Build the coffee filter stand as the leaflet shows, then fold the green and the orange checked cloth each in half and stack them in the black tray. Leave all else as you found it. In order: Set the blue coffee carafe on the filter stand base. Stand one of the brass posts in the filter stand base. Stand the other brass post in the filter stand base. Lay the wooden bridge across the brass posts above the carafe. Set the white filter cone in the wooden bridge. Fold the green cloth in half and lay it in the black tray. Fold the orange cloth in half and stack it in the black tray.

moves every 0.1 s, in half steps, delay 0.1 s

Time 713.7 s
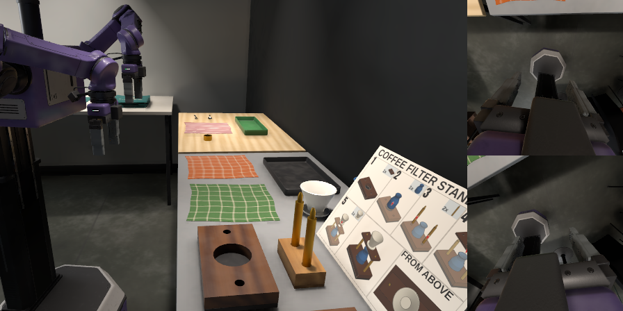C518 R412574477500600500495500400094e352498422 L407554568500600500495500400094e382478645

hold
B504500496
B514500485
B528499469
R507504497 B541498455
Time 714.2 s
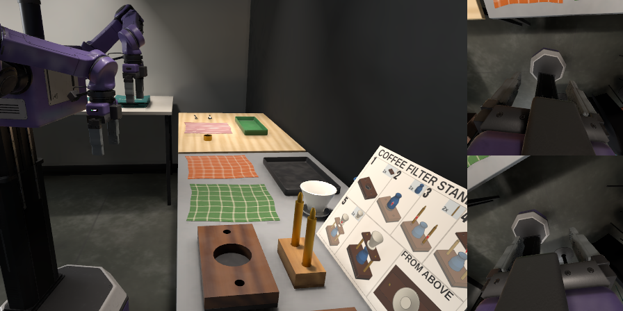C518 R412573475501600500492500400094e353498421 L410554566501600500492500400094e386478644

B551497444
R506504493 B558497437
L502500495 B563496432
B563496431
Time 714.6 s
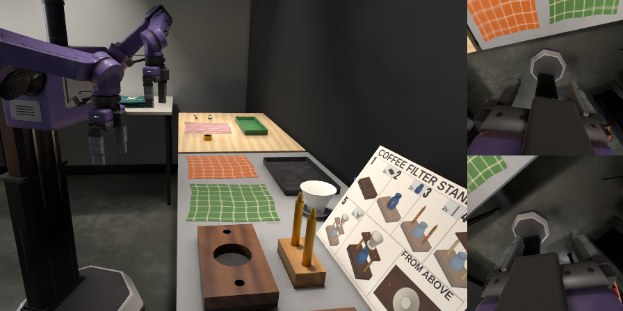C518 R422574457500600500475500403094e352499415 L435554546500600500475500403094e420478630

B560496434
B554497442
B546498452
R497498503 B534499464
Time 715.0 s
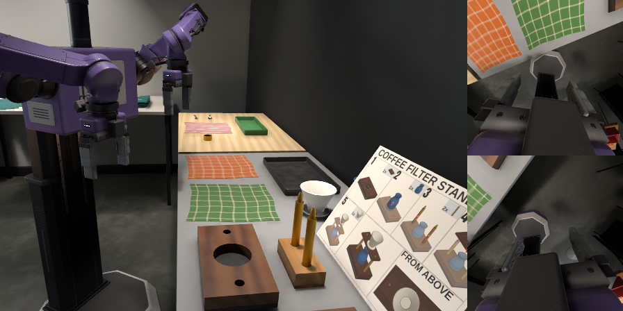C518 R427574435500600500457500410094e350499407 L457554520500600500457500410094e459478605

L494498507 B520499478
B508499493
R494496507 B505500508
B509500520
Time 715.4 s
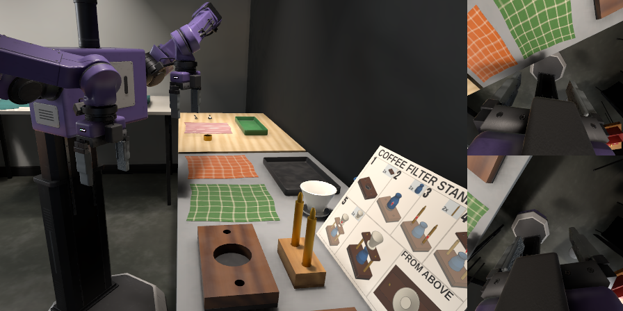C518 R428574429500600500453500412094e350499405 L463554513500600500453500412094e472478593

B516500532
R512504497 L510504498 B523500543
B529501554
R507500501 B533502564
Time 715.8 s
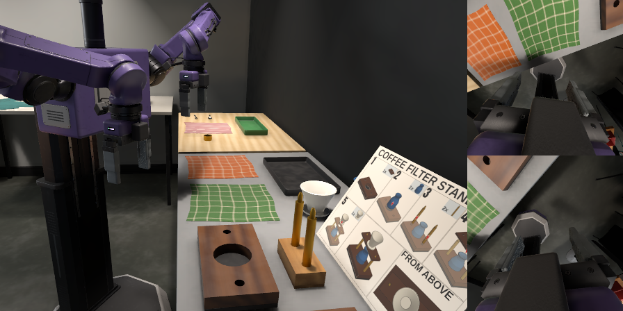C518 R445574432500600500462500408094e366499400 L471554518500600500461500408094e473478599

B537502571
L500500506 B540503575
L502500504 B542503580
B544503582
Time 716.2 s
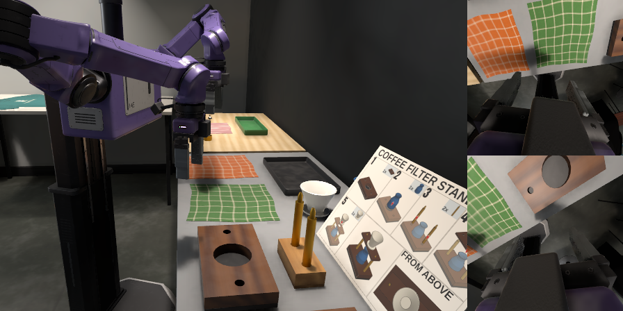C518 R480573443500600500482500402094e407498395 L486554533500600500482500402094e472478611

B544503581
B543503581
B541503578
B539503572
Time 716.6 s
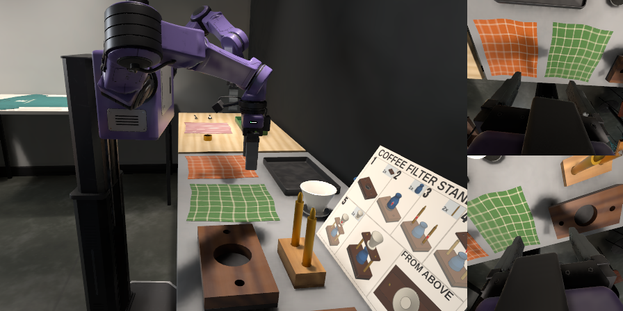C518 R515574463500600500505500400094e456498400 L501554552500600500505500400094e468478625

B535503565
B530502556
B525502546
L497498497 B520501535
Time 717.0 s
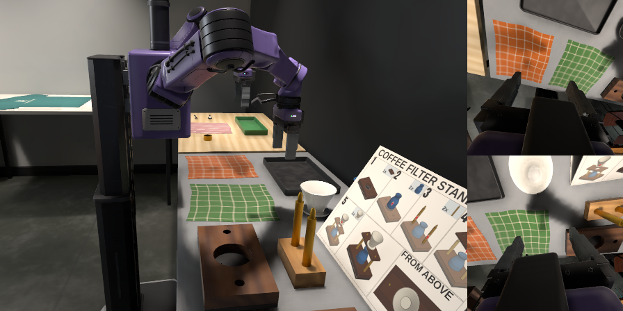C518 R539574484500600500523500403094e494498413 L509554570500600500523500403094e462478635

B514501524
R497498497 B507501512
R496500495
hold
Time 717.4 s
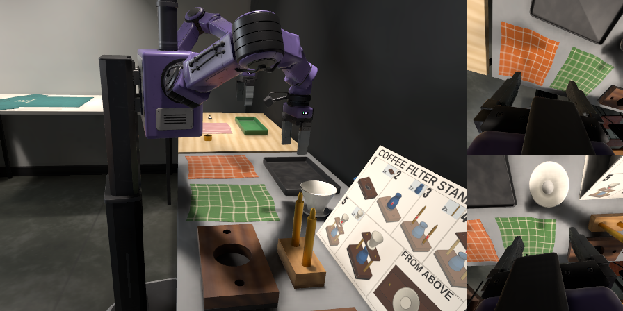C518 R546574493500600500529500404094e509498420 L511554576500600500529500404094e460478639

L497498497
hold
R503500501
hold
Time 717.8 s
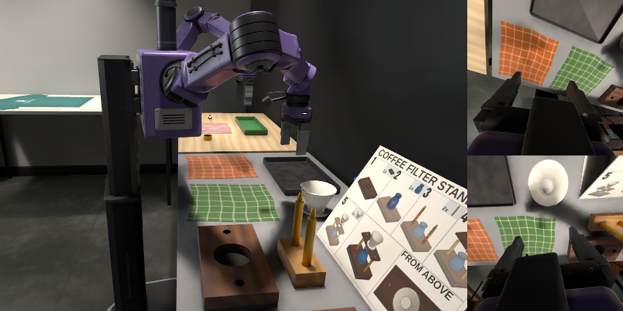C518 R545574492500600500529500404094e509498419 L510554575500600500529500404094e460478639

hold
hold
R508498499 B500500500
R524498501
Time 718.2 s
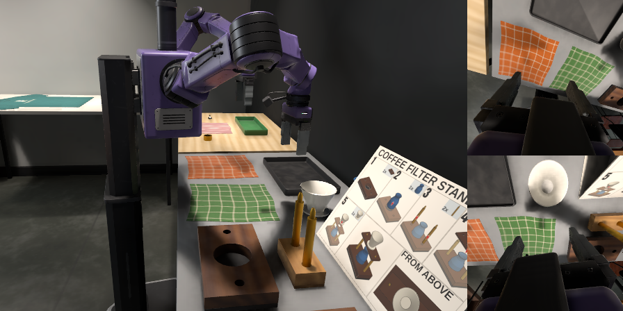C518 R546574492500600500529500404094e509498419 L510554575500600500529500404094e460478639

R548498500
R569498500
R592500499
R610502499e544492545
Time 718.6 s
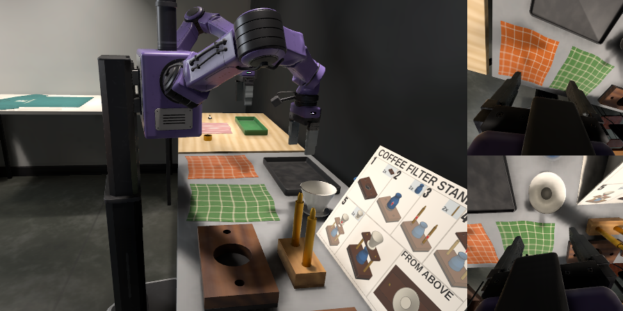C518 R553573492500600500529500404094e511497422 L510554575500600500529500404094e460478639

R621508500e551500551
R625514499e554506554
R625520499e556512557
R623526500
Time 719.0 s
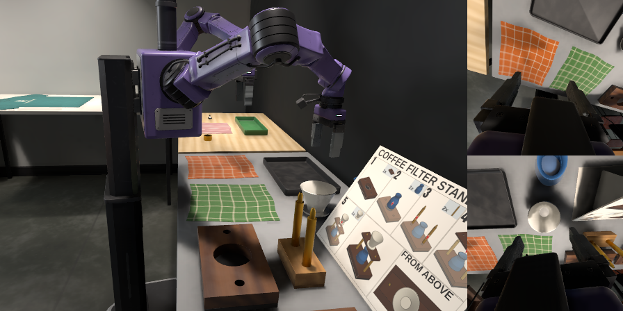C518 R572575492499600500529500404094e518496430 L510554575500600500529500404094e460478639

R621532500
R618538499
R610538499
R595538500
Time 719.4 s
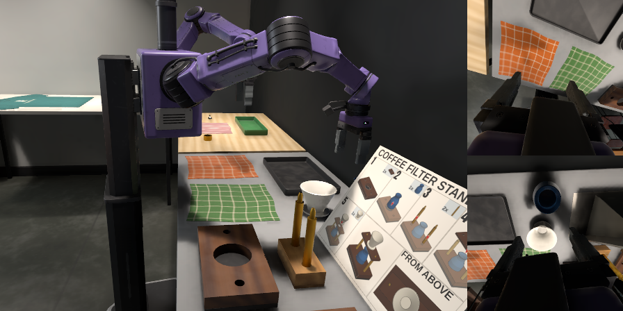C518 R591580491499600500529500404094e528499440 L510554575500600500529500404094e460478639

R574530500
R551522499e523532530
R528512499e512522514
R513506499
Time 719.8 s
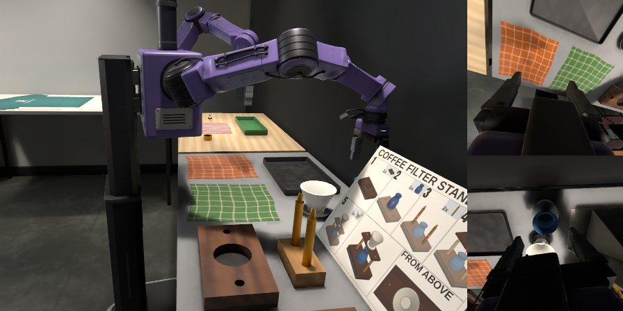C518 R603584491499600500529500404094e534504449 L510554575500600500529500404094e460478639

hold
hold
hold
R500510500
R502520499
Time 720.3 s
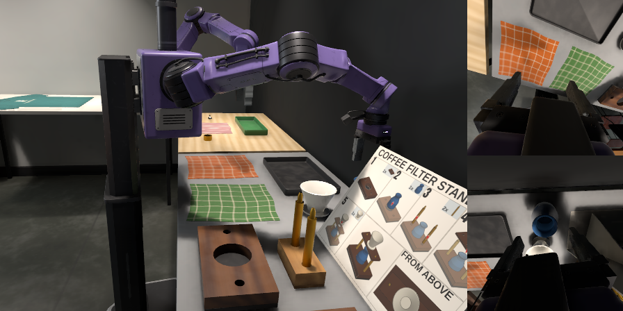C518 R604585491500600500529500404094e535506450 L510554575500600500529500404094e460478639

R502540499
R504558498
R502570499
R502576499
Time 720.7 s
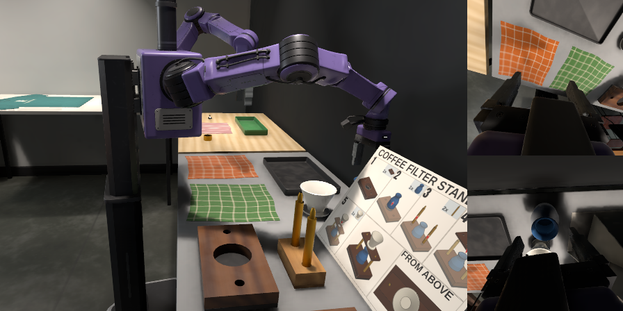C518 R604590491500600500529500404094e536508451 L510554575500600500529500404094e460478639

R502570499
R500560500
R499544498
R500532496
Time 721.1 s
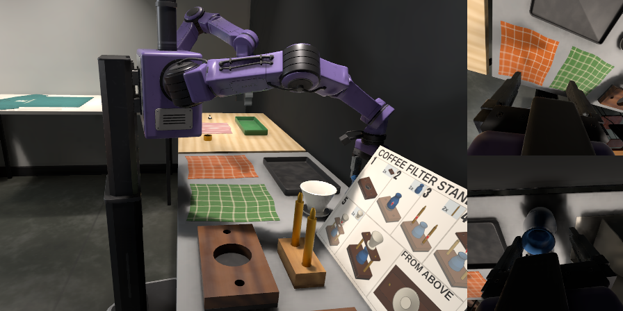C518 R604601492500600500529500404094e538513453 L510554575500600500529500404094e460478639

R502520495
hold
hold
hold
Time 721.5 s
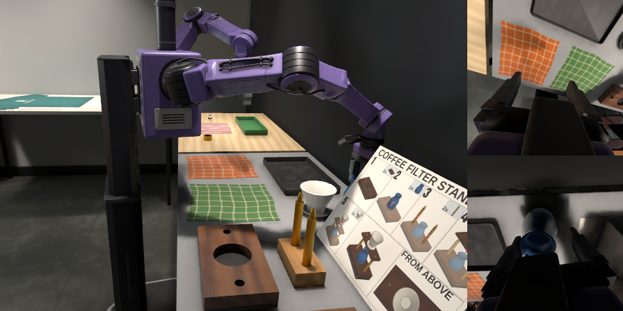C518 R604603493500600501529501404094e538514453 L510554576500600500529500404094e460478639

hold
R504502488
R503488490e496496491
R501460493
R501434502
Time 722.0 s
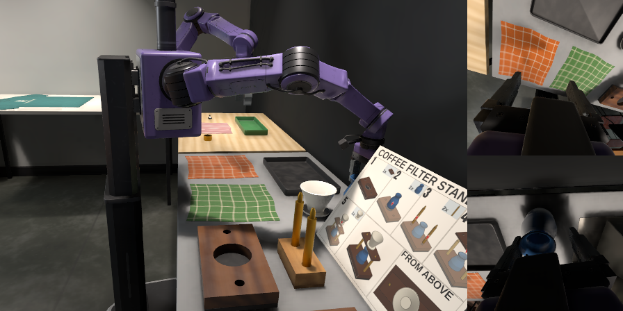C518 R604603492500600501529501404094e538514453 L510554575500600500529500404094e460478639

R495412515
R488408524
R489424526
R490448523
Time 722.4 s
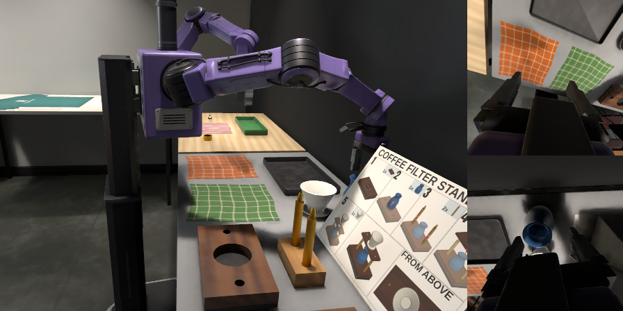C518 R603592493500600500529500404094e536508451 L510554575500600500529500404094e460478639

R494474513
hold
hold
hold
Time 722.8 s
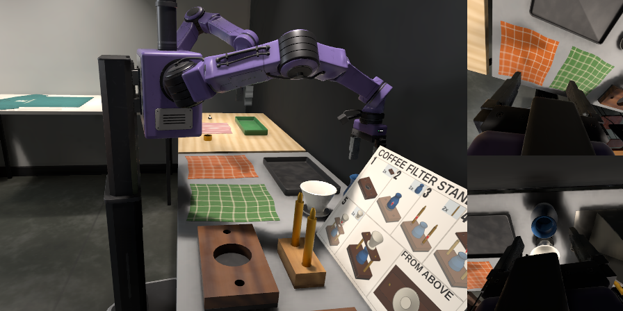C518 R602585496500600500529500404094e535505452 L510554575500600500529500404094e460478639

hold
hold
hold
R500510500
R499520503
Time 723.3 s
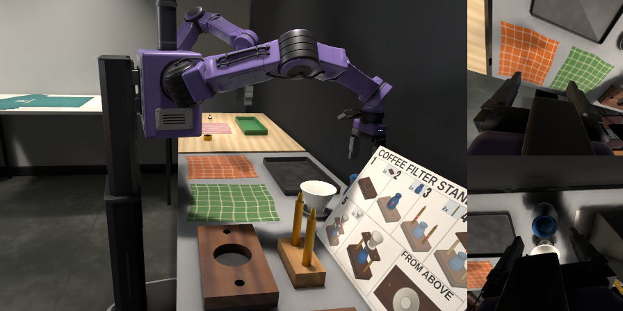C518 R602585496500600500529500404094e535505452 L510554575500600500529500404094e460478639

R497540503
R497558503e507528501
R498572501
R498574501
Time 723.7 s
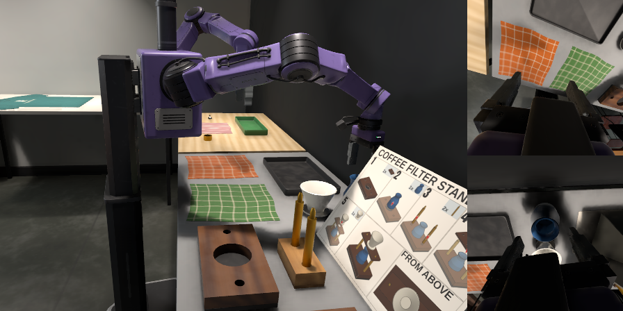C518 R602591497500600500529500404094e536507453 L510554575500600500529500404094e460478639

R500568500
R500558500
R498544501
R498528501
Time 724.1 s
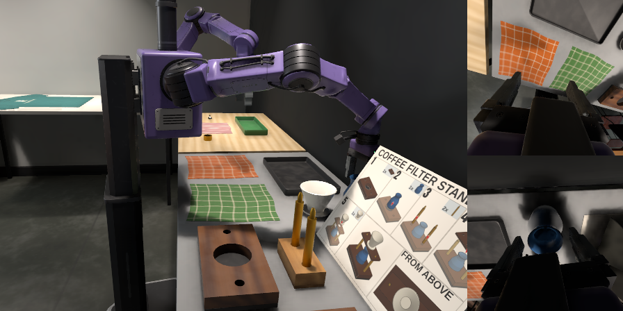C518 R602602496500600500529500404094e538512454 L510554575500600500529500404094e460478639

R500516500
hold
hold
hold
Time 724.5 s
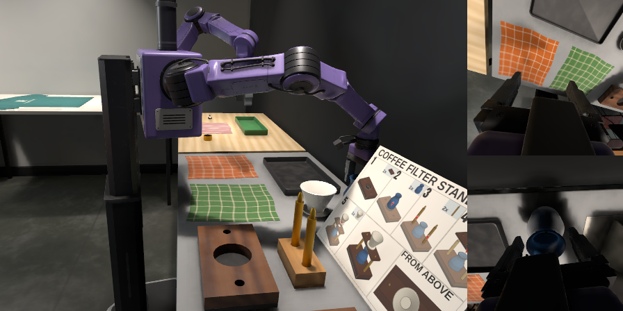C518 R602605496500600500529500404094e538514455 L510554575500600500529500404094e460478639

hold
R500500500500500500460
R500500500500500500460
R500500500500500500460
R498500501500500500460
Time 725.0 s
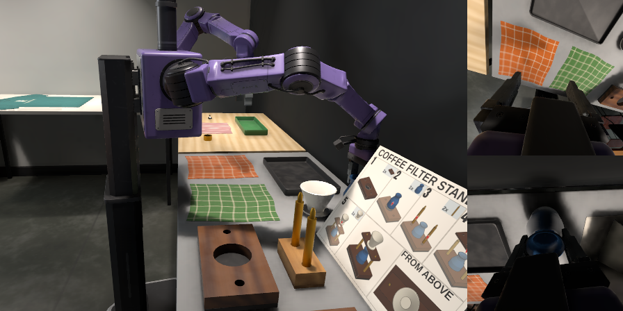C518 R602605496500600500529500404066e538514455 L510554575500600500529500404094e460478639

R498500501500500500490
R498500501500500500490
R498500501500500500490
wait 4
R500486500
R498470501
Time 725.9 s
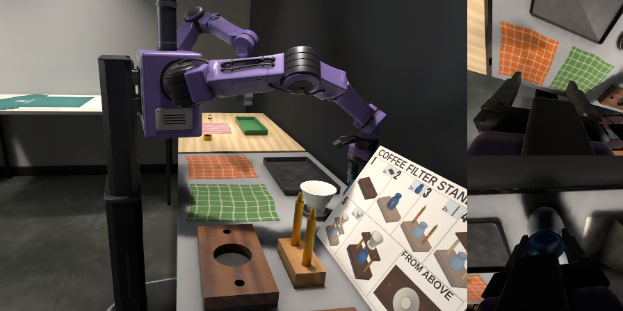C518 R602605496500600500529500404066e538514455 L510554575500600500529500404094e460478639

R494440500
R487414499e483458474
R473396498e474448463
R462388498e467444457
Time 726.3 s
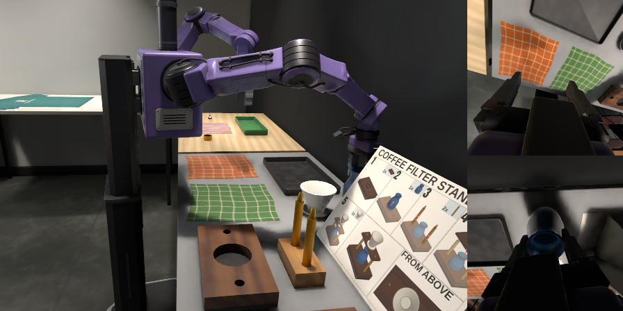C518 R601596496500600500529500404066e537510453 L511554575500600500529500404094e460478639

R446392496
R433402495
R415420493
R400438493
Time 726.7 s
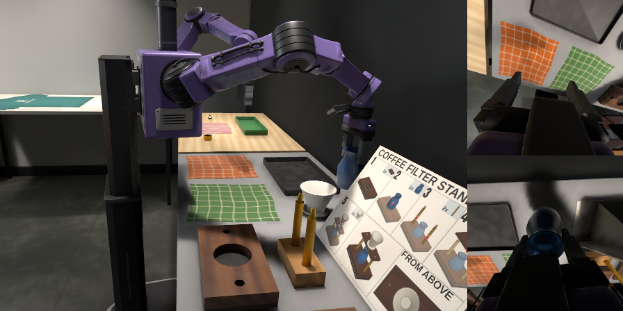C518 R593580496501600500529500404066e531501446 L510554575500600500529500404094e460478639

R391456492e447472433
R392468494
R410478496
R432484497
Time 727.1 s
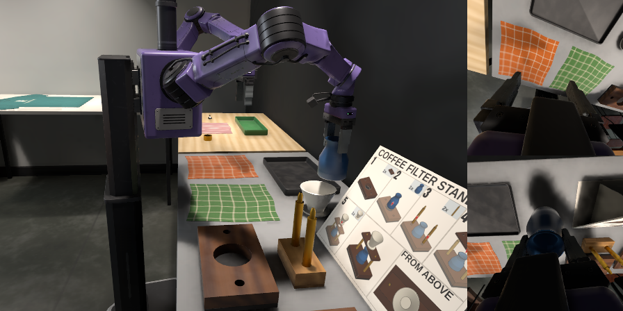C518 R576573495501600500529500404066e523495436 L510554575500600500529500404094e460478639

R458490498
hold
hold
hold
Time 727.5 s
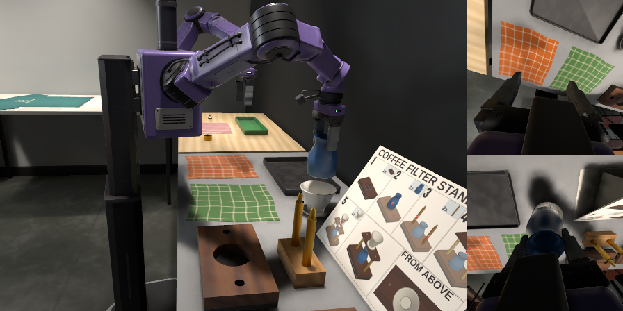C518 R569572494500600500529500404066e519494431 L510554575500600500529500404094e460478639

hold
B497500495
B490500482
B480501464
R493496494 B472501448
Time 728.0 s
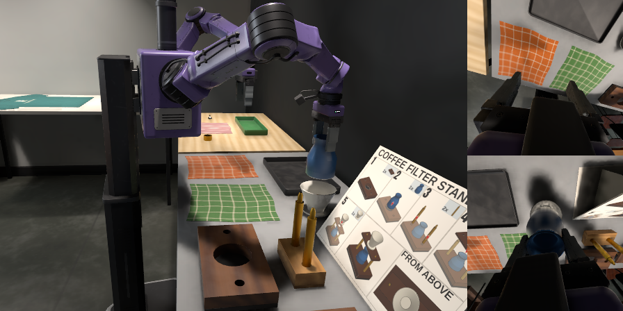C518 R568572492500600500527500404066e515494429 L510555574500600500527500404094e460478638

L493496492 B467502440
L493496494 B467502439
B470502445
B478501460
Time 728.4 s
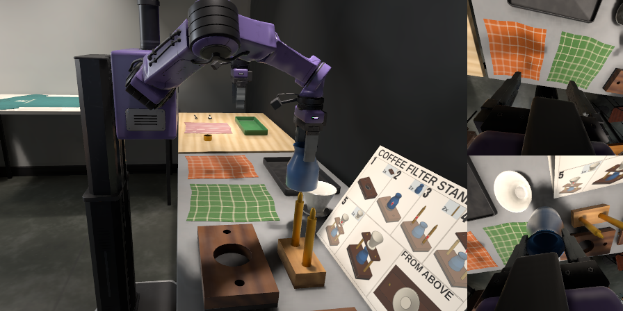C518 R546572466500600500511500401066e485494414 L503554556500600500511500401094e466478629

B488500479
hold
R509500505 L507504506
hold
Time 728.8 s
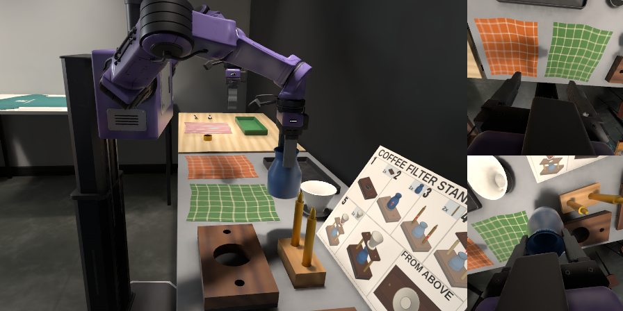C518 R535571456500600500503500400066e470494409 L499554550500600500503500400094e468478625

hold
R496496500
hold
hold
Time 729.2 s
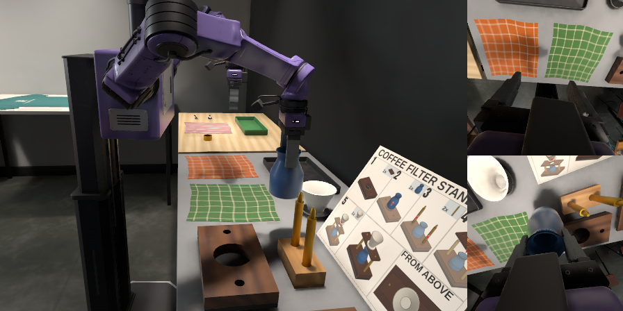C518 R536572457500600500503500400066e471494409 L500554550500600500503500400094e468478625

hold
R493500492
R482500482
R465504460
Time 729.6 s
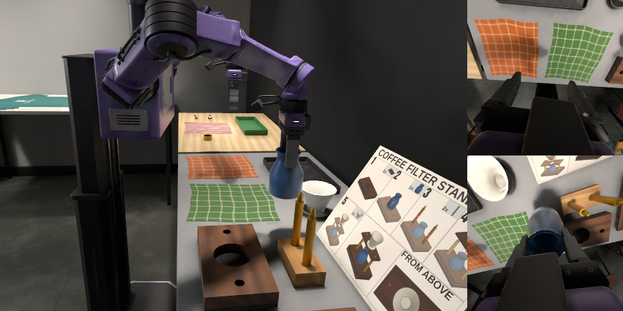C518 R536572457500600500503500400066e470494409 L500554550500600500503500400094e468478625

R449510443
R433520426
R422528415e402592423
R416538411e390644421
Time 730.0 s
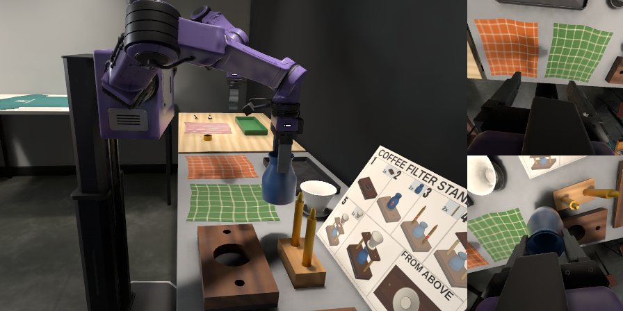C518 R529573449501600500503500400066e462498402 L500554550500600500503500400094e468478625

R414544412
R415554414e381716462
R420558414e380704492
R425560416
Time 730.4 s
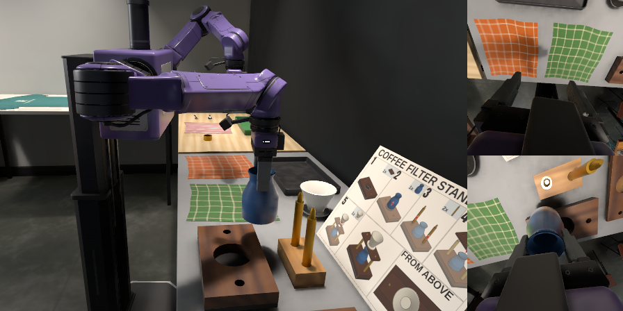C518 R516580435501600501504501400066e444525391 L500554550500600500503500400094e468478625

R432554424
R446544442
R462532459
R478518477
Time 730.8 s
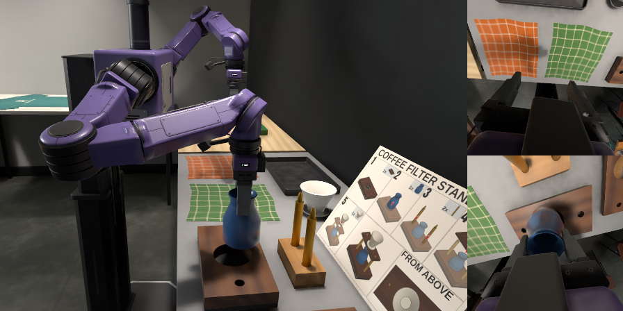C518 R505589423501600501503501400066e427548394 L500554550500600500503500400094e468478625

hold
hold
hold
hold
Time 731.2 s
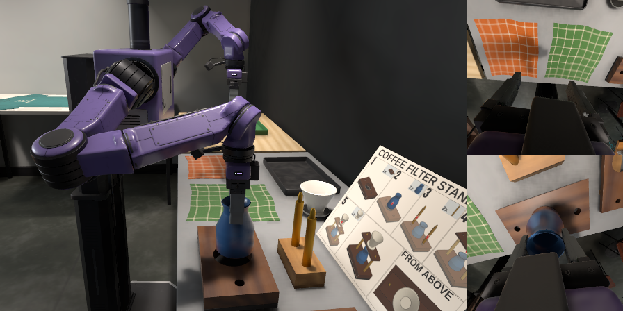C518 R503591420500600500503500400066e424551395 L500554550500600500503500400094e468478625

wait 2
R500500500
R499504498
R497508499
R497512497
R497514499
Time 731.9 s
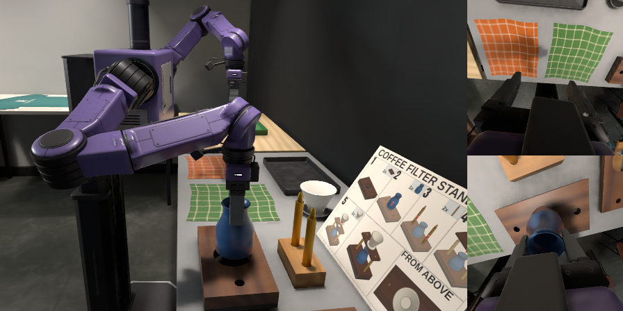C518 R502592420500600500503500400066e423552396 L500554550500600500503500400094e468478625

R497514499
R498512501
R500512500e496514506
R500512500
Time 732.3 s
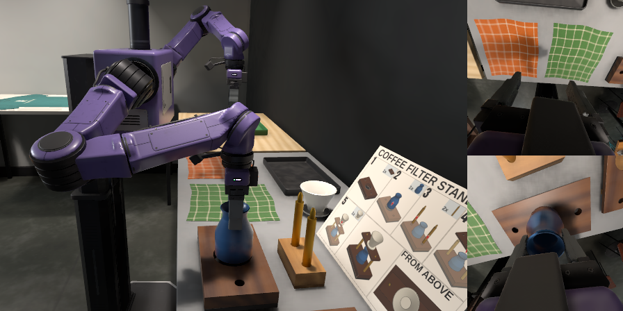C518 R502595419500600500503500400066e422553396 L500554550500600500503500400094e468478625

R500514500
R500514500
R498514501
R499516503
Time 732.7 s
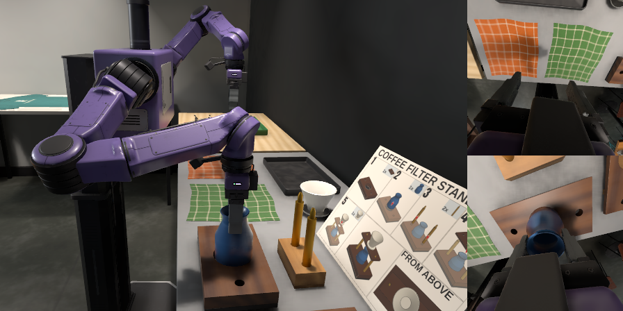C518 R502597419500600500503500400066e422555397 L500554550500600500503500400094e468478625

R501520502
R504500498500500500500
R504500498501500502500
hold
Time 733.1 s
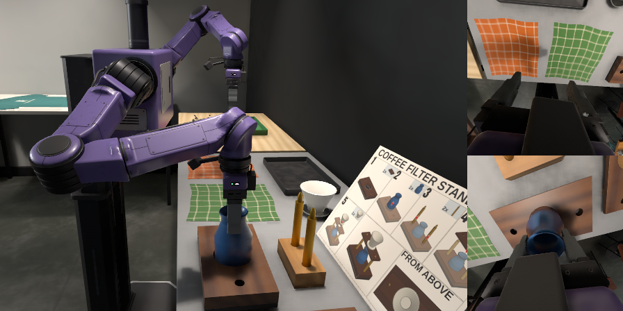C518 R501597419501600499503499400066e421555397 L499554551500600500503500400094e468478625

hold
hold
hold
R503500501
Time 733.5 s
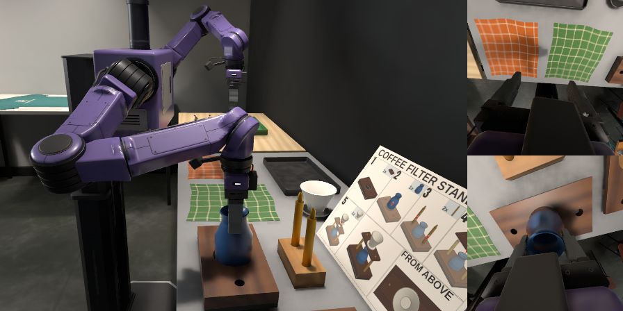C518 R502597419500600499503499400066e422555397 L500554550500600500503500400094e468478625

R503496501
R503490501
R501480502
R500470500
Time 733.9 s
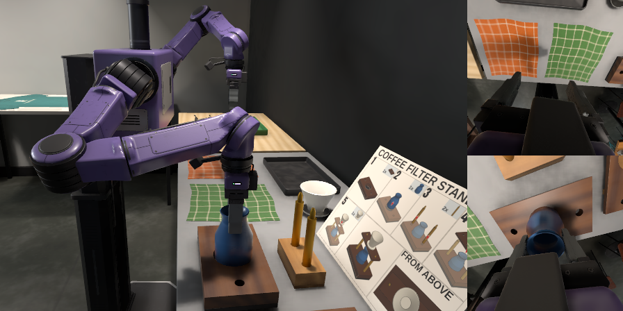C518 R502597419500600499503499400065e422554397 L500554550500600500503500400094e468478625

R498470501
R498476501
R500484500
hold
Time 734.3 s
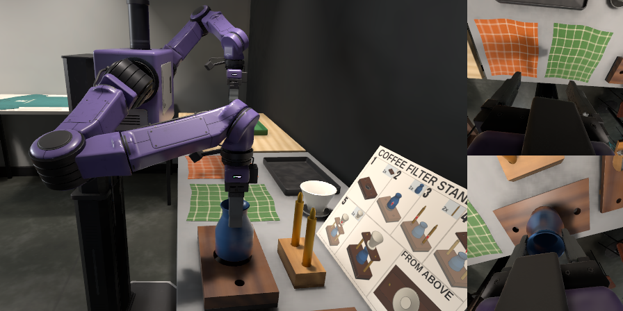C518 R502593419501600499503499400065e422552396 L500554550500600500503500400094e468478625

hold
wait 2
R500500500
R500504500
R500510500
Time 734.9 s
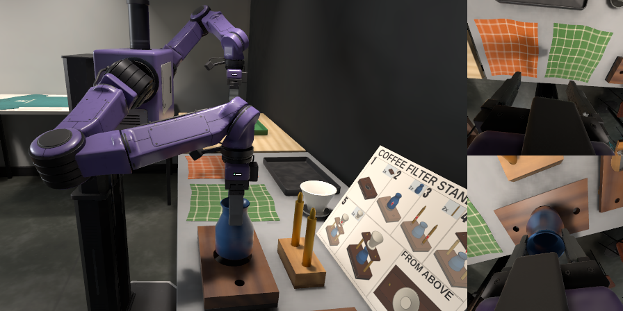C518 R502592419501600499503499400065e423552396 L500554550500600500503500400094e468478625

R500512500503500501500
R499512503e498512505
R499512503
R499512503
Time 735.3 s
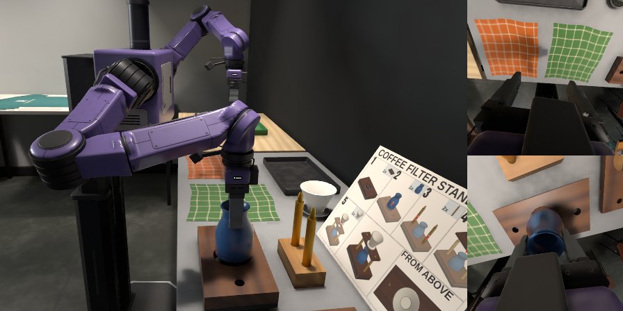C518 R502594419500600500503500400065e422552396 L500554550500600500503500400094e468478625

R500512500
R500514500
R500512500
R500512500
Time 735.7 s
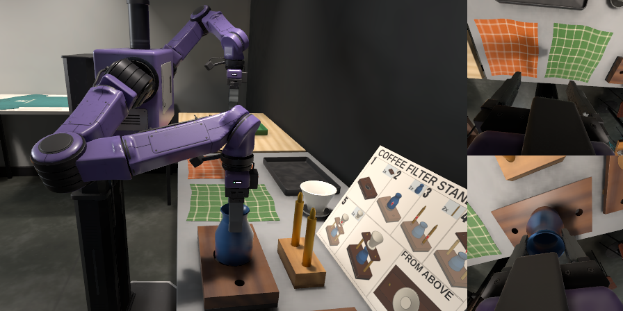C518 R502596419500600501503501400065e422554397 L500554550500600500503500400094e468478625

R500514500
R500518500
R500522500
R504500498501500502500
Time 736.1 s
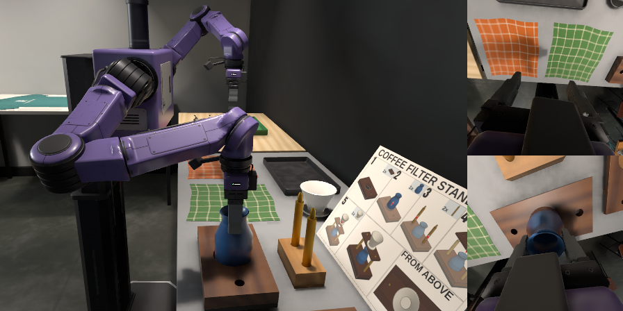C518 R502597419501600500503500400065e422555397 L499554551500600500503500400094e468478625

hold
hold
hold
hold
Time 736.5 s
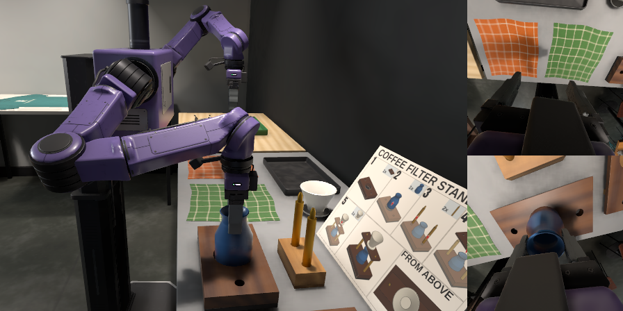C518 R502597419500600501504501400066e422554397 L500554550500600500503500400094e468478625

hold
R500496500
R500490500
R500480500
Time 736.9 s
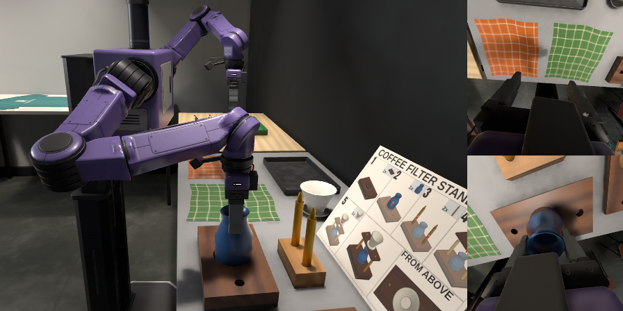C518 R502597419500600500504500400065e422554397 L500554550500600500503500400094e468478625

R499470503
R499470503
R499476503
R500484500
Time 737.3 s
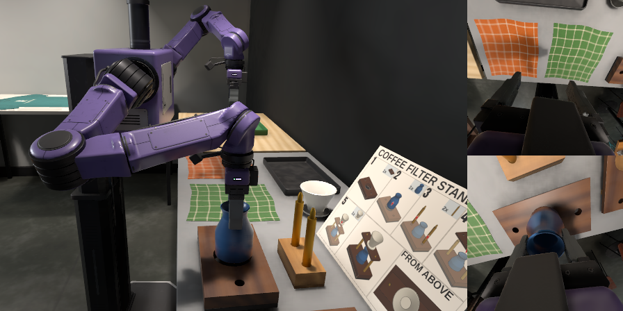C518 R502593419500600500503500400065e422552396 L500554550500600500503500400094e468478625

hold
hold
hold
hold
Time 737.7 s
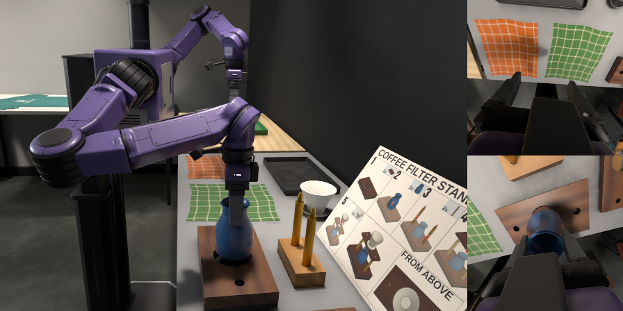C518 R502592419500600500503500400065e423551396 L500554550500600500503500400094e468478625

R500502500
R502506499
R503510501
R503510501497500499500e502510504
R503512501
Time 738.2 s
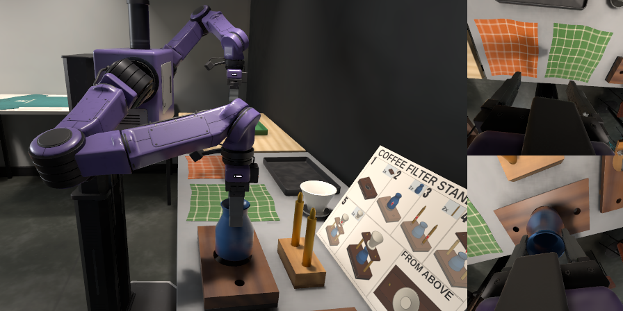C518 R502593419500600500503500400065e423551396 L500554550500600500503500400094e468478625

R500512500
R500512500500500500500
R500512500
R500512500
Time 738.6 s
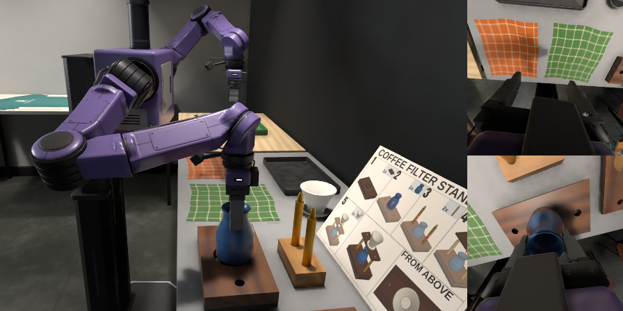C518 R503595419501600499503499400065e423553396 L500554550500600500503500400094e468478625

R500512500
R501514502
R500516500
R502518499
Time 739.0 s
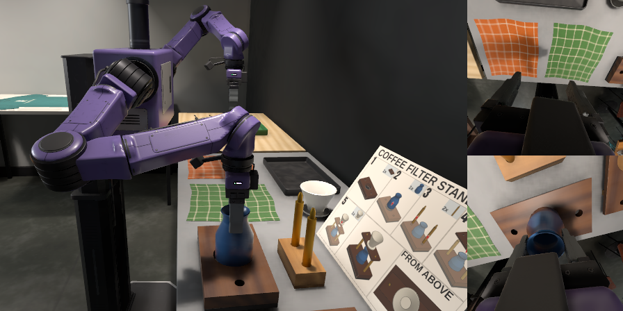C518 R502597419500600499503499400065e422553396 L500554550500600500503500400094e468478625

R502522499
R504500498
R503500497
hold
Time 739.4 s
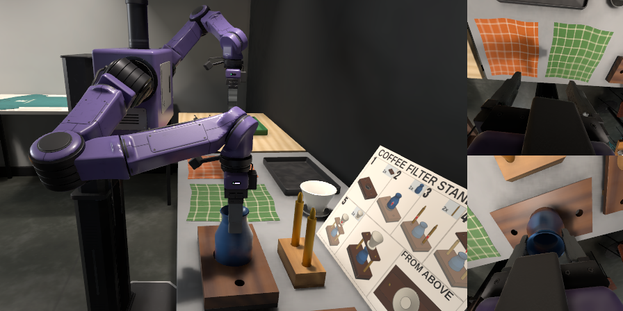C518 R502597420502600499503499400065e422554397 L499554551500600500503500400094e468478625

hold
hold
hold
R502496499
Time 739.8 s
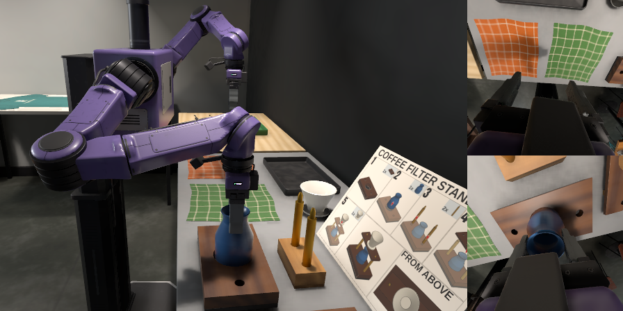C518 R502597419500600500503500400065e422553396 L500554550500600500503500400094e468478625

R502490499
R502480499
R500472500
R499470503
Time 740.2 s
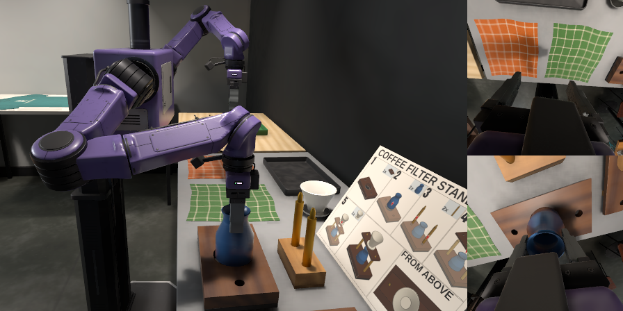C518 R503596419500600500503500400065e423552396 L500554550500600500503500400094e468478625

R499476503
hold
R500492500
hold
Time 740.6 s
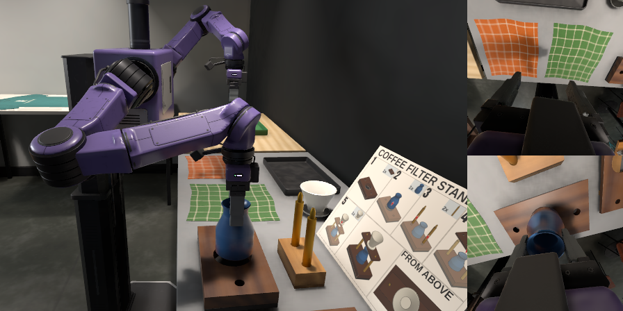C518 R503592419501600499503499400065e423551395 L500554550500600500503500400094e468478625

hold
hold
hold
R498502501
R496506500
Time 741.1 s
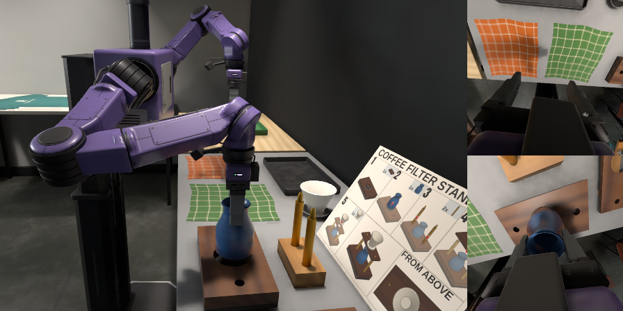C518 R503592419501600500503499400065e423550395 L500554550500600500503500400094e468478625

R494510500
R494512500
R496514502e494514507
R498514501
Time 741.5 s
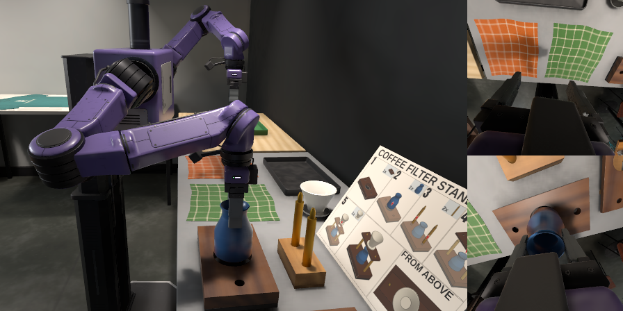C518 R502594419501600500503500400065e422551396 L500554550500600500503500400094e468478625

R500514500
R500512500
R500512500
R501512502
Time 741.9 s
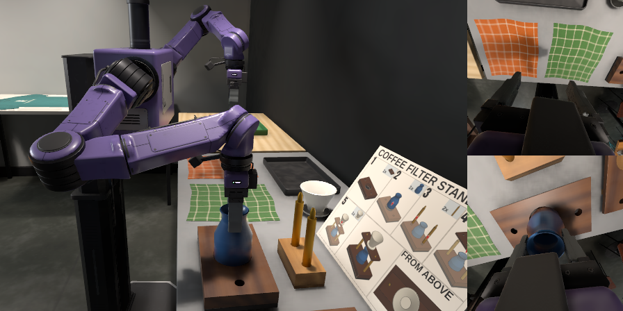C518 R502596419501600499503499400065e422553397 L500554550500600500503500400094e468478625

R500514500
R499514498
R499514498
R499514498
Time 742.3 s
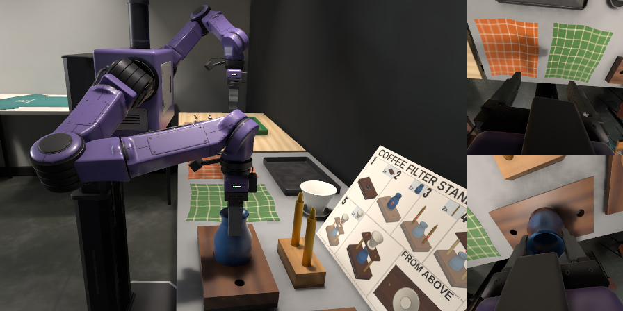C518 R502598419501600500503500400065e421554397 L500554550500600500503500400094e468478625

R500514500
R500514500
R500514500
R499512498e498512505
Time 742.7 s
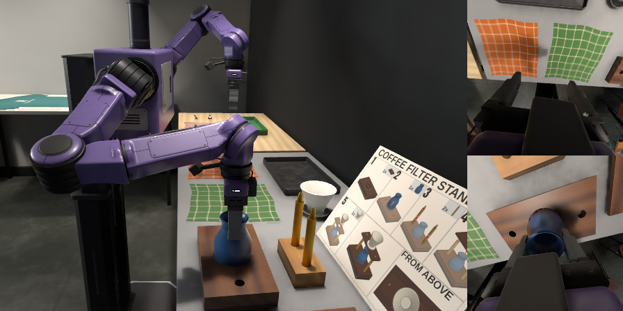C518 R502601419501600500503500400065e421555397 L500554550500600500503500400094e468478625

R499508498
hold
hold
hold
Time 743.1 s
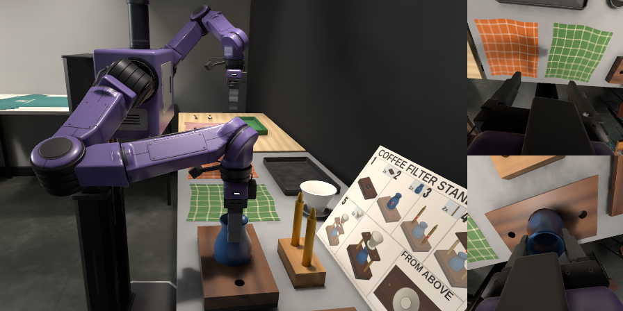C518 R502602419501600500503500400065e421556398 L500554550500600500503500400094e468478625

R500498500500500500500
hold
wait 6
R500500500500500500529
hold
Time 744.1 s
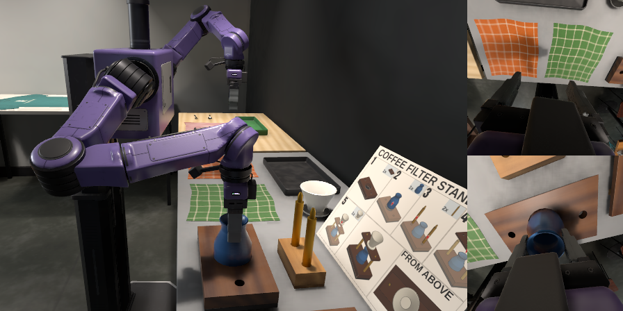C518 R502602419501600500503500400065e421556398 L500554550500600500503500400094e468478625

hold
hold
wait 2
R500490500
R500478500497500499500
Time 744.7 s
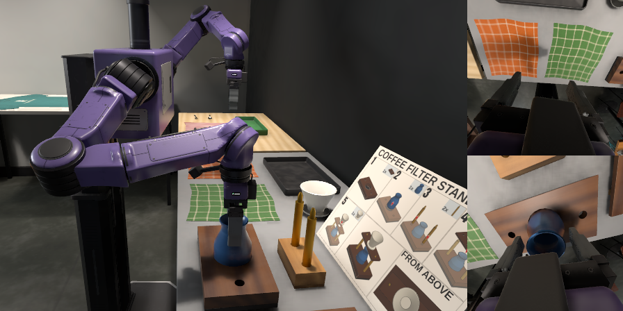C518 R502602419501600500503500400094e421556398 L500554550500600500503500400094e468478625

R500454500
R504432498
R516414498500504500500e532454478
R533406495501506502500
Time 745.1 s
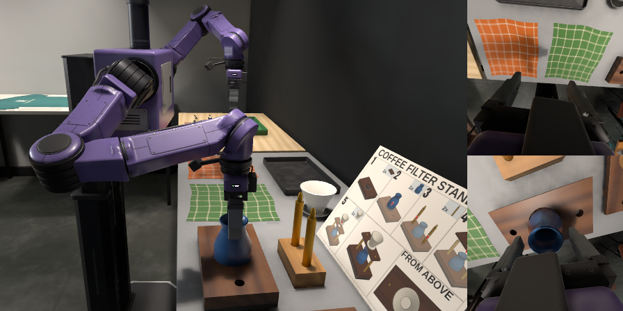C518 R502596419501600499503499400094e421553397 L500554550500600500503500400094e468478625

R559412491501512502500
R582422488501514502500
R602436485500518500500
R614446482500520500491
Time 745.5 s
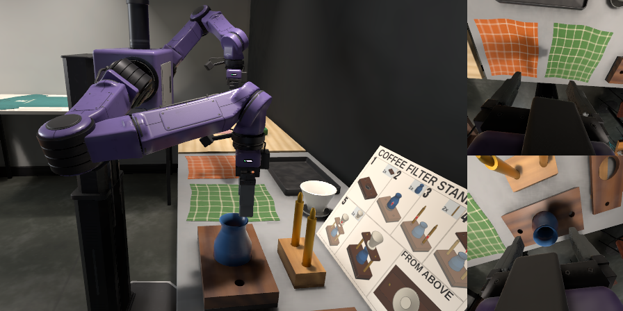C518 R509582418500600500498500400094e431542392 L500554550500600500503500400094e468478625

R621458479499522498500
R623466478499522498465
R617476479499520498500
R607482482499518498494
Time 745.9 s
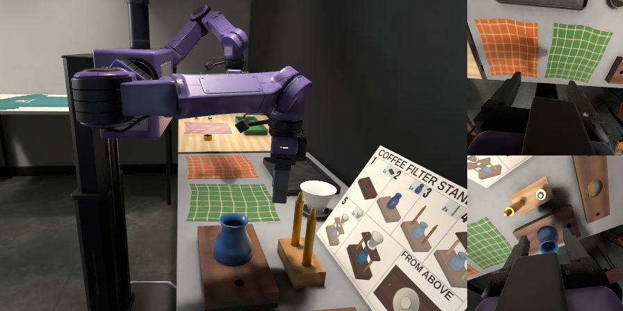C518 R527575415499600499487499401057e447520392 L500554550500600500503500400094e468478625

R585490487501514497500
R561496490500510496500
R535500495
R516500496
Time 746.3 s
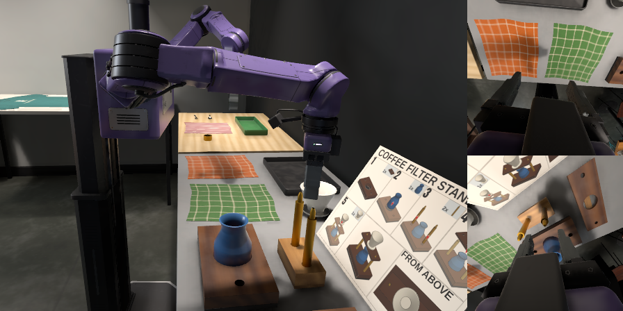C518 R542573413499600500478499402051e460508398 L500554550500600500503500400094e468478625

hold
hold
R500500500500500500500
hold
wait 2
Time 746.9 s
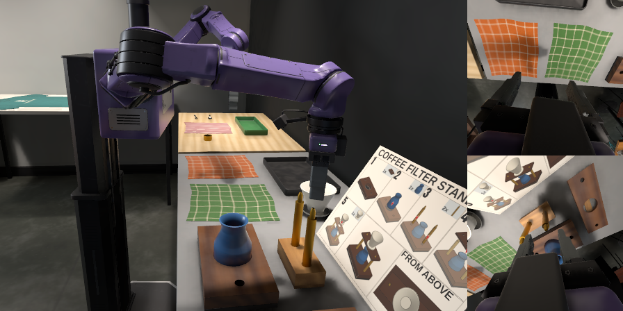C518 R544573412500600500477500403051e462507398 L500554550500600500503500400094e468478625

R499508498
R499520498
R497540499
R497558499
R497572499
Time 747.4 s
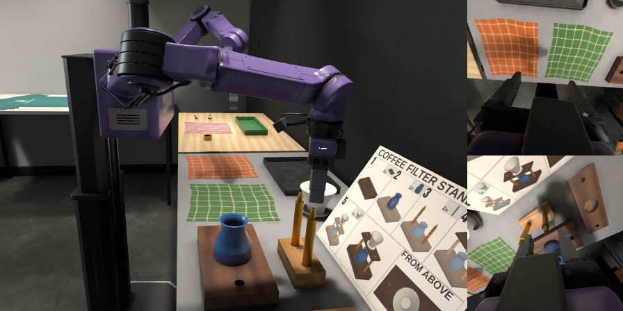C518 R544575412500600500477500403051e462508398 L500554550500600500503500400094e468478625

R499578498
R499580498e513522501
R500578500e513524501
R500568500
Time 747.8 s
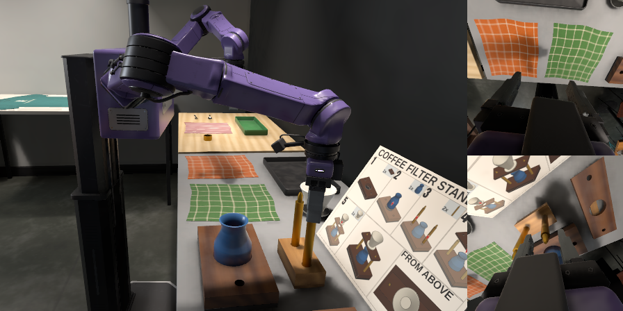C518 R544587412500600500477500403051e464510399 L500554550500600500503500400094e468478625

R498558501
R500540500
R498528501
hold
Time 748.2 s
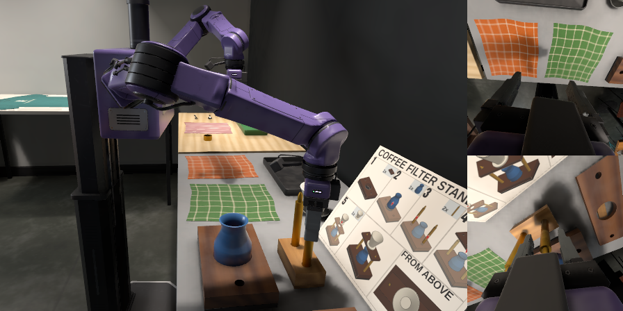C518 R544597412500600500477500403051e466513399 L500554550500600500503500400094e468478625

hold
hold
R500500500
hold
hold
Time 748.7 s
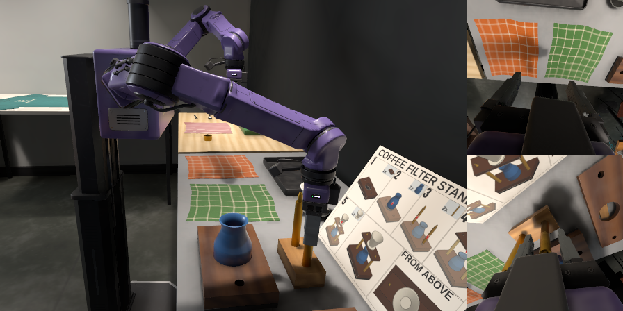C518 R544599412500600500477500403051e466514399 L500554550500600500503500400094e468478625

R500500500500500500460
R500500500500500500460
R500500500500500500460
R500500500500500500480
hold
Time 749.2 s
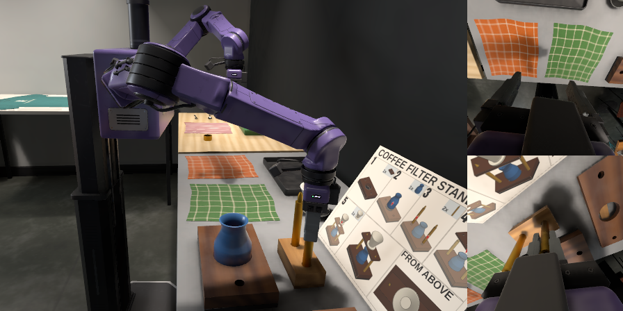C518 R544599412500600500477500403019e466514399 L500554550500600500503500400094e468478625

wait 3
R500488500
R500476500
R500448500
R496426502
R488410496
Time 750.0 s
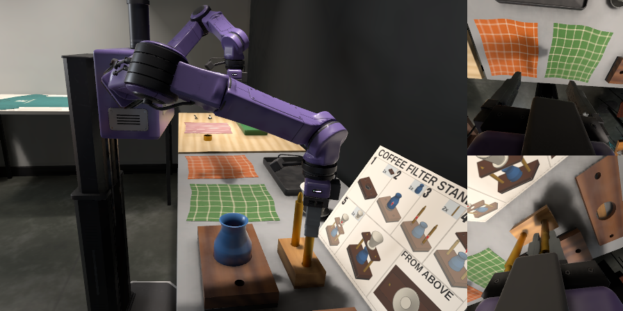C518 R544595411500600500478500403019e466513399 L500554550500600500503500400094e468478625

R472408490
R450424477e434518471
R428446467e416548463
R407474458
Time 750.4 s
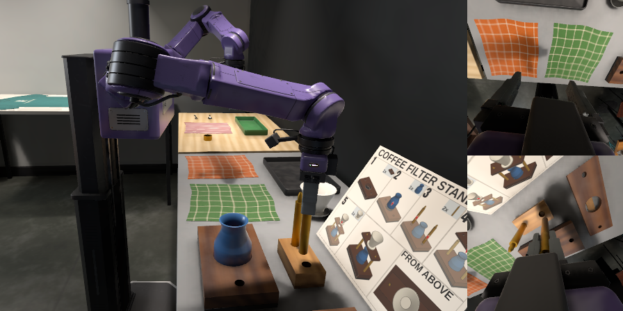C518 R539581410501600500477500403019e459511396 L500554550500600500503500400094e468478625

R392496453
R385516450
R385528450
R394532452
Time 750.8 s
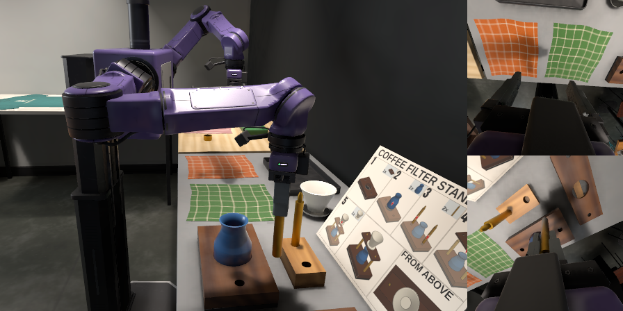C518 R523580402501600500478500403019e441529391 L500554550500600500503500400094e468478625

R405534459
R426528467
R447520476
R468512485
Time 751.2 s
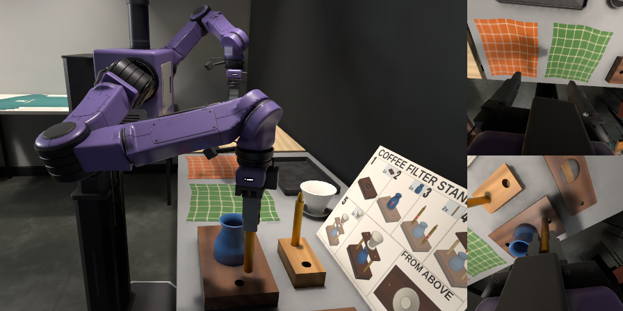C518 R509585396501600500478500403019e427548394 L500554550500600500503500400094e468478625

hold
hold
hold
hold
hold
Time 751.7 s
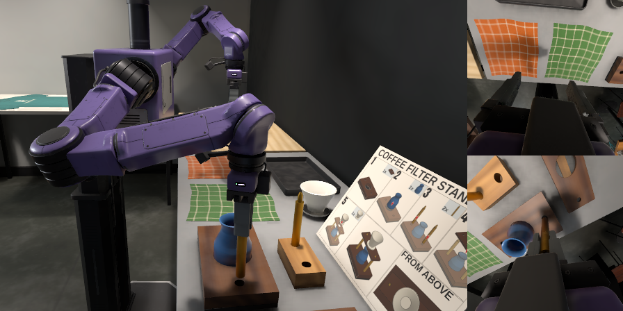C518 R506586394500600500478500403019e424550395 L500554550500600500503500400094e468478625

hold
R501502502
R501506502
R501510502
R498512501
R498512501
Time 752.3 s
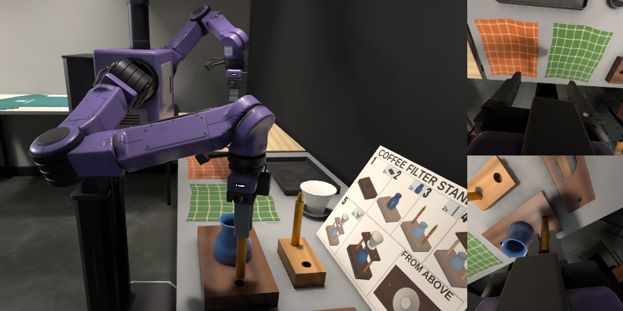C518 R506587395500600500477500403019e424551395 L500554550500600500503500400094e468478625

R498514501501500502500
R500514500
R500514500
R500512500
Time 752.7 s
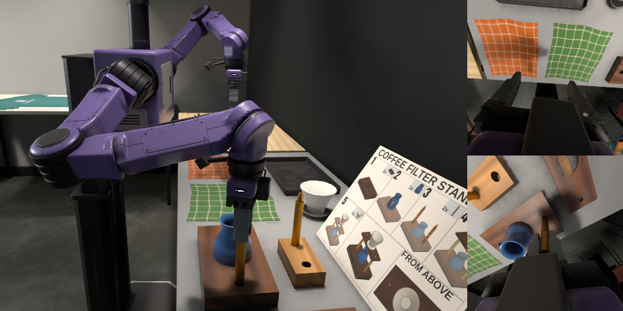C518 R506590395500600500477500403019e423551395 L500554550500600500503500400094e468478625

R498512501
R498512501
R500514500
R500516500
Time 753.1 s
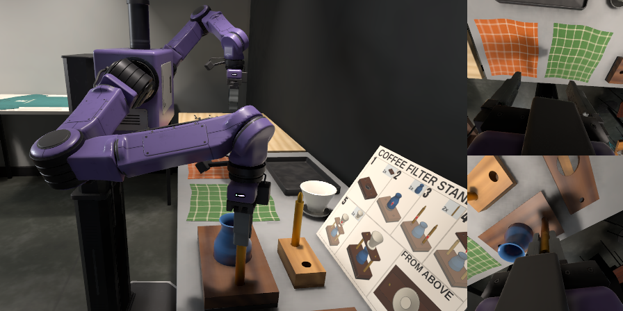C518 R506592394500600500477500403019e423552396 L500554550500600500503500400094e468478625

R500514500
R500512500
R498512501
R498514501
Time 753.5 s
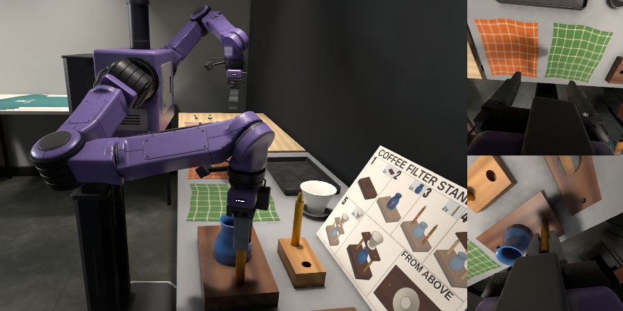C518 R506594394500600500477500403019e423553396 L500554550500600500503500400094e468478625

R498514501
R500514500
R500512500
R500510500
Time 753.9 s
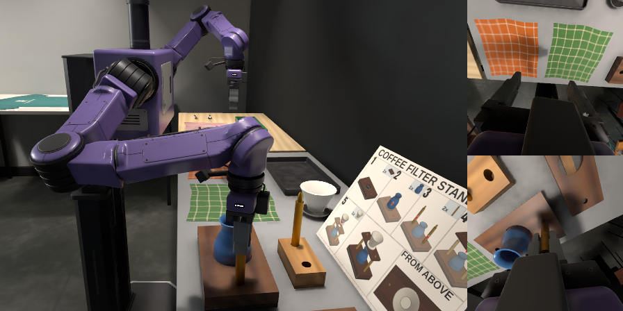C518 R506597395500600500477500403019e423554397 L500554550500600500503500400094e468478625

hold
hold
R498500501
hold
hold
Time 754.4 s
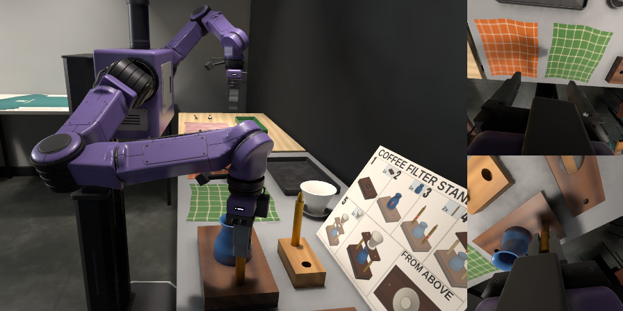C518 R506598395500600500477500403019e423554397 L500554550500600500503500400094e468478625

R500502500500500500532
hold
hold
hold
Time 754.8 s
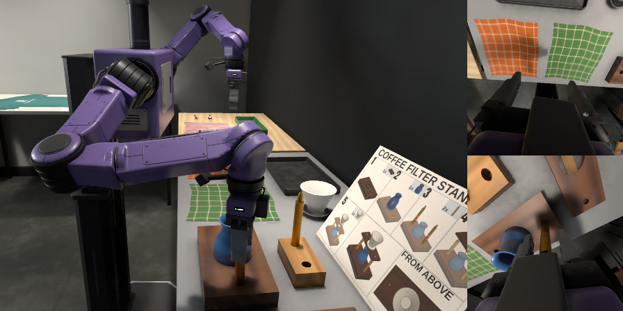C518 R506598395500600500477500403051e422554397 L500554550500600500503500400094e468478625

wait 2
R500488500e502500499
R500472500e503494497
R500446500e505482491
R501422502e509466485
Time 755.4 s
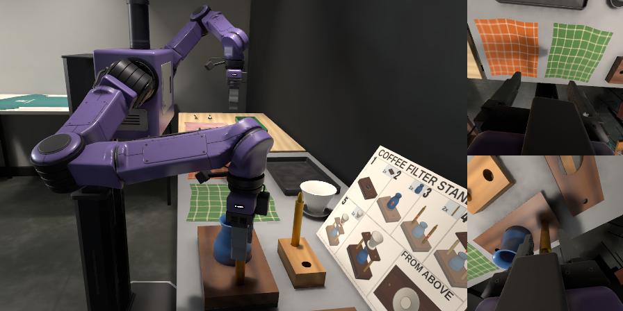C518 R506596394500600500477500403051e423554397 L500554550500600500503500400094e468478625

R502398506e516452481
R509386511e521442478
R523392525
R539408543
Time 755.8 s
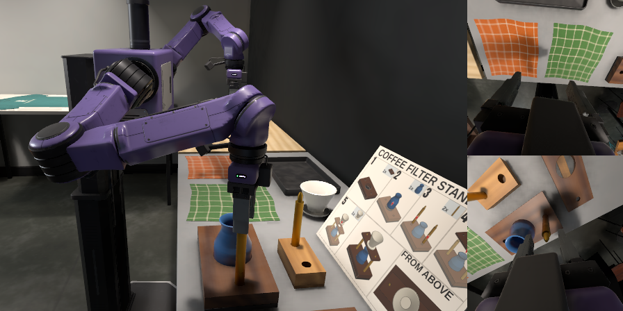C518 R506580395500600500477500403051e424548394 L500554550500600500503500400094e468478625

R558432563
R574454580
R585474593
R592488599
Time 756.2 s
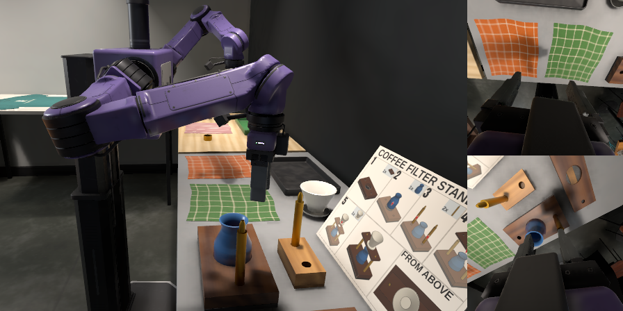C518 R516570405500600500477500403051e434536391 L500554550500600500503500400094e468478625

R595500602
R594510600
R588518594
R577520583
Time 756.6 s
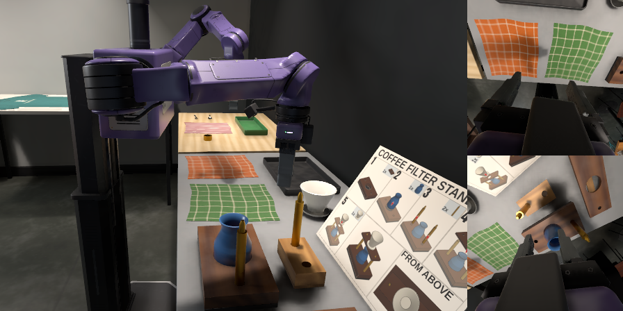C518 R530569421499600499477499403051e450518392 L500554550500600500503500400094e468478625

R560520564
R542516545
R525510524
R512504513
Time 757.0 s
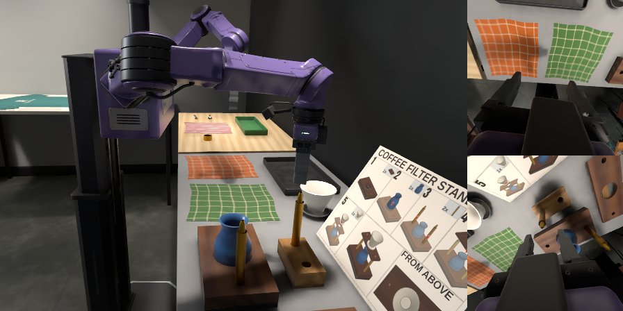C518 R540572431499600500477499403051e463509398 L500554550500600500503500400094e468478625

hold
hold
R500500500
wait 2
R500508500
R502520499
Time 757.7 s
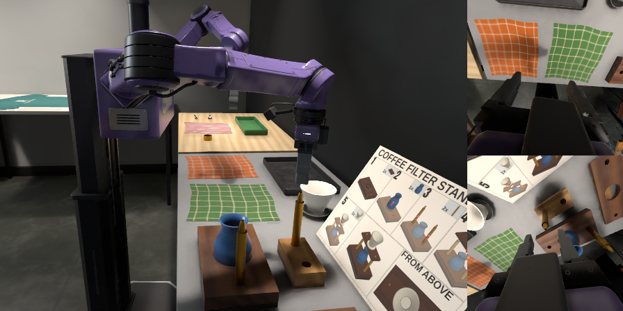C518 R541573432500600500477500403051e464508399 L500554550500600500503500400094e468478625

R501540497
R501556497
R502570499e508522499
R502578499
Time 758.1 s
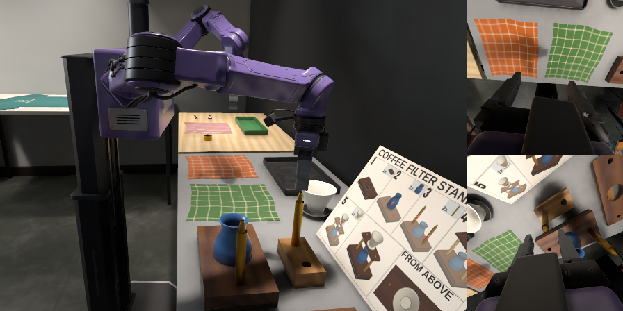C518 R541578432500600500477500403051e465509399 L500554550500600500503500400094e468478625

R500580500
R500578500
R498568501
R498558501
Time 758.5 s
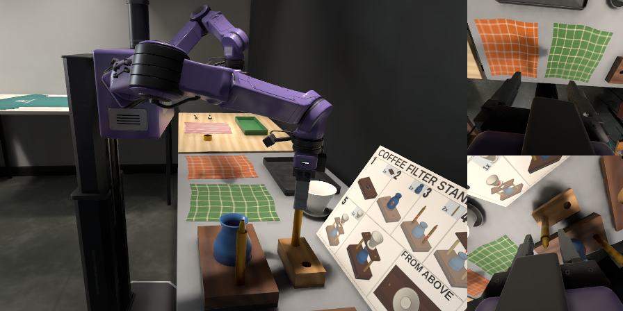C518 R541590431499600500477500403051e467513400 L500554550500600500503500400094e468478625

R498542501
R500528500
hold
R500506500
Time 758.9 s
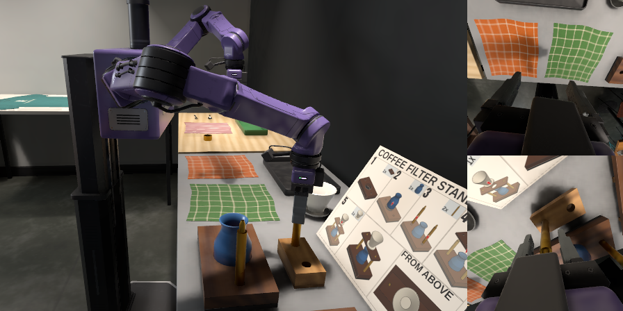C518 R541598432500600500477500403051e469514400 L500554550500600500503500400094e468478625

hold
hold
hold
R500500500500500500460
R500500500500500500460
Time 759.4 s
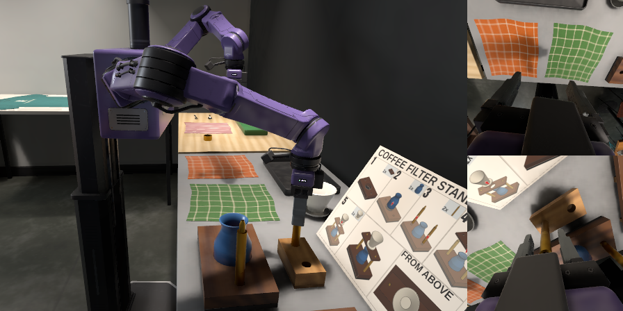C518 R541599432500600500477500403051e469514400 L500554550500600500503500400094e468478625

R500500500500500500460
R500500500500500500481
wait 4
R500488500
R500474500
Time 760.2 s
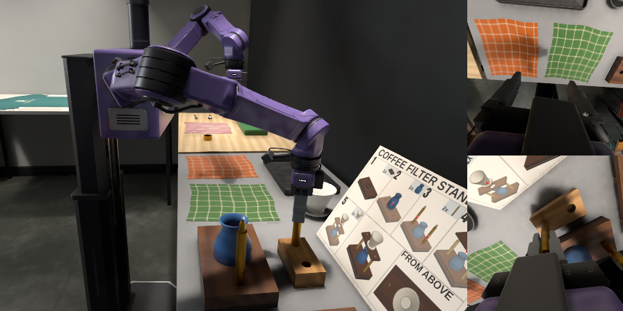C518 R541599431500600500477500403019e469514400 L500554550500600500503500400094e468478625

R500446500
R496424502e479488491
R483408507e468492485
R466408512e460494482
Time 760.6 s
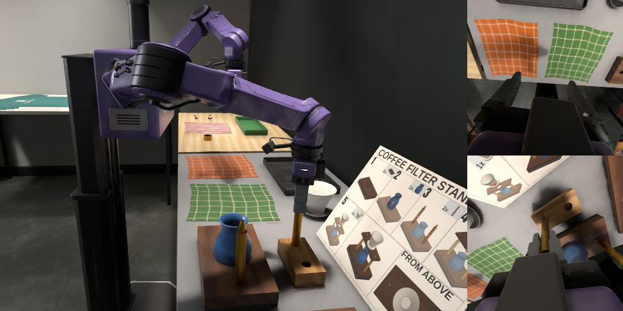C518 R541591431500600500477500403019e467513400 L500554550500600500503500400094e468478625

R440426518
R417448523
R394476530
R381496536
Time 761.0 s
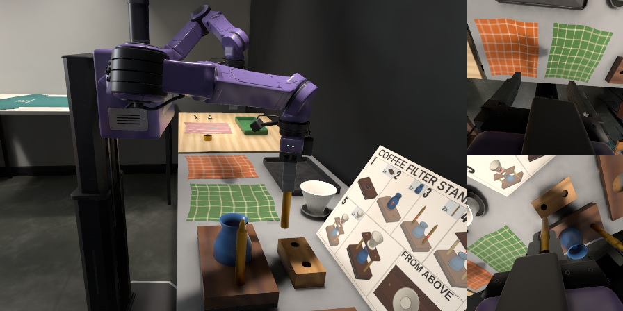C518 R532579434500600500477500403019e459513396 L500554550500600500503500400094e468478625

R373514539
R371526539
R381532536
R394534532
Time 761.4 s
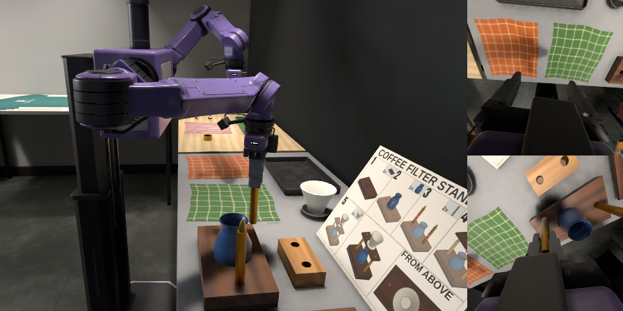C518 R512581440500600500477500403019e445524391 L500554550500600500503500400094e468478625

R419528524
R443522519
R468512511
hold
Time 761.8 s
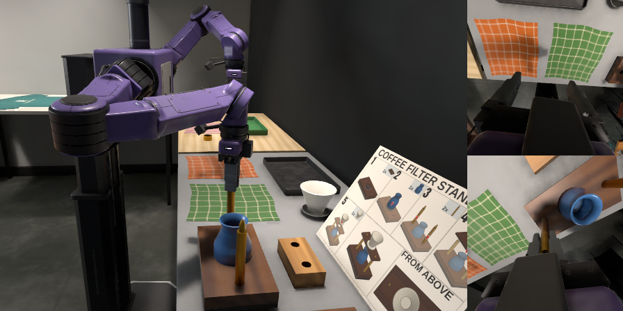C518 R499586444500600500477500403019e435535391 L500554550500600500503500400094e468478625

hold
hold
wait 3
R498502501
R500506500
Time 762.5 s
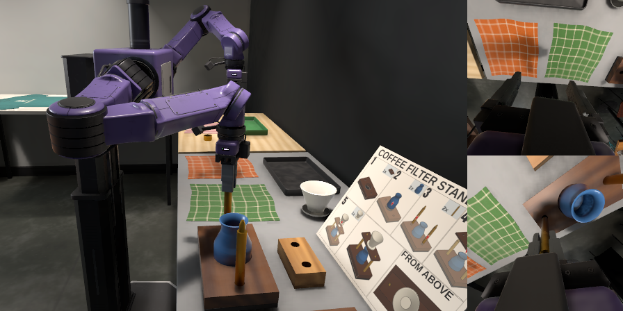C518 R498586444500600500477500403019e434536391 L500554550500600500503500400094e468478625

R498510501
R500512500
R500514500
R500514500
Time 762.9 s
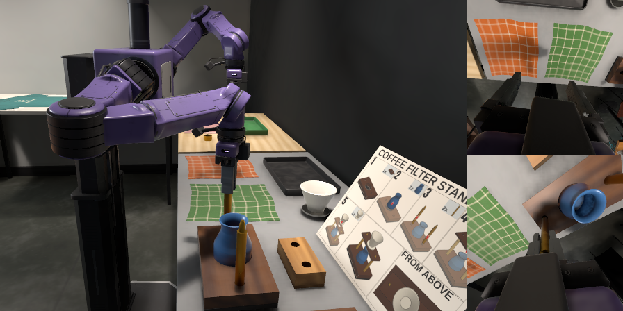C518 R498588444500600500477500403019e434536391 L500554550500600500503500400094e468478625

R500514500
R500514500
R500514500
R498514501
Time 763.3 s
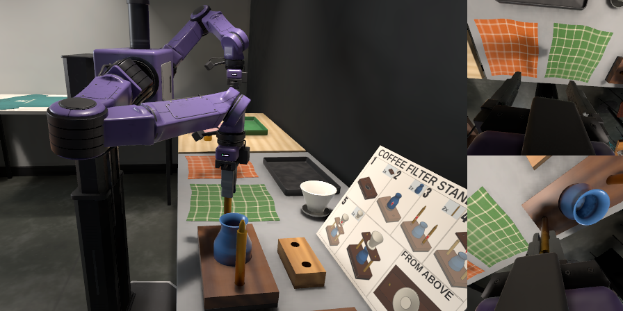C518 R498590444500600500477500403019e433536391 L500554550500600500503500400094e468478625

R500512500
R500512500
R500512500
R500514500
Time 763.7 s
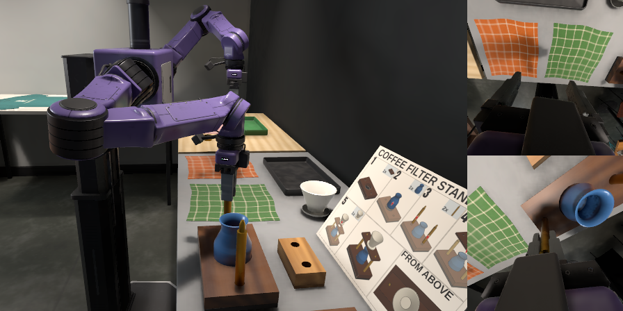C518 R498593444500600500477500403019e433536391 L500554550500600500503500400094e468478625

R498514501
R498514501
R500514500
R500514500
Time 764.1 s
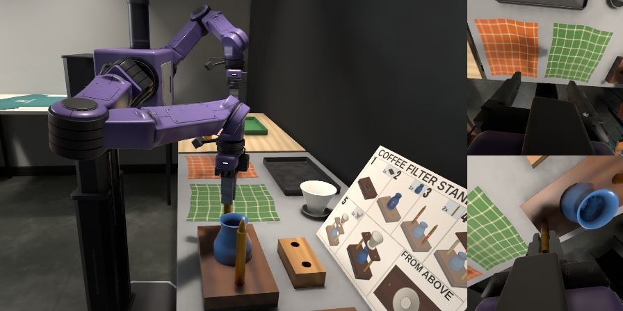C518 R498595444500600500477500403019e433536391 L500554550500600500503500400094e468478625

R500514500501500502500
R500512500
R498510501
R498506501
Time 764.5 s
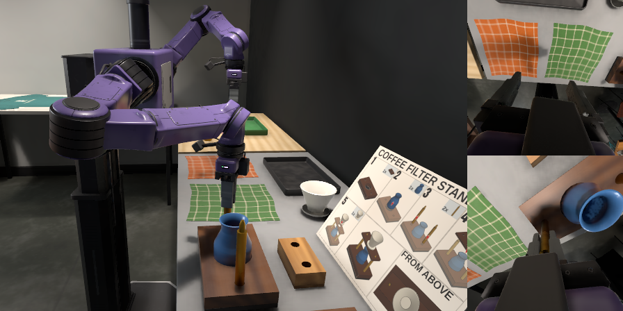C518 R498597444499600500477500403019e434536391 L500554550500600500503500400094e468478625

hold
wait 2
R500500500500500500500
hold
hold
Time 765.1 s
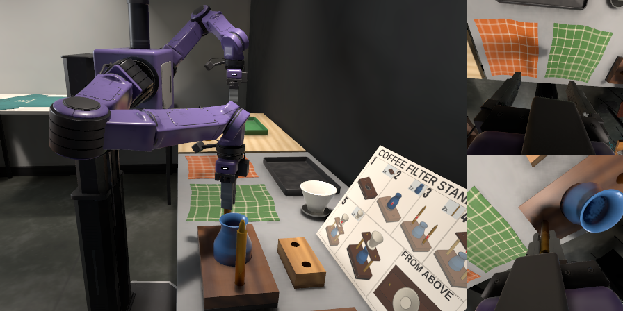C518 R498598444500600500477500403019e434536391 L500554550500600500503500400094e468478625

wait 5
R500498500500500500532
R500500500
hold
hold
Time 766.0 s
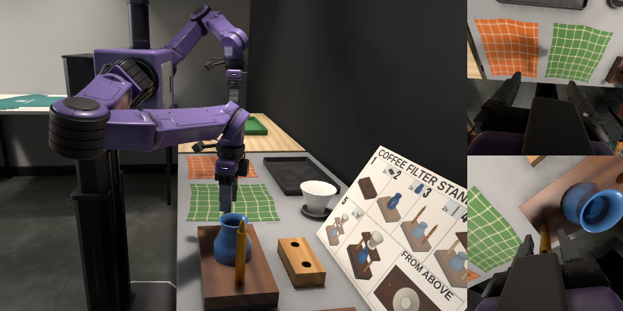C518 R498598444500600500477500403051e434536391 L500554550500600500503500400094e468478625

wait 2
R500490500
R500476500
R500450500
R500426500
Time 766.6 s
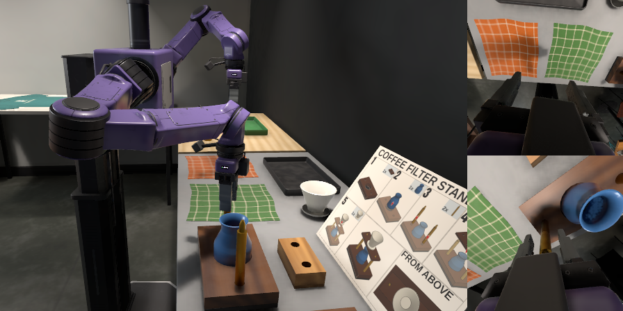C518 R498597444500600500477500403051e434536391 L500554550500600500503500400094e468478625

R501402497
R504392490501498502500
R512402471501496502500
R523422450499494503503
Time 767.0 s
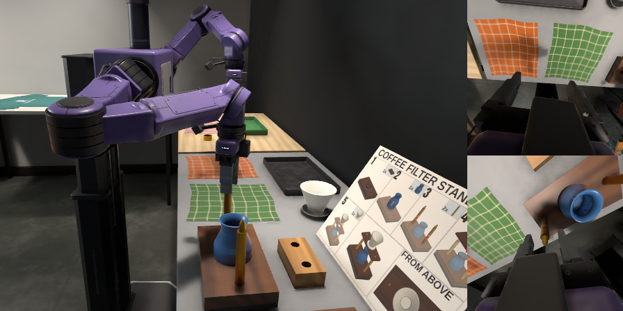C518 R499583444500600500477500403051e434536391 L500554550500600500503500400094e468478625

R536452423498490501500
R544476402500488500515
R551496386500486500500
R552506379500486500516
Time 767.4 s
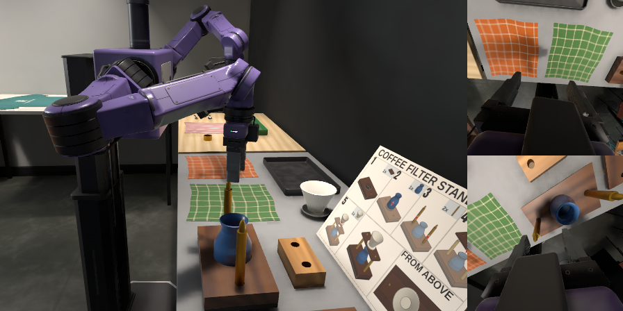C518 R503573434500600500482500402069e433535391 L500554550500600500503500400094e468478625

R554514377498484501500
R554522377497484499509
R553534381497484499500e515500500
R552548384497484499500e517496500
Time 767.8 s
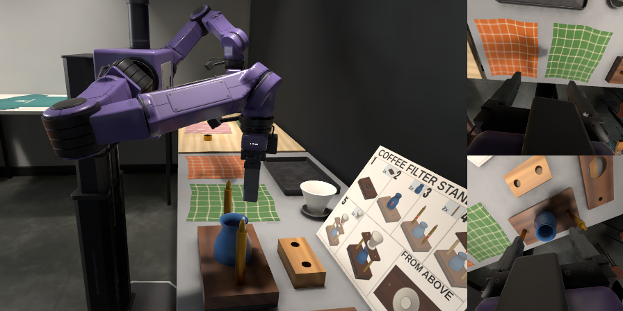C518 R512575415499600501490501400094e433536391 L500554550500600500503500400094e468478625

R550562389499484498500e523490499
R547572392499484498500
R547580397499484498500
R545582398497486499500
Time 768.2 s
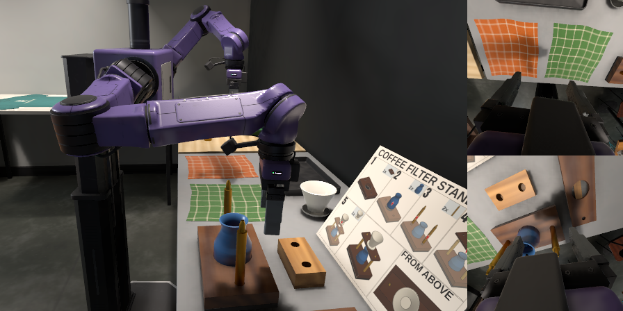C518 R520583397499600501499501400094e437534391 L500554550500600500503500400094e468478625

R545582398497486497500
R544580396497486497500
R542574401497486497500
R539566411497486497500
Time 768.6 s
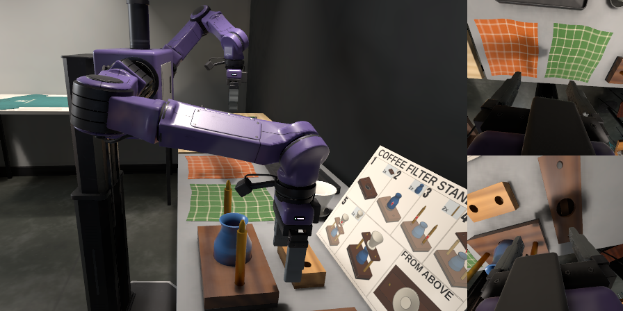C518 R526597381498600502507502400094e446525391 L500554550500600500503500400094e468478625

R532550431
R524536453497492497500
R515522472
hold
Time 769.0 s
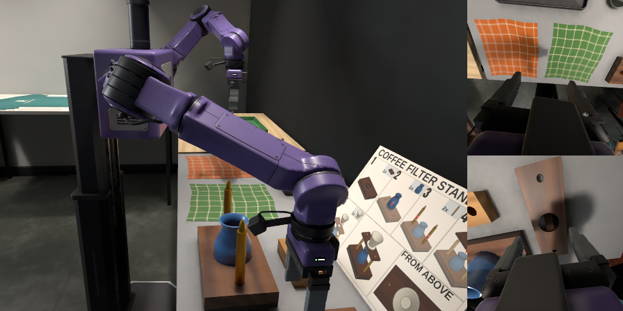C518 R532606369499600501513501401094e459519395 L500554550500600500503500400094e468478625

hold
hold
hold
R500508500
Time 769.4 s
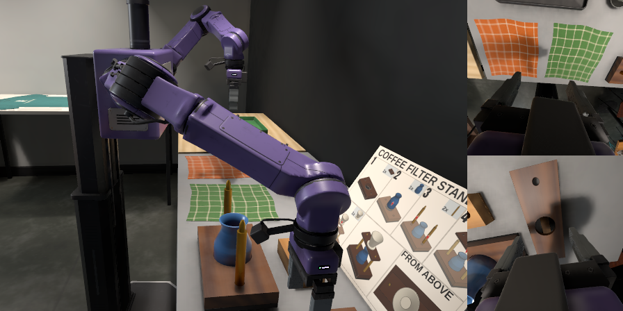C518 R532607368499600500514500401094e461519396 L500554550500600500503500400094e468478625

R500518500499500498500
R499538498
R501554497
R501566497
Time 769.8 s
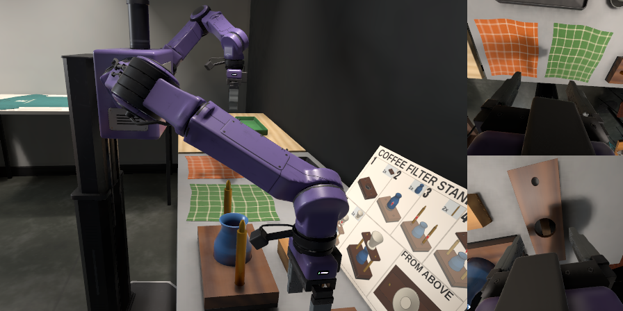C518 R532611367500600500514500401094e462520396 L500554550500600500503500400094e468478625

R500570500
R500564500
R499554498
R500538500
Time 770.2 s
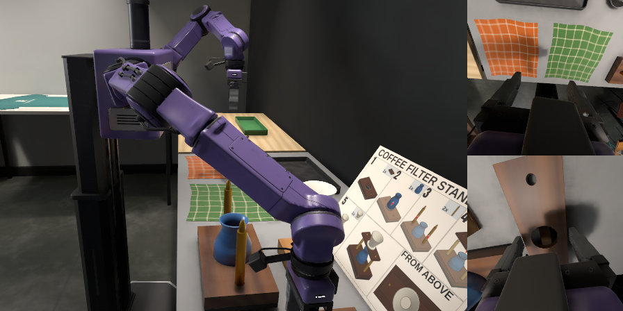C518 R533621367500600500514500401094e467523398 L500554550500600500503500400094e468478625

R500526500
hold
hold
hold
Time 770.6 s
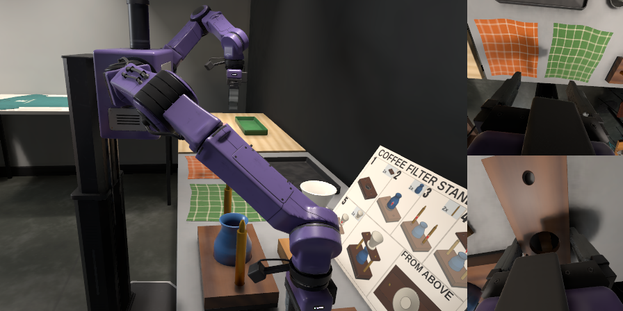C518 R533625367500600500514500401094e469525399 L500554550500600500503500400094e468478625

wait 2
R500500500500500500460
R500500500500500500460
R500500500500500500460
R498500501500500500490
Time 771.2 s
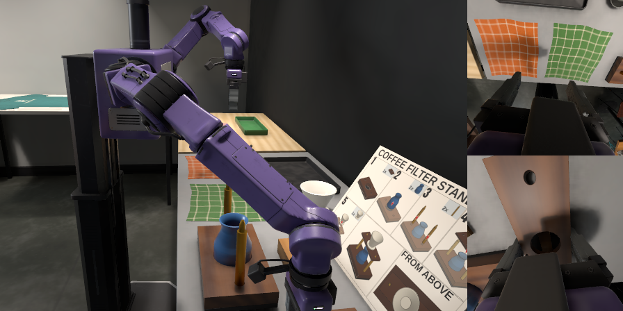C518 R533626367500600500514500401089e469526400 L500554550500600500503500400094e468478625

R498500501500500500490
R498500501500500500490
R500500500
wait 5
R500488500
R500474500
R499446503500506500500
R497422503500512500500
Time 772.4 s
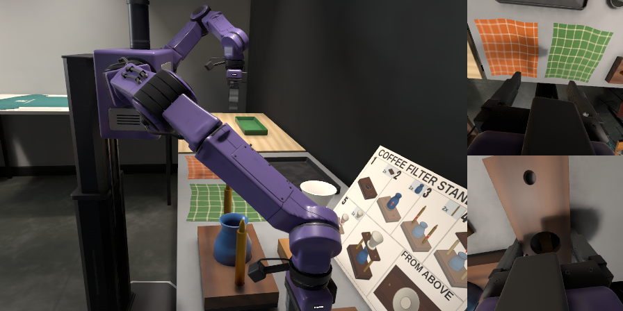C518 R533624367500600500514500401089e469525399 L500554550500600500503500400094e468478625

R495398509500522500500
R494384511500530500500e441466477
R493376514501538502500e437476478
R491376515501546502500
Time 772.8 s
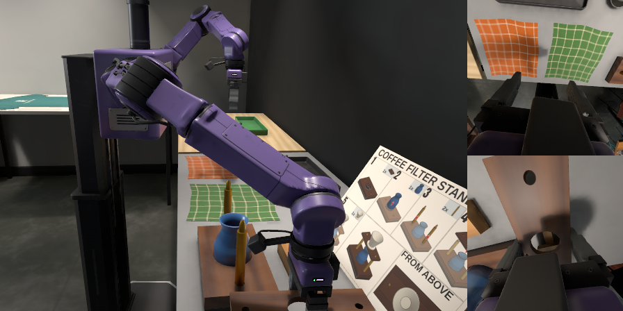C518 R532610368501600500505500400089e461519396 L500554550500600500503500400094e468478625

R489376515501548502500
R490376517501550502500
R489376520501550502500
R487378522501552502500e462506492
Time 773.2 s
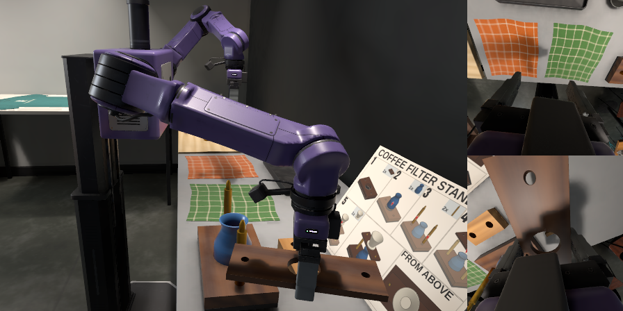C518 R531591370501600500479500402089e452517393 L500554550500600500503500400094e468478625

R482384531500552500500e468522489
R473394541501552502500e465540488
R463410558501550502500
R454428573501550502500
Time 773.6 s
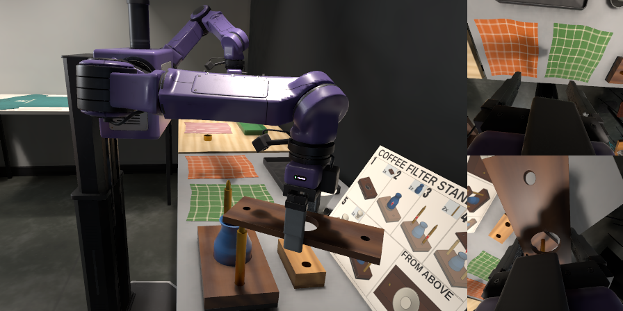C518 R529573375501600500453500412089e446520391 L500554550500600500503500400094e468478625

R445448587498550501500e461562494
R440462596498552501500e458554498
R435478600499552503500
R435490600501552502500
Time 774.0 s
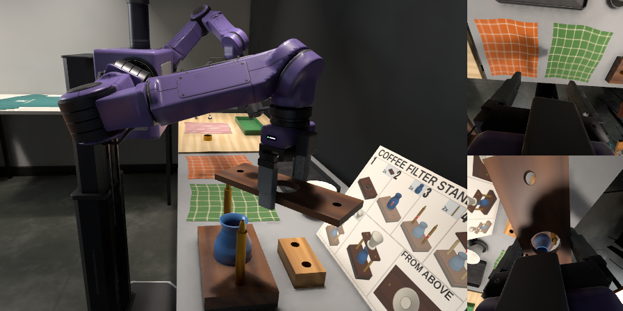C518 R521563388501600500430500428089e440530391 L500554550500600500503500400094e468478625

R437508599501550502500
R440526598501550502500
R444548592501552502500
R450564583503550501500
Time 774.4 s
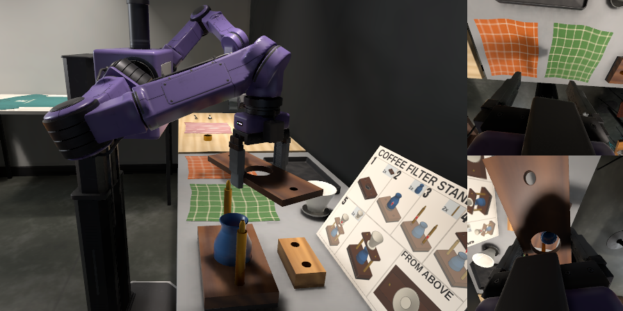C518 R511563403501600499413500450089e433537391 L500554550500600500503500400094e468478625

R456574572503548501500
R462572561503542501500
R472558544500532500500e476530510
R482542529500522500500
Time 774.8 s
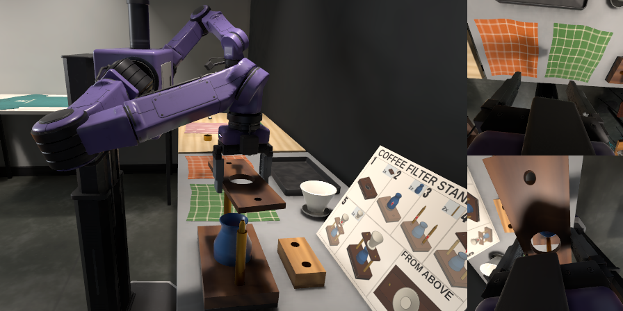C518 R504574415500600499403500475089e427542392 L500554550500600500503500400094e468478625

R490524517
hold
hold
hold
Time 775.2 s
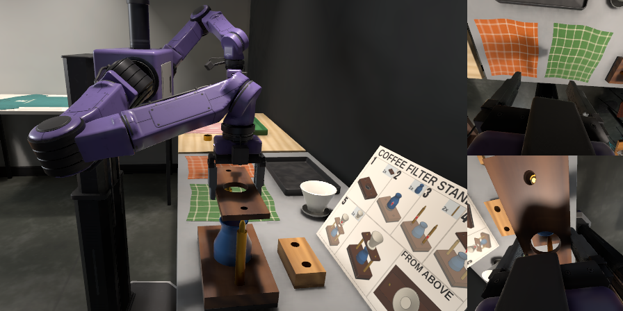C518 R502580419500600499401500485089e425545393 L500554550500600500503500400094e468478625

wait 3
R500502500
R500506500
R499510498502502499500
R499512498
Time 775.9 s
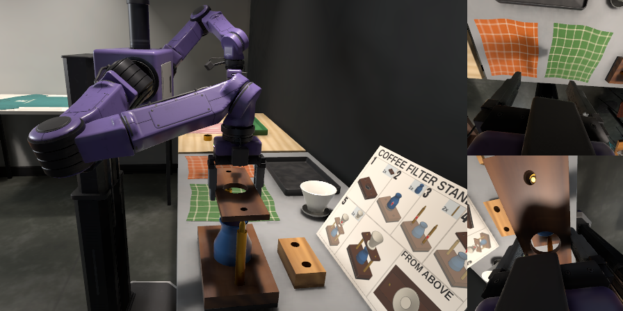C518 R502580419500600499401500485089e425545393 L500554550500600500503500400094e468478625

R497514499
R498514501
R500514500
R500512500
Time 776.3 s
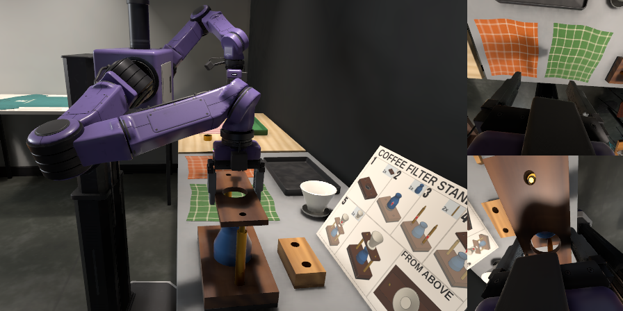C518 R502583419500600500401500486089e424547394 L500554550500600500503500400094e468478625

R500514500
R500514500
R501514502
R500514500
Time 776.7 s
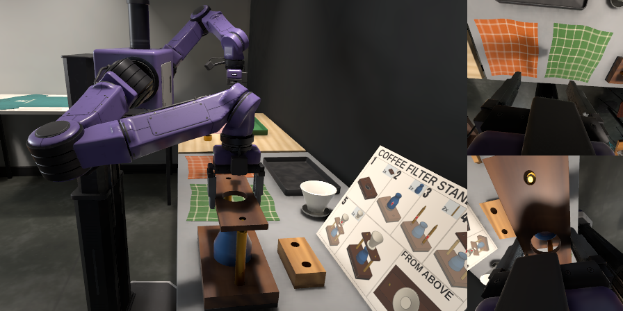C518 R502585419500600500401500486089e423548394 L500554550500600500503500400094e468478625

R498514501
R498514501
R500512500
R500512500
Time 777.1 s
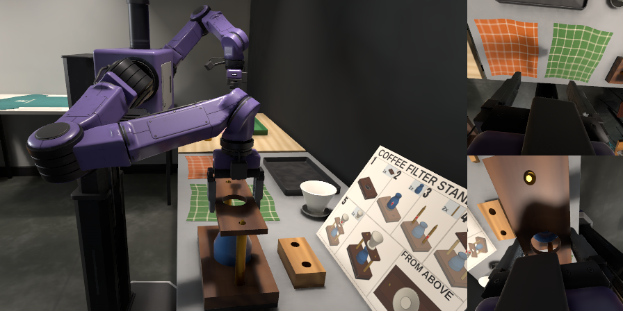C518 R502587419500600500401500486089e423548395 L500554550500600500503500400094e468478625

R500510500
hold
hold
hold
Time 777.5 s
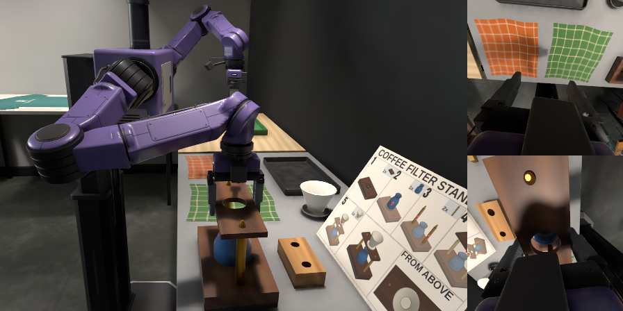C518 R502589419500600500401500486089e423549395 L500554550500600500503500400094e468478625

hold
R500502500501500502510
hold
hold
hold
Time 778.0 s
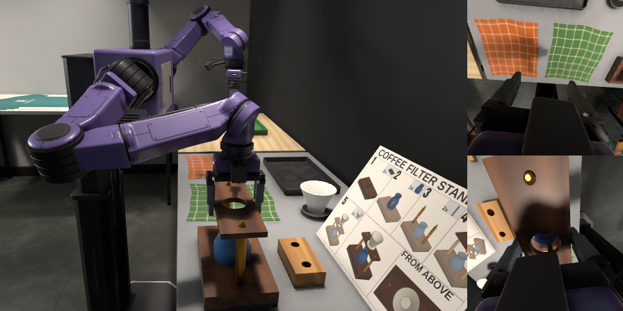C518 R502589419500600500401500486094e423549395 L500554550500600500503500400094e468478625

hold
hold
R501488502
R501474502
R502452506499498498500e509488494
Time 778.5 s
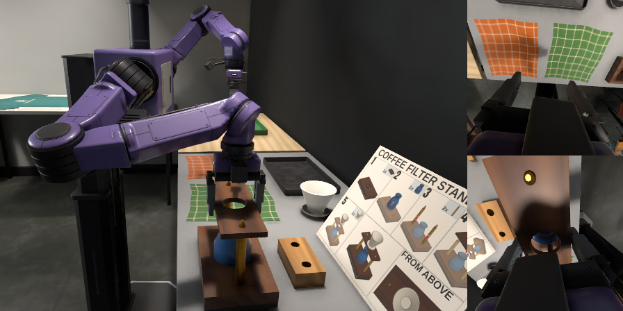C518 R502588419500600500401500486094e423548395 L500554550500600500503500400094e468478625

R508436510501496497500
R522428523500492496500
R540434540501486493500
R562452561503478490500
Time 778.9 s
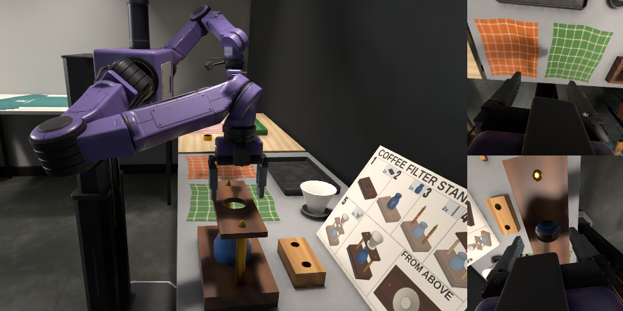C518 R504579421501600500401501483094e425545393 L500554550500600500503500400094e468478625

R579472578506470487500
R591490591505466485500
R596502597506464483492
R596512599507462480500
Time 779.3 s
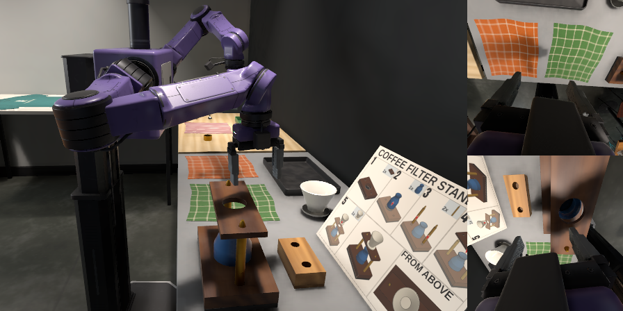C518 R516574433507600503405508468091e438533391 L500554550500600500503500400094e468478625

R596520599510462481480
R594530600511462480500
R594536600511462480480
R594542600512462482500
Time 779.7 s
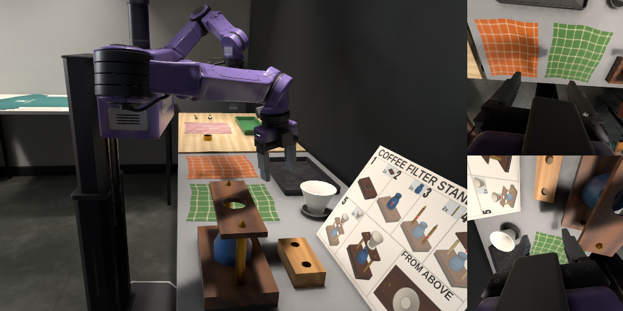C518 R531578449515599509415517450051e453514394 L500554550500600500503500400094e468478625

R593546601512462482496
R593548601515462483500
R589552598515462483500e592510557
R582550590516464485500e582524553
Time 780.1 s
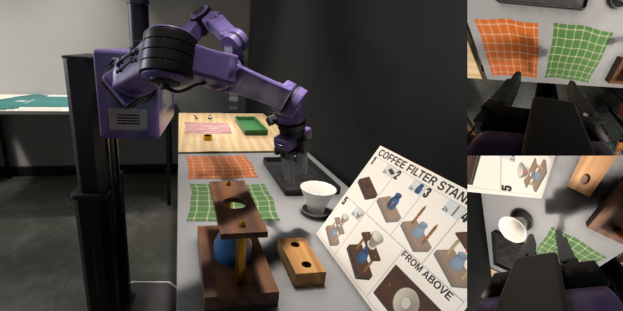C518 R546585464520596519428527436042e470506403 L500554550500600500503500400094e468478625

R571548579514468486500e568532546
R555538560511476489500
R539528543508484493500
R521516524
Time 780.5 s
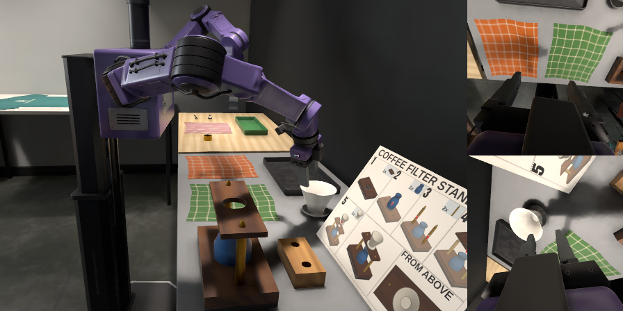C518 R557592476521594528442535427042e482510411 L500554550500600500503500400094e468478625

R509508511503496497500
R503504503501498497500
hold
hold
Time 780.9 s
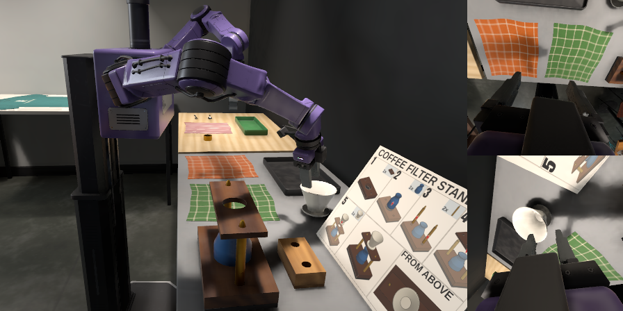C518 R558593478522593530445537426042e485511413 L500554550500600500503500400094e468478625

hold
R503508501
R504518505
R509536511
R513554516
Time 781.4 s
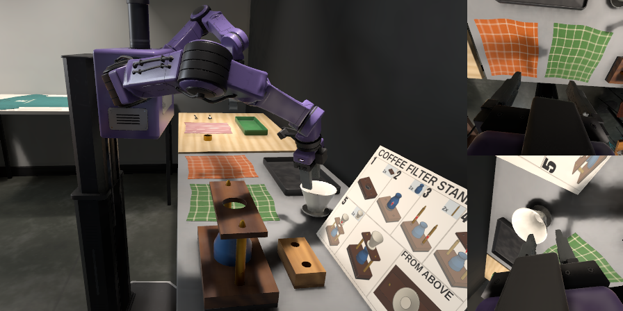C518 R559595479522593530445538426042e485512414 L500554550500600500503500400094e468478625

R515566522
R518570523e532534532
R515564522e526534526
R512554519
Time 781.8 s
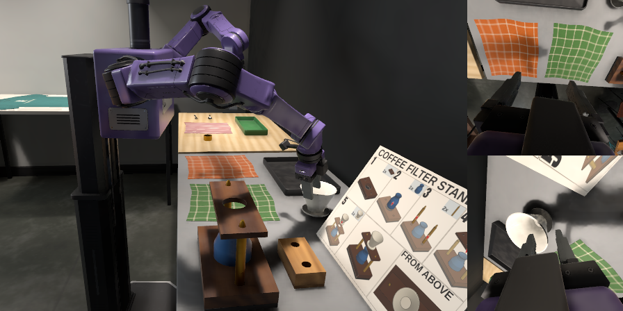C518 R561605482522593530445537425042e490515418 L500554550500600500503500400094e468478625

R508540514
R506526509
hold
R501506502
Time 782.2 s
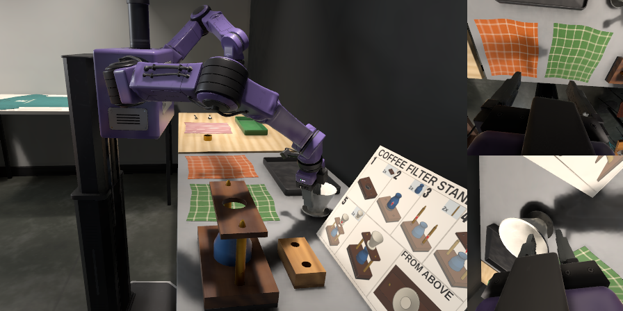C518 R563611484522593530445537426042e493519422 L500554550500600500503500400094e468478625

hold
hold
hold
R500500500500500500460
R500500500500500500460
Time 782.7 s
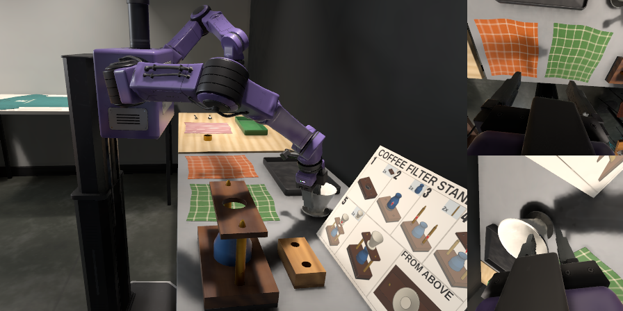C518 R563612484522593530445538426042e493520422 L500554550500600500503500400094e468478625

R500500500500500500470
hold
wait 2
R500488500
R498474496
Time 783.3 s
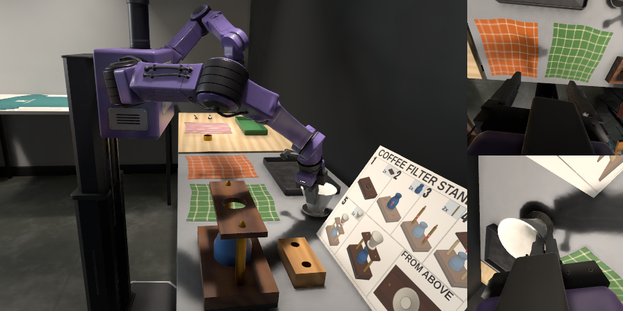C518 R563612484522593530445538426008e493520422 L500554550500600500503500400094e468478625

R492448490
R480428478
R463412461e446462442
R444408443e427468426
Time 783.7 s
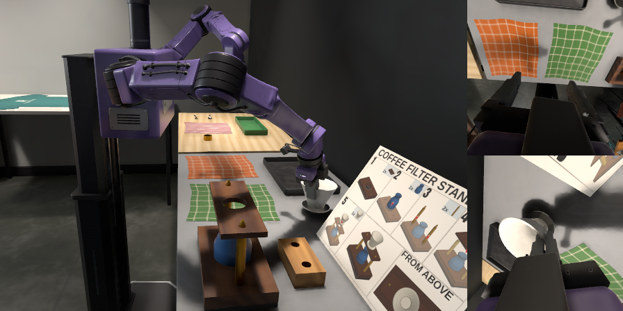C518 R562606483522593530445537425008e491516420 L500554550500600500503500400094e468478625

R431410426502500499500
R420416414
R415420407
R410424407
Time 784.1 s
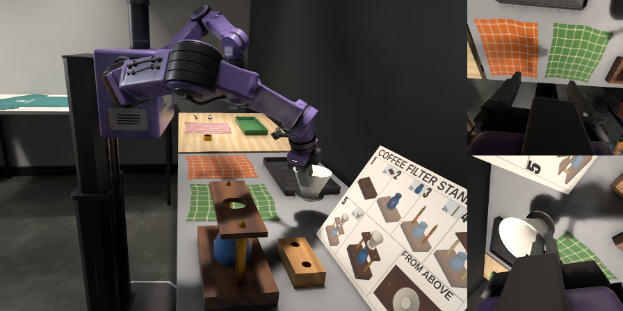C518 R552592472523593530445538426008e478511407 L500554550500600500503500400094e468478625

R410428405502500499500
R408430406
R407432404
R407432404
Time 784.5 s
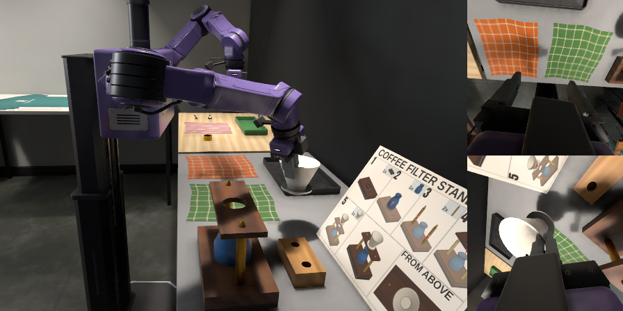C518 R538580457523592531445539426008e456516394 L500554550500600500503500400094e468478625

R407434404
R409436403e385602499
R408442401e394590511
R407450398500500500500
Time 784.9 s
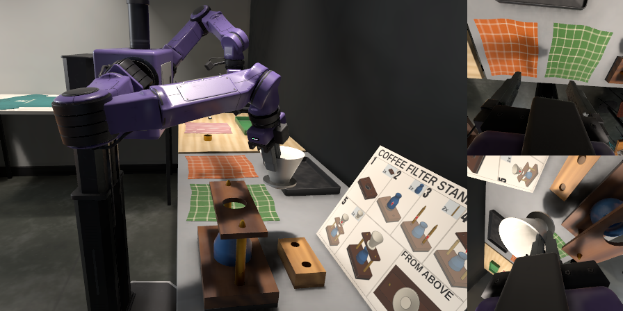C518 R524569442524592531445539426008e435533391 L500554550500600500503500400094e468478625

R403464393
R403478393502500499500
R407494399
R416504411
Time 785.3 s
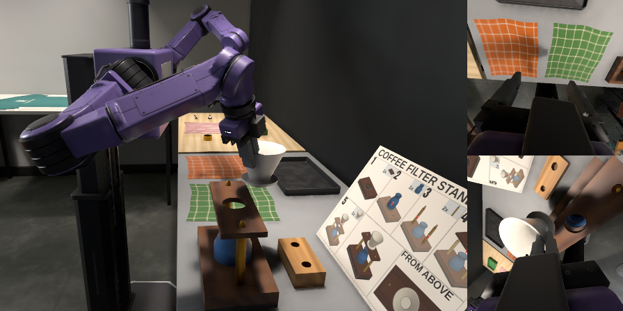C518 R509563425524592532445540426008e420546394 L500554550500600500503500400094e468478625

R435508431
R454508450
R473504472
R486502486
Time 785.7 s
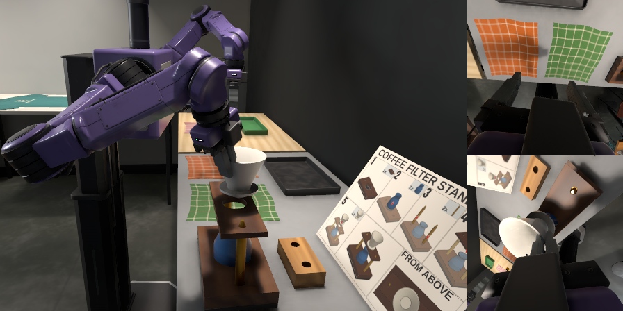C518 R497564413524592532445540426008e409551399 L500554550500600500503500400094e468478625

hold
hold
hold
hold
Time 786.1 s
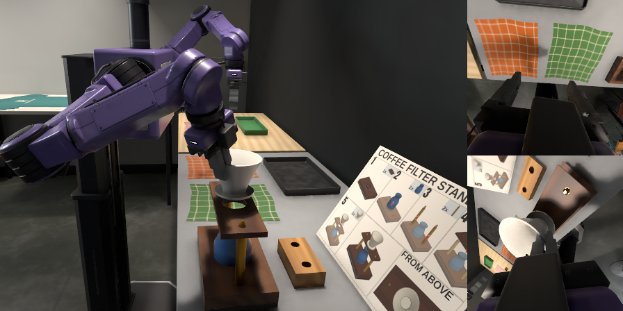C518 R496564412524592532445540426008e408551400 L500554550500600500503500400094e468478625

hold
R500500500502500499500
R500504500e502512504
R500508500503500497500
R499512498503500497500
R500512500503500497500
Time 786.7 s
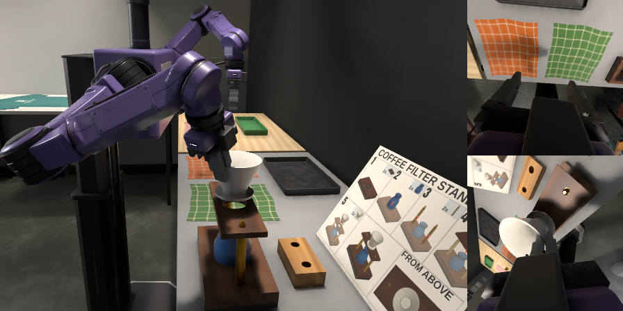C518 R496565411524591533445541427008e408552400 L500554550500600500503500400094e468478625

R500512500
R498512501
R500512500
R500514500
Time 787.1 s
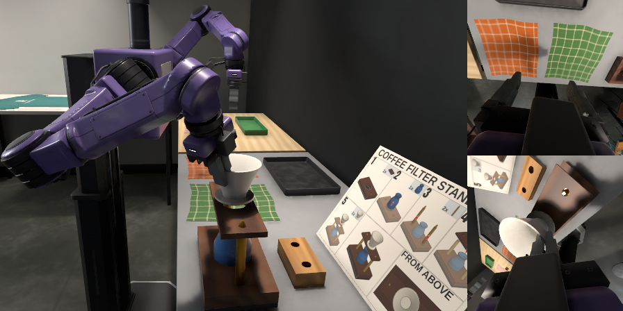C518 R496567411525591533446542427008e407555402 L500554550500600500503500400094e468478625

R500514500
R498514501
R498512501
R498510501
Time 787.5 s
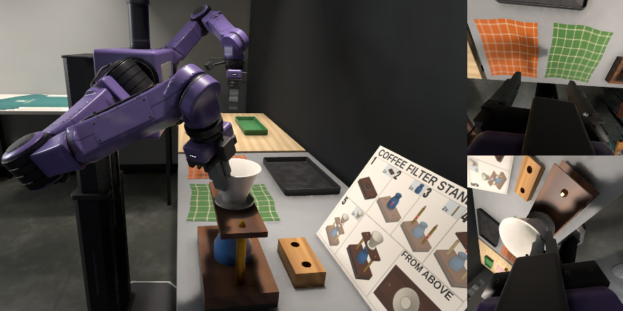C518 R496570411525591533446542427008e407556402 L500554550500600500503500400094e468478625

hold
R501502502
hold
hold
hold
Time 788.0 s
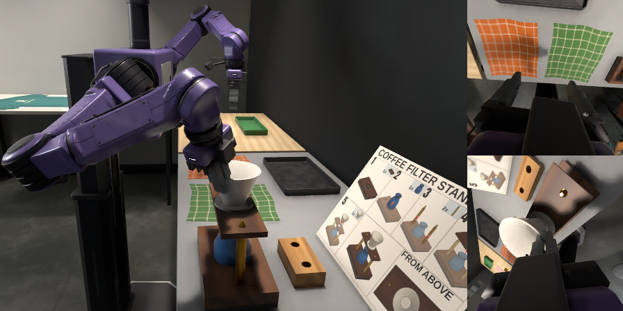C518 R496571411525591533446542427008e406557403 L500554550500600500503500400094e468478625

R500500500500500500534
hold
hold
hold
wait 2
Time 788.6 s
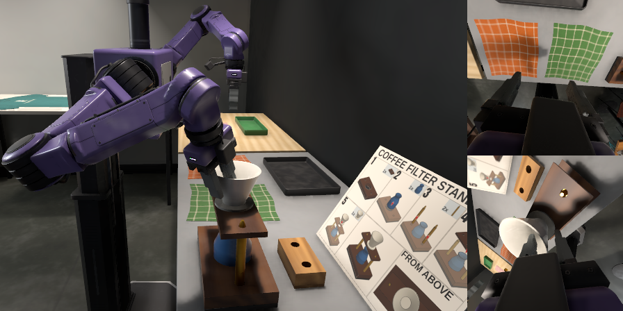C518 R496571411525591533446542427042e406556403 L500554550500600500503500400094e468478625

hold
hold
R497488497 L499506498500494500500
R493474492 L500516496500484500500
R488452486500498500500 L500534494500470500500
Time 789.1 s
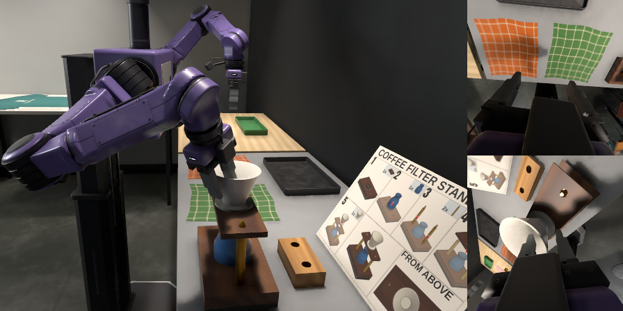C518 R496570411525591533446542427042e406556403 L500555550500600500505500400094e468478625

R487432484500494500500e510468481 L500552489500454500500
R493424499498482501500e521454472 L501568487500440500500
R506424519494468502500 L501580482500428500500
R522440554491450504500 L501588482500422500500
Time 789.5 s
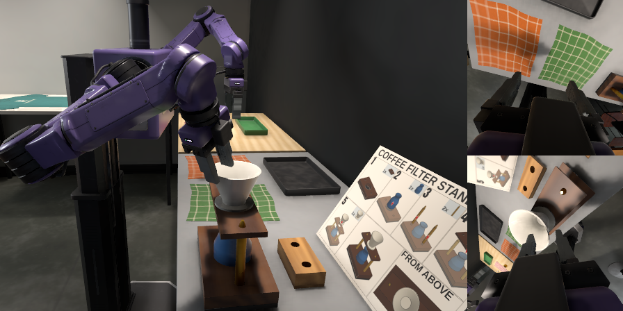C518 R494560409524591534450542424042e407552400 L500563548500600500530500405094e471479622

R536458584487434505505 L501590480500418500486
R544476609487424505500 L501592482499418498500
R545490622484418504507 L501592482499416498483
R540504626486416502500 L501592482497416499500
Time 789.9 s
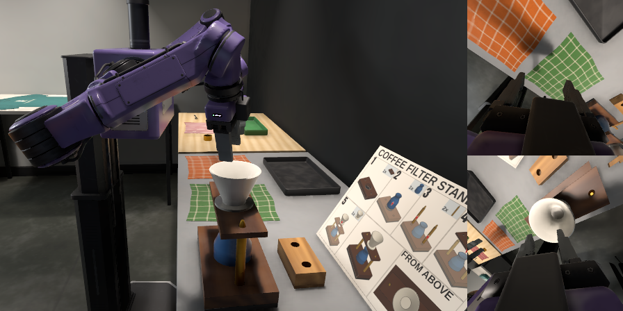C518 R499554422509594533478535409051e418541393 L500577545500600501568501427066e479481616

R534516626485414500503 L501590480497418499492e544528454
R526536621484414498500 L500590483497418499500
R520556613485414495500 L501590482499418498500
R512578603486414493500 L500584485500424500500
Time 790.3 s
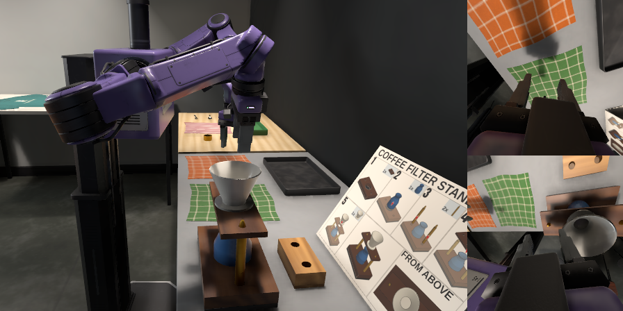C518 R505557442494597525523526406054e435529390 L500592542500600500593500464055e486486609

R509594596487414490500 L500574485500432500500
R505604591487414490500 L500558489499448498500
R501610588488414487500 L499540492499462498500
R499612587490414487500 L500524496
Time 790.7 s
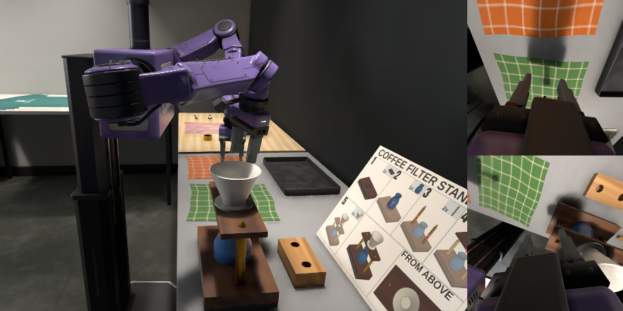C518 R507571457488598513564517425054e450521392 L500603540500600501600500499055e492492602

R495612588491412484500
R492612587495412483500
R490610586497414482500
R488602583498420484500
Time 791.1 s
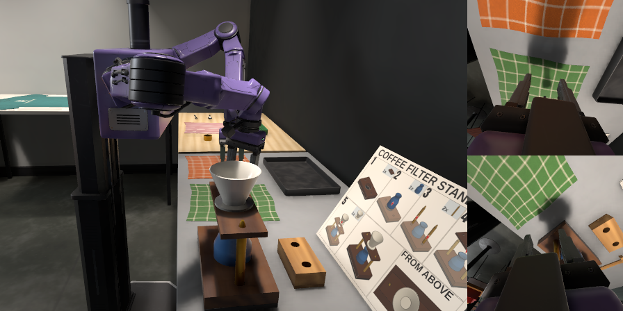C518 R506589471492600503592509463054e466517398 L501606540500600500600500506055e493494601

R489590574500430485500e577524551
R489570558502444488500e554528538
R492550540503460490500 Le500498500
R496528523
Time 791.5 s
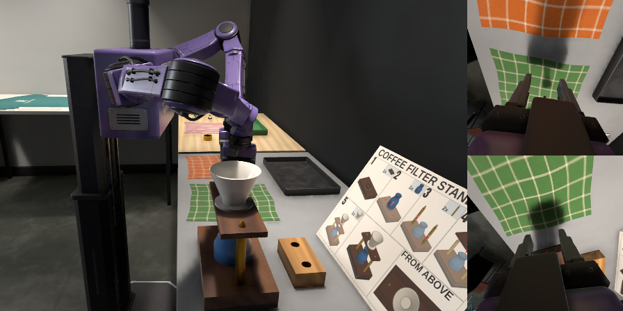C518 R504603482498600500600502499054e479519407 L501606540500600500600500506055e493494601

hold
R500504504
hold
hold
hold
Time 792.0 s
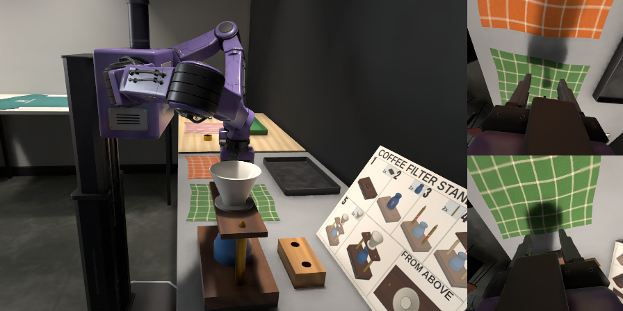C518 R504605484500600500600500506054e482521409 L501606540500600500600500506055e493494601

R499512498 L497512499500498500500
R497528499500498500500e503520503 L496526500
R497548499 L491546499
R496564500500496500500 L490562497500498500500
R496572500 L490570497498498501500
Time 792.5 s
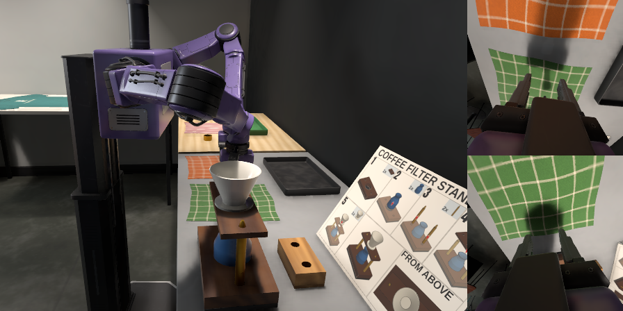C518 R504609484500600500600500507054e482523409 L500609539500600500600500507055e494496600

R496574500 L490574497e523542467
R496566500500498500500e512534513 L493566499500498500500e520540470
R497558499 L496558500500498500500e517536474
R497544499 L497544499
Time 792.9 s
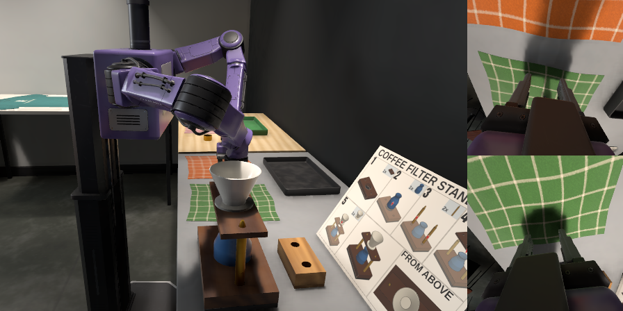C518 R503620484500600500600500508054e485528411 L499620539500600500600500508055e498502595

R500532500 L500532500
R498520501 L500520500
R500512500 L498512501
hold
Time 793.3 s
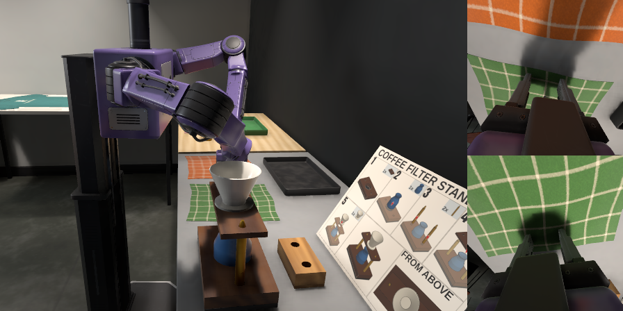C518 R503626484500600500600500509054e486531412 L498626539500600500600500508055e500507593

L500504500500500500497
L500504500500500500509
hold
hold
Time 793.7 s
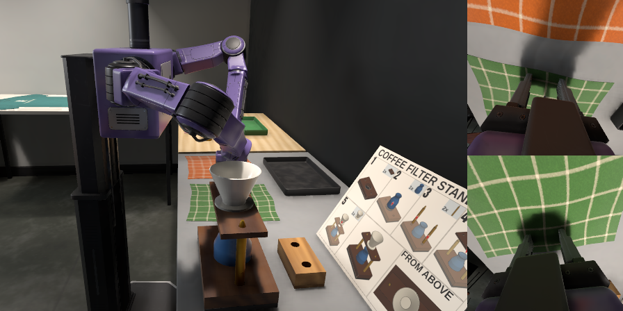C518 R503627484500600500600500509054e486531412 L498627539500600500600500509054e500507592

hold
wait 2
R499504498500500500490 L500504500500500500490
R499504498500500500490 L501504497500500500490
R500504496500500500490 L501504497500500500490
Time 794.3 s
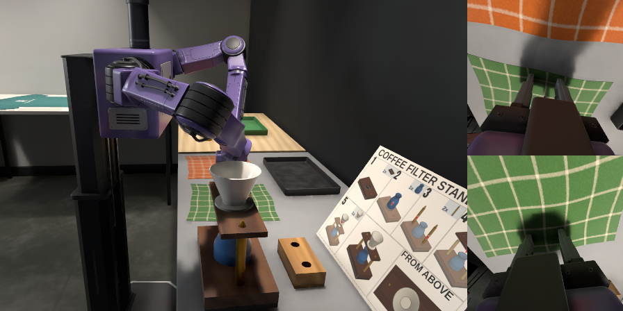C518 R503627484500600500600500509045e486531412 L498627539500600500600500509044e500507592

R502504495500500500490 L500504496500500500490
R502504495500500500490 L502504495500500500490
R502504495500500500490 L502504495498500501490
R502504495500500500490 L502504495498500501490
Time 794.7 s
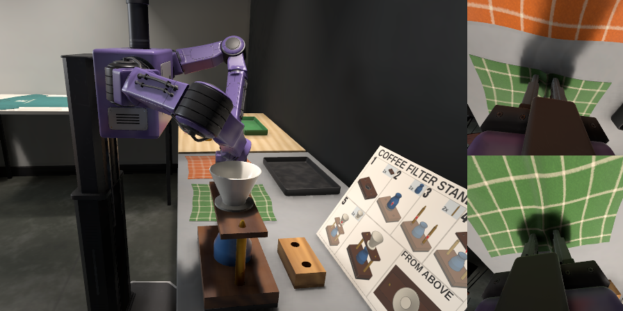C518 R503627484500600500600500509026e485531412 L498627539500600501600500509025e500507592

R501504493500500500490 L502504495498500501490
R501504493500500500490 L502504495500500500491
R501504493500500500492 L501504493500502500492
R502504495500502500493 L502504495
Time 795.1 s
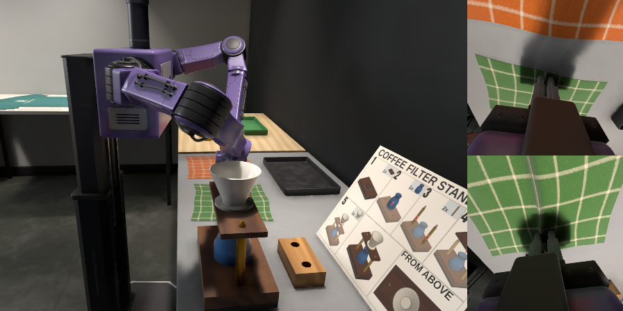C518 R503627483500600500600500509008e485531412 L498627538500600500600500509006e500507592

L502504495498500501495
hold
R500504496
R500500496 L500500496
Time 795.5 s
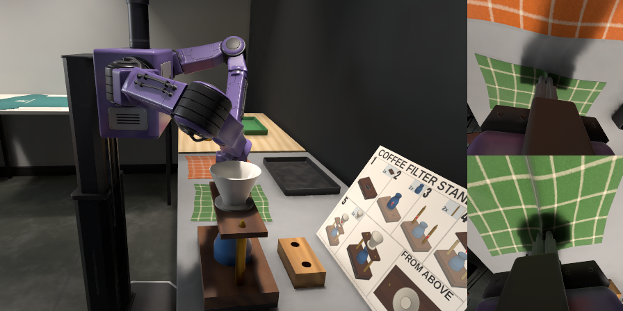C518 R503627483500600501600500508006e485531411 L498627538500600500600500509002e500507592

R500494496 L500494496
R499486498498500501495 L502484495
R500476500 L500476496
R499474503 L499474498
R499478503 L500480500
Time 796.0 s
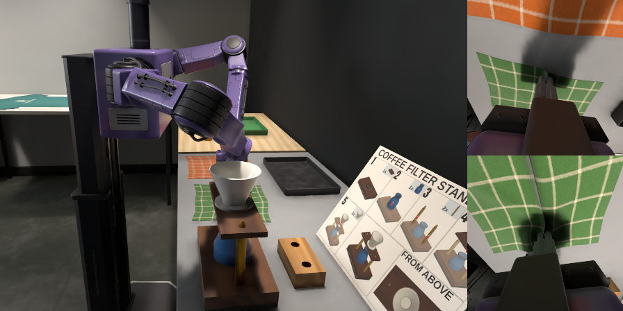C518 R503625482500600500600500508002e485530411 L499625537500600500600501509002e500506592

L500488500
hold
hold
hold
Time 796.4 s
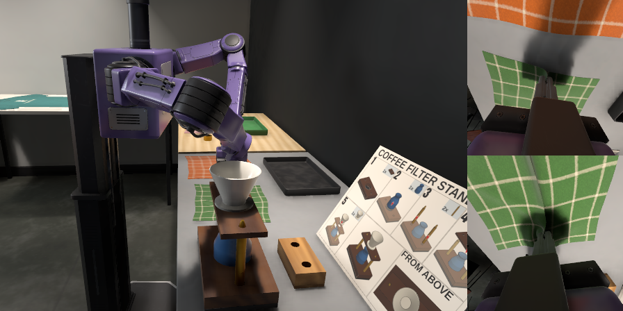C518 R503622483500600500600500508002e484528411 L498622537500600500600500509002e499504593

hold
R501486502 L500486500
R501470502e492492490 L500470500
R500440500e484480483 L500440500
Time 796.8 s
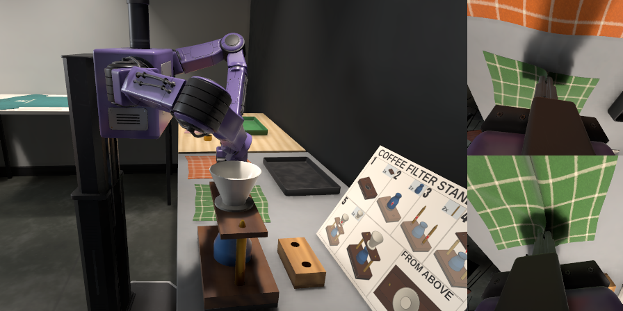C518 R503622483500600500600500508002e484528411 L498622537499600500600501509002e499504593

R498414501 L500414500
R498392501 L498392501
R498382501 L498382501
R498380501 L498380501
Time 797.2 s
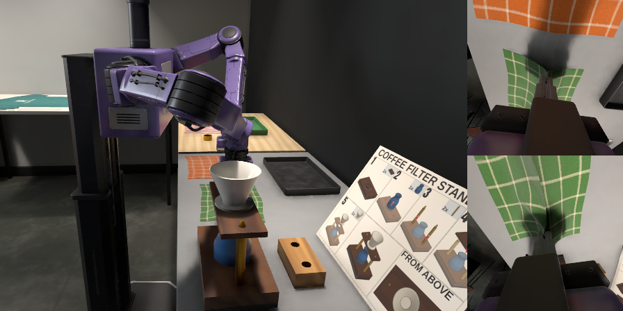C518 R503610483500600500600500508002e481523408 L499610537500600499600500509002e496496598

R500386500e474452483 L498386501
R498406501e480468489 L500406500
R498432501e486478493 L497432499
R500460500e491482495 L499460498
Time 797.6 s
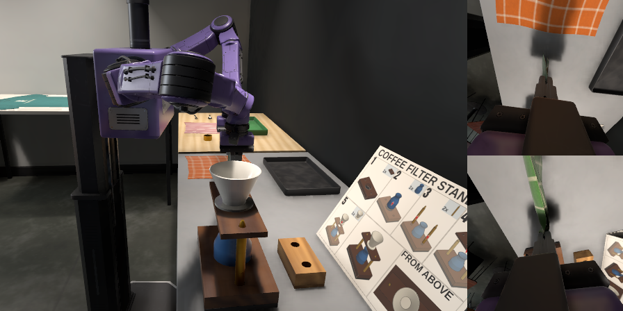C518 R503592483501600500600499508002e477516406 L498592537500600499600500509002e489487605

Re497490499
hold
R500498500
hold
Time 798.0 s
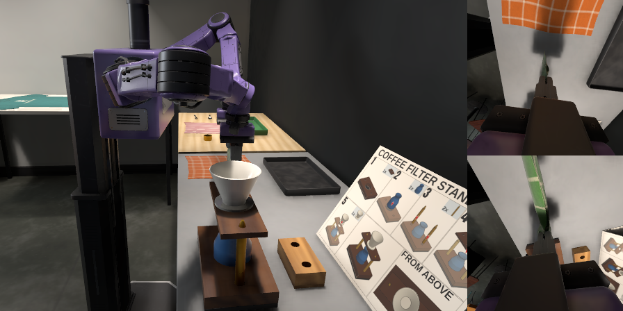C518 R503587483500600500600500508002e477514405 L498587537500600500600500509002e487485606

hold
hold
hold
hold
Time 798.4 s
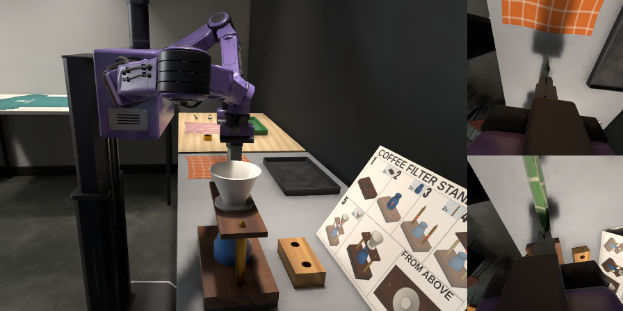C518 R503587483500600500600500508002e477514405 L498587537500600500600500509002e487485606

B501500503
B506500514
B513500532
L503500503 B519501549
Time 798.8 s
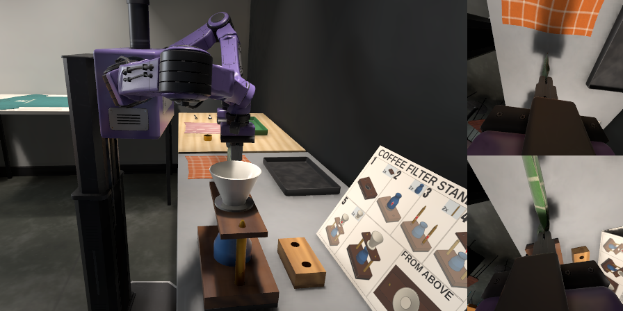C518 R504587484500600500600500509002e479514406 L499587538500600500600500510002e487485607

R507502506 L507502506500500500500 B521501556
B518501550
R499498503500498500500 B512501533
hold
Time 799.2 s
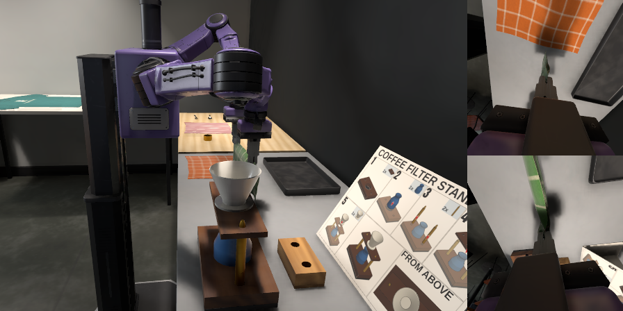C518 R518587498500600499597501523002e503514417 L505587551499600500597501524002e482485617

R493496492 L493496494
R495498493502500499500
hold
hold
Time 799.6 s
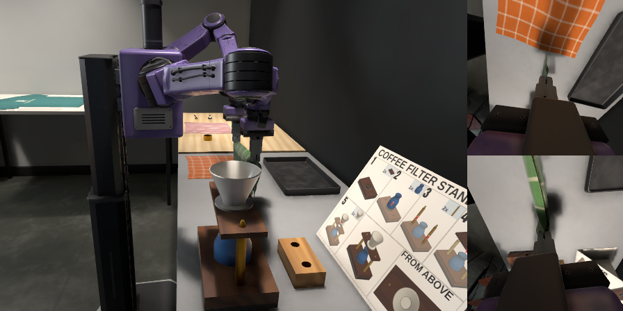C518 R518587500500600500597500526002e506514419 L504587552500600500597500526002e481485618

hold
R500500500
hold
hold
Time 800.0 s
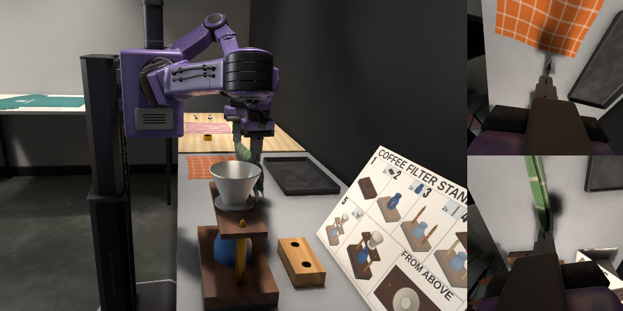C518 R519587500500600500597500526002e506514419 L505587553500600500597500526002e481485618

hold
hold
hold
hold
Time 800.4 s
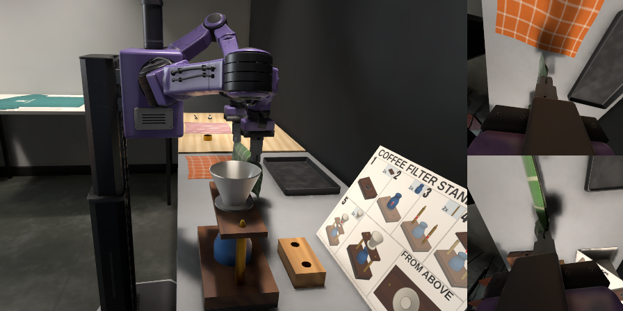C518 R519587500500600500597500526002e506514419 L505587553500600500597500526002e481485618

hold
hold
hold
hold
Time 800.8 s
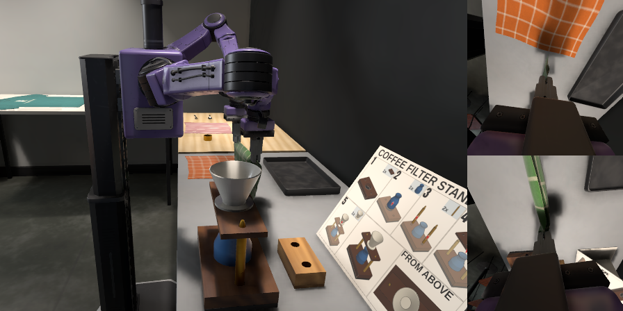C518 R519587500500600500597500526002e506514419 L505587553500600500597500526002e481485618

hold
hold
hold
hold
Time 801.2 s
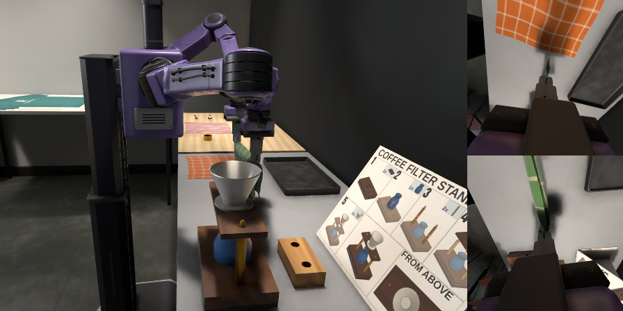C518 R519587500500600500597500526002e506514419 L505587553500600500597500526002e481485618

hold
hold
hold
hold
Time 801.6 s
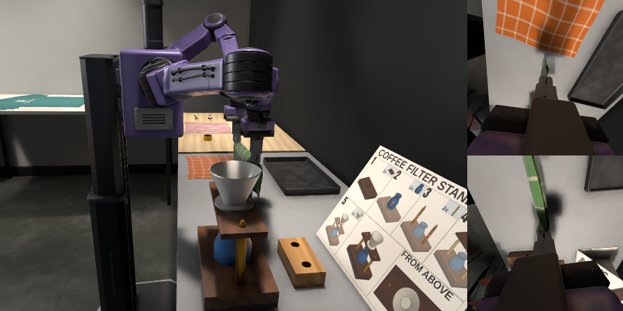C518 R519587500500600500597500526002e506514419 L505587553500600500597500526002e481485618

hold
R509498505 L509498505
R518496512 L520496511
R538492524501502497500 L540492525501502497500
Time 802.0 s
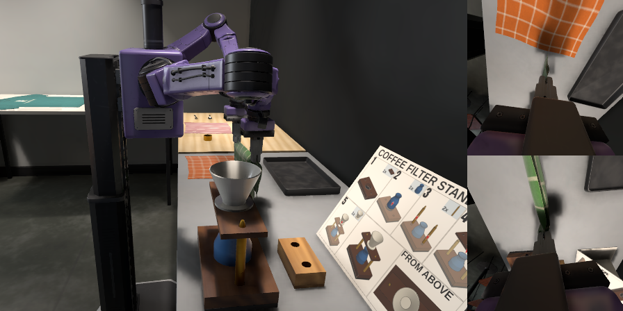C518 R519587500500600500597500526002e506514419 L505587553500600500597500526002e481485618

R556486536502502495500 L561488538502502495500
R575482547501504493500 L582482549501504493500
R590478556503504490500e539488558 L597478558501504493500
R598478562503504490500e541490563 L605478563503504490500
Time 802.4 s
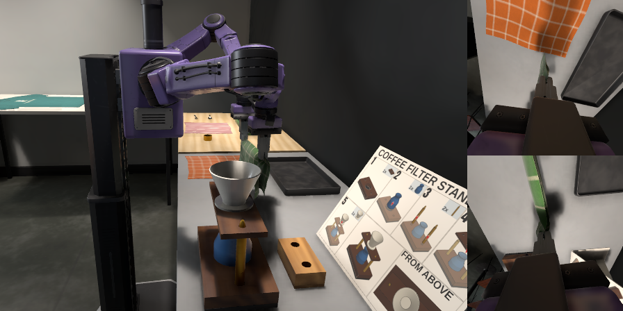C518 R526585505502600501597498525002e510512424 L513585557502600501597498525002e480486621

R601478563503504490500e539496564 L609478566503504490500
R601480563503504490500 L611480565503504490500
R601482563503504490500 L611482565503504490500
R604484564503504490500 L611486565503504490500
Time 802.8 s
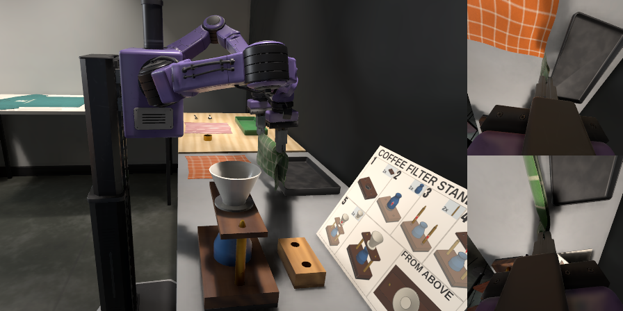C518 R542582514506600501597494522002e516510434 L530582567506600501597494522002e480487624

R604490564503504490500e531506576 L611490567503504490500
R604494564503506490500e530514579 L611494567503504490500
R604498564503506490500e527518582 L611498567503504490500
R604500564503506490500e524520585 L611500567503506490500
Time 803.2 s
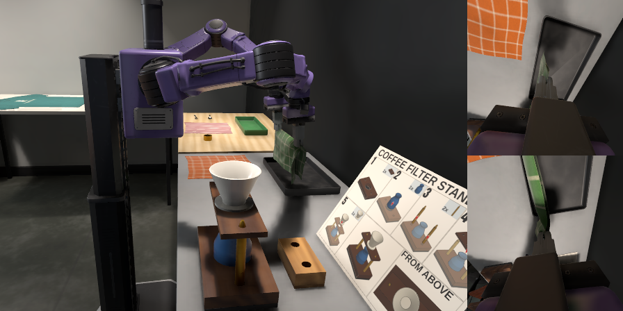C518 R558580524510599502597490520002e522510447 L548580578511599502597489520002e482491624

R604502564503504490500e519522589 L611502567503506490500
R604504564502504488500e515524595 L613504566503506490500
R602506564504504488500e513530601 L610506563503504490500
R595508559502504488500e506532599 L602508560503504490500
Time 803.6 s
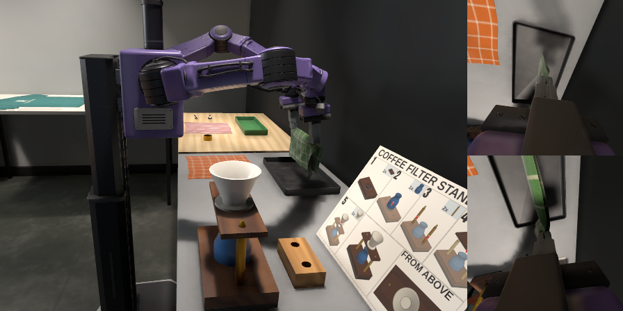C518 R575580534514599502598486517002e525514461 L566580588515599503597485517002e487497622

R584510552503504490500 L590508552503504490500
R565508538 L570506539
R545506527501502493500 L550504527501502493500
R526504515 L528502515
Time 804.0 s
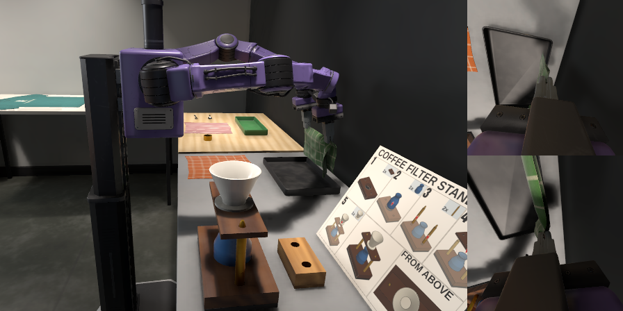C518 R589581543518598503597481515002e526518477 L581582597519598503597481515002e492505617

hold
hold
hold
hold
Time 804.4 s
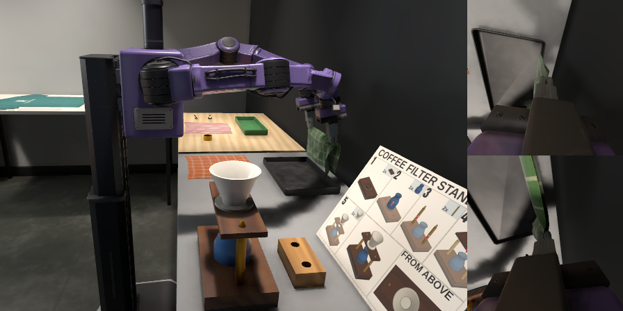C518 R592582545521598503597479514002e525520481 L584582599521598503597479514002e494508616

hold
hold
hold
R500508500 L500508500
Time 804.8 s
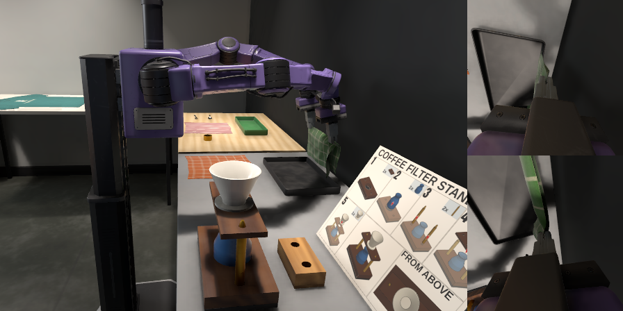C518 R592582545521598503597479514002e525520481 L584582599521598503597479514002e494508616

R499520498 L500520500
R497538499 L497538499
R493554499501500497500 L493554499499500498500
R480560498500500496500 L481560495500500496500
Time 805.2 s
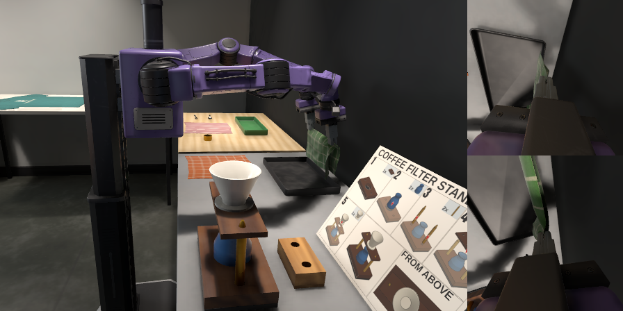C518 R592584545521598503597479514002e525521481 L584584599521598503597479514002e494509616

R465560495501500493500e508516462 L465562495501500491500
R451556492503500490500e508508449 L451556492502500488500
R442554491504500488500 L442554491501500487500
R440556490502500488500 L440554490502500488500
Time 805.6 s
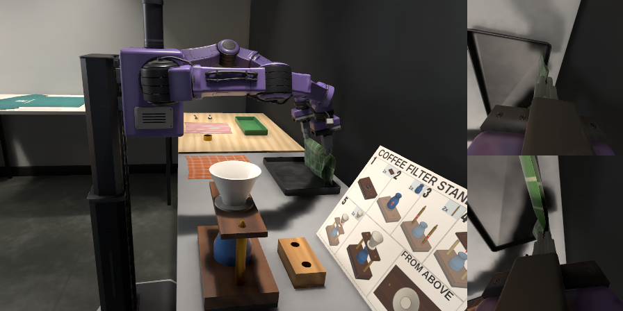C518 R588594545524597503596476514002e526523476 L580594598524597504596476514002e493510620

R440556490502500488500 L441554492500500489500e479484528
R440558490501500491500 L441556492501500491500e481486523
R440558490503500490500 L441558492501500491500e486492519
R441556492503500490500 L440558490501500491500e489496515
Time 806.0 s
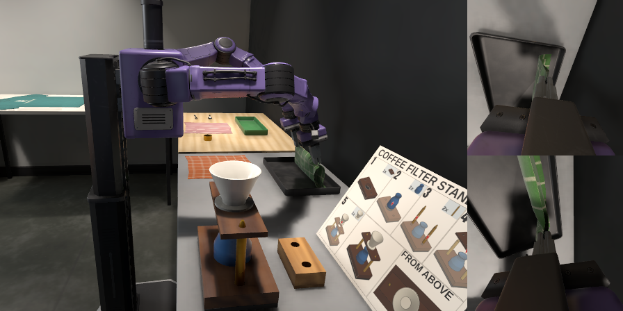C518 R579603543530595504594469514002e526523470 L571603597530595505594469514002e489508625

R441556492503500490500 L440558490500500489500e493496509
R441558492501500491500 L440556490500500489500e496498506
R441558492501500491500 L441556492502500488500e496500506
R442556491501500491500 L442556491503500490500
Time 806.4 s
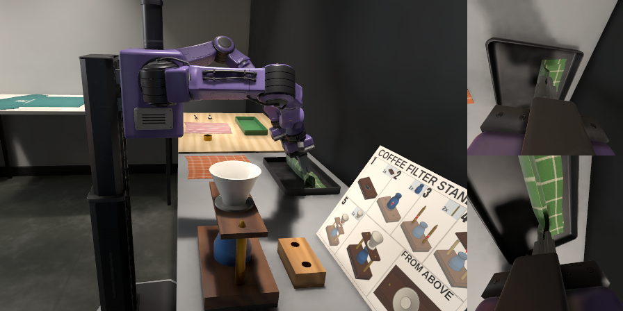C518 R569612542536593505592464513002e527524467 L562612596536593505592464514002e488507627

R445552492503500490500e500522496 L445554492501500491500e501506502
R456542492 L456542492501500493500e499516509
R467532494501500493524 L467530494500500494524e499518509
R481518497 L481518497
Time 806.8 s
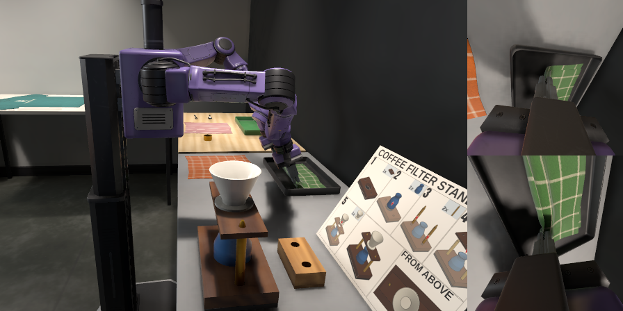C518 R560621541540591506590460513002e527527466 L553621594540591506590459513002e488508628

hold
hold
hold
hold
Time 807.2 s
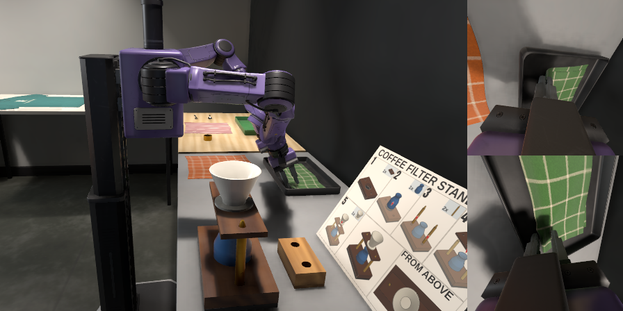C518 R558623540542591506590458513026e526528466 L551623594542591506590458514002e487510629

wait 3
R500500500
hold
hold
R497488499 L496488500
R493474499 L493474499
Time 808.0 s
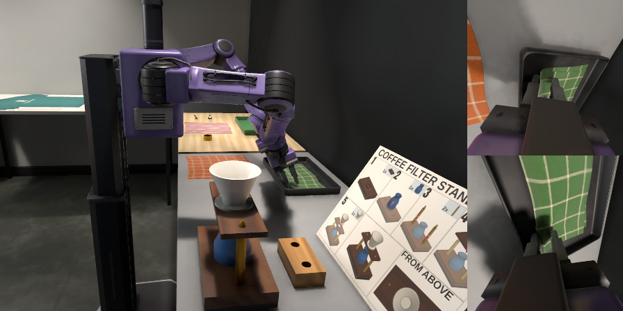C518 R558623540542591506590458513026e526528466 L551623594542591506590458514026e487510629

R485448500 L485448500
R475428502499500503500e498458486 L473426502501500502500
R456414509499500507500 L453414512500500506500
R434414518498500512500 L432414523498500512500
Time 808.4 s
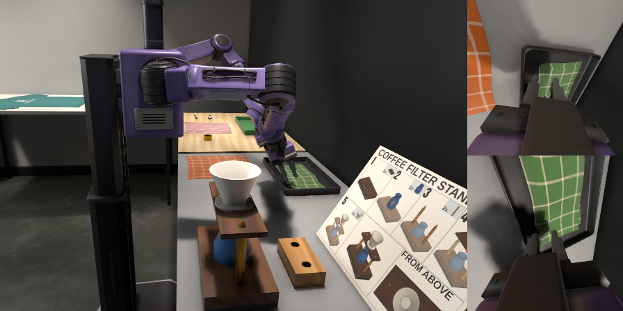C518 R556615540541591506590458513026e526524465 L548615594542591506590458513026e485505630

R410428532498500516500 L407428538499500518500
R389444545496500521515e496464534 L389446551496500523515
R373462554495500526500 L373464560496500528500
R366476559494500528528 L365478566496500528513
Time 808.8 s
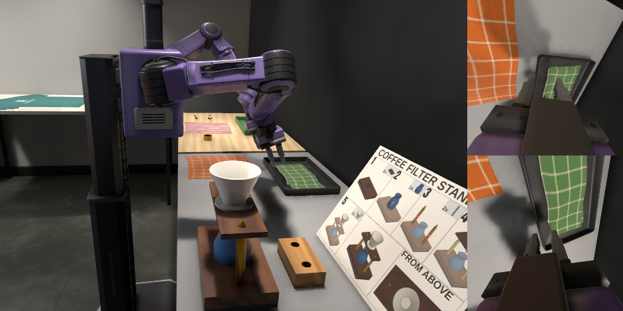C518 R542604545534594505593466513040e526516466 L534603600533594505593466514041e473493637

R363488560494500528500e494492571 L360488565497502529500
R359496562495500530500e492500577 L358498566495500530500
R358506560495500530500e490512577 L358506566495500530500
R360512559497500529500e489520578 L360514565495500530500
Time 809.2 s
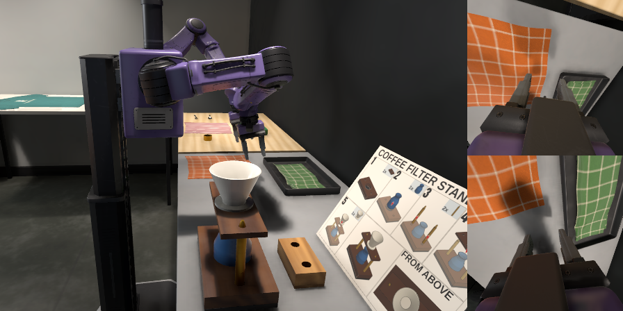C518 R520602555519598503597481514054e525514476 L512601611519598503597480514054e456489646

R371516555496500528500e486522572 L371520559496502528500
R386518548496500523500e486526566 L385522551497500525500
R413516535497500519500 L410520539498500520500
R439512525499500513500 L436514528498500516500
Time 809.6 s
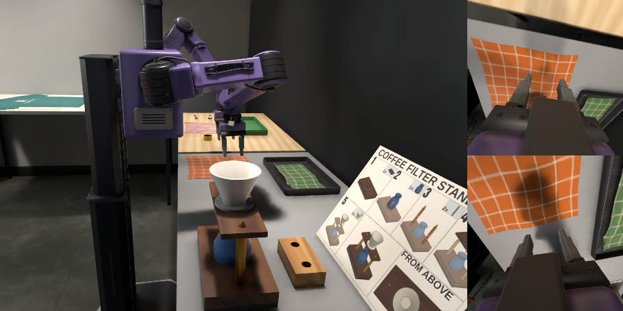C518 R500604564505600500599495514054e523517489 L492604621506600500599494514054e441488650

R465508514 L462508518500500511500
hold
L493502503
hold
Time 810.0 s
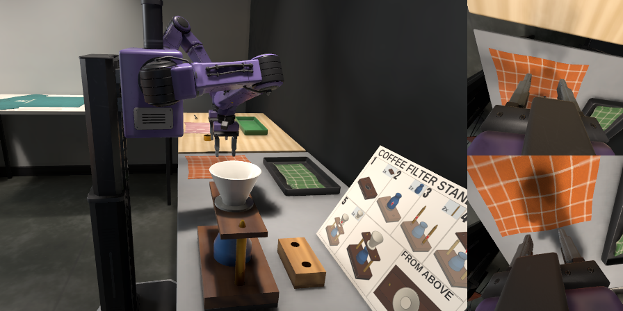C518 R494605566500600500599500514054e522519493 L486605624500600500599500514054e437487650

hold
hold
R499512498 L498512501
R497528499500498500500 L494526500500498500500
R497548497500496500500 L488548498500496500500
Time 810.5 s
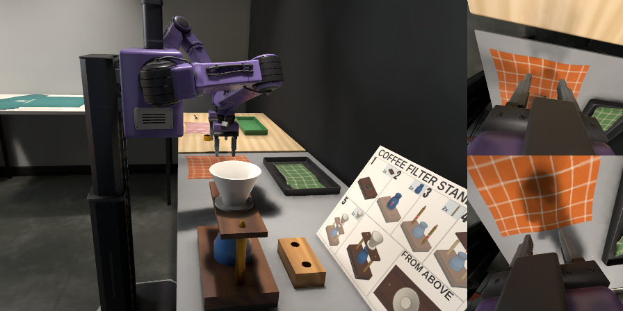C518 R494606566500600500599500514054e522519493 L486606624500600500599500514054e438488650

R495564498e499542509 L486562497
R494572496500496500500 L483572496500496500500
R494574496500496500500 L485572495500496500500
R497566497 L488566498
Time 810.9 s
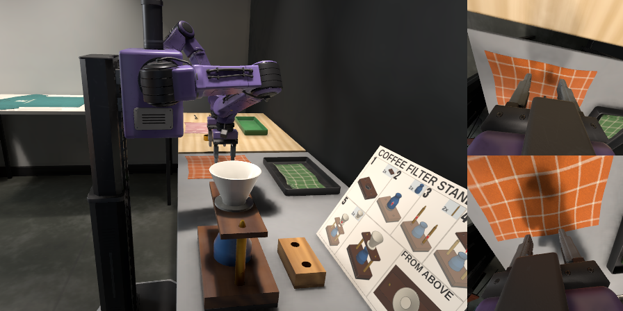C518 R493615566500600500599500516054e522524495 L484614624500600500599500516054e442493652

R497558499e496538506 L495558498
R497544499 L497544499
R499532498 L499532498
R500520500 L500520500
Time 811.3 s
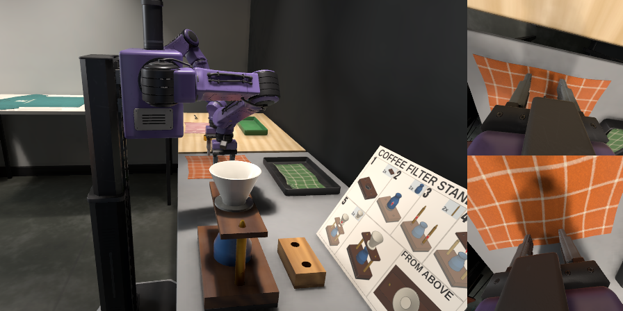C518 R493624565500600500599500517054e521531496 L483624623499600500599501517054e446501655

R500512500 L500512500
L500506500
hold
hold
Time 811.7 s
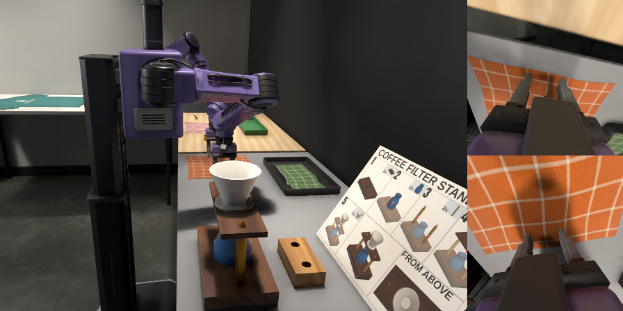C518 R493627565500600500599500517054e520532497 L483627623500600500599500517054e447503655

hold
hold
R499504498500500500490 L500504500500500500490
R499504498500500500490 L501504497498500501490
R501504497500500500490 L501504497498500501490
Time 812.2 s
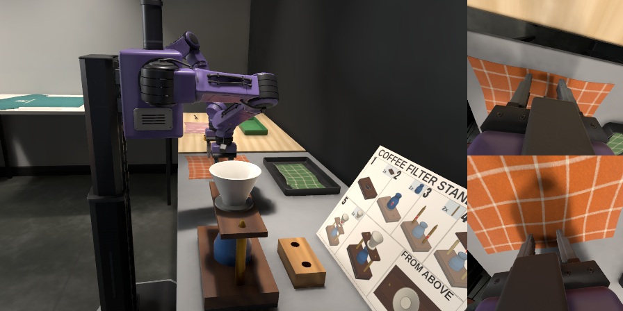C518 R493627565500600500599500517045e520532497 L483627623500600501599500517045e447503655

R502504495500500500490 L500504496498500501490
R502504495500500500490 L500504496500500500490
R502504495500500500490 L500504496500500500490
R501504493500500500490 L500504494500500500490
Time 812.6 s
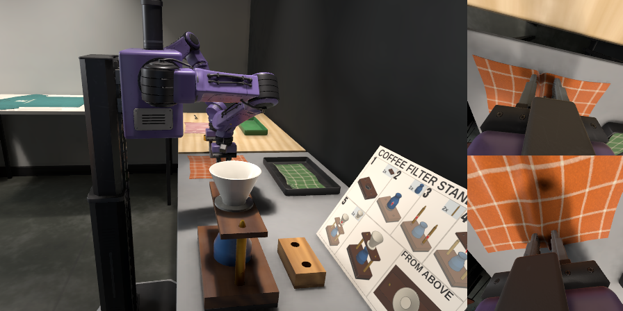C518 R493627565500600500599500517026e521532497 L483627623500600500599500517026e447503655

R501504493500500500490 L500504494498500501490
R501506493500500500492 L500504494498500501490
R501506493498500501492 L500504496498500501492
L500504496500500500492
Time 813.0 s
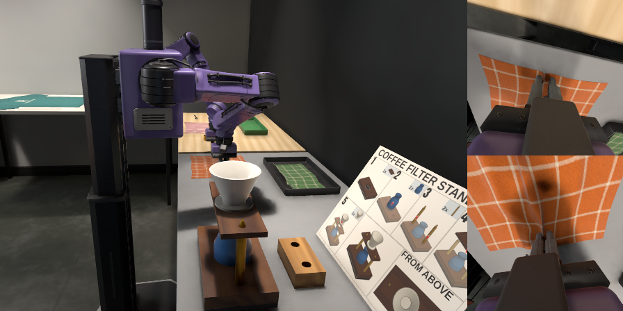C518 R493626565501600501599499517007e521532496 L483627622500600500598500517009e447503655

R500506496498500501495 L502504499500500500495
hold
R500504496
R498500496 L504500500
R498494496 L504494500
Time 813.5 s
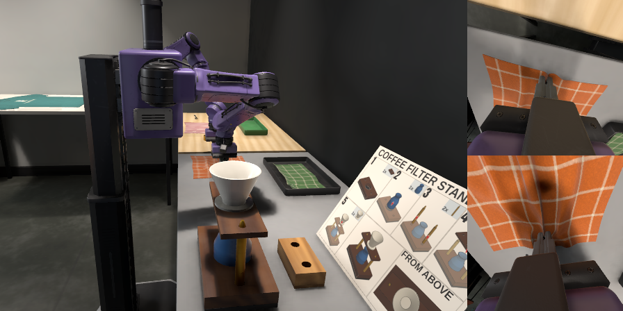C518 R493626564501600501599499517003e521531496 L483627622500600500598500517003e448503655

R499486498 L504484498
R500478500 L501476497
R500476500 L498474496
R498478501e502494495 L499480498
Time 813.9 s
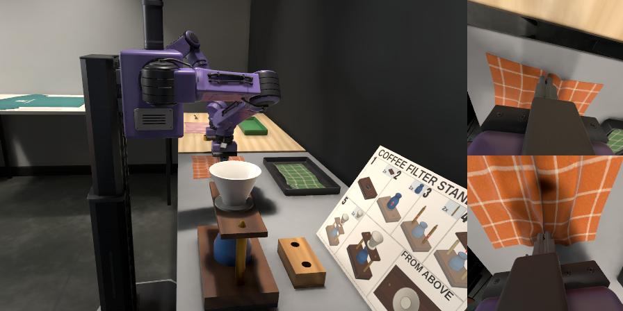C518 R493624564500600500599500517003e521530496 L483624621500600500598500517003e447502655

Re502496495 L501488497
R501494502
L500498500
hold
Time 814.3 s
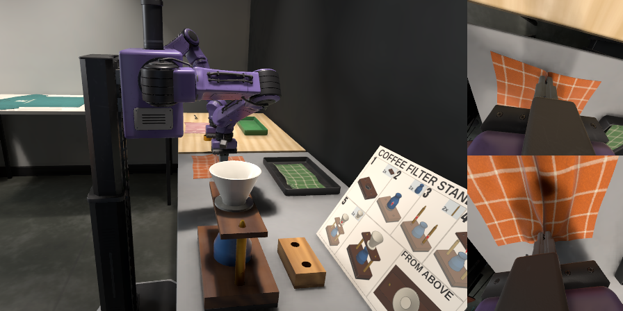C518 R493622564500600500599500517003e521529495 L483622621500600500598500517003e446500655

hold
hold
hold
hold
R500488500 L500488500
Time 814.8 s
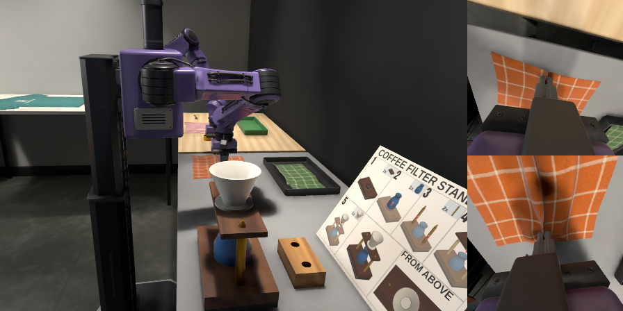C518 R493622564500600500599500517003e521529495 L483622621500600500598500517003e446500655

R500474500 L499474498
R500448500 L499448498
R499424498e504454483 L502424499
R501398497e506444478 L502398499
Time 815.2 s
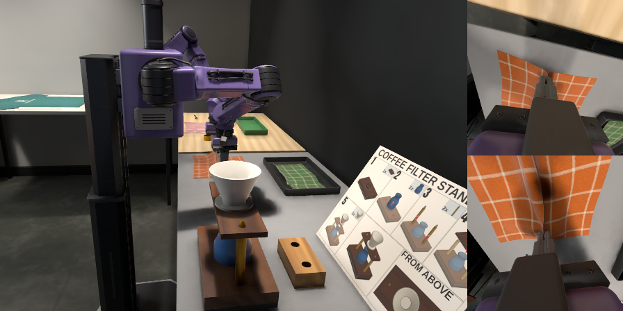C518 R493617565500600500599500517003e522526495 L483617621500600500598500517003e444497654

R507384497e504432472 L506384498
R522382495e504432468 L521384494500500500500e451418453
R539394491499500498500e503440460 L541394490499500498500e472430451
R568410486500500496500e506454450 L569410485e505452464
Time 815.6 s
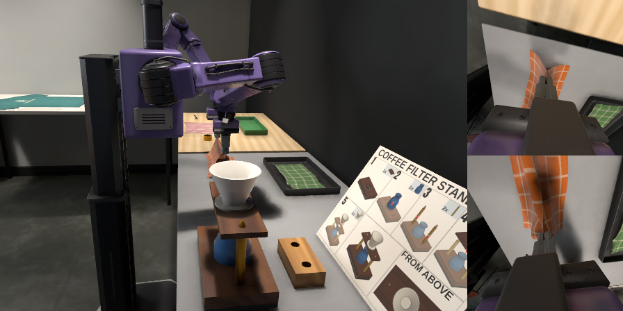C518 R495600564501600500599499517003e522517491 L485600621501600500598499517003e435485648

R593430479500500496500e508466445 L595428479500502496500e531476476
R613446476500500494500e508478441 L615444475501502493500e556498488
R625458473500502494500e509488442 L627456472501502493500e569512496
R631464471501502491500e508494445 L631464473501502491500e581514491
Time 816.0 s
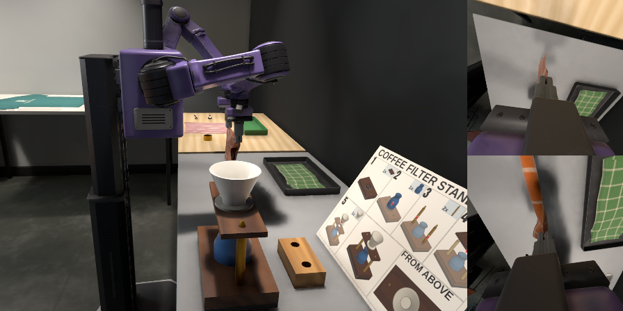C518 R509588561503600501598497517003e523510483 L499588618503600501599497517003e438479643

R631468471501502491500e506496450 L635468471
R632470470501500491500e505502455 L634470469501502491500
R632472470501500491500e505506464 L636472468501502491500
R634476469503502490500e504510468 L636476468500500489500
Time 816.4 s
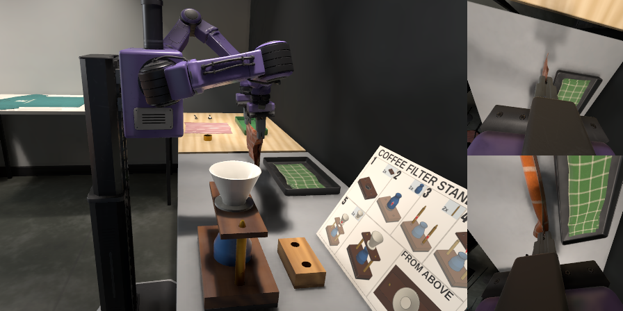C518 R530583556507600501598493516003e525510475 L520583613506600502599493516003e452480641

R634482469503502490500e504512477 L639482470500500489500
R634488469503502490500e504516483 L639488470500502489500
R635494471501502491500e503520492 L639494470500502489500
R634498469501502491500e504524500 L639498470500502489500
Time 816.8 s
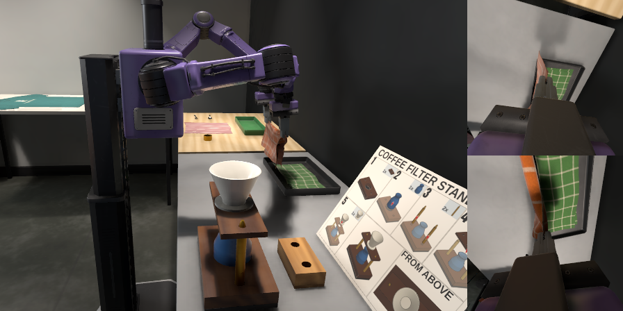C518 R551580552511599502598488515003e525512470 L542580608511599502598489515003e466483634

R634502469501502491500e503524507 L639502471501502491500
R636502468502500488500e505530513 L639502471503502490500
R633504472502500488500 L639504471502502488500
R625504473 L629504471
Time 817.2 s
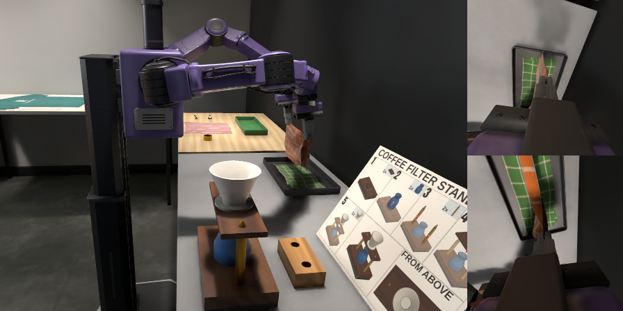C518 R573580547515599503598484515003e526516471 L564580604515599502598485514003e480490625

R609506475501502491500 L613506476501500491500
R583504481 L588504482501500493500
R558502489 L563504490501500493500
R534500493500500496500 L535502495
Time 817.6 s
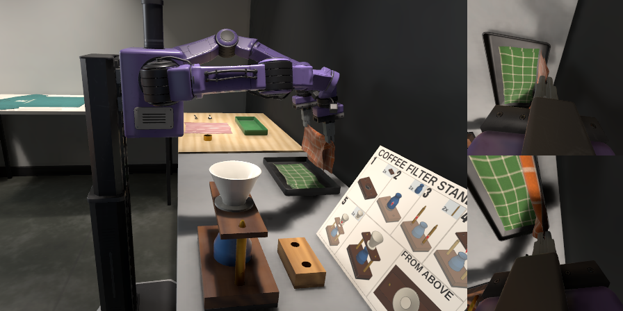C518 R590581543519598503597481514003e526520476 L581581600518598503597482514003e492500615

hold
hold
L503500501
hold
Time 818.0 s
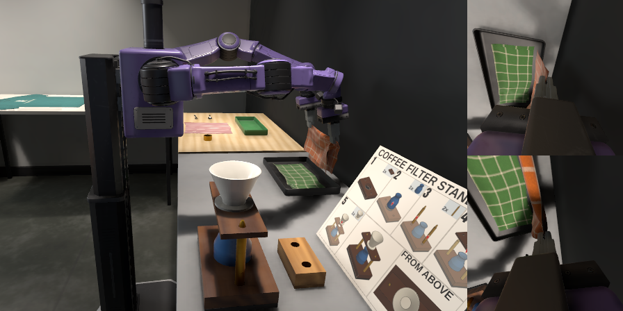C518 R593581542520598503597480514003e526520478 L584581599520598503597480514003e494503612

hold
hold
hold
hold
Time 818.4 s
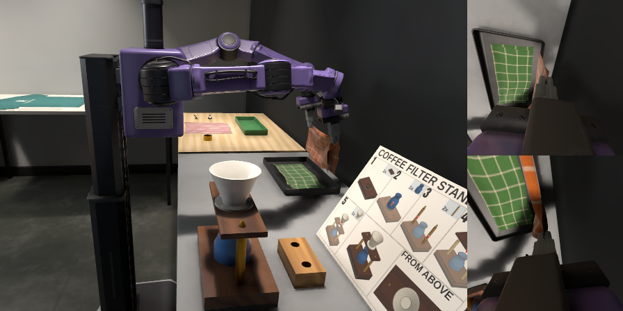C518 R593581542520598503597480514003e526520478 L585581599520598503597479514003e494503612

hold
hold
hold
hold
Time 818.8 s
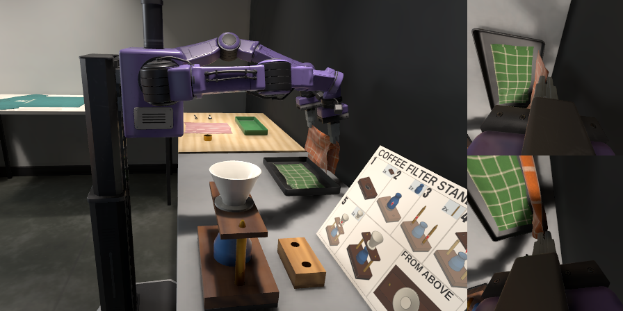C518 R593581542520598503597480514003e526520478 L585581599520598503597479514003e494503612

hold
hold
hold
hold
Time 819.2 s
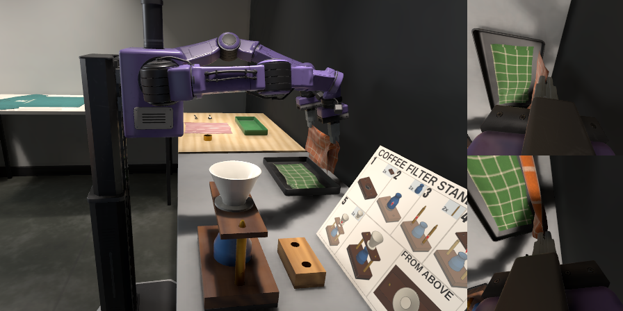C518 R593581542520598503597480514003e526520478 L585581599520598503597479514003e494503612

hold
hold
hold
R500508500 L500508500
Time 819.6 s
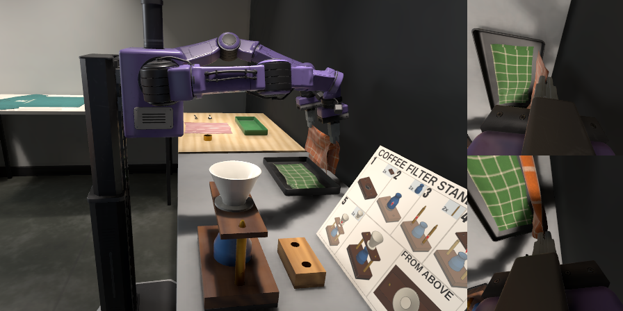C518 R593581542520598503597480514003e526520478 L585581599520598503597479514003e494503612

R498520501 L499518498
R496538502e498520496 L496538500
R492552501501500497500e503524490 L490552497501500497500
R480560498502500495500e507526474 L478562498500500496500
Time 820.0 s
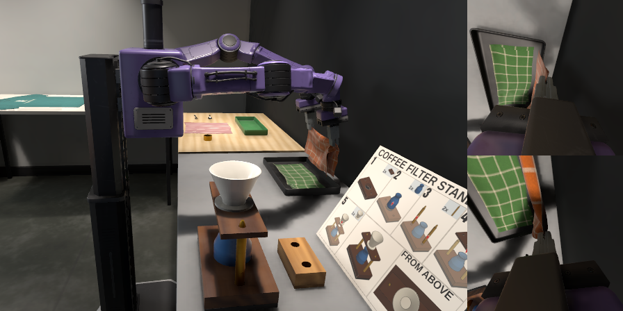C518 R592585542520598503597479514003e526522478 L584585599520598503597479514003e494505612

R465560495501500491500 L465560495501500491500
R451558492502500488500 L451558492500500489500
R442556491502500488500 L442554491501502487500
R438554491502500488500 L440552490501500487500
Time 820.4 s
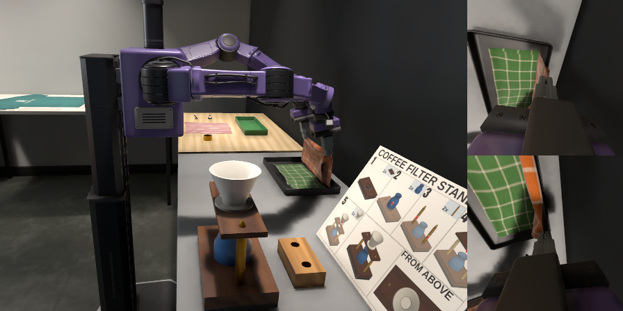C518 R587594542525597503596475514003e526525473 L579594598525597504596475514003e493504616

R439556493503500490500 L440554490502500488500e483474511
R441558492503500490500 L441556492501500491500e488478503
R442558491503500490500 L441558492501500491500
R440556490503500490500 L440558490501500491500
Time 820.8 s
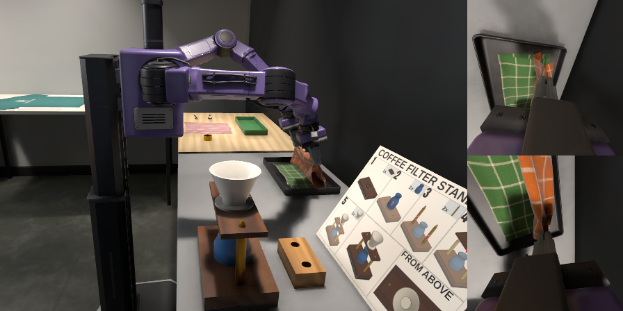C518 R578603540531595504594469513003e527525466 L570603597531595505594469513003e490500618

R440556490501500491500e498516479 L440558490501500491500e500488489
R440558490501500491500e500520483 L440558490501500491500e507482465
R441558492503500490500e499522487 L441556492502500488500e512482450
R443556493503500490500e499520492 L443554493503500490500e515486446
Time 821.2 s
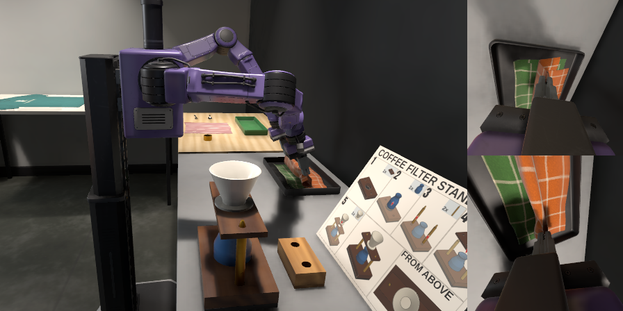C518 R568612539536593505592464513003e526527463 L560612596536593505592464513003e490498616

R447552491503500490500e498520494 L445552492501500491500e512502471
R455542495501500491500e498518496 L454544493500500494500e507512497
R466532496500500494524 L465532495500500494524e503518514
L480518498
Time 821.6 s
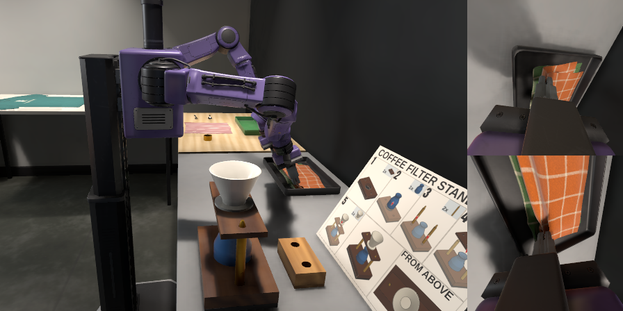C518 R560620538541591506590459513003e526530461 L552620595541591506590459512003e492497610

L491508499
hold
hold
hold
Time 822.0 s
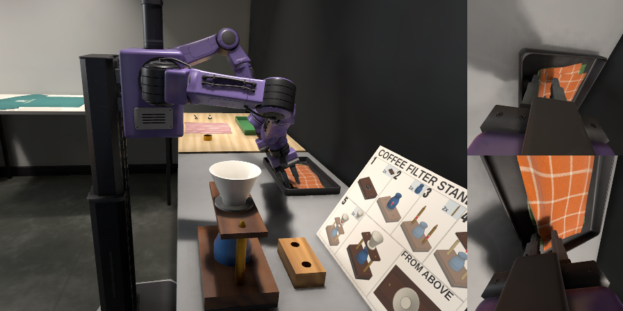C518 R559622538542591506590458513027e526532462 L550622594542591506590458512027e492499612

hold
R496486500 L496486500
R493466499 L493466499
R486434497 L486434497
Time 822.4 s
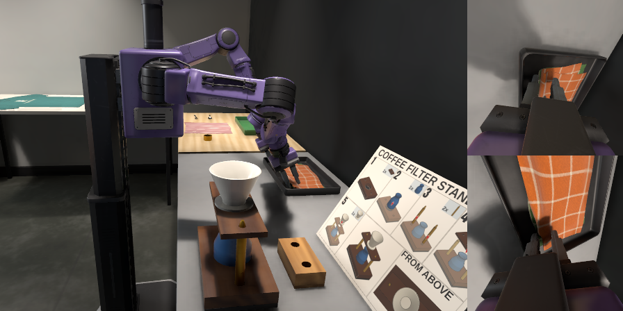C518 R559621538542591506590458513027e526531461 L550621594542591506590458513027e492499612

R481404497e498446475 L481404497e475450493
R480380498e494436470 L481380497e443396467
R484368498500500500507e492430469 L484368498500500500507e431390463
R488366498e489428474 L489364500e422400478
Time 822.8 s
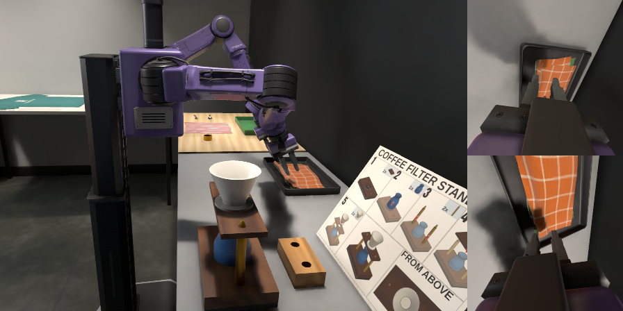C518 R556606537542591506590458513031e526524458 L548606594542591506590457512027e486487612

R495372498500500500540e487432477 L495370498500500500540e421424513
R498394501500500500540e489444483 L497394499499500503540e433450532
R499422503498500501521e491460489 L497422499499500503521e450470531
R501454502 L500456500e472486520
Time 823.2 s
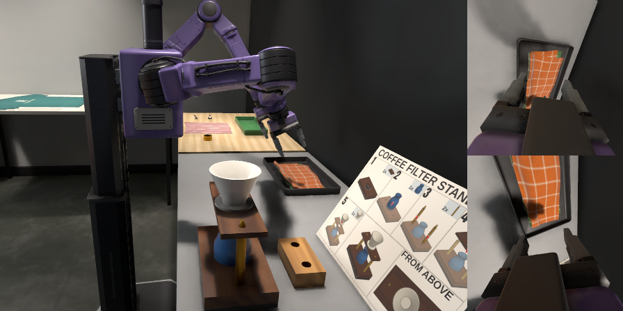C518 R555587537542590507590457513074e524513454 L547587594542590506590457513084e474474611

L502478499e485494510
R502492499500500500500 Le495498504
hold
R500498500
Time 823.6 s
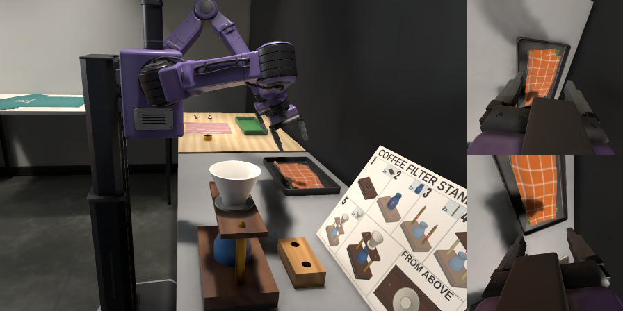C518 R555583537542591506590458513085e523510453 L547583594542591506590458513085e471472613

L498500501
hold
hold
hold
hold
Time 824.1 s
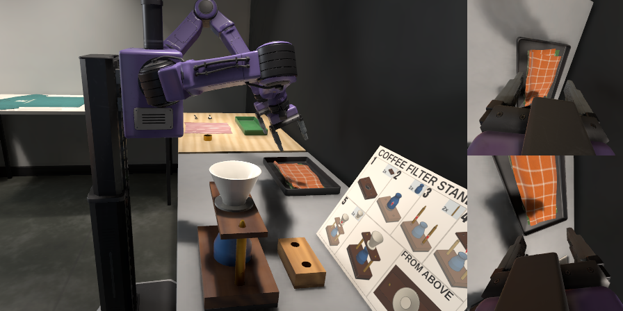C518 R555583537542591506590458513085e523510453 L547583594542591506590458513085e471472613

hold
hold
hold
hold
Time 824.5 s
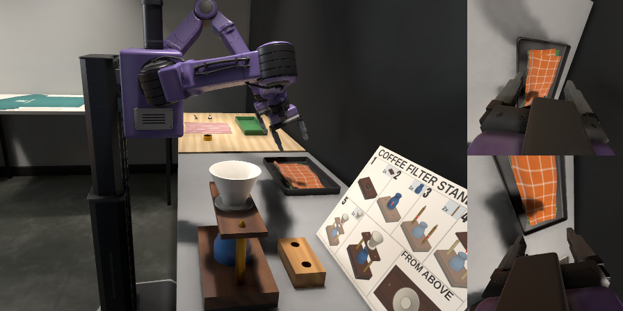C518 R555583537542591506590458513085e523510453 L547583594542591506590458513085e471472613

hold
hold
hold
hold
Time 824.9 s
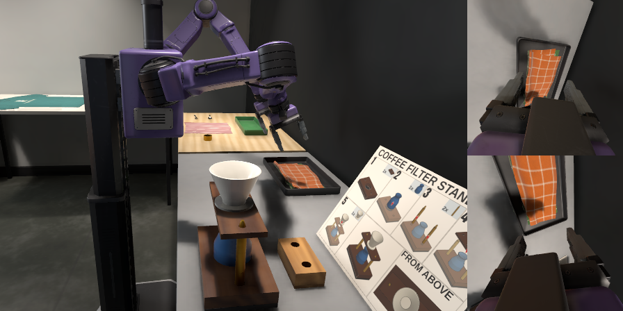C518 R555583537542591506590458513085e523510453 L547583594542591506590458513085e471472613

done
